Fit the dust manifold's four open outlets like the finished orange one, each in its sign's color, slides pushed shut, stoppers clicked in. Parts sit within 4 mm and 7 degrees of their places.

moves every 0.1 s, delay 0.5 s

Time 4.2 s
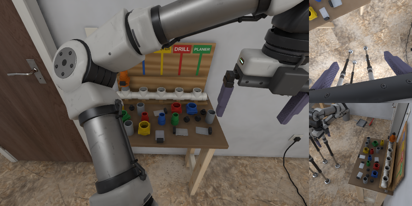C540 R548556304500600500598500482110e466534314

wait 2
R501501498498499499500
R502502495496498498500
R503503491494496496500e494502498
R504503487491494495500e492503497
R505502483488492494500e489504497
R507501480484490493500e488507498
R509499476481487491500e485508497
R510496473478485491500e483510496
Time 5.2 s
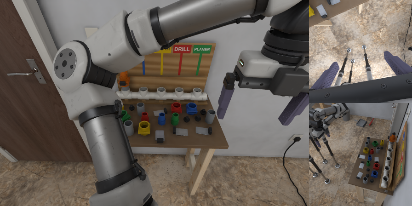C540 R548557303502600496599498484110e466535314

R511490471475483491500e482510495
R513484471471481491500e480511493
R514477471467478491500e477513492
R514469474463475492500e476515490
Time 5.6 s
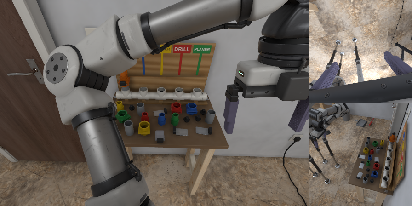C540 R551558296512597479599487498110e462536313

R514460479458474493500e474517489
R513452487454473494500e474518487
R512445498450472496500e473518485
R509440510446472497500e472520483
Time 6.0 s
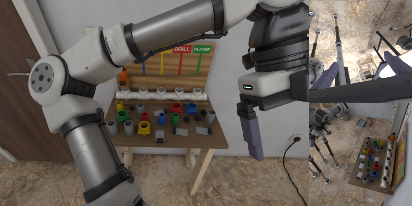C540 R556553284532582453594480528110e455540311

R505438524442473498500e472520481
R499439539438474498500e472521478
R492445554434476499500e472522475
R485455567431478499500e472523473
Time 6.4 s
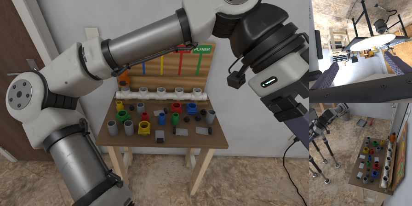C540 R561537277559544432575501566110e445546306

R477468577429480498500e474523472
R469484583427482496500e475524470
R462503585425484494500e477525468
R457523582424486492500
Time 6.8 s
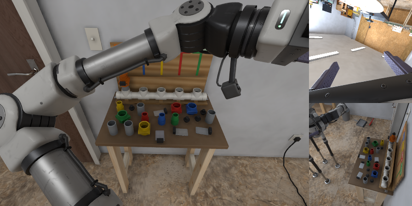C540 R562513287583490446549557566110e435553299

R453542573423488491500
R452558560424490489500e483522463
R452572544425490488500e485524463
R456582527427490488500e488525466
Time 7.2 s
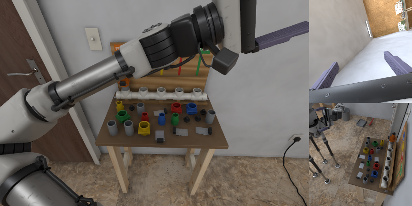C540 R553502318591458498542591499110e424561287

R457587512431489490500e491517463
R457584503440488495500e493509464
R453579501451486503500e495502468
R445571504462486513500e498492475
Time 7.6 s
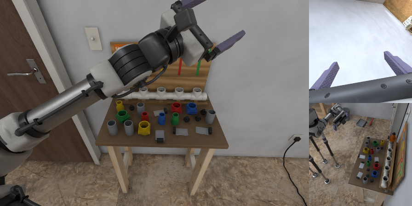C540 R534519345582474551557542430110e417569273

R435564506470487521500e499486479
R427554505475489525500e501478483
R422547501478491527500e501477484
R422540494479493526500e503475487
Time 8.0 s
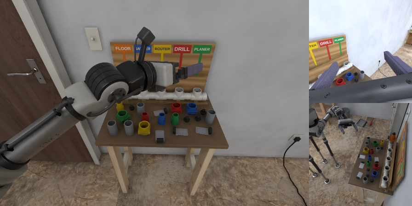C540 R517553349572520566569468435110e412579259

R425533487479494523500e503478488
R430526480479495520500e503480488
R436520475479496518500e504480492
R442514473480497516500
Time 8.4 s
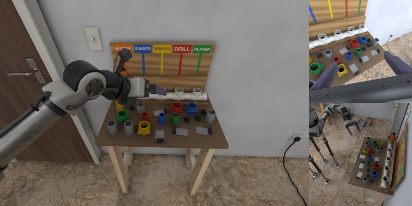C540 R491578351549563560587468462110e412575249

R449509472481498513500
R455506472483498510500
R462503474485499508500
R469501477487499507500
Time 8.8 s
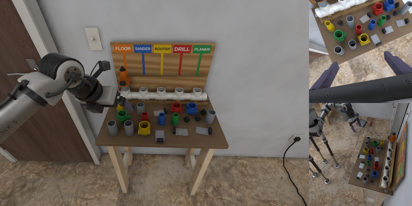C540 R462591345523589540596486476110e413567244

R475499480489499506500
R481499483491499504500
R486499488494500502500
R492499493496500502500
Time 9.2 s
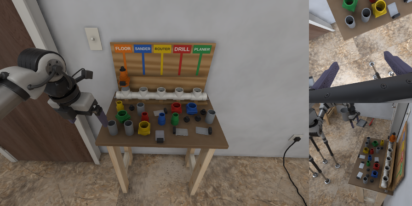C540 R443595333507598517598496482110e414561240

R496499497498500501500
hold
hold
hold
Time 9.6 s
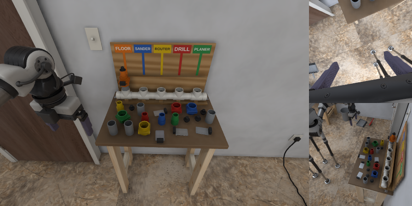C540 R433595325501600503599499483110e415557238

B505497503
B515490510
B529481518
B541474526
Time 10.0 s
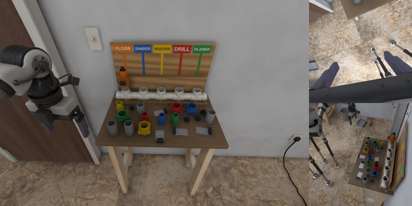C540 R432594324500600500599500483110e415557237

B549469530
B551468532
B549469531
B541474527
B530481519
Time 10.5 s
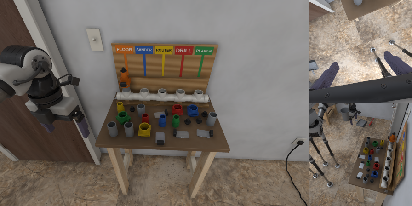C540 R432594324500600500599500483110e416557238

B515490510
hold
hold
hold
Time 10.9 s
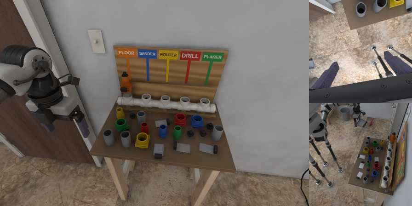C540 R432594324500600500599500483110e417557238

hold
hold
hold
R502506505
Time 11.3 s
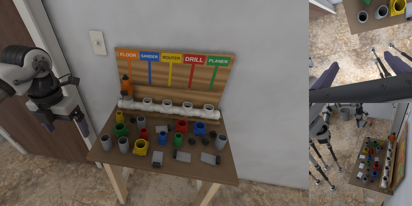C540 R432594324500600500599500483110e415557237

R506514512
R511527524
R515537533500500500460e496512532
R519547540500500500460e497515540
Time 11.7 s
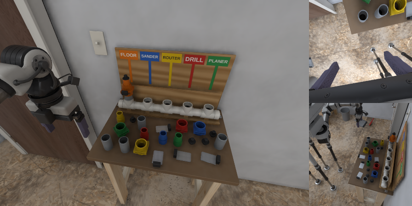C540 R432594324500600500599500483110e415557237

R520551542501500500460e499519543
R518552540e500523541
R515549534501500500460e501523534
R510539522501500500464
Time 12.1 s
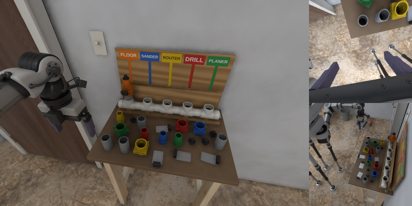C540 R435601330500600500599500483110e414559242

R505527512
R502513504
hold
R500500500
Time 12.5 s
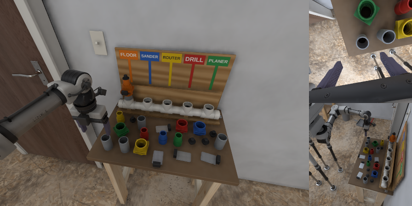C540 R442622346500600500598500483084e414566258

hold
hold
R501506498
R503513497
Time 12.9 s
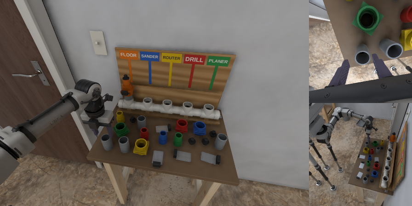C540 R445631350500600500598500483056e414572265

R503521497
R501524498
R500521499e500506501
R500515500e500504501
hold
R500503500
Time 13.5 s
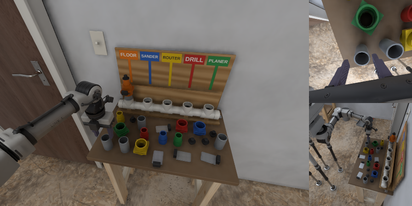C540 R445633350500600500598500483056e414573264

hold
R500500500500500501474
hold
hold
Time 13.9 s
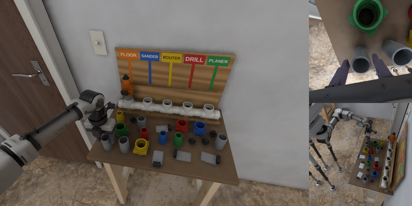C540 R445641349500600500598500483056e414577264

hold
hold
hold
hold
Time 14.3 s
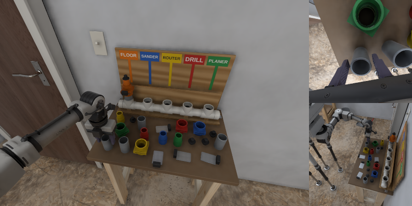C540 R446642349500600500599500483056e414577264

hold
hold
hold
R500492500
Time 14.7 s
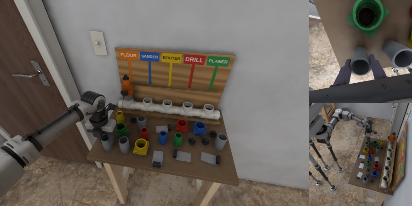C540 R446642349499600500598501483041e414577265

R501482501
R505465507
R512454515e507476518
R522452530e513474535
R532458542e519477547
R538467551e526482557
R540473554e531486558
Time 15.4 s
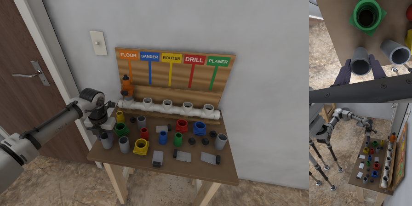C540 R446639349499600500598501483041e414576264

R542479556e536491558
R543484557e541494557
R543489558501500500500e546496555
R542492558e551499552
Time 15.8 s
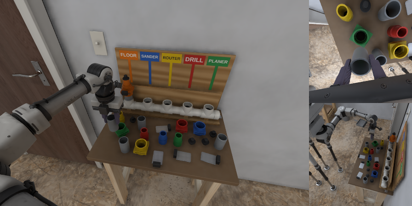C540 R455620363499600500598501483041e418567277

R540498555e554503548
R536504550e554505541
R525509536
R515511522
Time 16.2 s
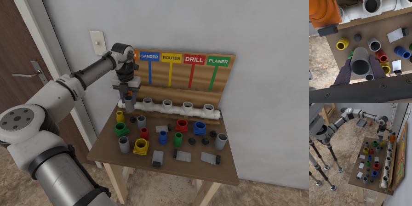C540 R470612382499600499599500483041e433562300

R504508509
R501504503
hold
hold
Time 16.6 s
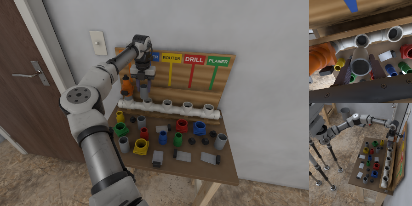C540 R486611404499600499599500483041e454563320

hold
hold
R499506500
R499512501
R499517501
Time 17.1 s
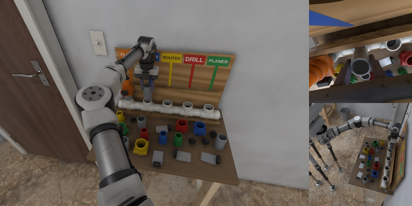C540 R490614409499600500599501483041e461565324

R500516500
R500514500
R499513500
R500513500
R500512500
R500509500
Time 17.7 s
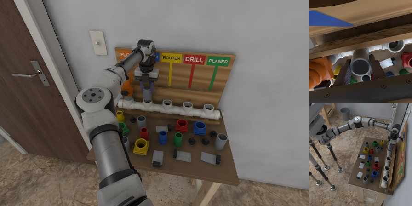C540 R490618409499600500599501483041e460567324

R500506500e499500499
R500503500
hold
hold
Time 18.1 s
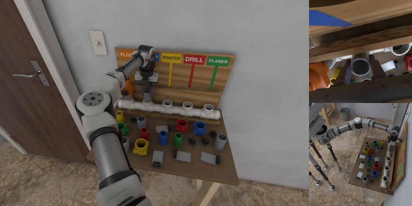C540 R489623409499600500599501483041e459570324

R500501500500500500515
R500500500
hold
hold
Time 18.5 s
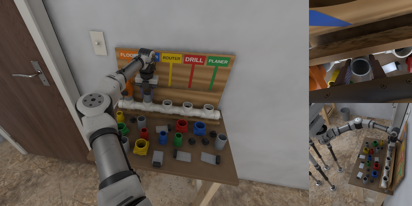C540 R490626409499600500599501483041e459571324

hold
hold
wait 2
R500492500
R500483499
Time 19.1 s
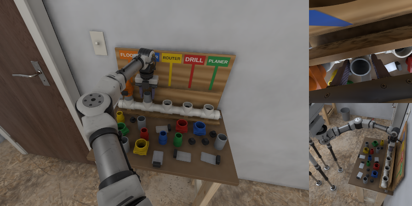C540 R489626409499600500599501483051e459571324

R499472497
R497469491
R491474475e476483482
R484485457e458486469
R477496443e446491456
R475504436e446497451
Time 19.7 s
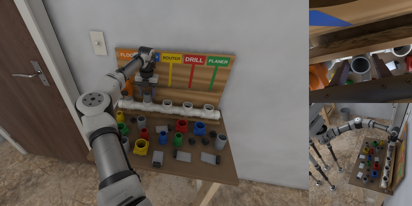C540 R489624409499600500599501483056e459570324

R475511434e449502447
R475516434e455506447
R475520434e460508445
R475523435e466509445
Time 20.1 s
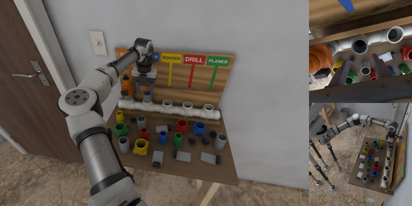C540 R487614403499600501599501483056e450564317

R478526440e471510445
R481527448498500499500
R486525464
R492519480
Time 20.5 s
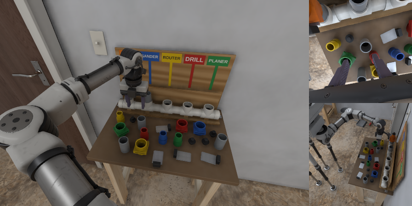C540 R477616375499600502599501483056e430563297

R497511492
hold
hold
R500500500
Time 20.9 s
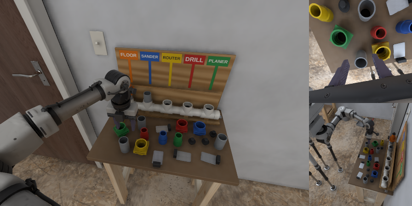C540 R468626351500600501599501483056e418567275

hold
hold
R500506500
R499514500
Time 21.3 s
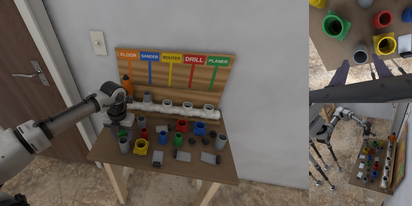C540 R466631346500600500599500483056e416570270

R500522499
R500524499e499509500
R500521500
R500515500
R500508500
hold
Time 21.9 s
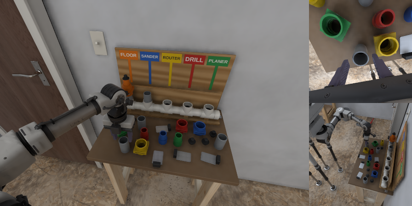C540 R466633346500600500599500483056e416572271

hold
R500500500500500500474
hold
hold
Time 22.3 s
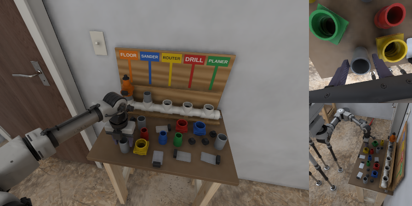C540 R466642346500600500599500483056e415575271

hold
hold
hold
hold
hold
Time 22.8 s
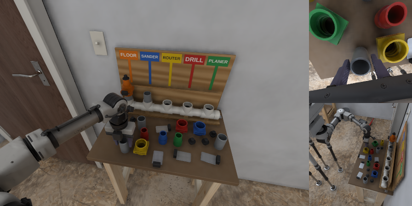C540 R466642346500600500599500483043e415576271

R500493500
R501485501
R504471504
R509460510e505479510
R519456522e512475526
R529459533e519477540
R537467541e525483549
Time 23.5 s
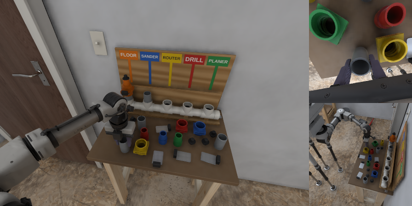C540 R466641346500600500599500483041e415576271

R539473545e530486551
R541478547e534489551
R542482549e538492550
R543487549e542495548
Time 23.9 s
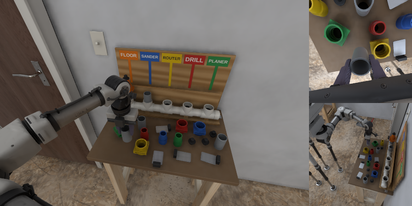C540 R471626352500600500599500483041e418569276

R543490549e546497546
R543493550e549501543
R542496550e552502539
R539502546e552504534
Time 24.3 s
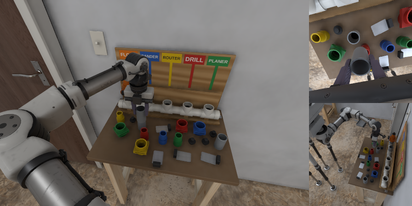C540 R486615370500600499599500483041e429562296

R534506541501500500500e549506528
R524509529e534507517
R513511517
R504508507
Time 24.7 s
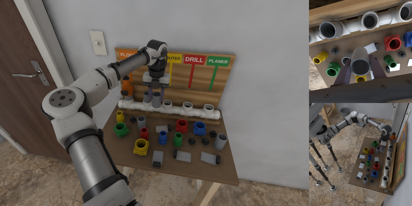C540 R501611387500600499599500483041e448561315

hold
hold
hold
hold
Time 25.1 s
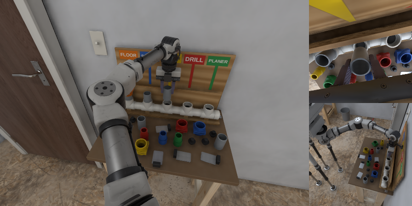C540 R516613403500600499599500483041e467563327

hold
hold
R499500500
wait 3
R500506500
R501512500
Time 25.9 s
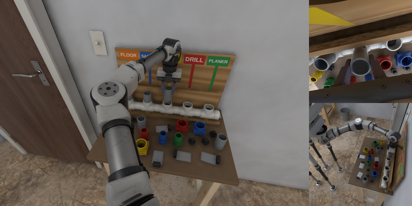C540 R516615404500600499599500483041e469564328

R501515500
R501514500
R500513500
R500513500
R499513500
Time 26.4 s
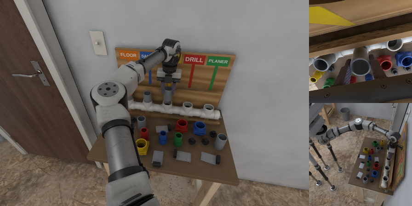C540 R516615404500600500599500483041e469564328

R500512500
R500509500
R500506500
hold
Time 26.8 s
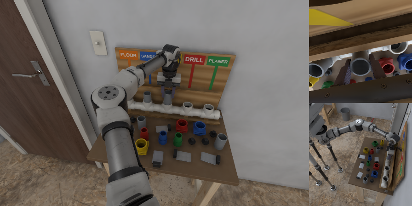C540 R517621404500600499599500483041e468567328

hold
R500501500500500500515
hold
hold
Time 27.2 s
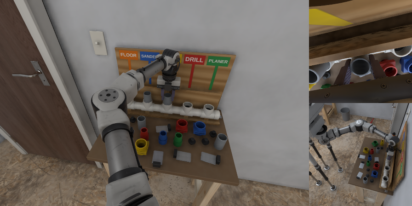C540 R517626404500600499599500483041e468570328

hold
hold
R500499500
hold
hold
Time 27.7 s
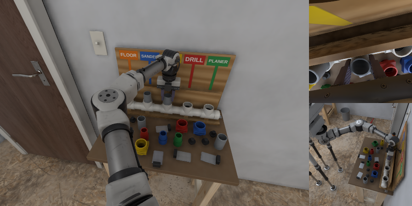C540 R517626404500600500599500483048e467570328

hold
R500493500e500492498
R500483500
R498468499
R495459496
R486462489
R476474480e472484482
R462494471e456493475
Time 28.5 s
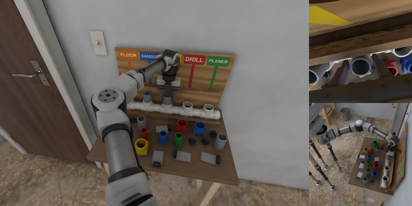C540 R516626404500600499599500483056e467570328

R454511465e447501468
R451526463e446510465
R453534464e451514464
R459539469e459516466
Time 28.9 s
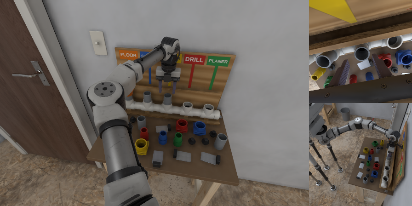C540 R514612403500600500599500483056e466563326

R466538474e469518473
R478531483e481515483
R488522491
R496511497
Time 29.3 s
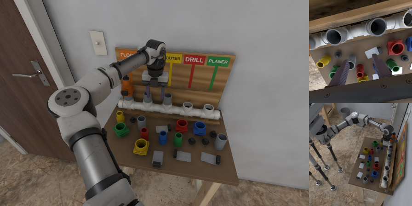C540 R498614390500600500599500483056e447562315

R499504499
hold
hold
hold
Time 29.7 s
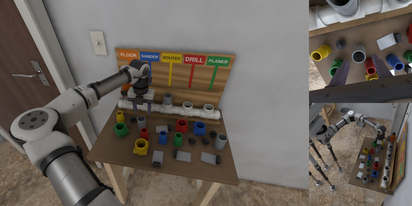C540 R485627380500600500599500483056e434569304

R500507500
R500515500
R500523500
R500525500
R500521500
R500516500e499505499
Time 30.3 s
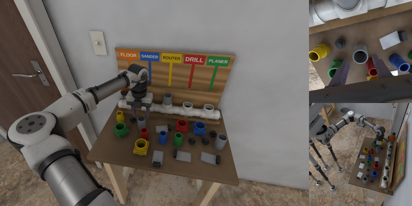C540 R483631378500600500599500483056e433570303

R500508500
hold
hold
R500500500501500501474
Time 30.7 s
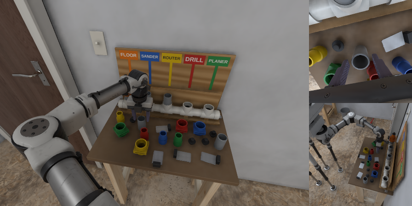C540 R483638378500600500599500483056e433575303

hold
R500500500500500500500
hold
hold
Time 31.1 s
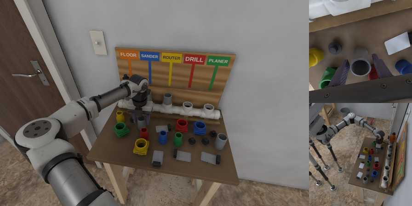C540 R483642378500600500598500483056e433576303

hold
hold
hold
R500493500
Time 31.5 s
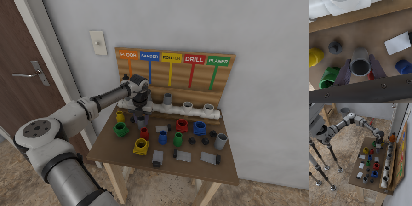C540 R483642378500600500599500483041e432575303

R501485501
R506474502
R514466504
R529463510e519480518
R543464515e528479525
R553469518e536484531
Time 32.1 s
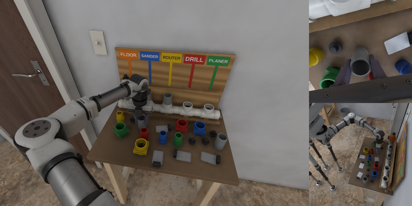C540 R483641378500600500598500483041e433575303

R557473520e541489532
R558477521e545489531
R560480521e549489529
R560483521
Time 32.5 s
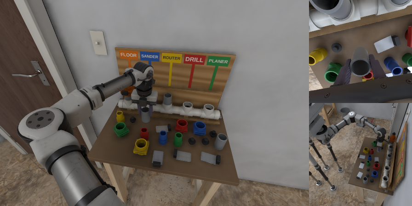C540 R491628381500600500599500483041e436570306

R560486521
R556492520
R549498517e548501516
R534504512e534502510
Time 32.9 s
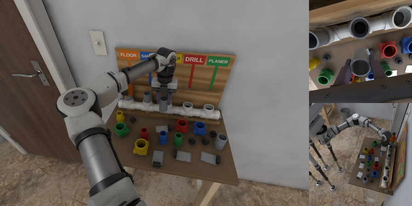C540 R513618389500600500599500483041e452564319

R520507507e519503505
R508506503501500499500e506503502
hold
hold
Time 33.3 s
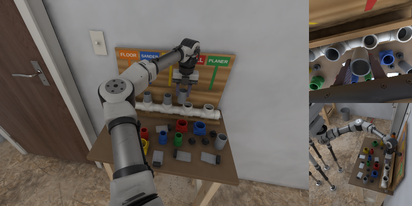C540 R534613396499600499599500483041e474563329

R499500500
hold
hold
hold
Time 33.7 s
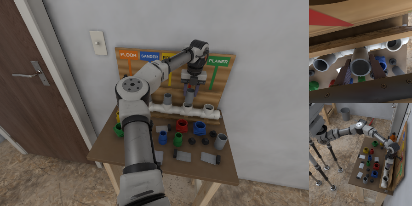C540 R544615400500600500599500483041e484564332

R500505500
R500511500
R500515500
R500514500
R500513500
R500513501
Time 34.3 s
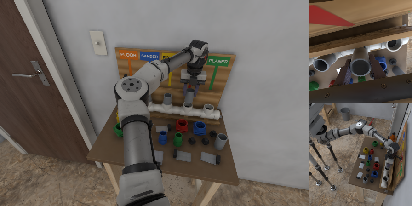C540 R544615400500600500599500483041e483564332

R500513501
R500512500
R500509500
R500506500
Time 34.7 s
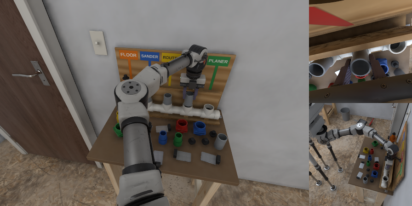C540 R544621400500600500599500483041e483566333

R500503500
hold
hold
R500501500500500500515
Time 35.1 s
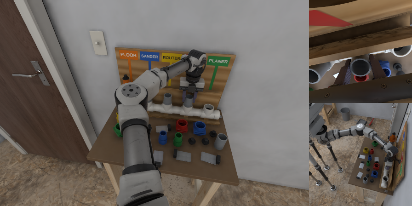C540 R544626400500600500598500483041e482569333

R500500500
hold
hold
hold
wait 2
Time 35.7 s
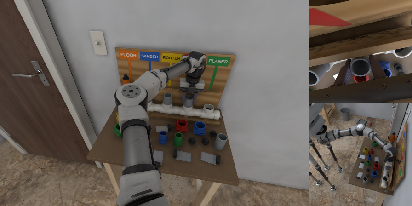C540 R544626400500600500598500483041e482570333

hold
R500493500
R500485500e502489499
R501474499
R503470495
R510473483
R518482470
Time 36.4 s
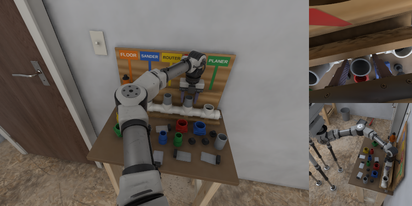C540 R544626400500600500598500483056e482570333

R527494457e492490496
R532503449e494493497
R534511445e497498499
R534516445499500500500e502502501
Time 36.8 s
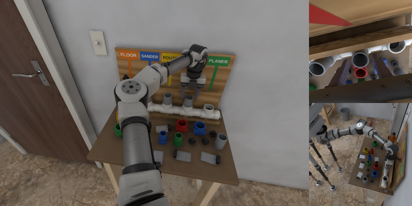C540 R544618399500600501599500483056e483565332

R534520446e507504503
R533524448e510506504
R530526453
R525527460
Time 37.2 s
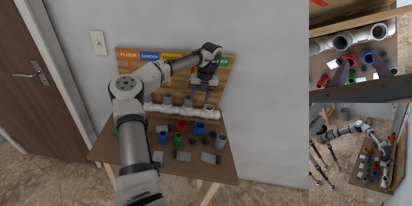C540 R554614384500600501599500483056e480561331

R516523474
R509517486
R503509495
hold
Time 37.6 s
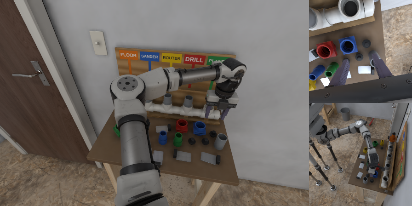C540 R567621362500600501599501483056e482562332

hold
hold
hold
R499507500
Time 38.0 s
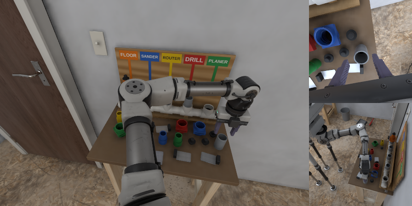C540 R574630351500600501599500483056e485567333

R499514499e498503500
R498522499
R499524500
R499521500
R500516500
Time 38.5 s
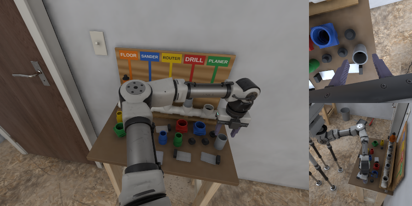C540 R574631350500600500598500483056e485567333

R500508500
hold
hold
R500500500500500500474
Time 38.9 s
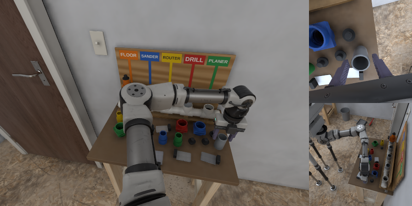C540 R574638350500600500598500483056e485570334

hold
hold
hold
hold
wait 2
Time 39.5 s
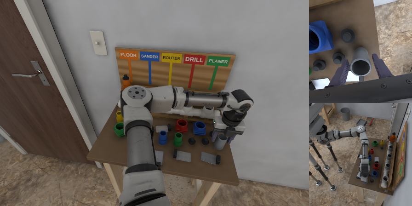C540 R574642350500600500598500483056e485572334

hold
R500492500
R500481502
R499466510e502482498
R498456521e502478497
R498453538e507480498
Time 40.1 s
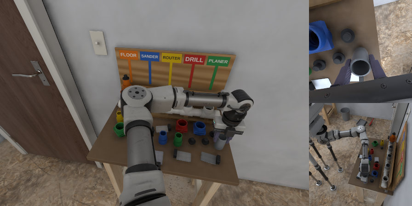C540 R574642350500600500598500483041e485572334

R497457552e512486499
R496464561e520490501
R495470565e527494502
R495478564e531497502
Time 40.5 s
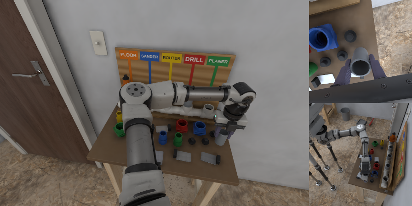C540 R574636351500600500598500483041e485569333

R496488559e535501502
R497499542
R498507525
R499508511
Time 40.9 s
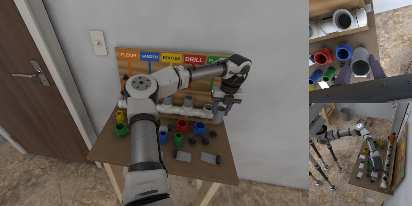C540 R572619370500600499599500483041e490563333

hold
hold
hold
hold
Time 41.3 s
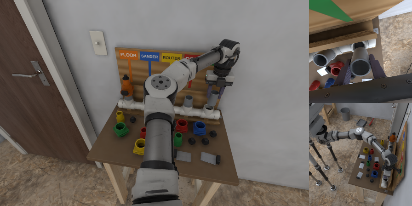C540 R571613393500600499599500483041e503563334

R500505500
R500511500
R500515500
R500515500
R500514500
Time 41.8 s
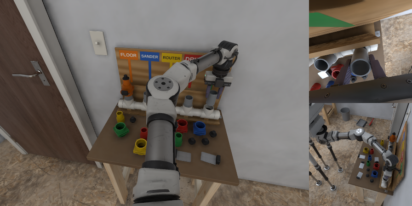C540 R571615395500600500598500483041e504564334

R500513500
R500512500
R500512500
R500509500
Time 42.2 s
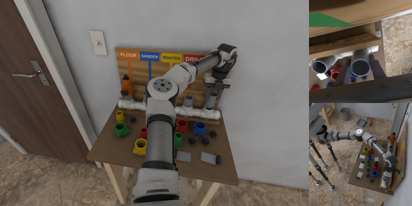C540 R571618395499600500599501483041e504566335

R500506500e499500500
R500503500e500499500
Re499497499
hold
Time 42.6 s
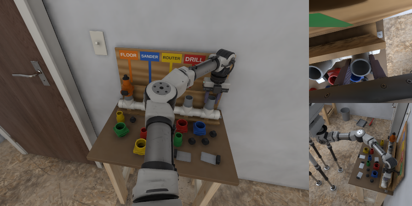C540 R571624395500600500598500483041e503569335

hold
hold
R500501500500500500515
R500500500
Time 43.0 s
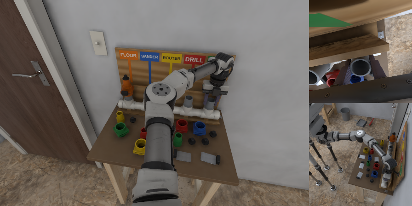C540 R571627395500600500598500483041e503570335

hold
hold
hold
hold
hold
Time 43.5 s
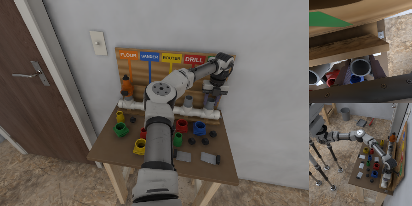C540 R571626395500600500598500483041e503569335

R500493500
R500484500
R500470499
R499462497500500500510
R494464491
R490475484
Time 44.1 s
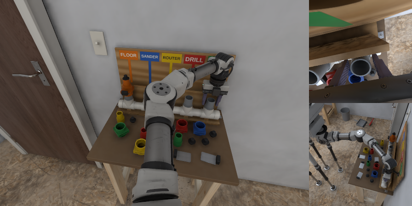C540 R571626395500600500598500483056e503569335

R483495475e465491496
R479514468e457498496
R475532464499501500500e453509496
R477542464499501500500e456515495
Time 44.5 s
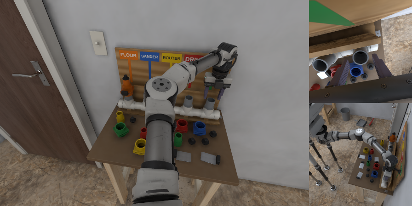C540 R570616395500600500599500483056e503565334

R480547469e463519495
R484545476e474517496
R490535485
R495522493
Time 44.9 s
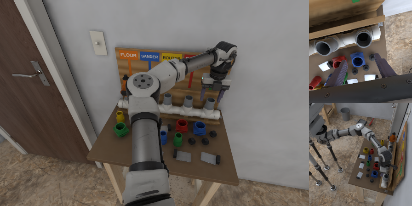C540 R563614384500600501598500483066e491561333

R499511497
R499504499
hold
hold
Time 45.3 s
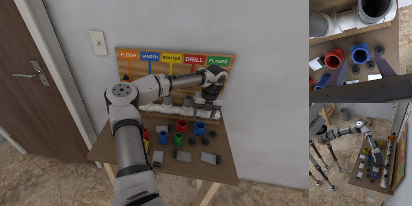C540 R556631372500600501598500482066e476567331

hold
R501504500
R501509501
R501515501
R500516500
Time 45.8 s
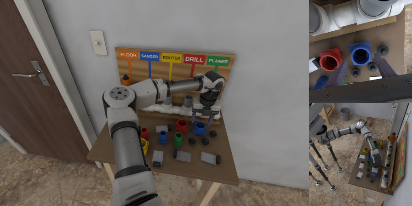C540 R555635371500600500598500482066e474570331

R500514500
R500510500
hold
hold
R500500500
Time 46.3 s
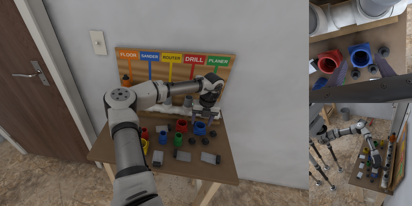C540 R555638371500600500598500482066e474572331

R500500500500500500474
hold
hold
hold
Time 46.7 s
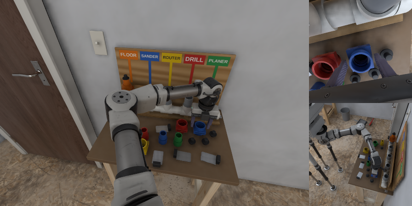C540 R555643371500600500598500482066e474574331

hold
hold
hold
hold
R500493500
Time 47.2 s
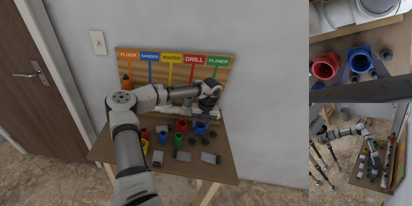C540 R555643371500600500598500482051e474574331

R500483500e500489499
R497466502e498480497
R492452505e496474495
R481444510e490474492
R470445516e486475490
R459451523e483479489
R453458527e483483489
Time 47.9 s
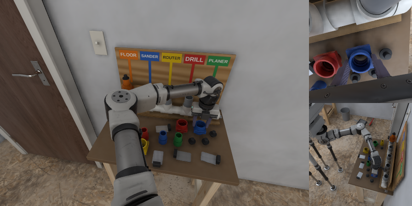C540 R555640371500600500598500482050e474573331

R448466529e482489489
R445473531e484492490
R443478533e487493491
R442482533e491495494
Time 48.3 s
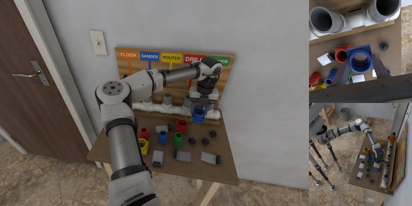C540 R549620375500600500598500482050e471563328

R441487533e494498496
R441492534e498501499
R444498532e501503501
R451503528e503505502
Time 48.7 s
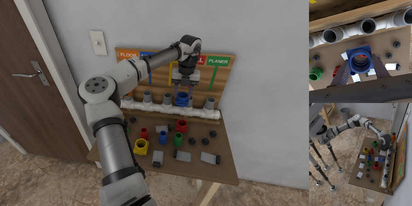C540 R529605387500600500598500482050e464558324

R465508520501500501500
R480510512
R492508506
hold
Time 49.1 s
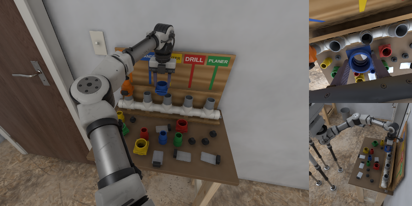C540 R508600398500600500598500482050e461557322

hold
hold
hold
hold
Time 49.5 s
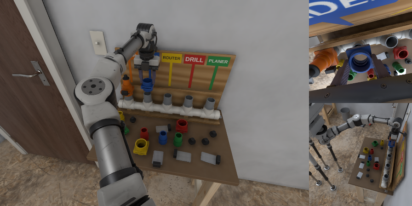C540 R490602409500600500598500482050e463559324

hold
R501499500
hold
hold
hold
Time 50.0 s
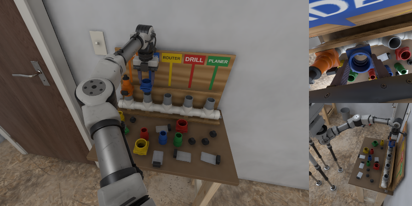C540 R489603409500600500598500482050e463560324

R501506500
R501512501
R500516501
R500515501
R500513500
R500512500
R499510500
R499509500
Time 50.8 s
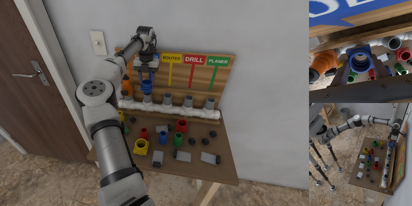C540 R490605409500600500598500482050e462561324

R500507500
R500506500
hold
hold
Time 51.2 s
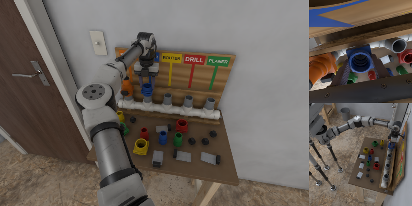C540 R490610409499600500598501482050e461564324

R500501500500500500515
hold
hold
hold
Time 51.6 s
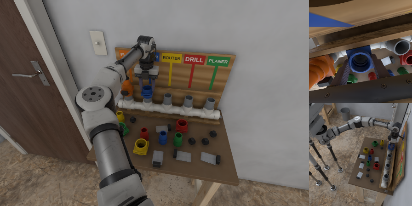C540 R490614409500600500598500482050e460566324

hold
hold
R500499500
hold
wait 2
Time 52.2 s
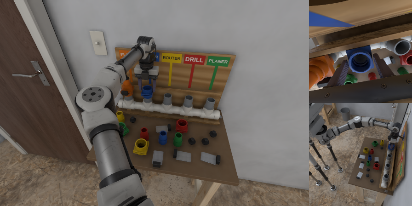C540 R490614409500600500598500482060e460566324

R500493500e502493500
R500486498
R499481489
R498484477
R496492461e463493475
R495503447e453495465
R494513438499501500500e451499460
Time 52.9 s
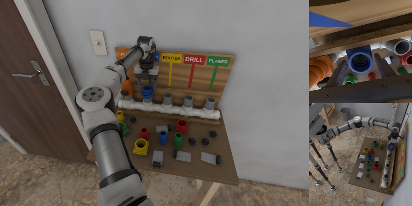C540 R490614409500600500598500482065e461565324

R495518436e455503459
R496523436e460507460
R495527437e464510460
R495530438e467511459
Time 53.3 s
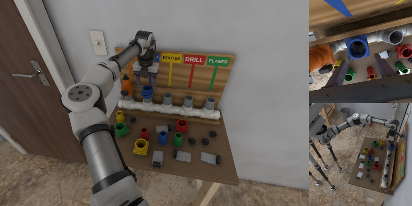C540 R489607401500600501598501482065e453561319

R495531440e472512461
R496532446e476514464
R496532454e481515469
R497527469
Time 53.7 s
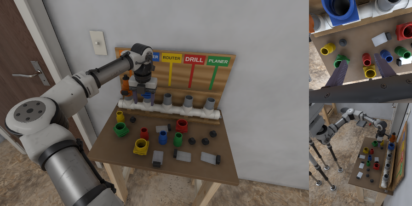C540 R487613377499600501598501481065e435561303

R499519483
R500510493
R500504498
hold
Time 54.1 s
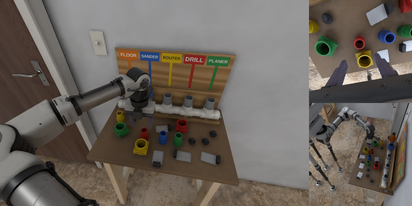C540 R485625353500600501598501481065e423566287

hold
hold
R501505501
R501512502
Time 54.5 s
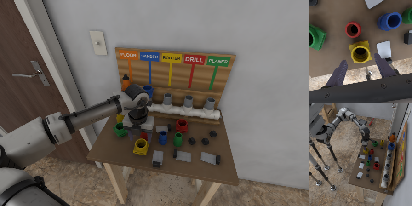C540 R485633344500600501598500481065e419570281

R501518502
R500520502
R500517500
R500513500
R500507500
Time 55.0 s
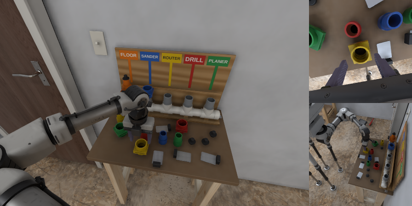C540 R485634344500600500598500481065e419571281

hold
hold
R500500500500500500475
hold
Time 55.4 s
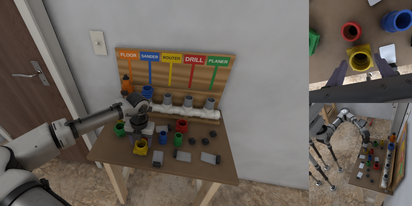C540 R485641345500600500598500481065e419575282

hold
hold
hold
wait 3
R500491500e501491500
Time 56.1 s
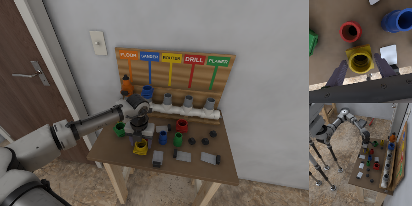C540 R485643345500600500598500481065e419576282

R500480500
R501463502
R504451506
R511445520e514471518
R519447534
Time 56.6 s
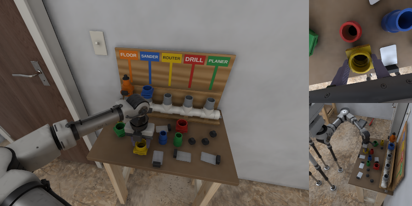C540 R485643345500600500598500481050e419576282

R526453547
R530461554e537482548
R532469558e542485548
R532474560501501500500e547488547
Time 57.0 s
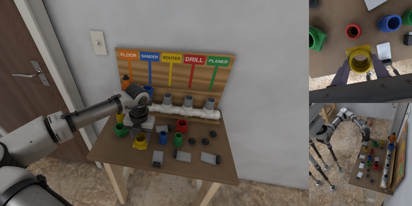C540 R485630346500600500598500481050e420569282

R533479562e552493546
R533484563e556496543
R532491561e559501540
R529497556e558504533
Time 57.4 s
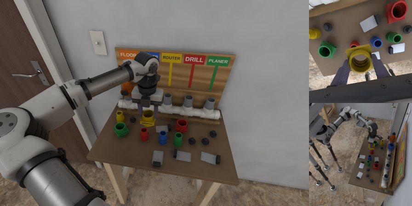C540 R494611363500600499598500481050e432560298

R520505541
R512509525
R504508511
hold
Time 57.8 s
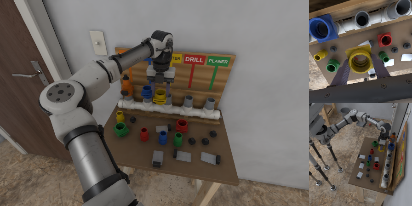C540 R507602387500600499598500480050e452556317

hold
hold
hold
hold
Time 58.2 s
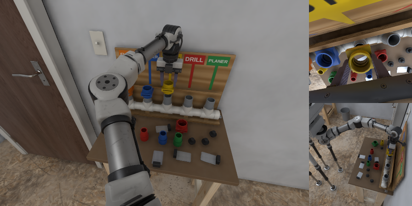C540 R516602403500600499598500480050e471558327

R499500500500500499500
hold
hold
R500500500
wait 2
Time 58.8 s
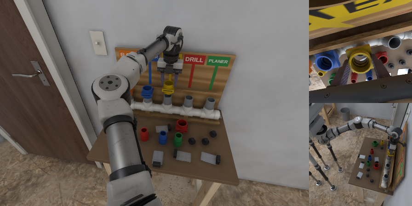C540 R517603405500600500598500480050e471559328

R500506500
R501512500
R501515500
R500514500
R500512500
R500511500
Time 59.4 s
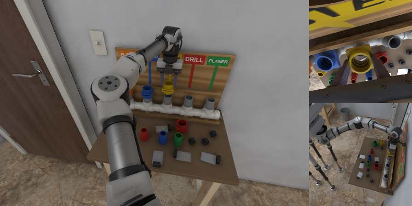C540 R516604405500600500598500480050e471559327

R500510500
R500509500
R500507500
R500506500e499498499
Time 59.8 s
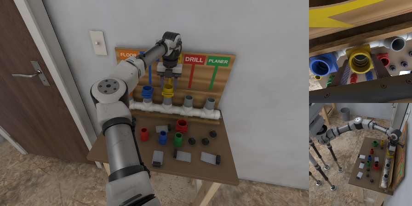C540 R517609405500600500598500480050e470562328

Re500498500
hold
hold
R500502500500500500515
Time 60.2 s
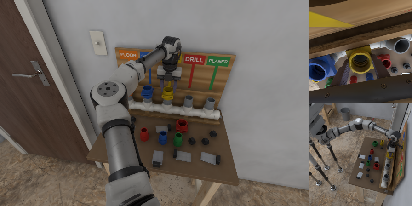C540 R517613405500600500598500480050e469564328

R499501500
hold
hold
hold
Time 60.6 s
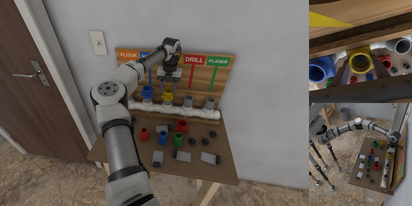C540 R517614405500600500598500480050e469564328

hold
hold
hold
R501491500
R502483498
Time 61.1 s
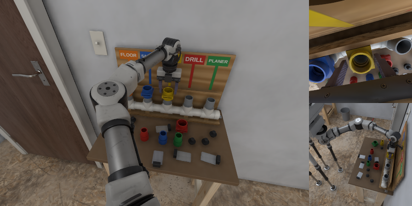C540 R516614405500600500598500480065e469564328

R506475490
R512476478
R522489463e486488491
R530507452500499500500e481495490
R531528450499499501500e483504493
R528542455e486514497
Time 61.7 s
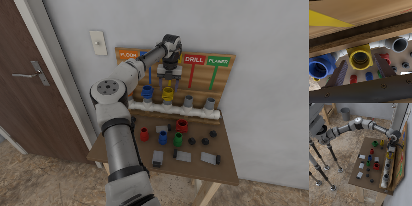C540 R517611404500600500598500480065e469562328

R521554465e490521500
R514555477e493525502
R507544488e496521502
R503529495e499513502
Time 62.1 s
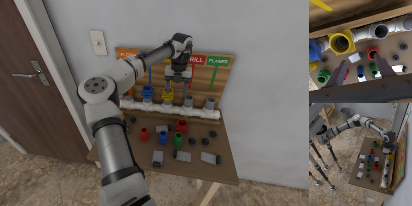C540 R526607389500600501598500481065e464558324

R501514499
hold
hold
R500500500500499500500
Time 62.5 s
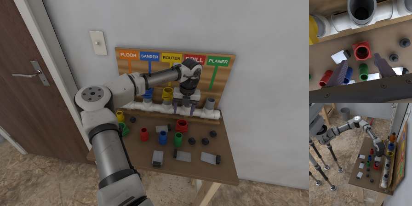C540 R534627376499600500598501481065e460565324

hold
hold
R499506499
R499512498
R499519498
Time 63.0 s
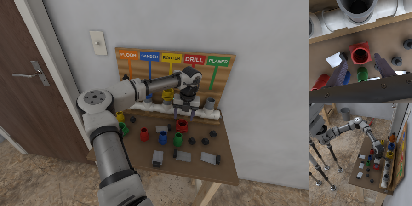C540 R534633376500600500598500481065e460569324

R499521500
R499520500
R500514500
R501507500
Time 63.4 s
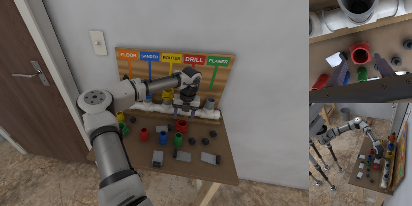C540 R534633376500600500598500482065e460569324

hold
hold
R500500500500500500475
hold
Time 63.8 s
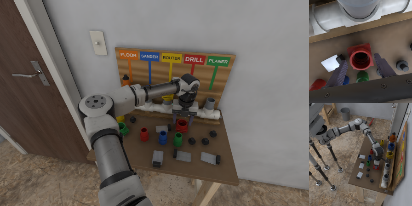C540 R534641375500600500598500482065e459573325

hold
hold
hold
hold
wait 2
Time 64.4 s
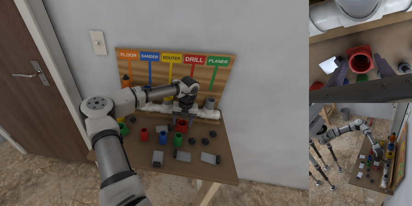C540 R534643375500600500598500482065e459575325

R500492500
R500481500e499488498
R500463501e501479498
R502448504e504473498
R504437510e511470500
R508434517e519471503
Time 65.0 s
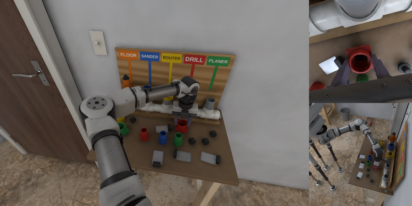C540 R534643375500600500598500482050e459575325

R512437528e530474507
R516445537e541479511
R518463544e549489514
R518481544e550496513
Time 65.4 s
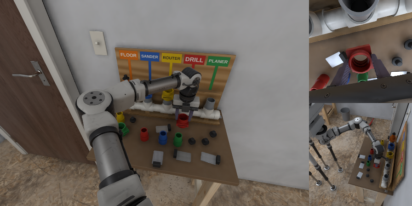C540 R534630376500600500598500482050e460568324

R513499533
R506509519
R501510508
hold
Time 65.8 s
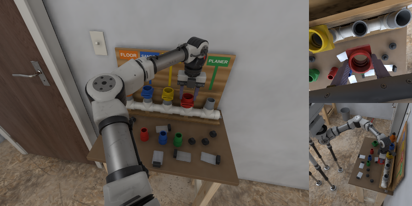C540 R538606386500600500598500482050e471557327

hold
hold
hold
R500506500
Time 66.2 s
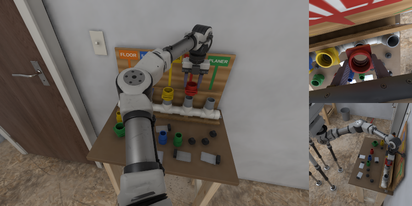C540 R543602399499600499598501482050e486557331

R500512500
R500515500
R500514500
R500513500
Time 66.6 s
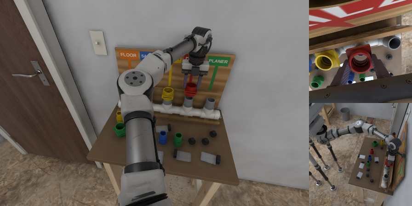C540 R544603400499600500598501482050e486558331

R500512500
R500510500
R500509500
R500507500
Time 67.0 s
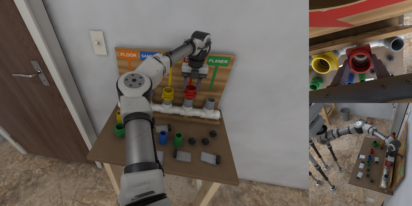C540 R544608400499600500598501482050e486560332

R500506500
hold
hold
R500501500500501500515
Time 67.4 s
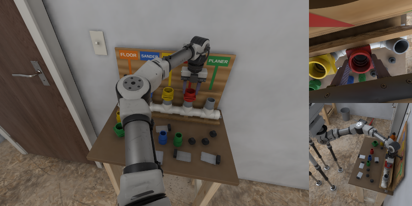C540 R544612400499600500598501482050e485562332

hold
R500500500500500500500
hold
hold
hold
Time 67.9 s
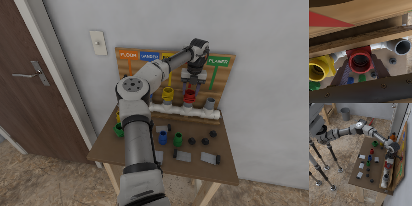C540 R544614400499600500598501482050e484564332

hold
hold
R500493500e501494499
R499485499e501489498
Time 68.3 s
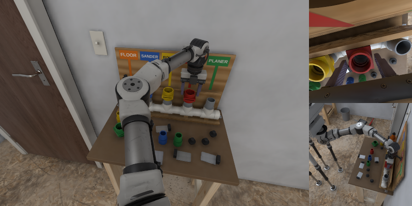C540 R544614400499600500598501481065e484564332

R492476497500499500500e495485495
R481474493500497500500
R463479487500494500500
R449489482500492500500
R440500479500490500500e443495477
R438508478499489500500e443498472
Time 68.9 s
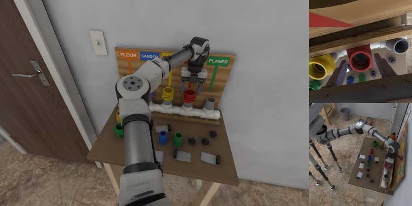C540 R544612400499600500598501482065e484562332

R437514477499488500500e445502470
R438517478499488500500e449507469
R439520479499488500500e453508467
R440522479499488500500e457509465
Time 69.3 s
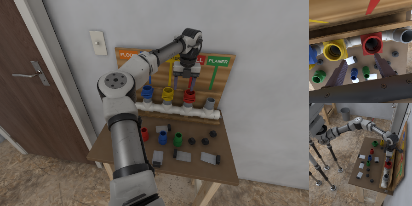C540 R531603395499600501599501488065e472557327

R440524479500488500500e460510464
R441525479500489500500e463511463
R442527479500489500500e467512464
R443529480499489500500e472513466
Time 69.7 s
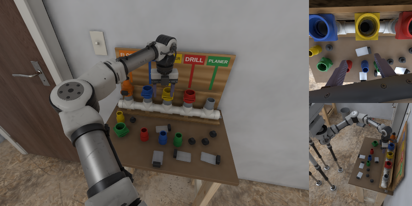C540 R506608386500600500600500504065e450558316

R448530482499490500500e476515468
R455529484500492500500e481515473
R470523489500495500500e487511480
R483517494
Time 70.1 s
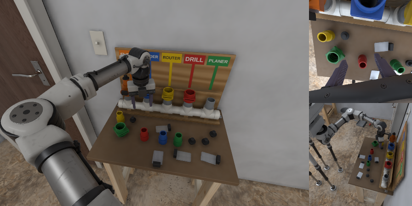C540 R482617378500600501598500520065e434561301

R494509498
hold
R500500500
R500500500
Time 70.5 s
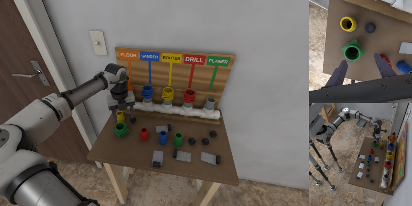C540 R462628371500600500594500533065e424567288

hold
hold
R500506501
R501512502
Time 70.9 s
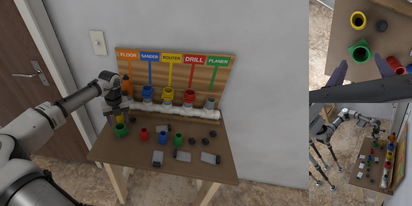C540 R457633369500600500594500535065e422569286

R501519502
R501521501
R500519500
R500513500
R500507500
hold
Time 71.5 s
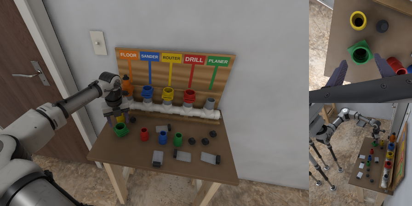C540 R457634369500600500594500535065e422571286

hold
R500500500500499500475
hold
hold
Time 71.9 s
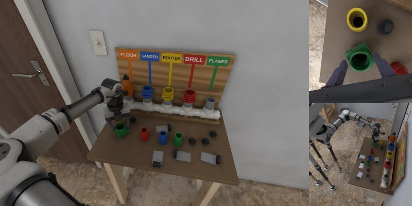C540 R457642370500600500594500535065e422575287

hold
hold
hold
hold
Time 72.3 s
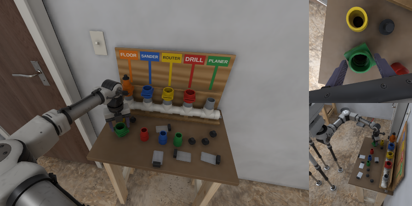C540 R458643370500600500593500536065e422575287

hold
R500492500e501493501
R501483500500501500500e501486499
R505467501500503500500
R512455502500505500500
R526448506500508500500
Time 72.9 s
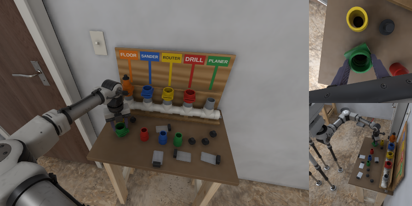C540 R458643370500600500593500536049e422575287

R539449509500510500500e517475521
R550456511500512500500e522476527
R555462512500512500500e526479530
R559468513500513500500e529485533
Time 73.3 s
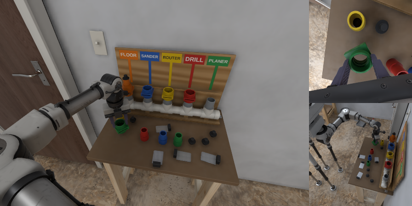C540 R458637370500600500594500534049e422571287

R561472514500513500500e533488535
R563476514500513500500e537488535
R564479514500513499500e540490534
R565481515500514499500e543492533
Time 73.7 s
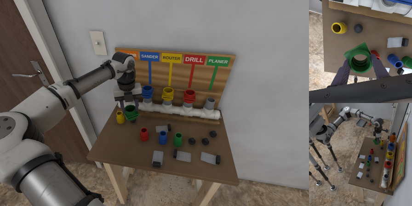C540 R475615373500600500598500520049e428562294

R565484515500514500500e547495533
R566487515500514500500e551496531
R566489515500513500500e553497527
R566492515500513499500e556499525
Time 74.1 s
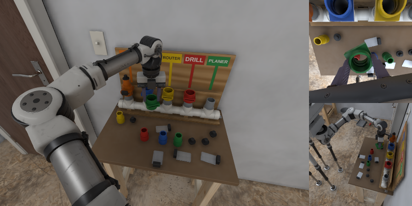C540 R496605378500600500600500504049e441556307

R566494515501513500500e559501522
R567498515501512500500e563504519
R566502515501511500500e565506514
R561509514500510499500e563508510
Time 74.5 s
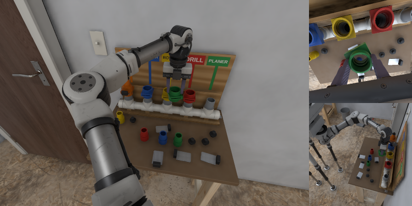C540 R522599384500600499599500485049e460553320

R552514512500509499500
R534517509501506500500
R517516505
R505511503
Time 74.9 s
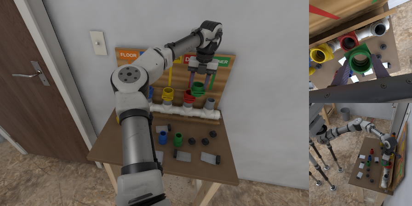C540 R552596391499600499594500466049e484554330

hold
hold
hold
hold
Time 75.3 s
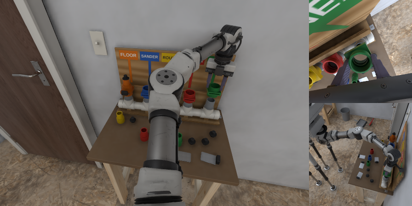C540 R569601394500600498590500456049e506557332

R499505500
R499511499
R499515500
R500514500
R500512500
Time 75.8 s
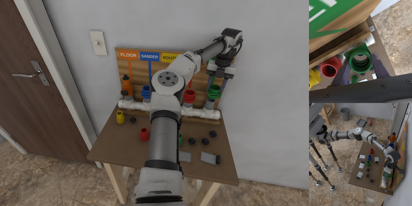C540 R571603395500600499590500456049e507559333

R500511500
R500510500
R500509500
R500507500
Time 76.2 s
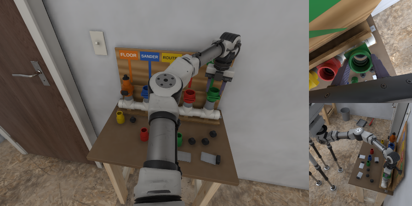C540 R570608395500600499590500456049e506561333

R500506500
hold
hold
R500500500500500500515
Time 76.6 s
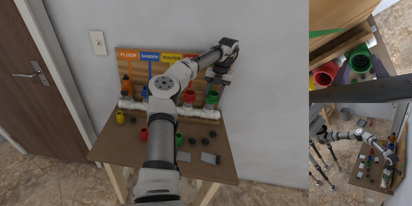C540 R571612395500600499590500456049e505563334

hold
hold
hold
hold
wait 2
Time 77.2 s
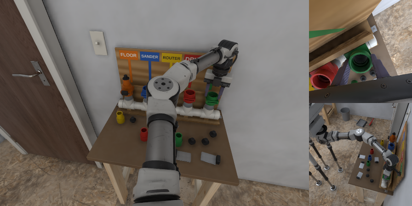C540 R571614395500600500590500456049e504564334

hold
R500493500e502493499
R498486499
R491481491
R481483481500499499483
R468490469501497499500e444488493
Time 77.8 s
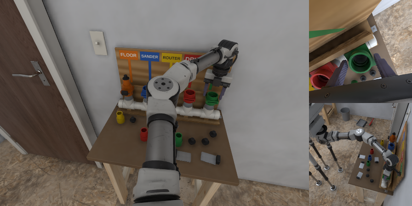C540 R571614395500600500590500456064e504565334

R459498460502495499500e432489488
R453506453503494499500e426493482
R452509452503494499500e429495477
R452513451503494499500e433499473
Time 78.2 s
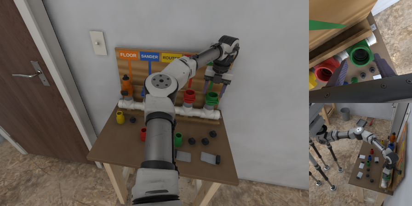C540 R568609393500600500590500456064e503561334

R452515452502494499500e437501469
R452518452502494499500e441503465
R452518453503494499500e444504461
R453519453503493499500e448506458
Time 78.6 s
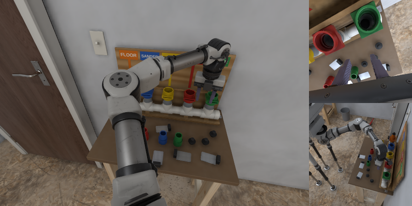C540 R555608379501600503592500461047e478557329

R453521453503493499500e451508454
R454523454503494499500e453509449
R455524454503495500500e457511446
R458525458502495500500e463511446
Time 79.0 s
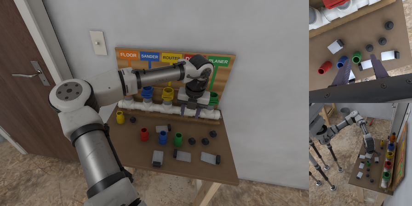C540 R534614358503600509595500470047e452557317

R463526463501495500500
R474522475501497500500
R485516485
R494509494
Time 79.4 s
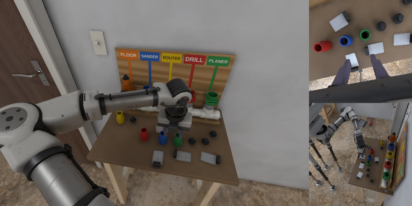C540 R515622340503599515598500478047e432560299

hold
hold
hold
hold
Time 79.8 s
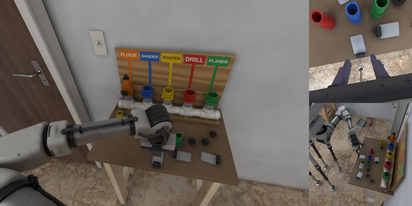C540 R502631327503598518599500484047e420565279

R500507500
R501516500500499500500
R501525500
R500529500
R499529500e500513504
R500526500e500511504
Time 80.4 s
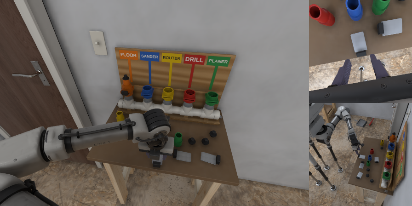C540 R501633326503598517599500483047e419566277

R500519500
R500512500
R500505500
R500502500
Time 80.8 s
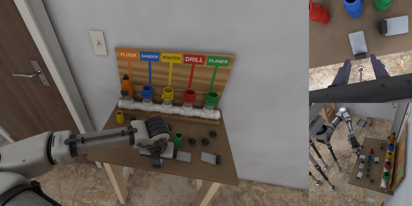C540 R502641326502599517599500484047e418571279

hold
R500500500500500500472
hold
hold
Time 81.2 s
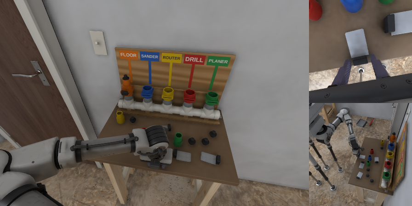C540 R502649326502598517599500484047e419575280

hold
hold
hold
hold
hold
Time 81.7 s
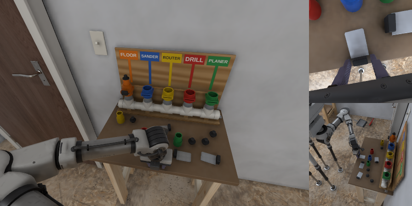C540 R502650326502598517599500484047e419575280

R500492500
R500482501
R498465506
R494453514500501500500e501474493
R489448529
R484452542
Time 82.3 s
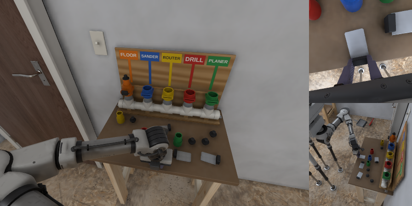C540 R502650326502598517599500484031e419575280

R480461554
R478469560500501500500e508493516
R478477564e511494522
R478481565501501500500e514496526
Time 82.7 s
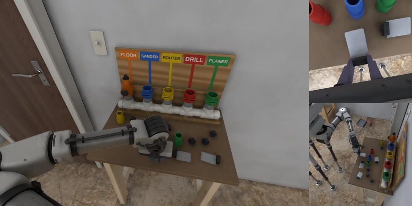C540 R501638328503598517599500484031e419569278

R480487564e516499529
R484490559e517501529
R490495545e515501524
R495498529
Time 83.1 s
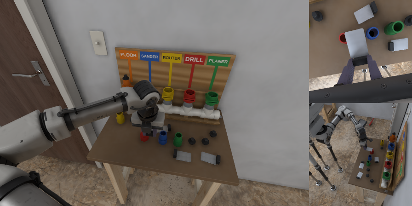C540 R493622348503599516599500483031e421563282

R498499514
R500500505
hold
hold
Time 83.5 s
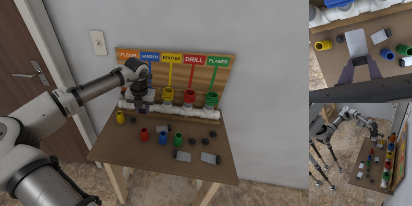C540 R486616370504599516598499482031e427563293

hold
R501499504
R502499508
R503499511
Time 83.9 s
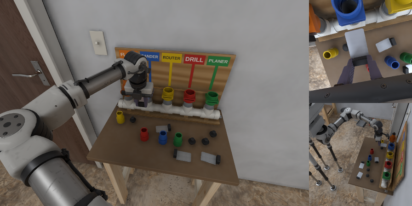C540 R484615381503599517598500482031e430563297

R503499511
R503499514
R503500517
R504500521e512499514
R504500523
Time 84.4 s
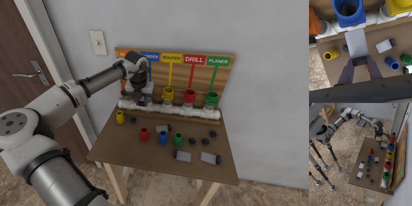C540 R485615382503598517598500482031e431563298

R504499522
R504499519
R503499514
R501499508
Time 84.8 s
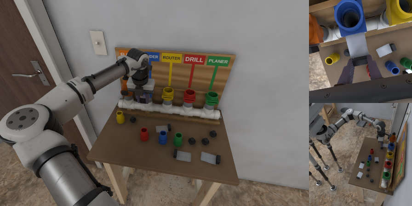C540 R486615388503599517598500482031e434564303

R500500503
hold
hold
hold
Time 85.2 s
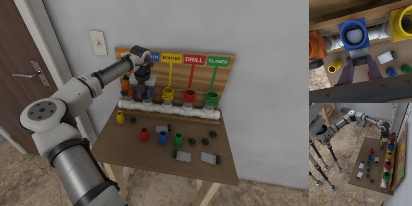C540 R487615396503599516598500482031e440564309

R500500500500501500512
hold
hold
R500499500
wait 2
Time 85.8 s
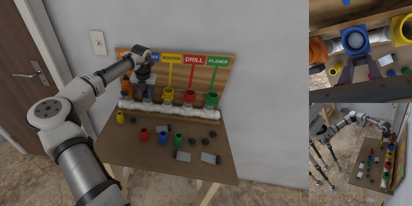C540 R488615398503599517598500482031e441565310

hold
hold
R500492498
R501483496500498500500
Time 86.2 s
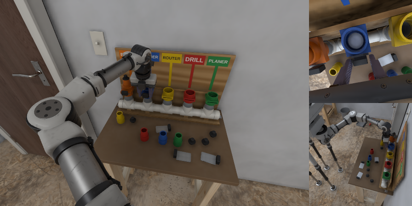C540 R488615398503599517598500481043e441565310

R505472491500488500500e502480495
R512468485500477500504e504473494
R523477480500466500500e508473497
R532493477500460500500e511480502
R535509478500456500500e514487507
R534517479500454499500e516491510
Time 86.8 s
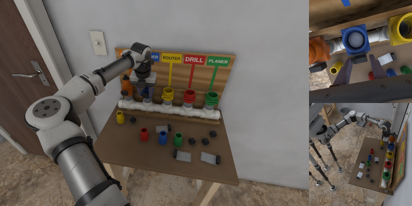C540 R488612397503599517598500482043e441563310

R532523481500454499500e518496513
R530527483500454499500e520499515
R528531484500454499500e519504516
R525534485500454499500e519506516
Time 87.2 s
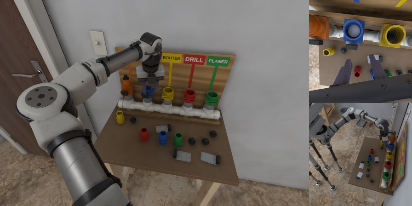C540 R494603392497598517599500516043e444554309

R522538487500456500500
R518539490500460500500
R512533493500471499500
R506523496500483499500
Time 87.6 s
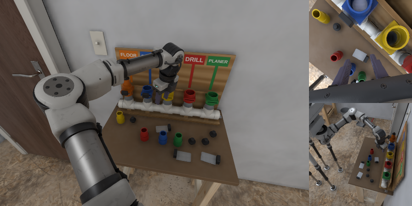C540 R509611383486598511565500576047e451551314

R502511499500493500500
R501504500500498500500
hold
hold
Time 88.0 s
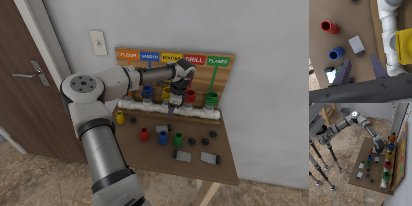C540 R518626377482598502510500599047e458555320

hold
R499508499e500500500
R498516499
R499526499
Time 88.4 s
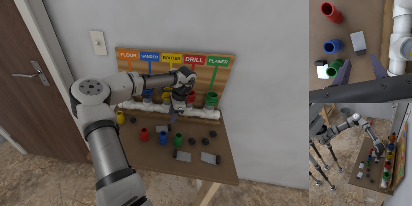C540 R519632376482598499495500600047e459559322

R500531500
R500532500
R499528501e502513504
R500520500
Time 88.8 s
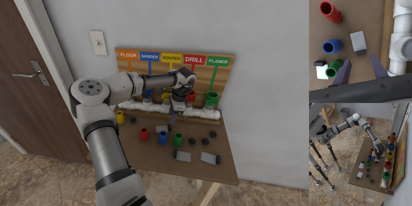C540 R519634376482598499495500600047e459559322

R500512500
R500505500
R500502500
hold
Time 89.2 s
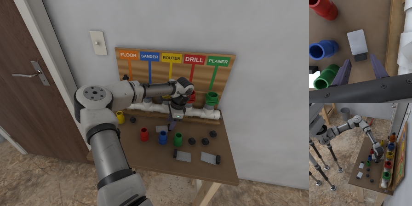C540 R519646376483598499495500600047e459565323

R500500500500499500472
R500500500
hold
hold
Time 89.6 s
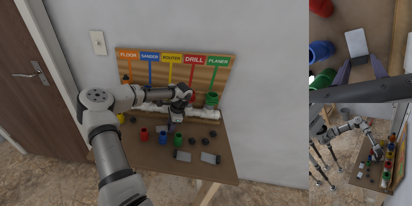C540 R519650376483598499495500600047e459567324

hold
hold
hold
hold
R500492500
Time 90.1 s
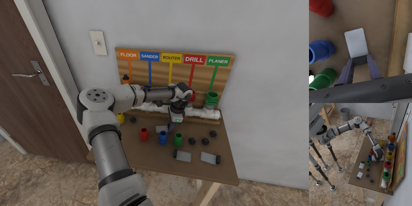C540 R519650376483598499494500600031e459567324

R500483500500502500500
R499473500500513500500
R498469499500525500500e492481491
R496469498500535500500e490480489
R495472497500541501500e486484487
R494474496500544501500e483490486
R494475496499545500500e482489484
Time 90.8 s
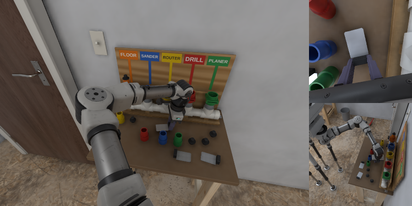C540 R519646376483598499496500600031e459566324

R493477496499545500500e481492483
R493477495499545500500e481494483
R492477495500545501500e480498483
R492476497500545501500e481498483
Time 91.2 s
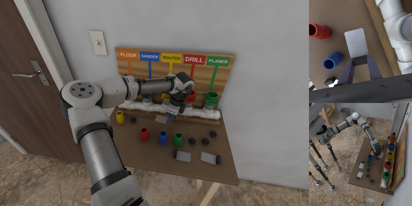C540 R517634375484598508545500589031e455559319

R492477500500543500500e484501486
R493478504499538500500e488503490
R495485508500528500500e494505496
R499493510500517500500e500504501
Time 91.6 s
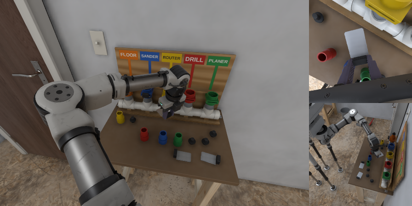C540 R515626374491599514585500553031e447556313

R500498507500508500500
hold
R500500500
hold
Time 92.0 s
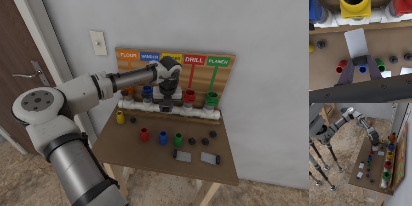C540 R512617373500599517600500498031e441556307

hold
hold
R501500503
R501500507500501500500
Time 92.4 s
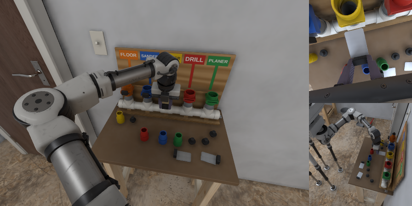C540 R511614376503599517598500482031e441557307

R502500510
R502500512
R503499514
R503499517
R504500520
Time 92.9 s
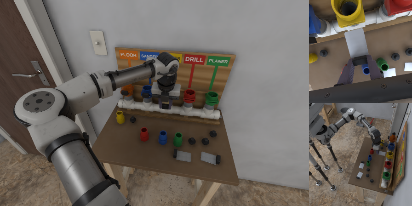C540 R512615376503599517598500482031e441557308

R504500523
R504500522e514499511
R503499519e513499510
R502499514
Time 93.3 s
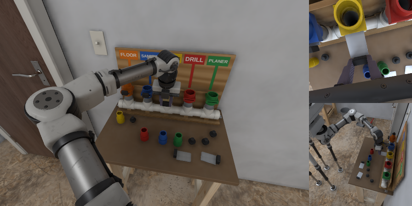C540 R513614382503599516598500481031e443558310

R502500508501500500500
R501500504
hold
hold
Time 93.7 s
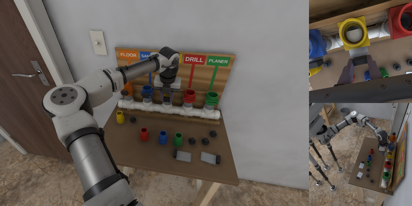C540 R514615390503599516598500481031e449560315

hold
R500499500500500500512
hold
hold
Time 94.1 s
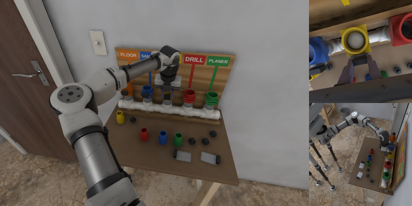C540 R515615393503599517598500481031e451560317

R500500500
hold
hold
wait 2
R500493498
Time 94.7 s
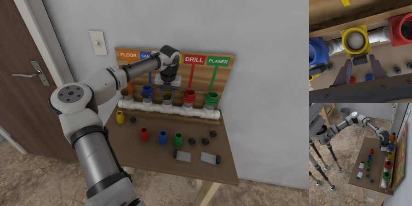C540 R515615394503599517598500481043e451560317

R500485495500502500500
R501474483500509500500
R503470469501518500504e485487484
R505474453502529500500e476489476
R508483442501537499500e471498474
R509496438501542499500e470509475
R509506439501543499500e472520479
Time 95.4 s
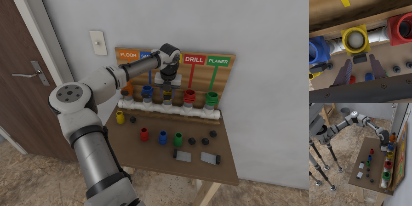C540 R515612393503599517598500480043e451559317

R508517442501543498500e476526482
R508525446500543498500e478532485
R507537451499544498500e483539490
R506546458499543498500e487543493
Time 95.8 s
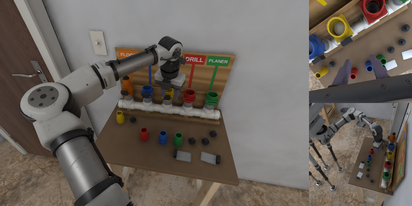C540 R516602379508598517589501453047e442555308

R504552469499539498500e492544496
R502551480499533498500e496539498
R501540490499523498500
R500526496500513499500
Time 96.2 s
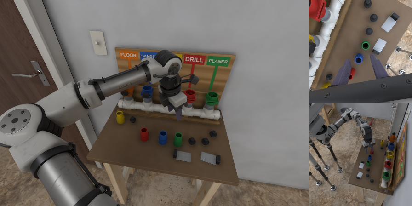C540 R520605356519598511548501412047e432564300

R500511499
R500504499
hold
R500500500
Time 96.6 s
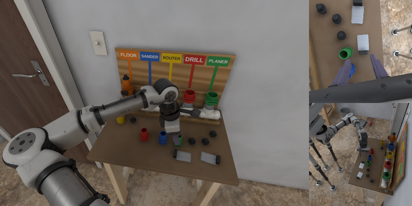C540 R522626340525597497488500401047e429581298

hold
hold
R500507501
R500515502
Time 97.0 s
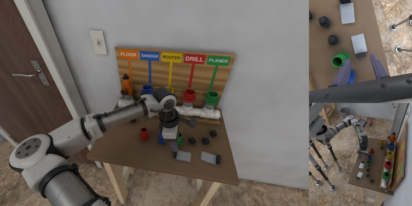C540 R522632339525597494477500403047e428585298

R500524502
R500529501e500512498
R500530500e499511497
R499526500
R499519500
R500512501
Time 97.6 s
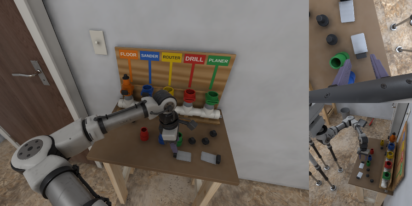C540 R522636339525597494477500403047e429587298

R500506500
hold
hold
R500499500500500500472
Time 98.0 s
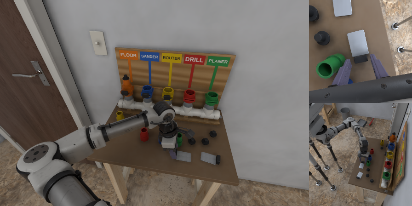C540 R522648339525597494477500403047e429592297

hold
hold
hold
hold
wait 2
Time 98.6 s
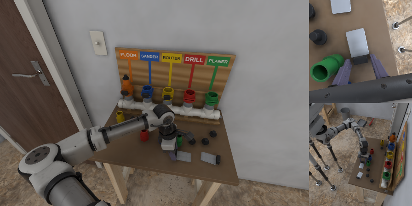C540 R522650339525597494477500403047e429594297

hold
R500494500
R501485500500499500500
R502471501500491500500
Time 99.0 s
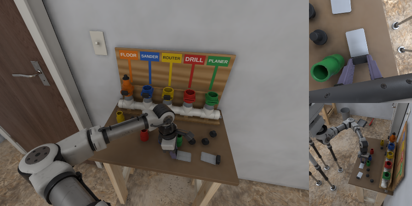C540 R522650339525597494477500403031e429594297

R503461503500481500500e498478501
R506456507500470500500e501472504
R510457512500463500500
R514461516500459500500
R516467520500458500500e514469517
R518472524500458499500e519469520
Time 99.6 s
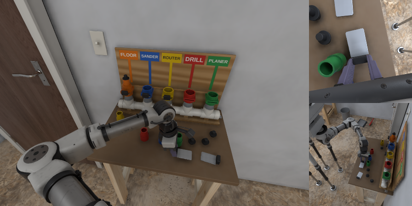C540 R522644339525597495481500402031e428592297

R519476528501458499500e525470523
R520480532501458500500e528472525
R519486535501459500500e533475526
R516490538500461500500e533480524
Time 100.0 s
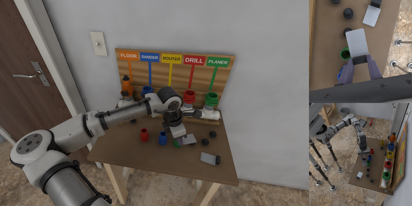C540 R525630343525597506521500402031e430581301

R513493537500466499500e531486521
R508496530501476500500
R504499520501486500500
R501500510501494500500
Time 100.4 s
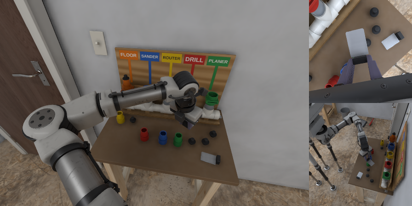C540 R532618353518597519571500430031e440568310

hold
hold
R500500500500500500500
hold
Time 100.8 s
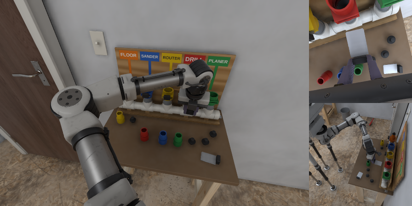C540 R538614368505597525597501476031e452562318

hold
R501500503500499500500
R501500506
R502500509500499500500
R502500511
R503500514
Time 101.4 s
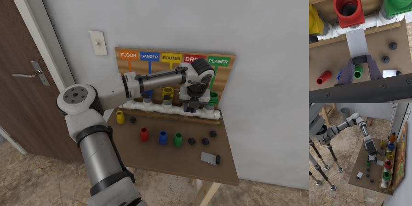C540 R539615371504597526598501482031e454562319

R503500517
R503499521e509499505
R504499523
R504499522
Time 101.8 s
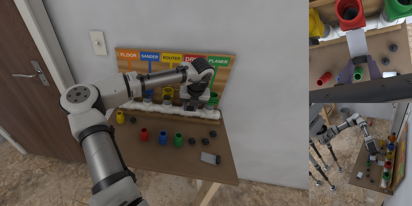C540 R539615373504597526599501483031e455562320

R504500519
R502500513
R501499508
hold
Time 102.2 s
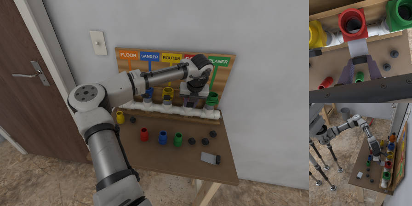C540 R540615381504597525599501483031e458563322

hold
R500500500
hold
hold
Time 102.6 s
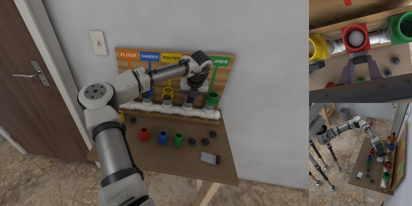C540 R542615388503597525599501483031e463564325

R500500500500500500512
hold
hold
hold
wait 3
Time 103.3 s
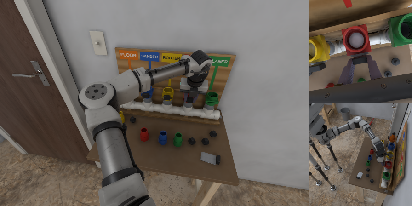C540 R542615388503597526599501483031e463564325

hold
R500493498
R500485494500499500500
R502476486500494500500e499483495
R506474476500488500504e502478495
R514482463500480500500e506478496
R521496452500472500500e512482500
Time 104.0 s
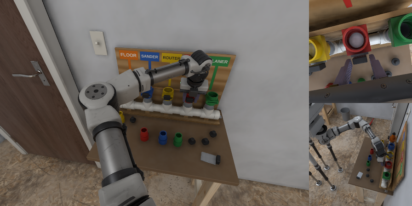C540 R542615388503597526599501483043e463564325

R525510446500465500500e519487504
R526520445499461499500e526491508
R527528446499460499500e531495510
R527532448500459499500
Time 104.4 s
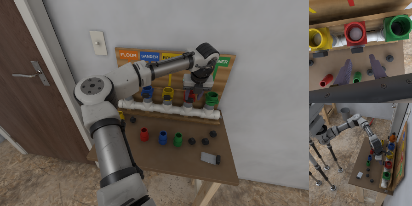C540 R542607383502597526600501491043e463558324

R527536449500459500500
R526538451499461500500
R523539457499466499500e535513511
R519537465500471499500
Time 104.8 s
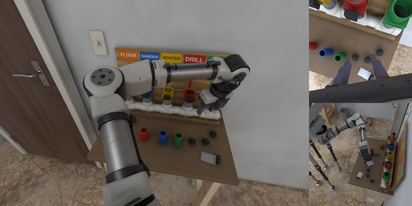C540 R553610360489597524591500541047e470552325

R513530477500480499500
R508521487500489500500
R503511495
hold
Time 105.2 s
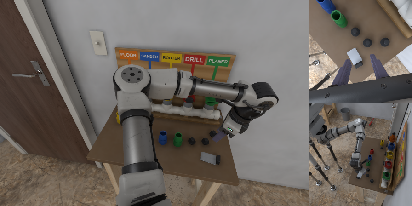C540 R563624340478596515557501582047e484554330

hold
hold
hold
R499506500
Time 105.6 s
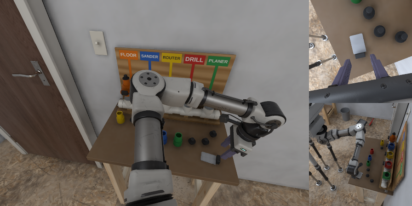C540 R568635331475596509535500594047e494559333

R498513499
R498521499
R499525499
R500525500e502512503
R500523500e503509502
R500516500
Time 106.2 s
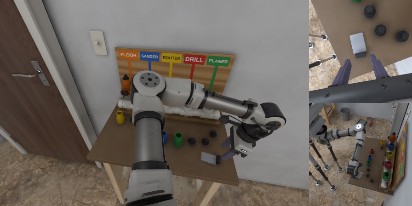C540 R568635331475596509535500594047e494560333

R500511500
hold
hold
hold
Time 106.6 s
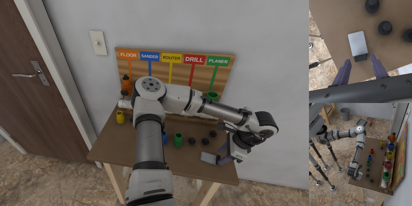C540 R567645331475596509535500594047e494565334

R500500500500500500472
hold
hold
hold
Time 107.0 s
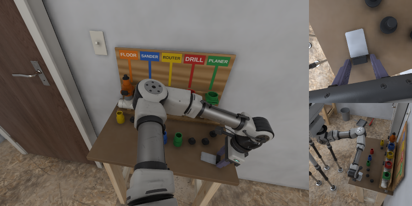C540 R567650331475596509535500594047e495567335

hold
hold
hold
hold
R500492500
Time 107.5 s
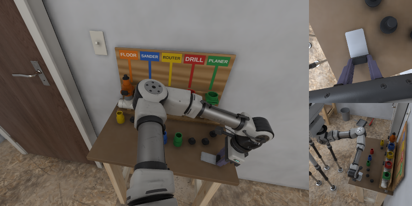C540 R567650331475596509535500594031e495567335

R500483501500502500500
R499470505500510500500
R498460511500521500500e488477494
R497457520500532500500e483474492
R497460527500539500500e480479492
R497465532500542501500e477487493
R497469535500543501500e476491493
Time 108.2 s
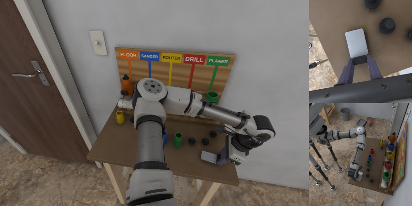C540 R567647331476597509536500593031e495566334

R497472537500544501500e475495493
R497475538500543500500e476498493
R498478540500540500500e479502495
R499482539501536500500e485505497
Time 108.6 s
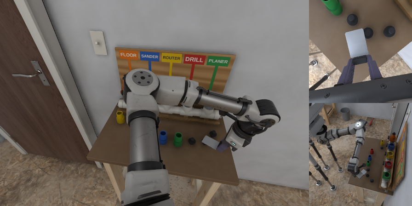C540 R566632338481597518569500572031e488557332

R501488531501526500500
R502494521501516500500
R501498511500507500500
hold
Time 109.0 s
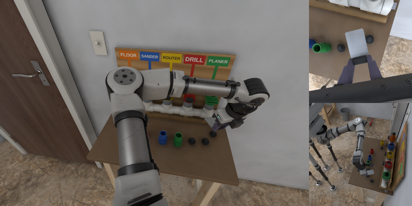C540 R566620353494597525598500521031e479555329

hold
R500500500
hold
hold
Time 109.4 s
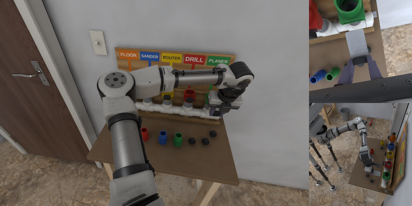C540 R566615365504597525599500483031e475557328

R501500503
R502500506
R502501509
R502501511
R502500514
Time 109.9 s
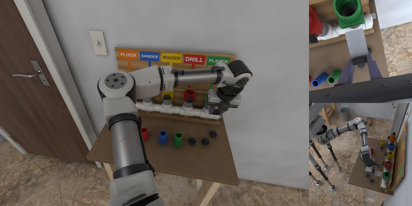C540 R566615367505597525598500481031e475558328

R503499517
R504499521e510500503
R504500523
R504500522501500500500
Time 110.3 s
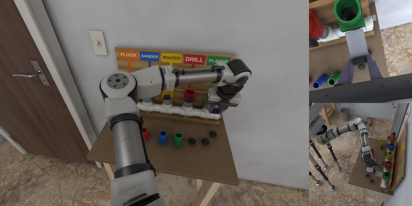C540 R566615369505597525598500481031e476558329

R503500519
R503499513
R501499508
hold
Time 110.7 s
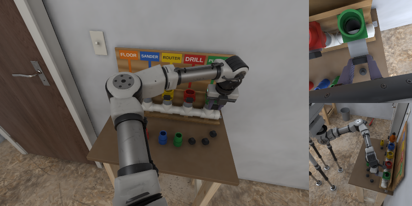C540 R567615375505597525598500481031e479559330

R500500502
hold
hold
hold
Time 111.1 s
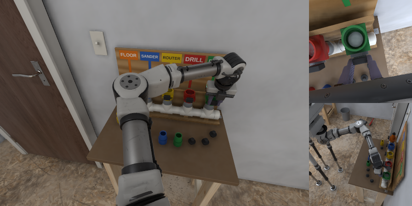C540 R569615383504597525598500481031e483561331

R500499500500500500512
hold
hold
hold
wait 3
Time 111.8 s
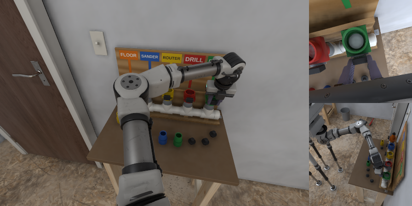C540 R569615384504597526598500481031e483561332

hold
R500493497
R499485495
R493476491499500500500e494486495
R485475487498500500505e486484492
R468482481496500501500e470488488
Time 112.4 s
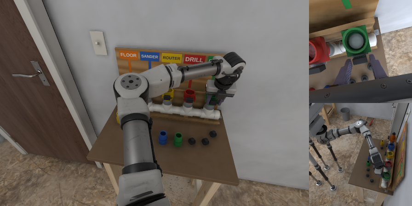C540 R569615384504597526598500481043e483561332

R452493476495500501500e456495484
R440505474493500501500e447502480
R437513473492500502500e445507477
R436520473491500502500e447512475
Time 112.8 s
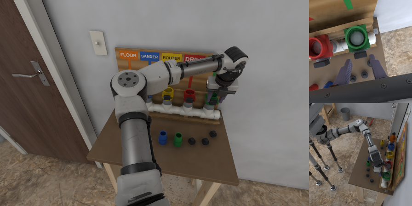C540 R567608381504597525598500481043e482558331

R437525474491500502500e450514473
R438531476492500502500e453517471
R442535478492500502500e458518471
R450539481493500501500
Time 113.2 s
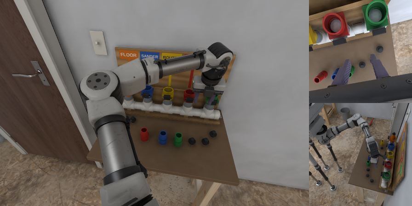C540 R551605373504598520598500481048e467555324

R459540484494499501500
R474534490496500501500
R488524495497500501500
R497512499
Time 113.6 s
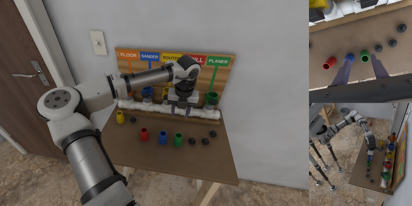C540 R523616362501600508598500481048e447560314

R499505500
hold
hold
hold
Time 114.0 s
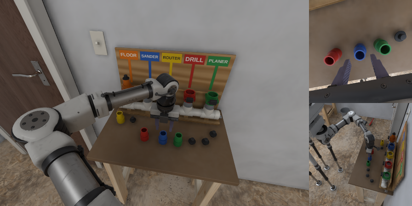C540 R510629357500600501598500482048e435569305

R501506500
R501512501e500503501
R501519501e501505502
R500521501
R501519500
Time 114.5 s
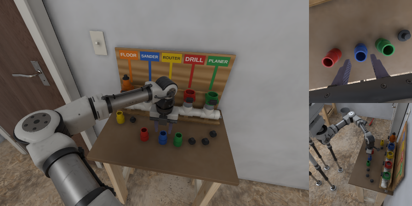C540 R509633356500600500598500481048e434571305

R500514500
hold
hold
R500500500
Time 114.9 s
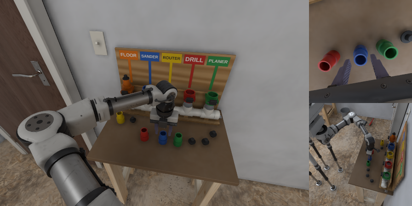C540 R509638357500600500598500481048e435572305

R500500500500500500473
hold
hold
hold
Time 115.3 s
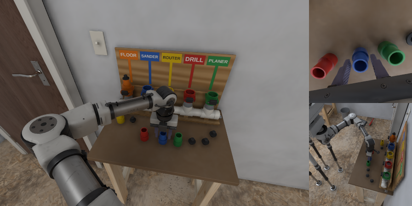C540 R509643357500600500598500481048e435575306

hold
hold
hold
hold
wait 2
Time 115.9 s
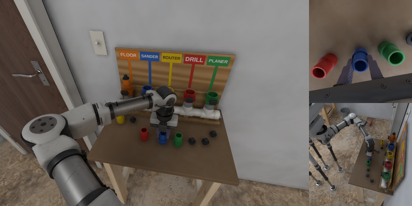C540 R509643357500600500598500481033e435575306

R500493500
R500484501
R499468504
R497455510e503476499
R493447520
R489446530
R485449539
R483453545e517480511
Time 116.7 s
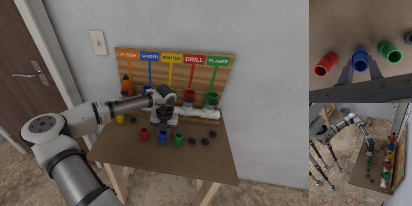C540 R509640357500600500598500481032e435574306

R482458549e522481515
R481461552e526484518
R480465554e531488521
R480469555e536490523
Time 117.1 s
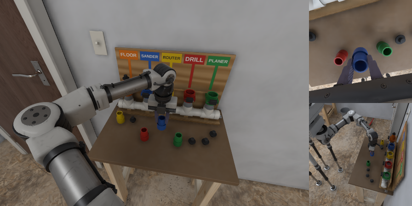C540 R507623362500600500598500481032e437565306

R480477553e540493524
R482485547e541496523
R487496534
R492503520
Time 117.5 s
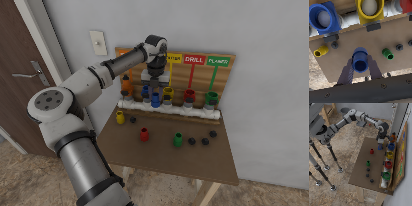C540 R499603383500600499598500481032e445558312

R496506509
R498503503
hold
hold
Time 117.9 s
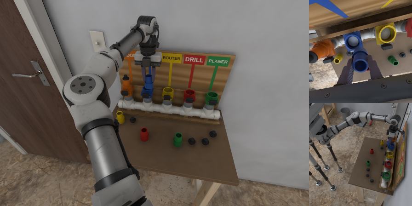C540 R492594402500600498598500481032e461555322

hold
R500506502
R500512503
R500516502
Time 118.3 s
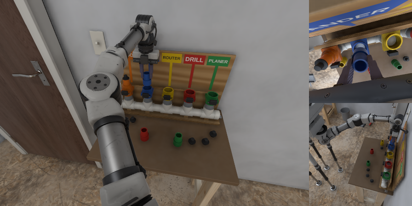C540 R490594409499600499598501482032e466556324

R500515501
R500513500
R500512500
R499510500
R499509500
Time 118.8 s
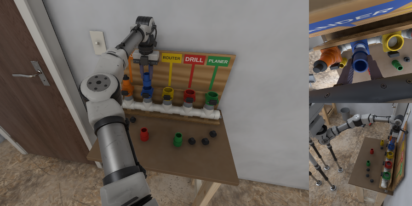C540 R490596410499600499598501482032e466557325

R500507500
R500506500
hold
hold
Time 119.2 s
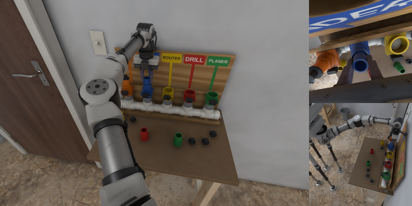C540 R490601410499600499598501481032e464560325

R500501500
hold
hold
R500501500500500500515
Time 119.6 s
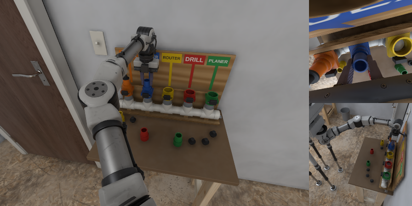C540 R490605410499600499598501481032e463562325

hold
R500500500
hold
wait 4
R500493500
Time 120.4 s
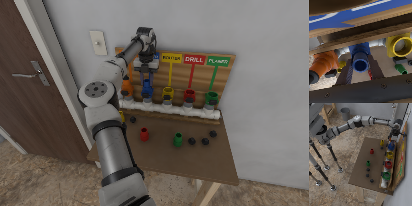C540 R490605410499600499598501482043e463562325

R500483500
R498469499501500499500e505483498
R495462497e504479495
R485469492502500500500
R476486487502500500500
R463509481503500500500
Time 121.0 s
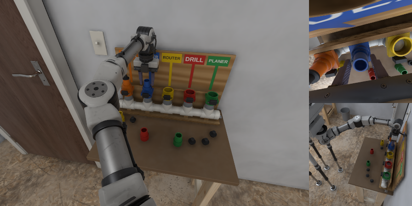C540 R489604410499600499598501482047e463562325

R456526477503500499500
R453539475504500499500e445518465
R456546477504500499500e451521463
R460552478504500499500e458525466
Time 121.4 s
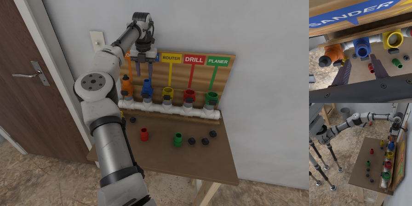C540 R487592408500600501598500481047e464555323

R464554481504500499500e464530467
R470554484503500499500e472529472
R476551488503500499500e480525479
R486539493e488520486
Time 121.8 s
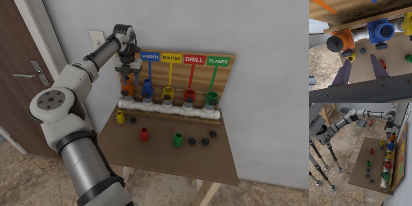C540 R469602399501600507598501482047e445559312

R493526497501500500500
R498512499
hold
hold
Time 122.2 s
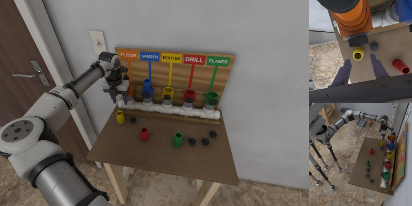C540 R456624391502599512598500482047e430570299

hold
hold
R501506501
R501513501
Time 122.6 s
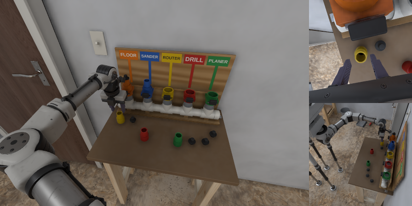C540 R453633390503599513598500481047e426576295

R501520501
R501521501
R500519500
R500514500
R500507500
R500502500
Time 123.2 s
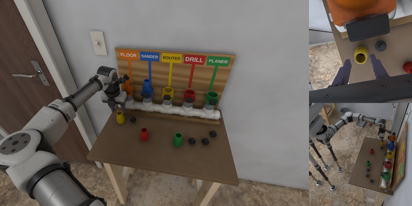C540 R453635390502599513598500481047e426577295

hold
R500500500500500500474
R500500500
hold
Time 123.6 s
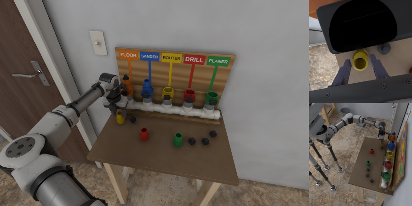C540 R453642390503599513598500481047e426582295

hold
hold
hold
hold
hold
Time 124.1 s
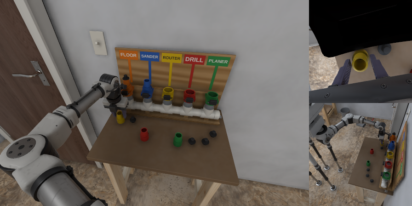C540 R453643390503599513598500481046e426582295

R500493500
R500483500
R500467500e500478498
R501453500
R504441500
R509436501e507471504
R516436503e512467509
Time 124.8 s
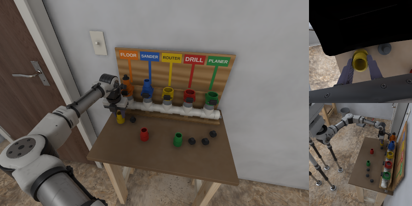C540 R453643390503599513598500481032e426582295

R524438506e517467513
R535444508e522470518
R543450510e526473521
R551459512e530477524
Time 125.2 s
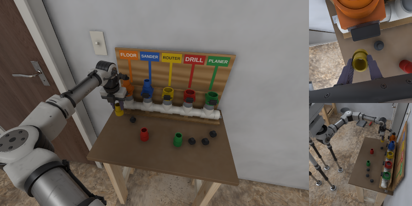C540 R454625390502599514598500482032e427573296

R556466513e533481525
R560476514e536486526
R563484515e539489527
R564494515e540494527
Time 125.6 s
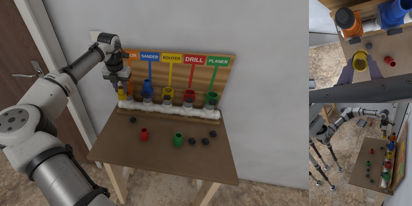C540 R462601393502599513598500482032e433560300

R564501515e540499526
R557513513e534506522
R547522511e526510518
R529524507e514511511
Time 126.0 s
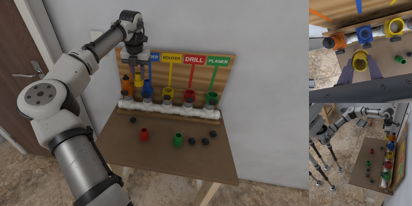C540 R484586398502599513598500482032e446552310

R513519504e504509505
R503511501500500499500e499505501
hold
R500500500
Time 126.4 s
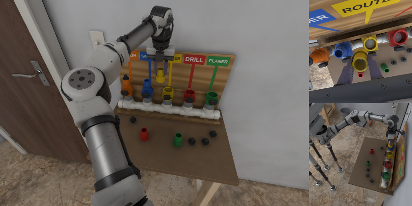C540 R509586403502599513598501482032e462551321

hold
hold
R500506500
R500511500
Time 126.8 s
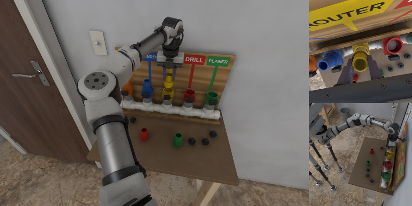C540 R517595405502599513598500482032e466555324

R500514500
R499514500
R499513500
R499512500
R500510500
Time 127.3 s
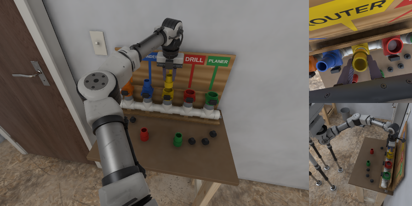C540 R517596405503599513598500482032e466555324

R500509500
R500507500
R500506500
hold
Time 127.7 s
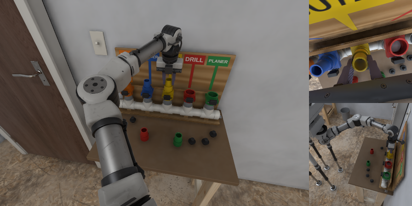C540 R516601405503599513598500482032e464558324

hold
R500501500500500500515
R500500500
hold
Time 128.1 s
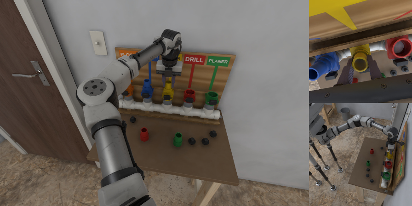C540 R516605405503599513598500482032e463560324

hold
hold
hold
hold
R500493499
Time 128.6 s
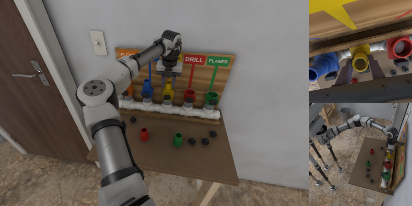C540 R516605405503599513598500482044e463560324

R500484498e501490497
R498475495e501484496
R496474490499500500500
R488484480498500501500
R481499470
R472516461497500501500e458504475
R468529455496500500500e454509471
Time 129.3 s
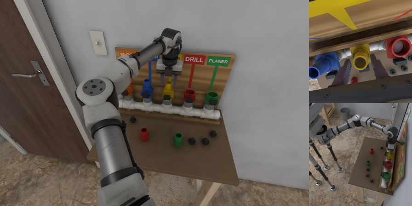C540 R516602405503599513598500482047e463559324

R467538453495500501500e455514469
R468543454495500501500e459517469
R469545456495500501500e463519469
R470547458495500500500e467521470
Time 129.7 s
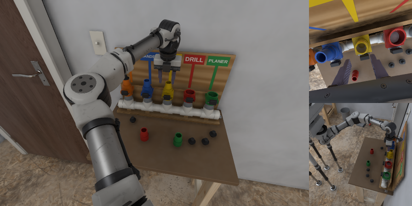C540 R513596399502599512598500482047e458555320

R473546463495500500500e473520473
R478543469496500501500e479521478
R485533479497500501500e486517485
R492523489e493510492
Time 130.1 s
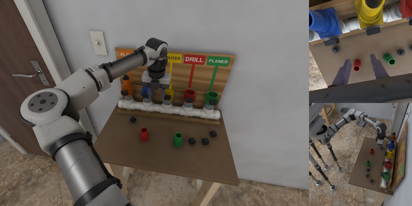C540 R500609380501600507598501481047e440559308

R497511496
R499504499
hold
R500500500
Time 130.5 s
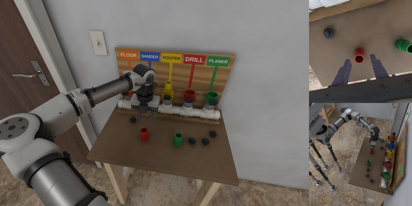C540 R489627365500600501598500482047e429567296

hold
hold
hold
R500506500
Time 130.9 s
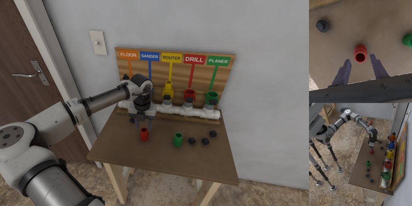C540 R487633362500600500598500481047e427570294

R500512500
R500519500
R500521500
R500519500
R500514499
R500507500
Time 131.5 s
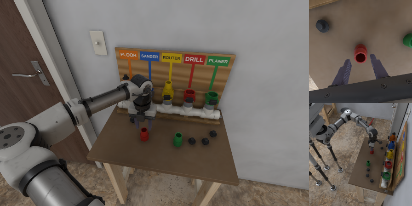C540 R487634362500600500598500481047e427570294

hold
hold
R500500500500500500474
hold
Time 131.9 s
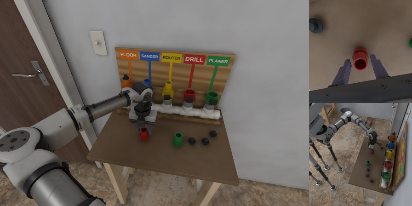C540 R487641362500600500598500481047e426575295

hold
hold
hold
hold
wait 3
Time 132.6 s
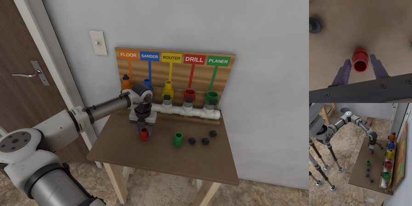C540 R487643362500600500598500481047e426576295

hold
R500493500
R500484500e501489500
R501468500e501480498
R503455502e504476501
R513448508e511476510
R524446516e520475521
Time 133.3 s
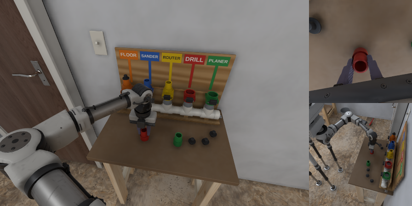C540 R487643361500600500598500481032e426576295

R535451524e529476530
R541455528e536477534
R546462531e542481537
R548466532e546484536
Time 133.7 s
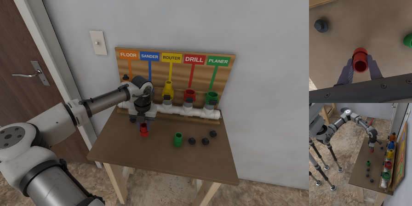C540 R487634362500600500598500481032e427569294

R550470534e550487535
R551473535e554488532
R552476536e559491530
R552480535e562494527
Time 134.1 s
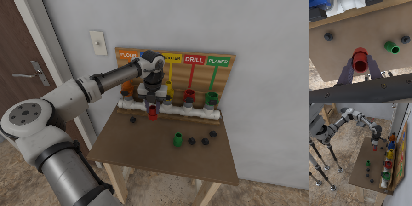C540 R499612370500600500598500482032e437560305

R550486534501500499500e562498523
R544492530e558501518
R531500522e542504511
R518506514e524504506
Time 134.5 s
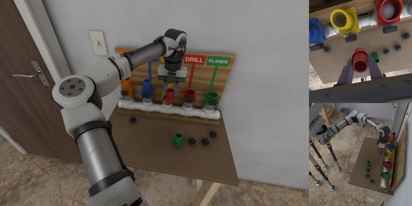C540 R517601382499600499598500482032e457554319

R506507507
hold
hold
hold
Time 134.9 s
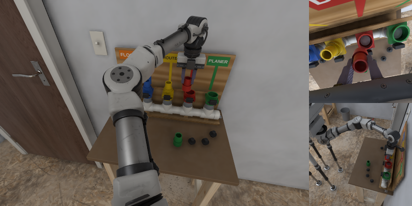C540 R539593397500600499598500482032e482553329

hold
R499506500
R499512500
R499515500
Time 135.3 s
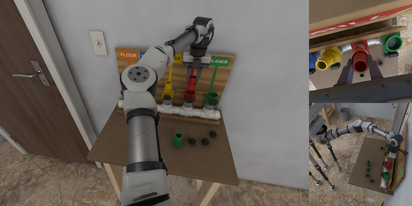C540 R544595400500600500598500482032e489554331

R500514500
R500512500
R500512500
R500510500
R500509500
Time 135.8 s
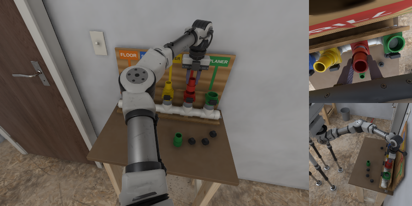C540 R543598400500600500598500482032e488555331

R500507500
R500506500
hold
hold
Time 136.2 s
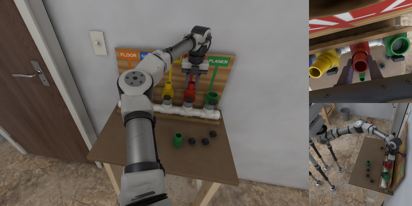C540 R543603400500600500598500482032e486558331

R500501500500500500515
R500500500
hold
hold
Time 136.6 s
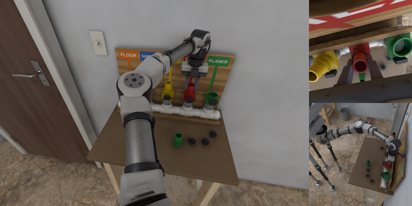C540 R543606400500600500598500482032e486560332

hold
hold
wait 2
R500493500
R500485499
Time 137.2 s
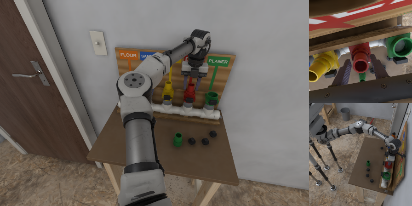C540 R543606400500600500598500482046e486560332

R499474495e501485496
R496471489e495482494
R492479478e480485491
R487495467e464493489
R483515457e452500486
R481528451e448506483
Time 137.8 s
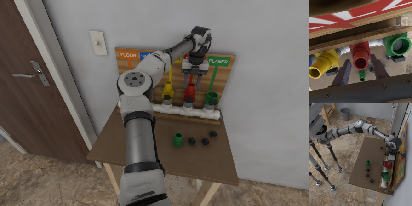C540 R543602400500600500598500482047e486558331

R481539449e450512482
R482544450e456515483
R483547453e460517483
R484548455499500500500e467519485
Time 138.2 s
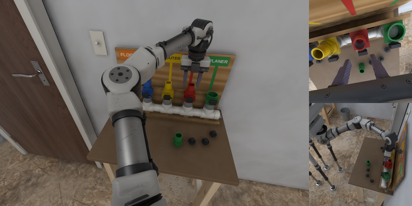C540 R540596390500600500598500482047e479553328

R486548461e472519486
R488544468
R492534479
R496522488
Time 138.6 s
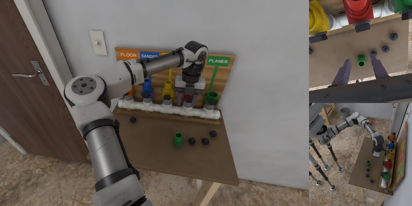C540 R533610370500600501598500482047e459556321

R499511495
hold
hold
hold
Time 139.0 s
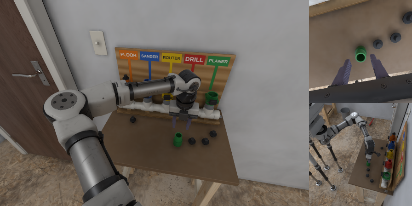C540 R527628356500600500598500482047e447563315

hold
R500506500
R499513500
R499520500
R500522501e500509502
R500519500e501506502
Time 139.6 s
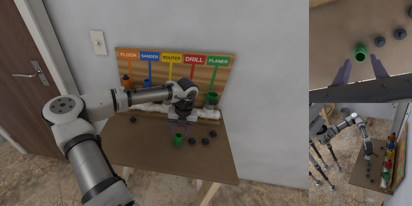C540 R527632354500600500598500482047e445567314

R500513501
R500507500
R500503500
hold
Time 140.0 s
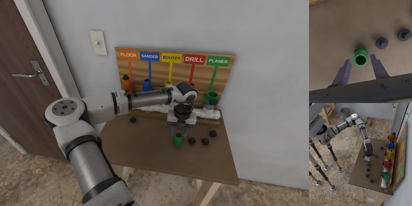C540 R527638354500600500598500482047e445569315

R500500500500500500474
hold
hold
hold
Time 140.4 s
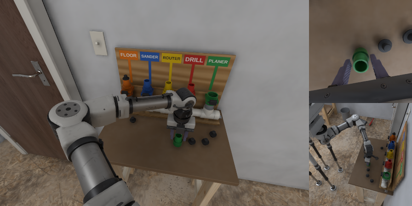C540 R527643354500600500598500481047e445572315

hold
hold
hold
hold
R500492500
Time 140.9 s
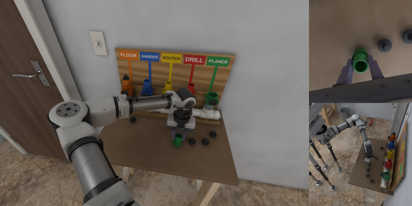C540 R527643354500600500598500481032e445572315

R501483500
R504466503
R509454508e510477503
R519446518e522473510
R528446526e532475516
R535450532e540479520
R538454535e546482521
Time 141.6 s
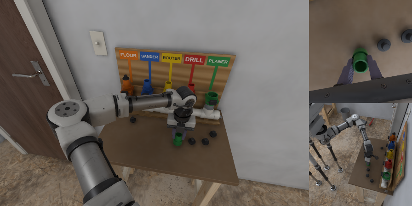C540 R527641354500600500598500481032e445570315

R541459538e552485521
R543463540e558488520
R545467542e563490517
R545471543501500499500e568493514
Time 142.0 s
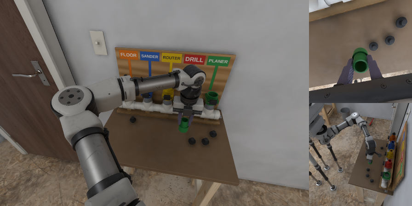C540 R533620360500600500598500482032e453561319

R544477542e570497510
R539486538e568501505
R528496527
R516504516
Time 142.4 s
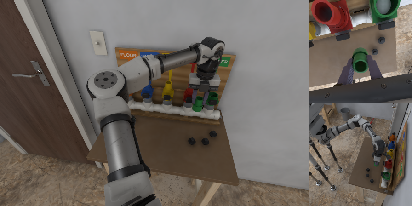C540 R547605373500600499598500482032e473555327

R506506508
hold
hold
hold
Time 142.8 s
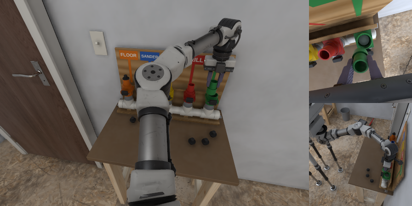C540 R566594391501600499598499482032e501553331

hold
R499505500
R499511500
R500514500
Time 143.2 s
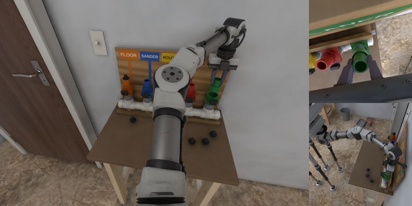C540 R571595396500600500598500482032e509555331

R500513500
R500512500
R500512500
R500511500
R500509500
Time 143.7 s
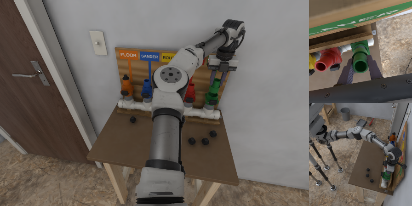C540 R570597396500600500598500482032e508556332

R500507500
R500506500
hold
hold
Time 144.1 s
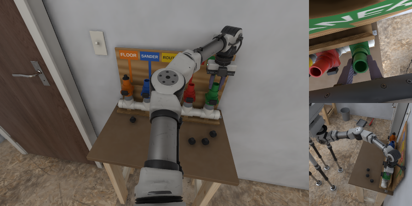C540 R571602396500600500598500482032e507558333

hold
R500500500500500500515
hold
hold
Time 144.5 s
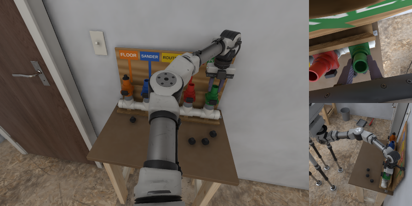C540 R571605396500600500598500482032e506560333

hold
hold
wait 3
R500492500
R500483500e504489497
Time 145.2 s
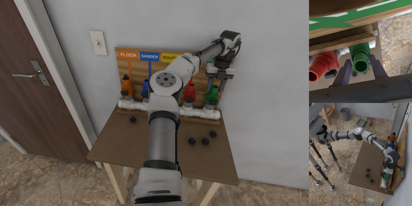C540 R570605395500600500598500482047e506560333

R497467500e505482494
R492457499501500500487e502478493
R478457498e487479493
R463465497502500500500e468481494
R446480498502500500500e449488494
R438492497502500500500e439493491
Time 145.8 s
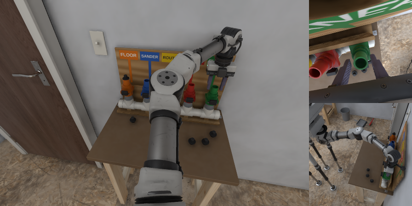C540 R571601395500600500598500482047e507558333

R433505496502500500500e433498487
R433512495503500500500e434501484
R434518496503500499500e438507483
R436522497502500499500e443511480
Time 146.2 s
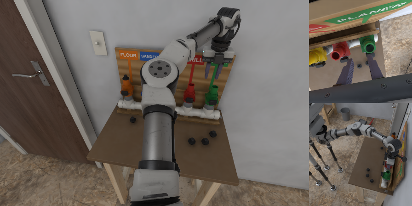C540 R560586395501600502598500482034e502550330

R437526497502500500500e447514478
R437529496502500500500e451515477
R439530496503500500500e454518476
R440533496503500500500e457519474
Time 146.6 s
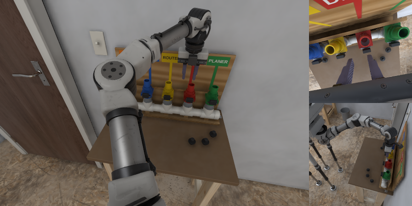C540 R534588393501600507598500482034e476548326

R442536497503500500500e462521475
R444539497502500500500e465521473
R447543497502500500500e470523476
R451546497502500500500e473525476
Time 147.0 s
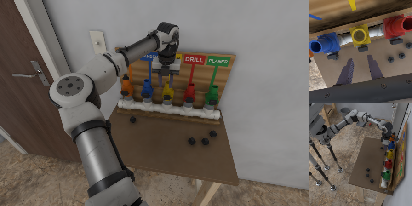C540 R508598392502599510598500482034e454553317

R459547498502500500500e479526481
R468546498502500500500e484526485
R481536499e491518491
R491525500
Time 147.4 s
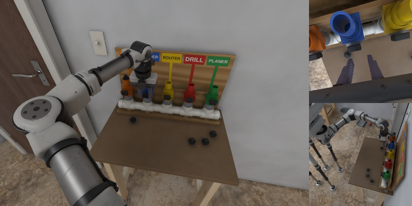C540 R488611391503599514598500481034e438562307

R498512500
hold
R500500500
hold
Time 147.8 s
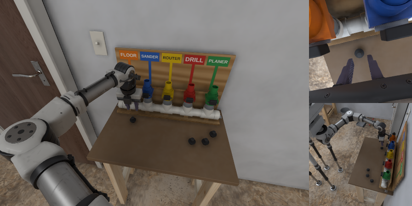C540 R470631389503599516598500481034e429572299

hold
hold
R500506500
R501514500
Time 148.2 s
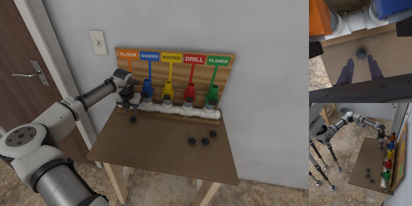C540 R469635389503599517598500481034e428575298

R501523500
R501525500
R500522500
R500516501e500506500
Re499501501
R500503500
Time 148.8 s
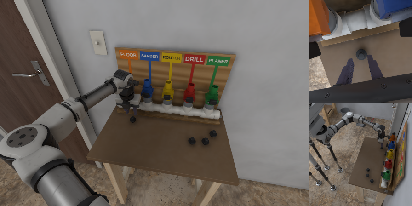C540 R470638389503599517598500481034e428576298

hold
R500500500500500500474
hold
hold
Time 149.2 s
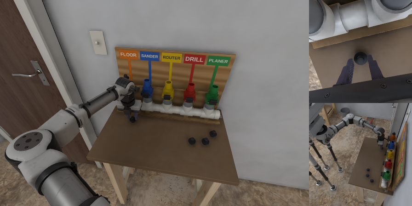C540 R470646389503599517598500481034e429581298

hold
hold
hold
hold
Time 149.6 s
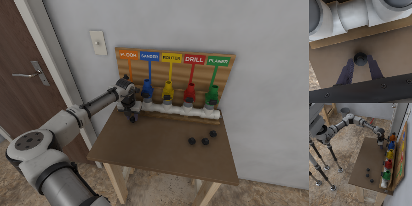C540 R470647390503599517598500481034e429581299

hold
R500491500
R500480500
R500462499e499480497
R501447499e501472498
R503434502e505468502
R507430506e510467506
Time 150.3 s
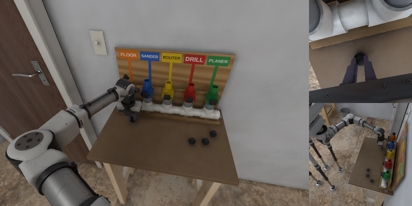C540 R470647390503599517598500481016e429581299

R513431513e517466512
R520433519e526467521
R526438525e534470527
R531443530e541473530
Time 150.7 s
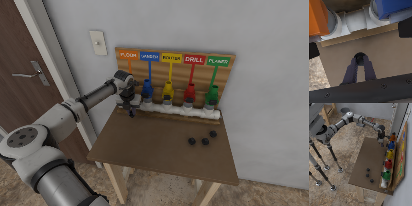C540 R470634389503598517598500481016e429574298

R532455532e545479532
R530467530
R522486522
R513500513
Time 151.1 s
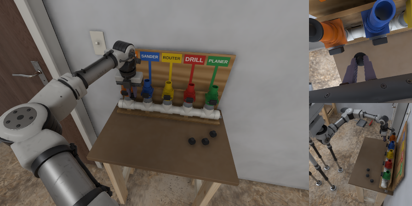C540 R474607394503599517598500481016e435561303

R504505506
R500503502
hold
hold
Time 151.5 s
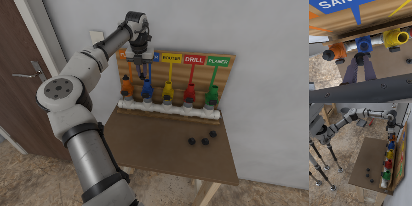C540 R486588406503599516598500481016e452552315

hold
R500506500499500500500
R500512501498500500500
R500517501
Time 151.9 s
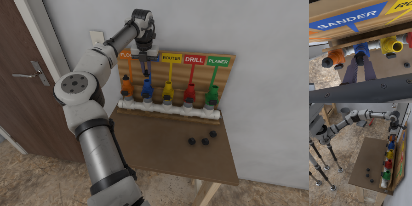C540 R489588410502599517598501482016e456553318

R500517501
R500515500
R500512500
R500509500
R500506500e499499499
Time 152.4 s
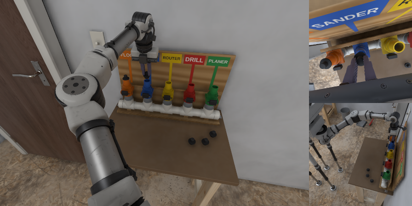C540 R489591410502599515598500482016e456554319

hold
hold
hold
R499508500
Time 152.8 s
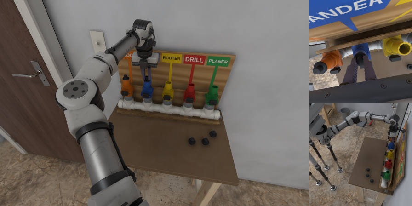C540 R490596410502599515598500481016e455557319

R499513500
R499516500
R499519501
hold
hold
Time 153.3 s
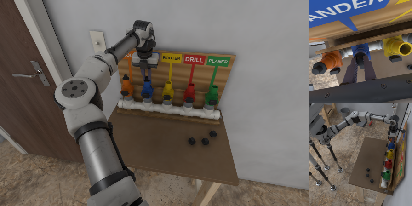C540 R490597410502599515598501481016e455557319

R500511501
R500504501
R500499500
R500495500
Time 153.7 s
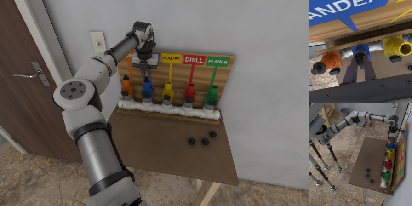C540 R490597410503599517598500481016e454558319

hold
R500496500
hold
hold
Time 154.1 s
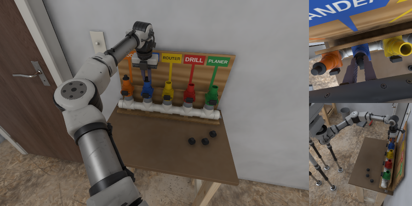C540 R490597410503599516598500482016e454557319

hold
R500502500
R500505500
hold
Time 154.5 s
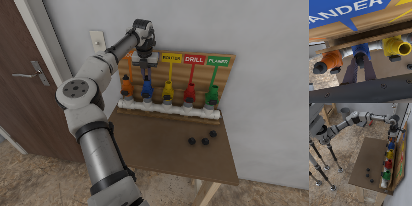C540 R490596410502599515598500481016e455557319

R499502500500500500515
hold
R500500500
hold
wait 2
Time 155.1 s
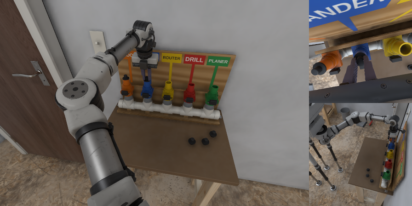C540 R490597410502599515598500481016e455557319

hold
hold
R500492499
R501485496
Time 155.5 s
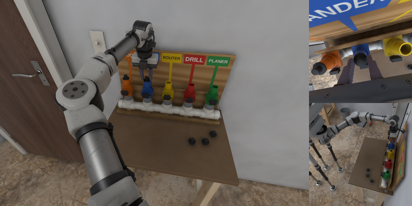C540 R490597410502599515598500481031e455557319

R507482489e499487496
R516487480499500500503e495487492
R529499468498500501500e491492491
R540511458497500501500e488499491
R546521454496500500500e489503493
R547526453496500500500e494503497
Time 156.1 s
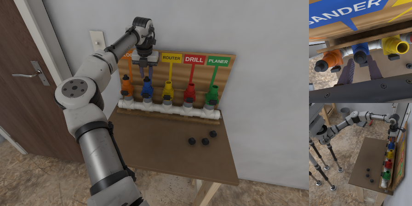C540 R490593409502599515598500481031e455556319

R547531454496500500500e498506501
R546534455495500500500e502508505
R545537457495500500500e506510508
R544539457496500500500e509511510
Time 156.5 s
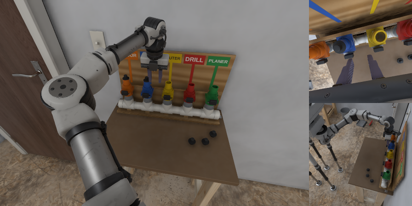C540 R500593398501599513598501482034e452553315

R543541459496500500500e512514513
R541543461496500500500e515515515
R536545466496500500500e516517515
R529545472497500500500
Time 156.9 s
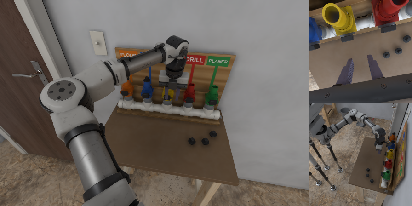C540 R520606377501600507598501482034e450555315

R518536483498500500500
R509525492
R502512497
hold
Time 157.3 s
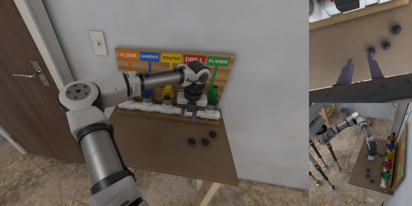C540 R537623361500600503598500482034e455560320

R500500500
hold
hold
R500506500
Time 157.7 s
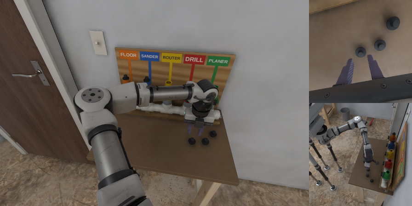C540 R544636355500600500598500482034e459566324

R500514500
R499522500e501509502
R499525500e501509502
R500521500
R500515500
R500508500
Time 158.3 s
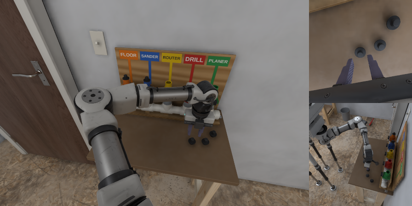C540 R544637355500600500598500482034e459567324

hold
hold
R500500500500500500474
hold
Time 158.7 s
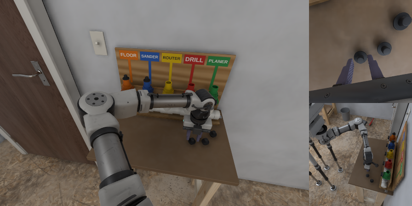C540 R544646354500600500598500481034e459571325

hold
hold
hold
hold
hold
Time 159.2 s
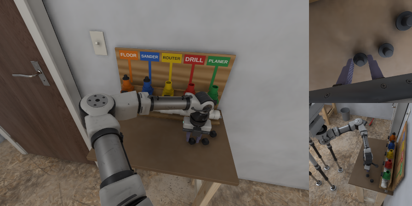C540 R544648354500600500598500482034e459572325

hold
R500492500
R500482501
R496466507
R492455515e498478495
R486447526e497473493
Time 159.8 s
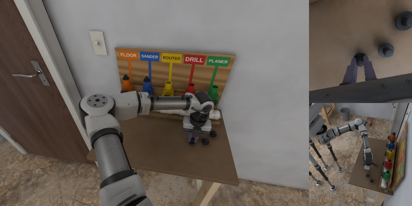C540 R544648354500600500598500482016e459572325

R482446534
R478447540
R477449543
R476450545e510482500
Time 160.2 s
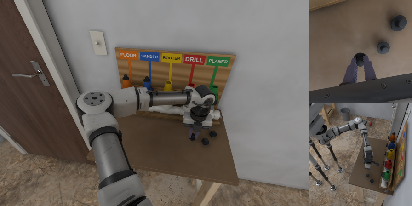C540 R543639356500600500598500482016e459570324

R476452546e514481501
R475453547e519483504
R474456548e524487507
R475462547e529489509
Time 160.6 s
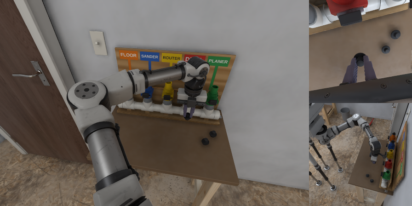C540 R535617370500600500598500482016e458561322

R477471543501500500500e531492509
R484484532
R489495520
R495502510
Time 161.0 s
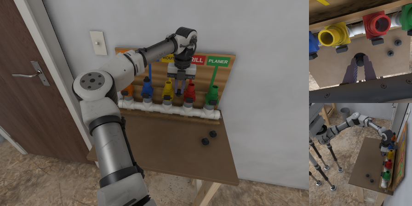C540 R525598389500600499598500482016e464554323

hold
hold
hold
hold
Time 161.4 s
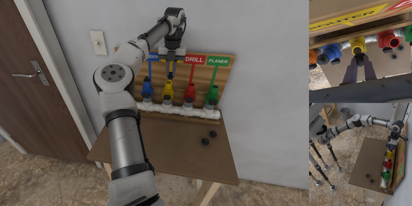C540 R517588404501600500598499482016e475551326

R500506500
R500512500
R499516500
R499516500
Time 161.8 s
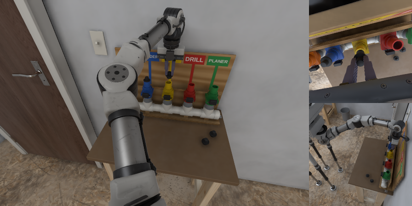C540 R516588405500600500598500482016e477551327

R500514500
R500512500
R500509500
R500506500
hold
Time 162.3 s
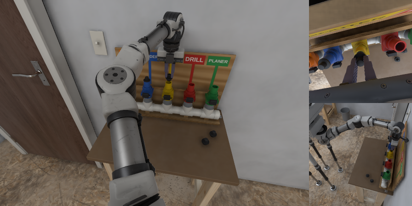C540 R516592405500600500598500482016e475553327

R500503500
hold
hold
R500507500
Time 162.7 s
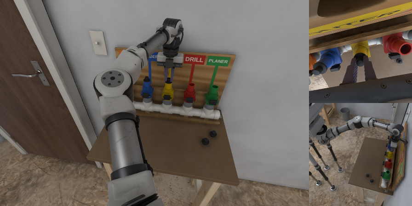C540 R516597405500600500598500482016e473556327

R500512500
R500515500
R500517501
R500517501
R500516501
R500510501e500500500
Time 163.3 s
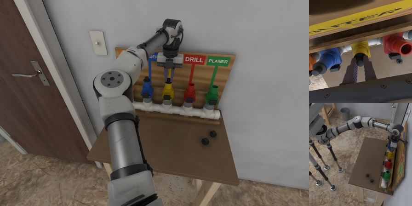C540 R516597405500600501598500482016e473556327

R500504501
R500499501
R500496500
R500495500
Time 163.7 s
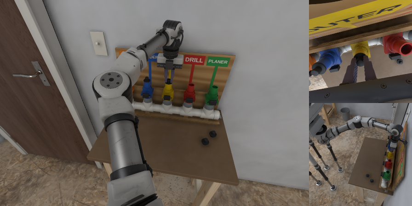C540 R517598406500600502598500482016e473557328

hold
hold
hold
hold
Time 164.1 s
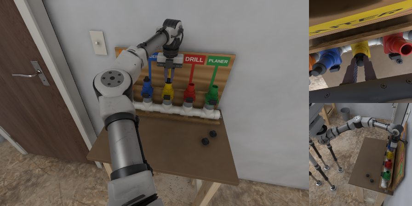C540 R516597405500600500598500482016e473555327

R500502499
R500505500
hold
R500502500500500500515
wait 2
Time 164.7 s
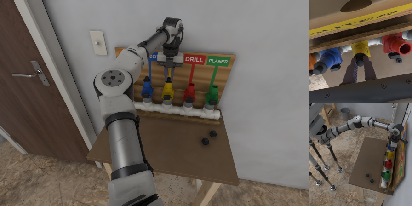C540 R516596405500600500598500482016e474555327

hold
hold
hold
hold
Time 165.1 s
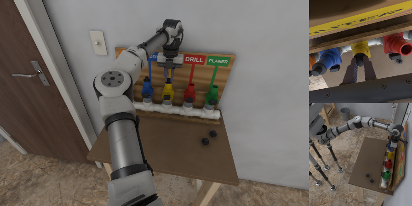C540 R516597405500600500598500482016e473556327

hold
hold
hold
R500493500
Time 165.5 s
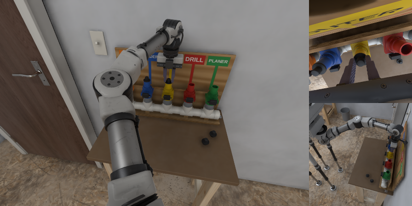C540 R516598405500600500598500482031e473556327

R501485499
R506480492
R514483484500500500503
R524493471e490490493
R534504460e485494492
R539516453e484498493
R541523452e489503497
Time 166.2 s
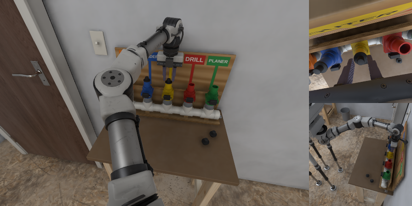C540 R516595405500600500598500482031e474554327

R540530452499500500500e493506499
R539533453e497508502
R537537455e501510504
R535540458e504512506
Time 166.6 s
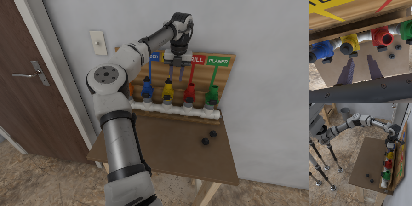C540 R525591395500600501598500482034e471551325

R533546461e507516508
R530548465e511518510
R525550471e511521510
R518548479e510521509
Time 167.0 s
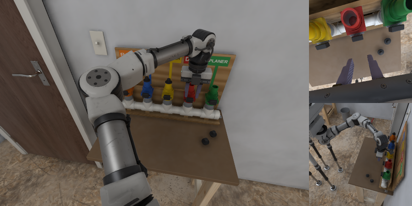C540 R539600378500600501598501482034e467553324

R510538488e505517506
R504525495
R501512499
hold
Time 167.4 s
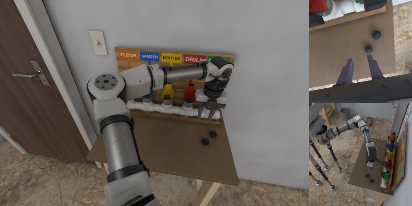C540 R554619360500600500598500482034e470558327

hold
hold
hold
R500507500
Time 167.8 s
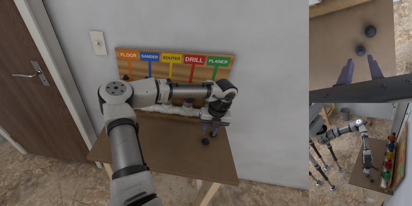C540 R559635354500600500598500481034e473565329

R499514500
R499522500
R500525500
R500523500e503508502
R500516500e501506501
R499508500e500501500
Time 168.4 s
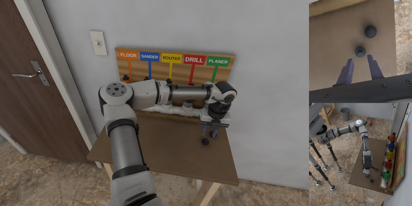C540 R559637354500600500598500481034e473566330

R500503500e499502500
hold
R500500500500500500474
hold
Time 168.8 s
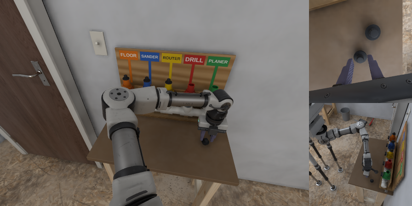C540 R559646354500600500598500481034e473571330

hold
hold
hold
hold
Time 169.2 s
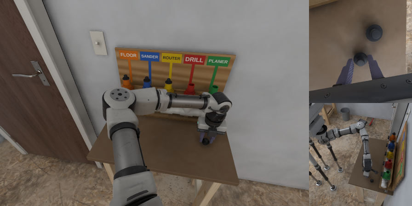C540 R559648354500600500598500481034e473572331

hold
hold
R500492500
R500483501
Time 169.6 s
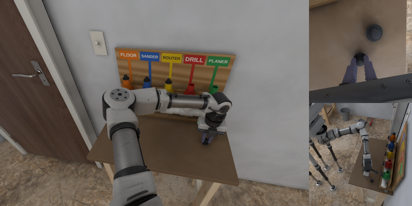C540 R559648354500600500598500481016e473572331

R499466504
R497453508e500477496
R494444517e499472494
R491442526e501473494
R489443534e503477495
R487445538e507480497
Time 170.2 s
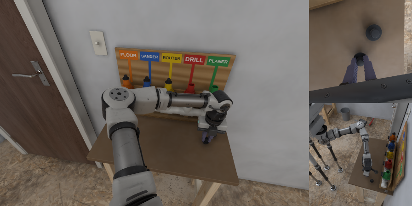C540 R559645354500600500598500481016e473570330

R485448542e510483498
R485451545e515485500
R484454548e520486501
R483458549e525488503
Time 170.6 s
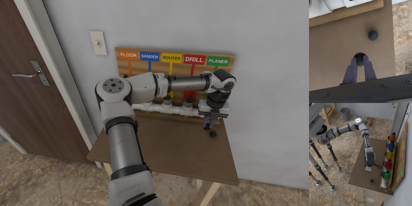C540 R557627359500600500598500481016e472561328

R483465547501500500500e528492504
R486474542e529495504
R489488531
R493499520
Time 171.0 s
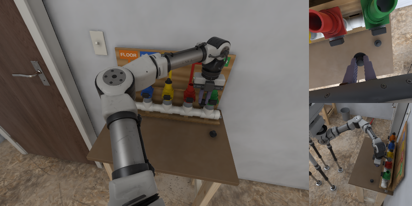C540 R551603377500600500598500481016e476553327

R497504509
hold
hold
hold
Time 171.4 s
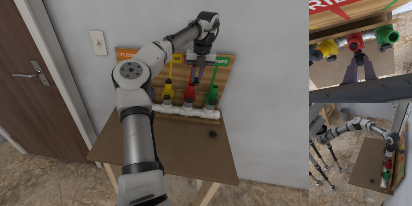C540 R545589395501600499598499481016e487550329

hold
R500506501
R501512501
R500517501
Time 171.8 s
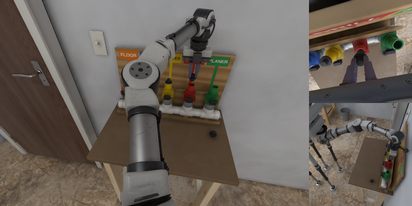C540 R543588400500600500598500481016e490551330

R500516500
R500514500
R500512500
R500509500
R500506500
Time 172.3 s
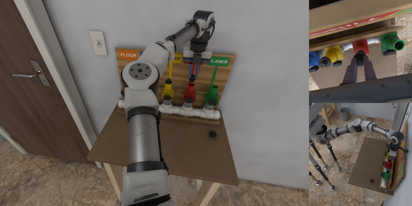C540 R543591401500600500598500481016e490552330

R500503500
hold
hold
R500508500
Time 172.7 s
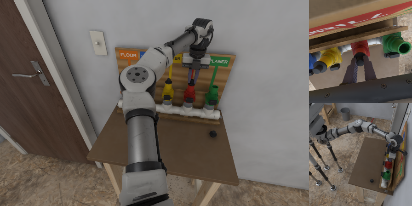C540 R543597400500600500598500481016e488555331

R500512500e498503501
R500515500e498502501
R500517501
R500517501
R500516501
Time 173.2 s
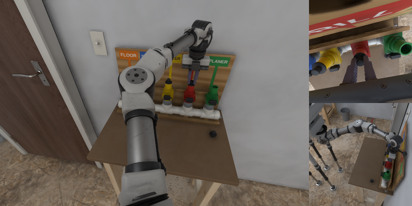C540 R543597401500600500598500481016e488555331

R500510501
R500504501
R500499500
R500495500
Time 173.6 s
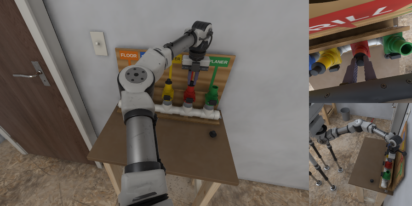C540 R544598401500600501598500481016e487555331

R500494500
hold
hold
hold
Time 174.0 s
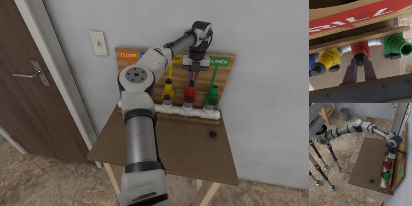C540 R544598401500600501598500482016e487555331

hold
R500503500
R500506500
hold
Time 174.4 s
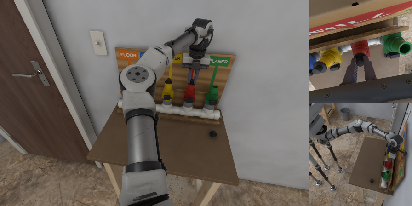C540 R543596401500600500598500481016e488554331

R500502500500500500515
hold
hold
hold
hold
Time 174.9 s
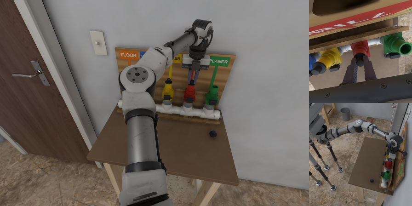C540 R544597401500600500598500481016e488555331

hold
R500493500
R501485499
R506478493
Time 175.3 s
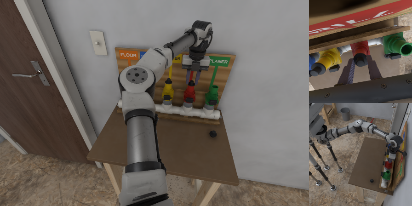C540 R543598400500600500598500481031e488555331

R512479484500500500503
R523489471e495489495
R532504460e492493496
R536521455e492500499
R536532455e495507502
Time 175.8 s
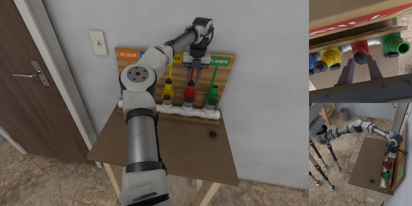C540 R544595400500600500598500481031e488554330

R533542459499500500500e497513504
R530549463e500518506
R525556470e501522507
R520559475e503525508
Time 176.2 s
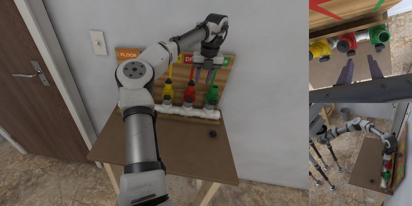C540 R554592388500600501598500481034e487550329

R514559483e503525507
R509554489
R504541495
R502526498
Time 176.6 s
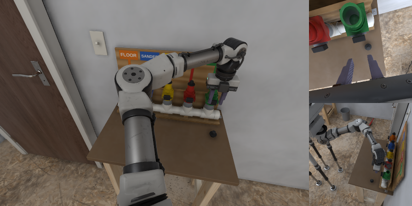C540 R566609372500600500598500481034e486554330

R501512500
hold
hold
hold
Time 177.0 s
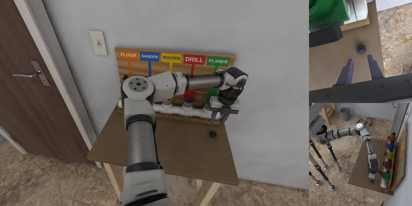C540 R571631365500600500598500481034e487564333

hold
R499507500
R499515500
R499523500
R500525500e503509502
R500522500
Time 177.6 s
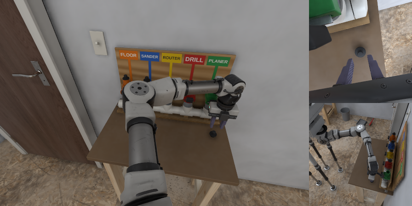C540 R572636365500600500598500481034e487568334

R500516500
R500508499
hold
R500500500
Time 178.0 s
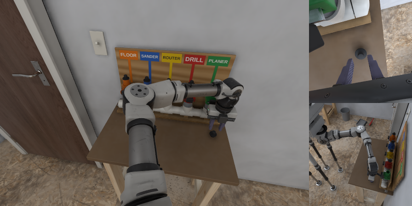C540 R572641365500600500598500481034e487571334

R500500501500500500474
hold
R500500500
hold
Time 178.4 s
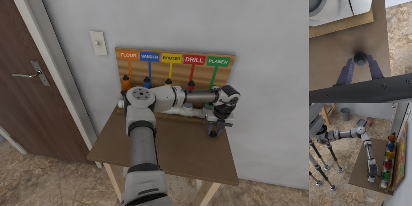C540 R572648365500600500598500481034e487574334

hold
hold
hold
hold
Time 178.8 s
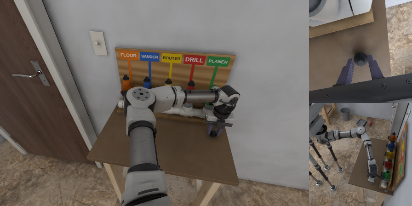C540 R572648365500600500598500481034e487574334

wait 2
R500491500
R500480500
R500461500
R500446501e500472496
R500435507e502466494
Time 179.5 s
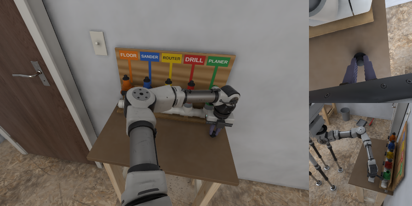C540 R572648365500600500598500481016e487574334

R500430513e508467494
R500431521e513472495
R499433528e519473495
R499438536e526477496
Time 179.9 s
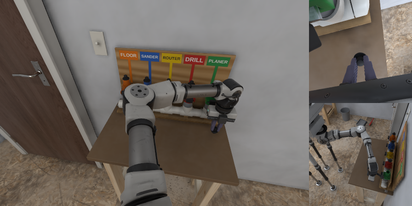C540 R572641365500600500598500481016e487571334

R498443542e534482496
R498455546e541489497
R498469545e546495497
R499488533
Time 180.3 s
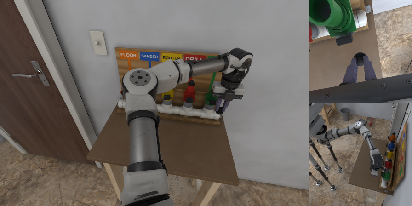C540 R571610372500600500598500481016e489558332

R500501520
R499506509
hold
hold
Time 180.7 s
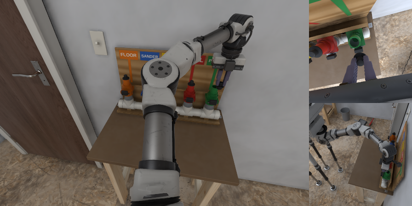C540 R571589388500600499598499481016e502550330

R500501500
hold
hold
hold
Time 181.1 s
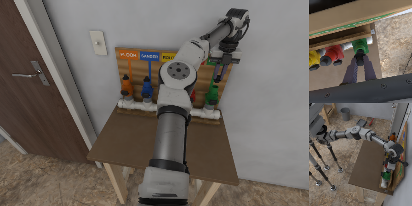C540 R571588395500600500598500481016e512551330

R500506500
R501511500
R500516500
R501515500
R500514500
R500512500
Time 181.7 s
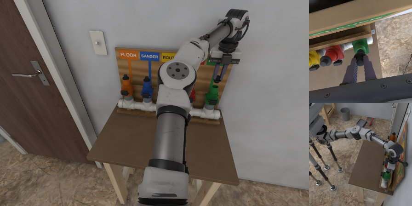C540 R570588396500600500598500481016e512551330

R499509501
R500506500
hold
hold
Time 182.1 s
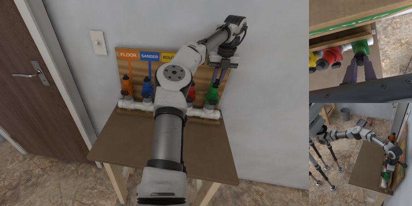C540 R571594395500600500598500481016e510554331

hold
R500507500
R500511500
R500514501
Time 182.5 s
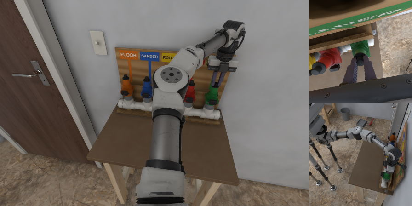C540 R571597396500600500598500481016e509555332

R500517501499500500500
hold
R500515501
R500510501
R500504501e502498500
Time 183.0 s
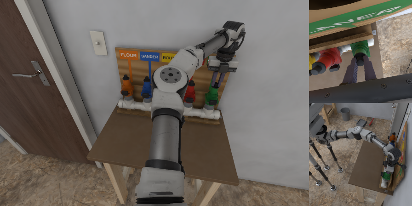C540 R571597396500600501598500481016e508556332

R500499501e503496499
R500495500e502495498
hold
R500496500
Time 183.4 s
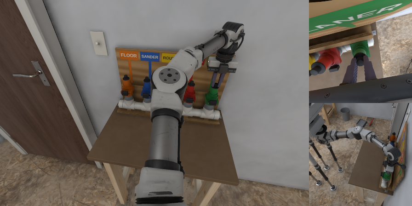C540 R571598396501600501598500481016e508556333

hold
hold
hold
R500503500
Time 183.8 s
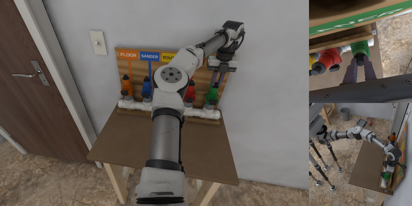C540 R570597396500600500598500481016e509555331

R500505500
hold
R500501500500500500515
hold
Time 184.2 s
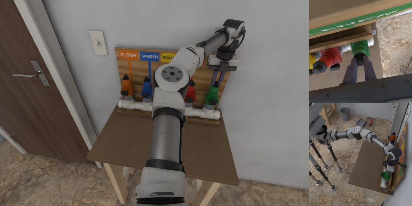C540 R571596396500600500598500481016e509554331

hold
hold
hold
hold
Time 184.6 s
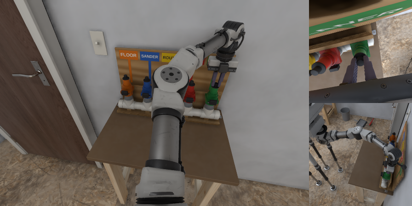C540 R571597396500600500598500481016e509555332

R500493500
R498486499
R489478496
R477476491500500500539
R459477486e453483494
R446479480e438483490
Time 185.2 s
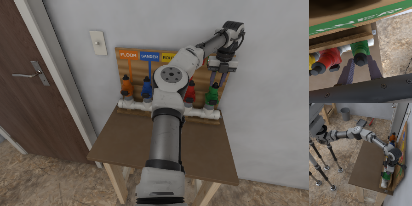C540 R571597396500600500598500481031e509555332

R438483477e433485486
R437486476e435488481
R436489476e437491477
R435491476499500501500e441493474
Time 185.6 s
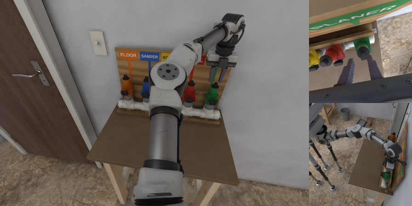C540 R568591395500600500598500481031e505552331

R435492476e444496471
R435493476e447498468
R435494476499499500500e450500465
R434495476e453501463
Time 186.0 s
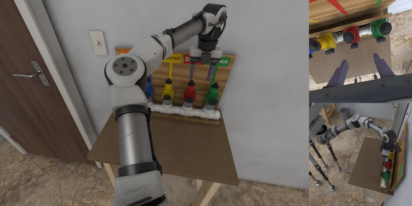C540 R544583386500600500598500482068e480545325

R434496476e456503461
R435497475e460504460
R435498475e463507459
R435499476e467508459
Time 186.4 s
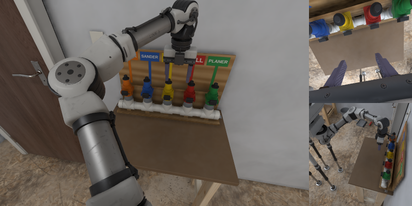C540 R518579376500600500598500482070e457544314

R435500476e470509459
R436501476e474510460
R440503478e478510462
R446506481e483509467
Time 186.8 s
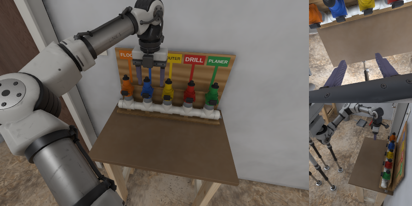C540 R492577367500600500598500482070e439544298

R462508486500499501500e489502473
R477509492e496494480
R491506497e500492489
R497503499e501495496
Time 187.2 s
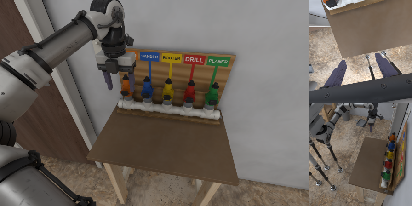C540 R470577358501600500598499482070e426548281

hold
hold
hold
hold
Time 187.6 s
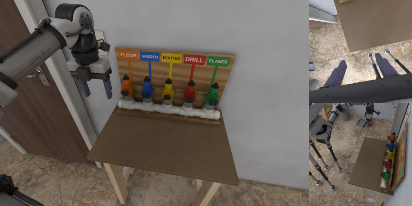C540 R450580351500600500599500483070e421549270

hold
hold
hold
hold
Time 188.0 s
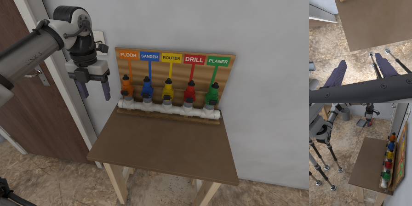C540 R449580351500600500599500483070e421548269

hold
hold
hold
hold
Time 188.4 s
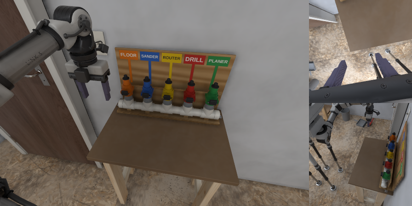C540 R449580351500600500599500483070e421548269

hold
hold
hold
hold
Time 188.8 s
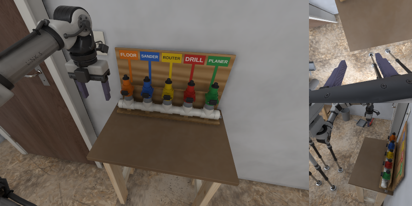C540 R449580351500600500599500483070e421548269

done
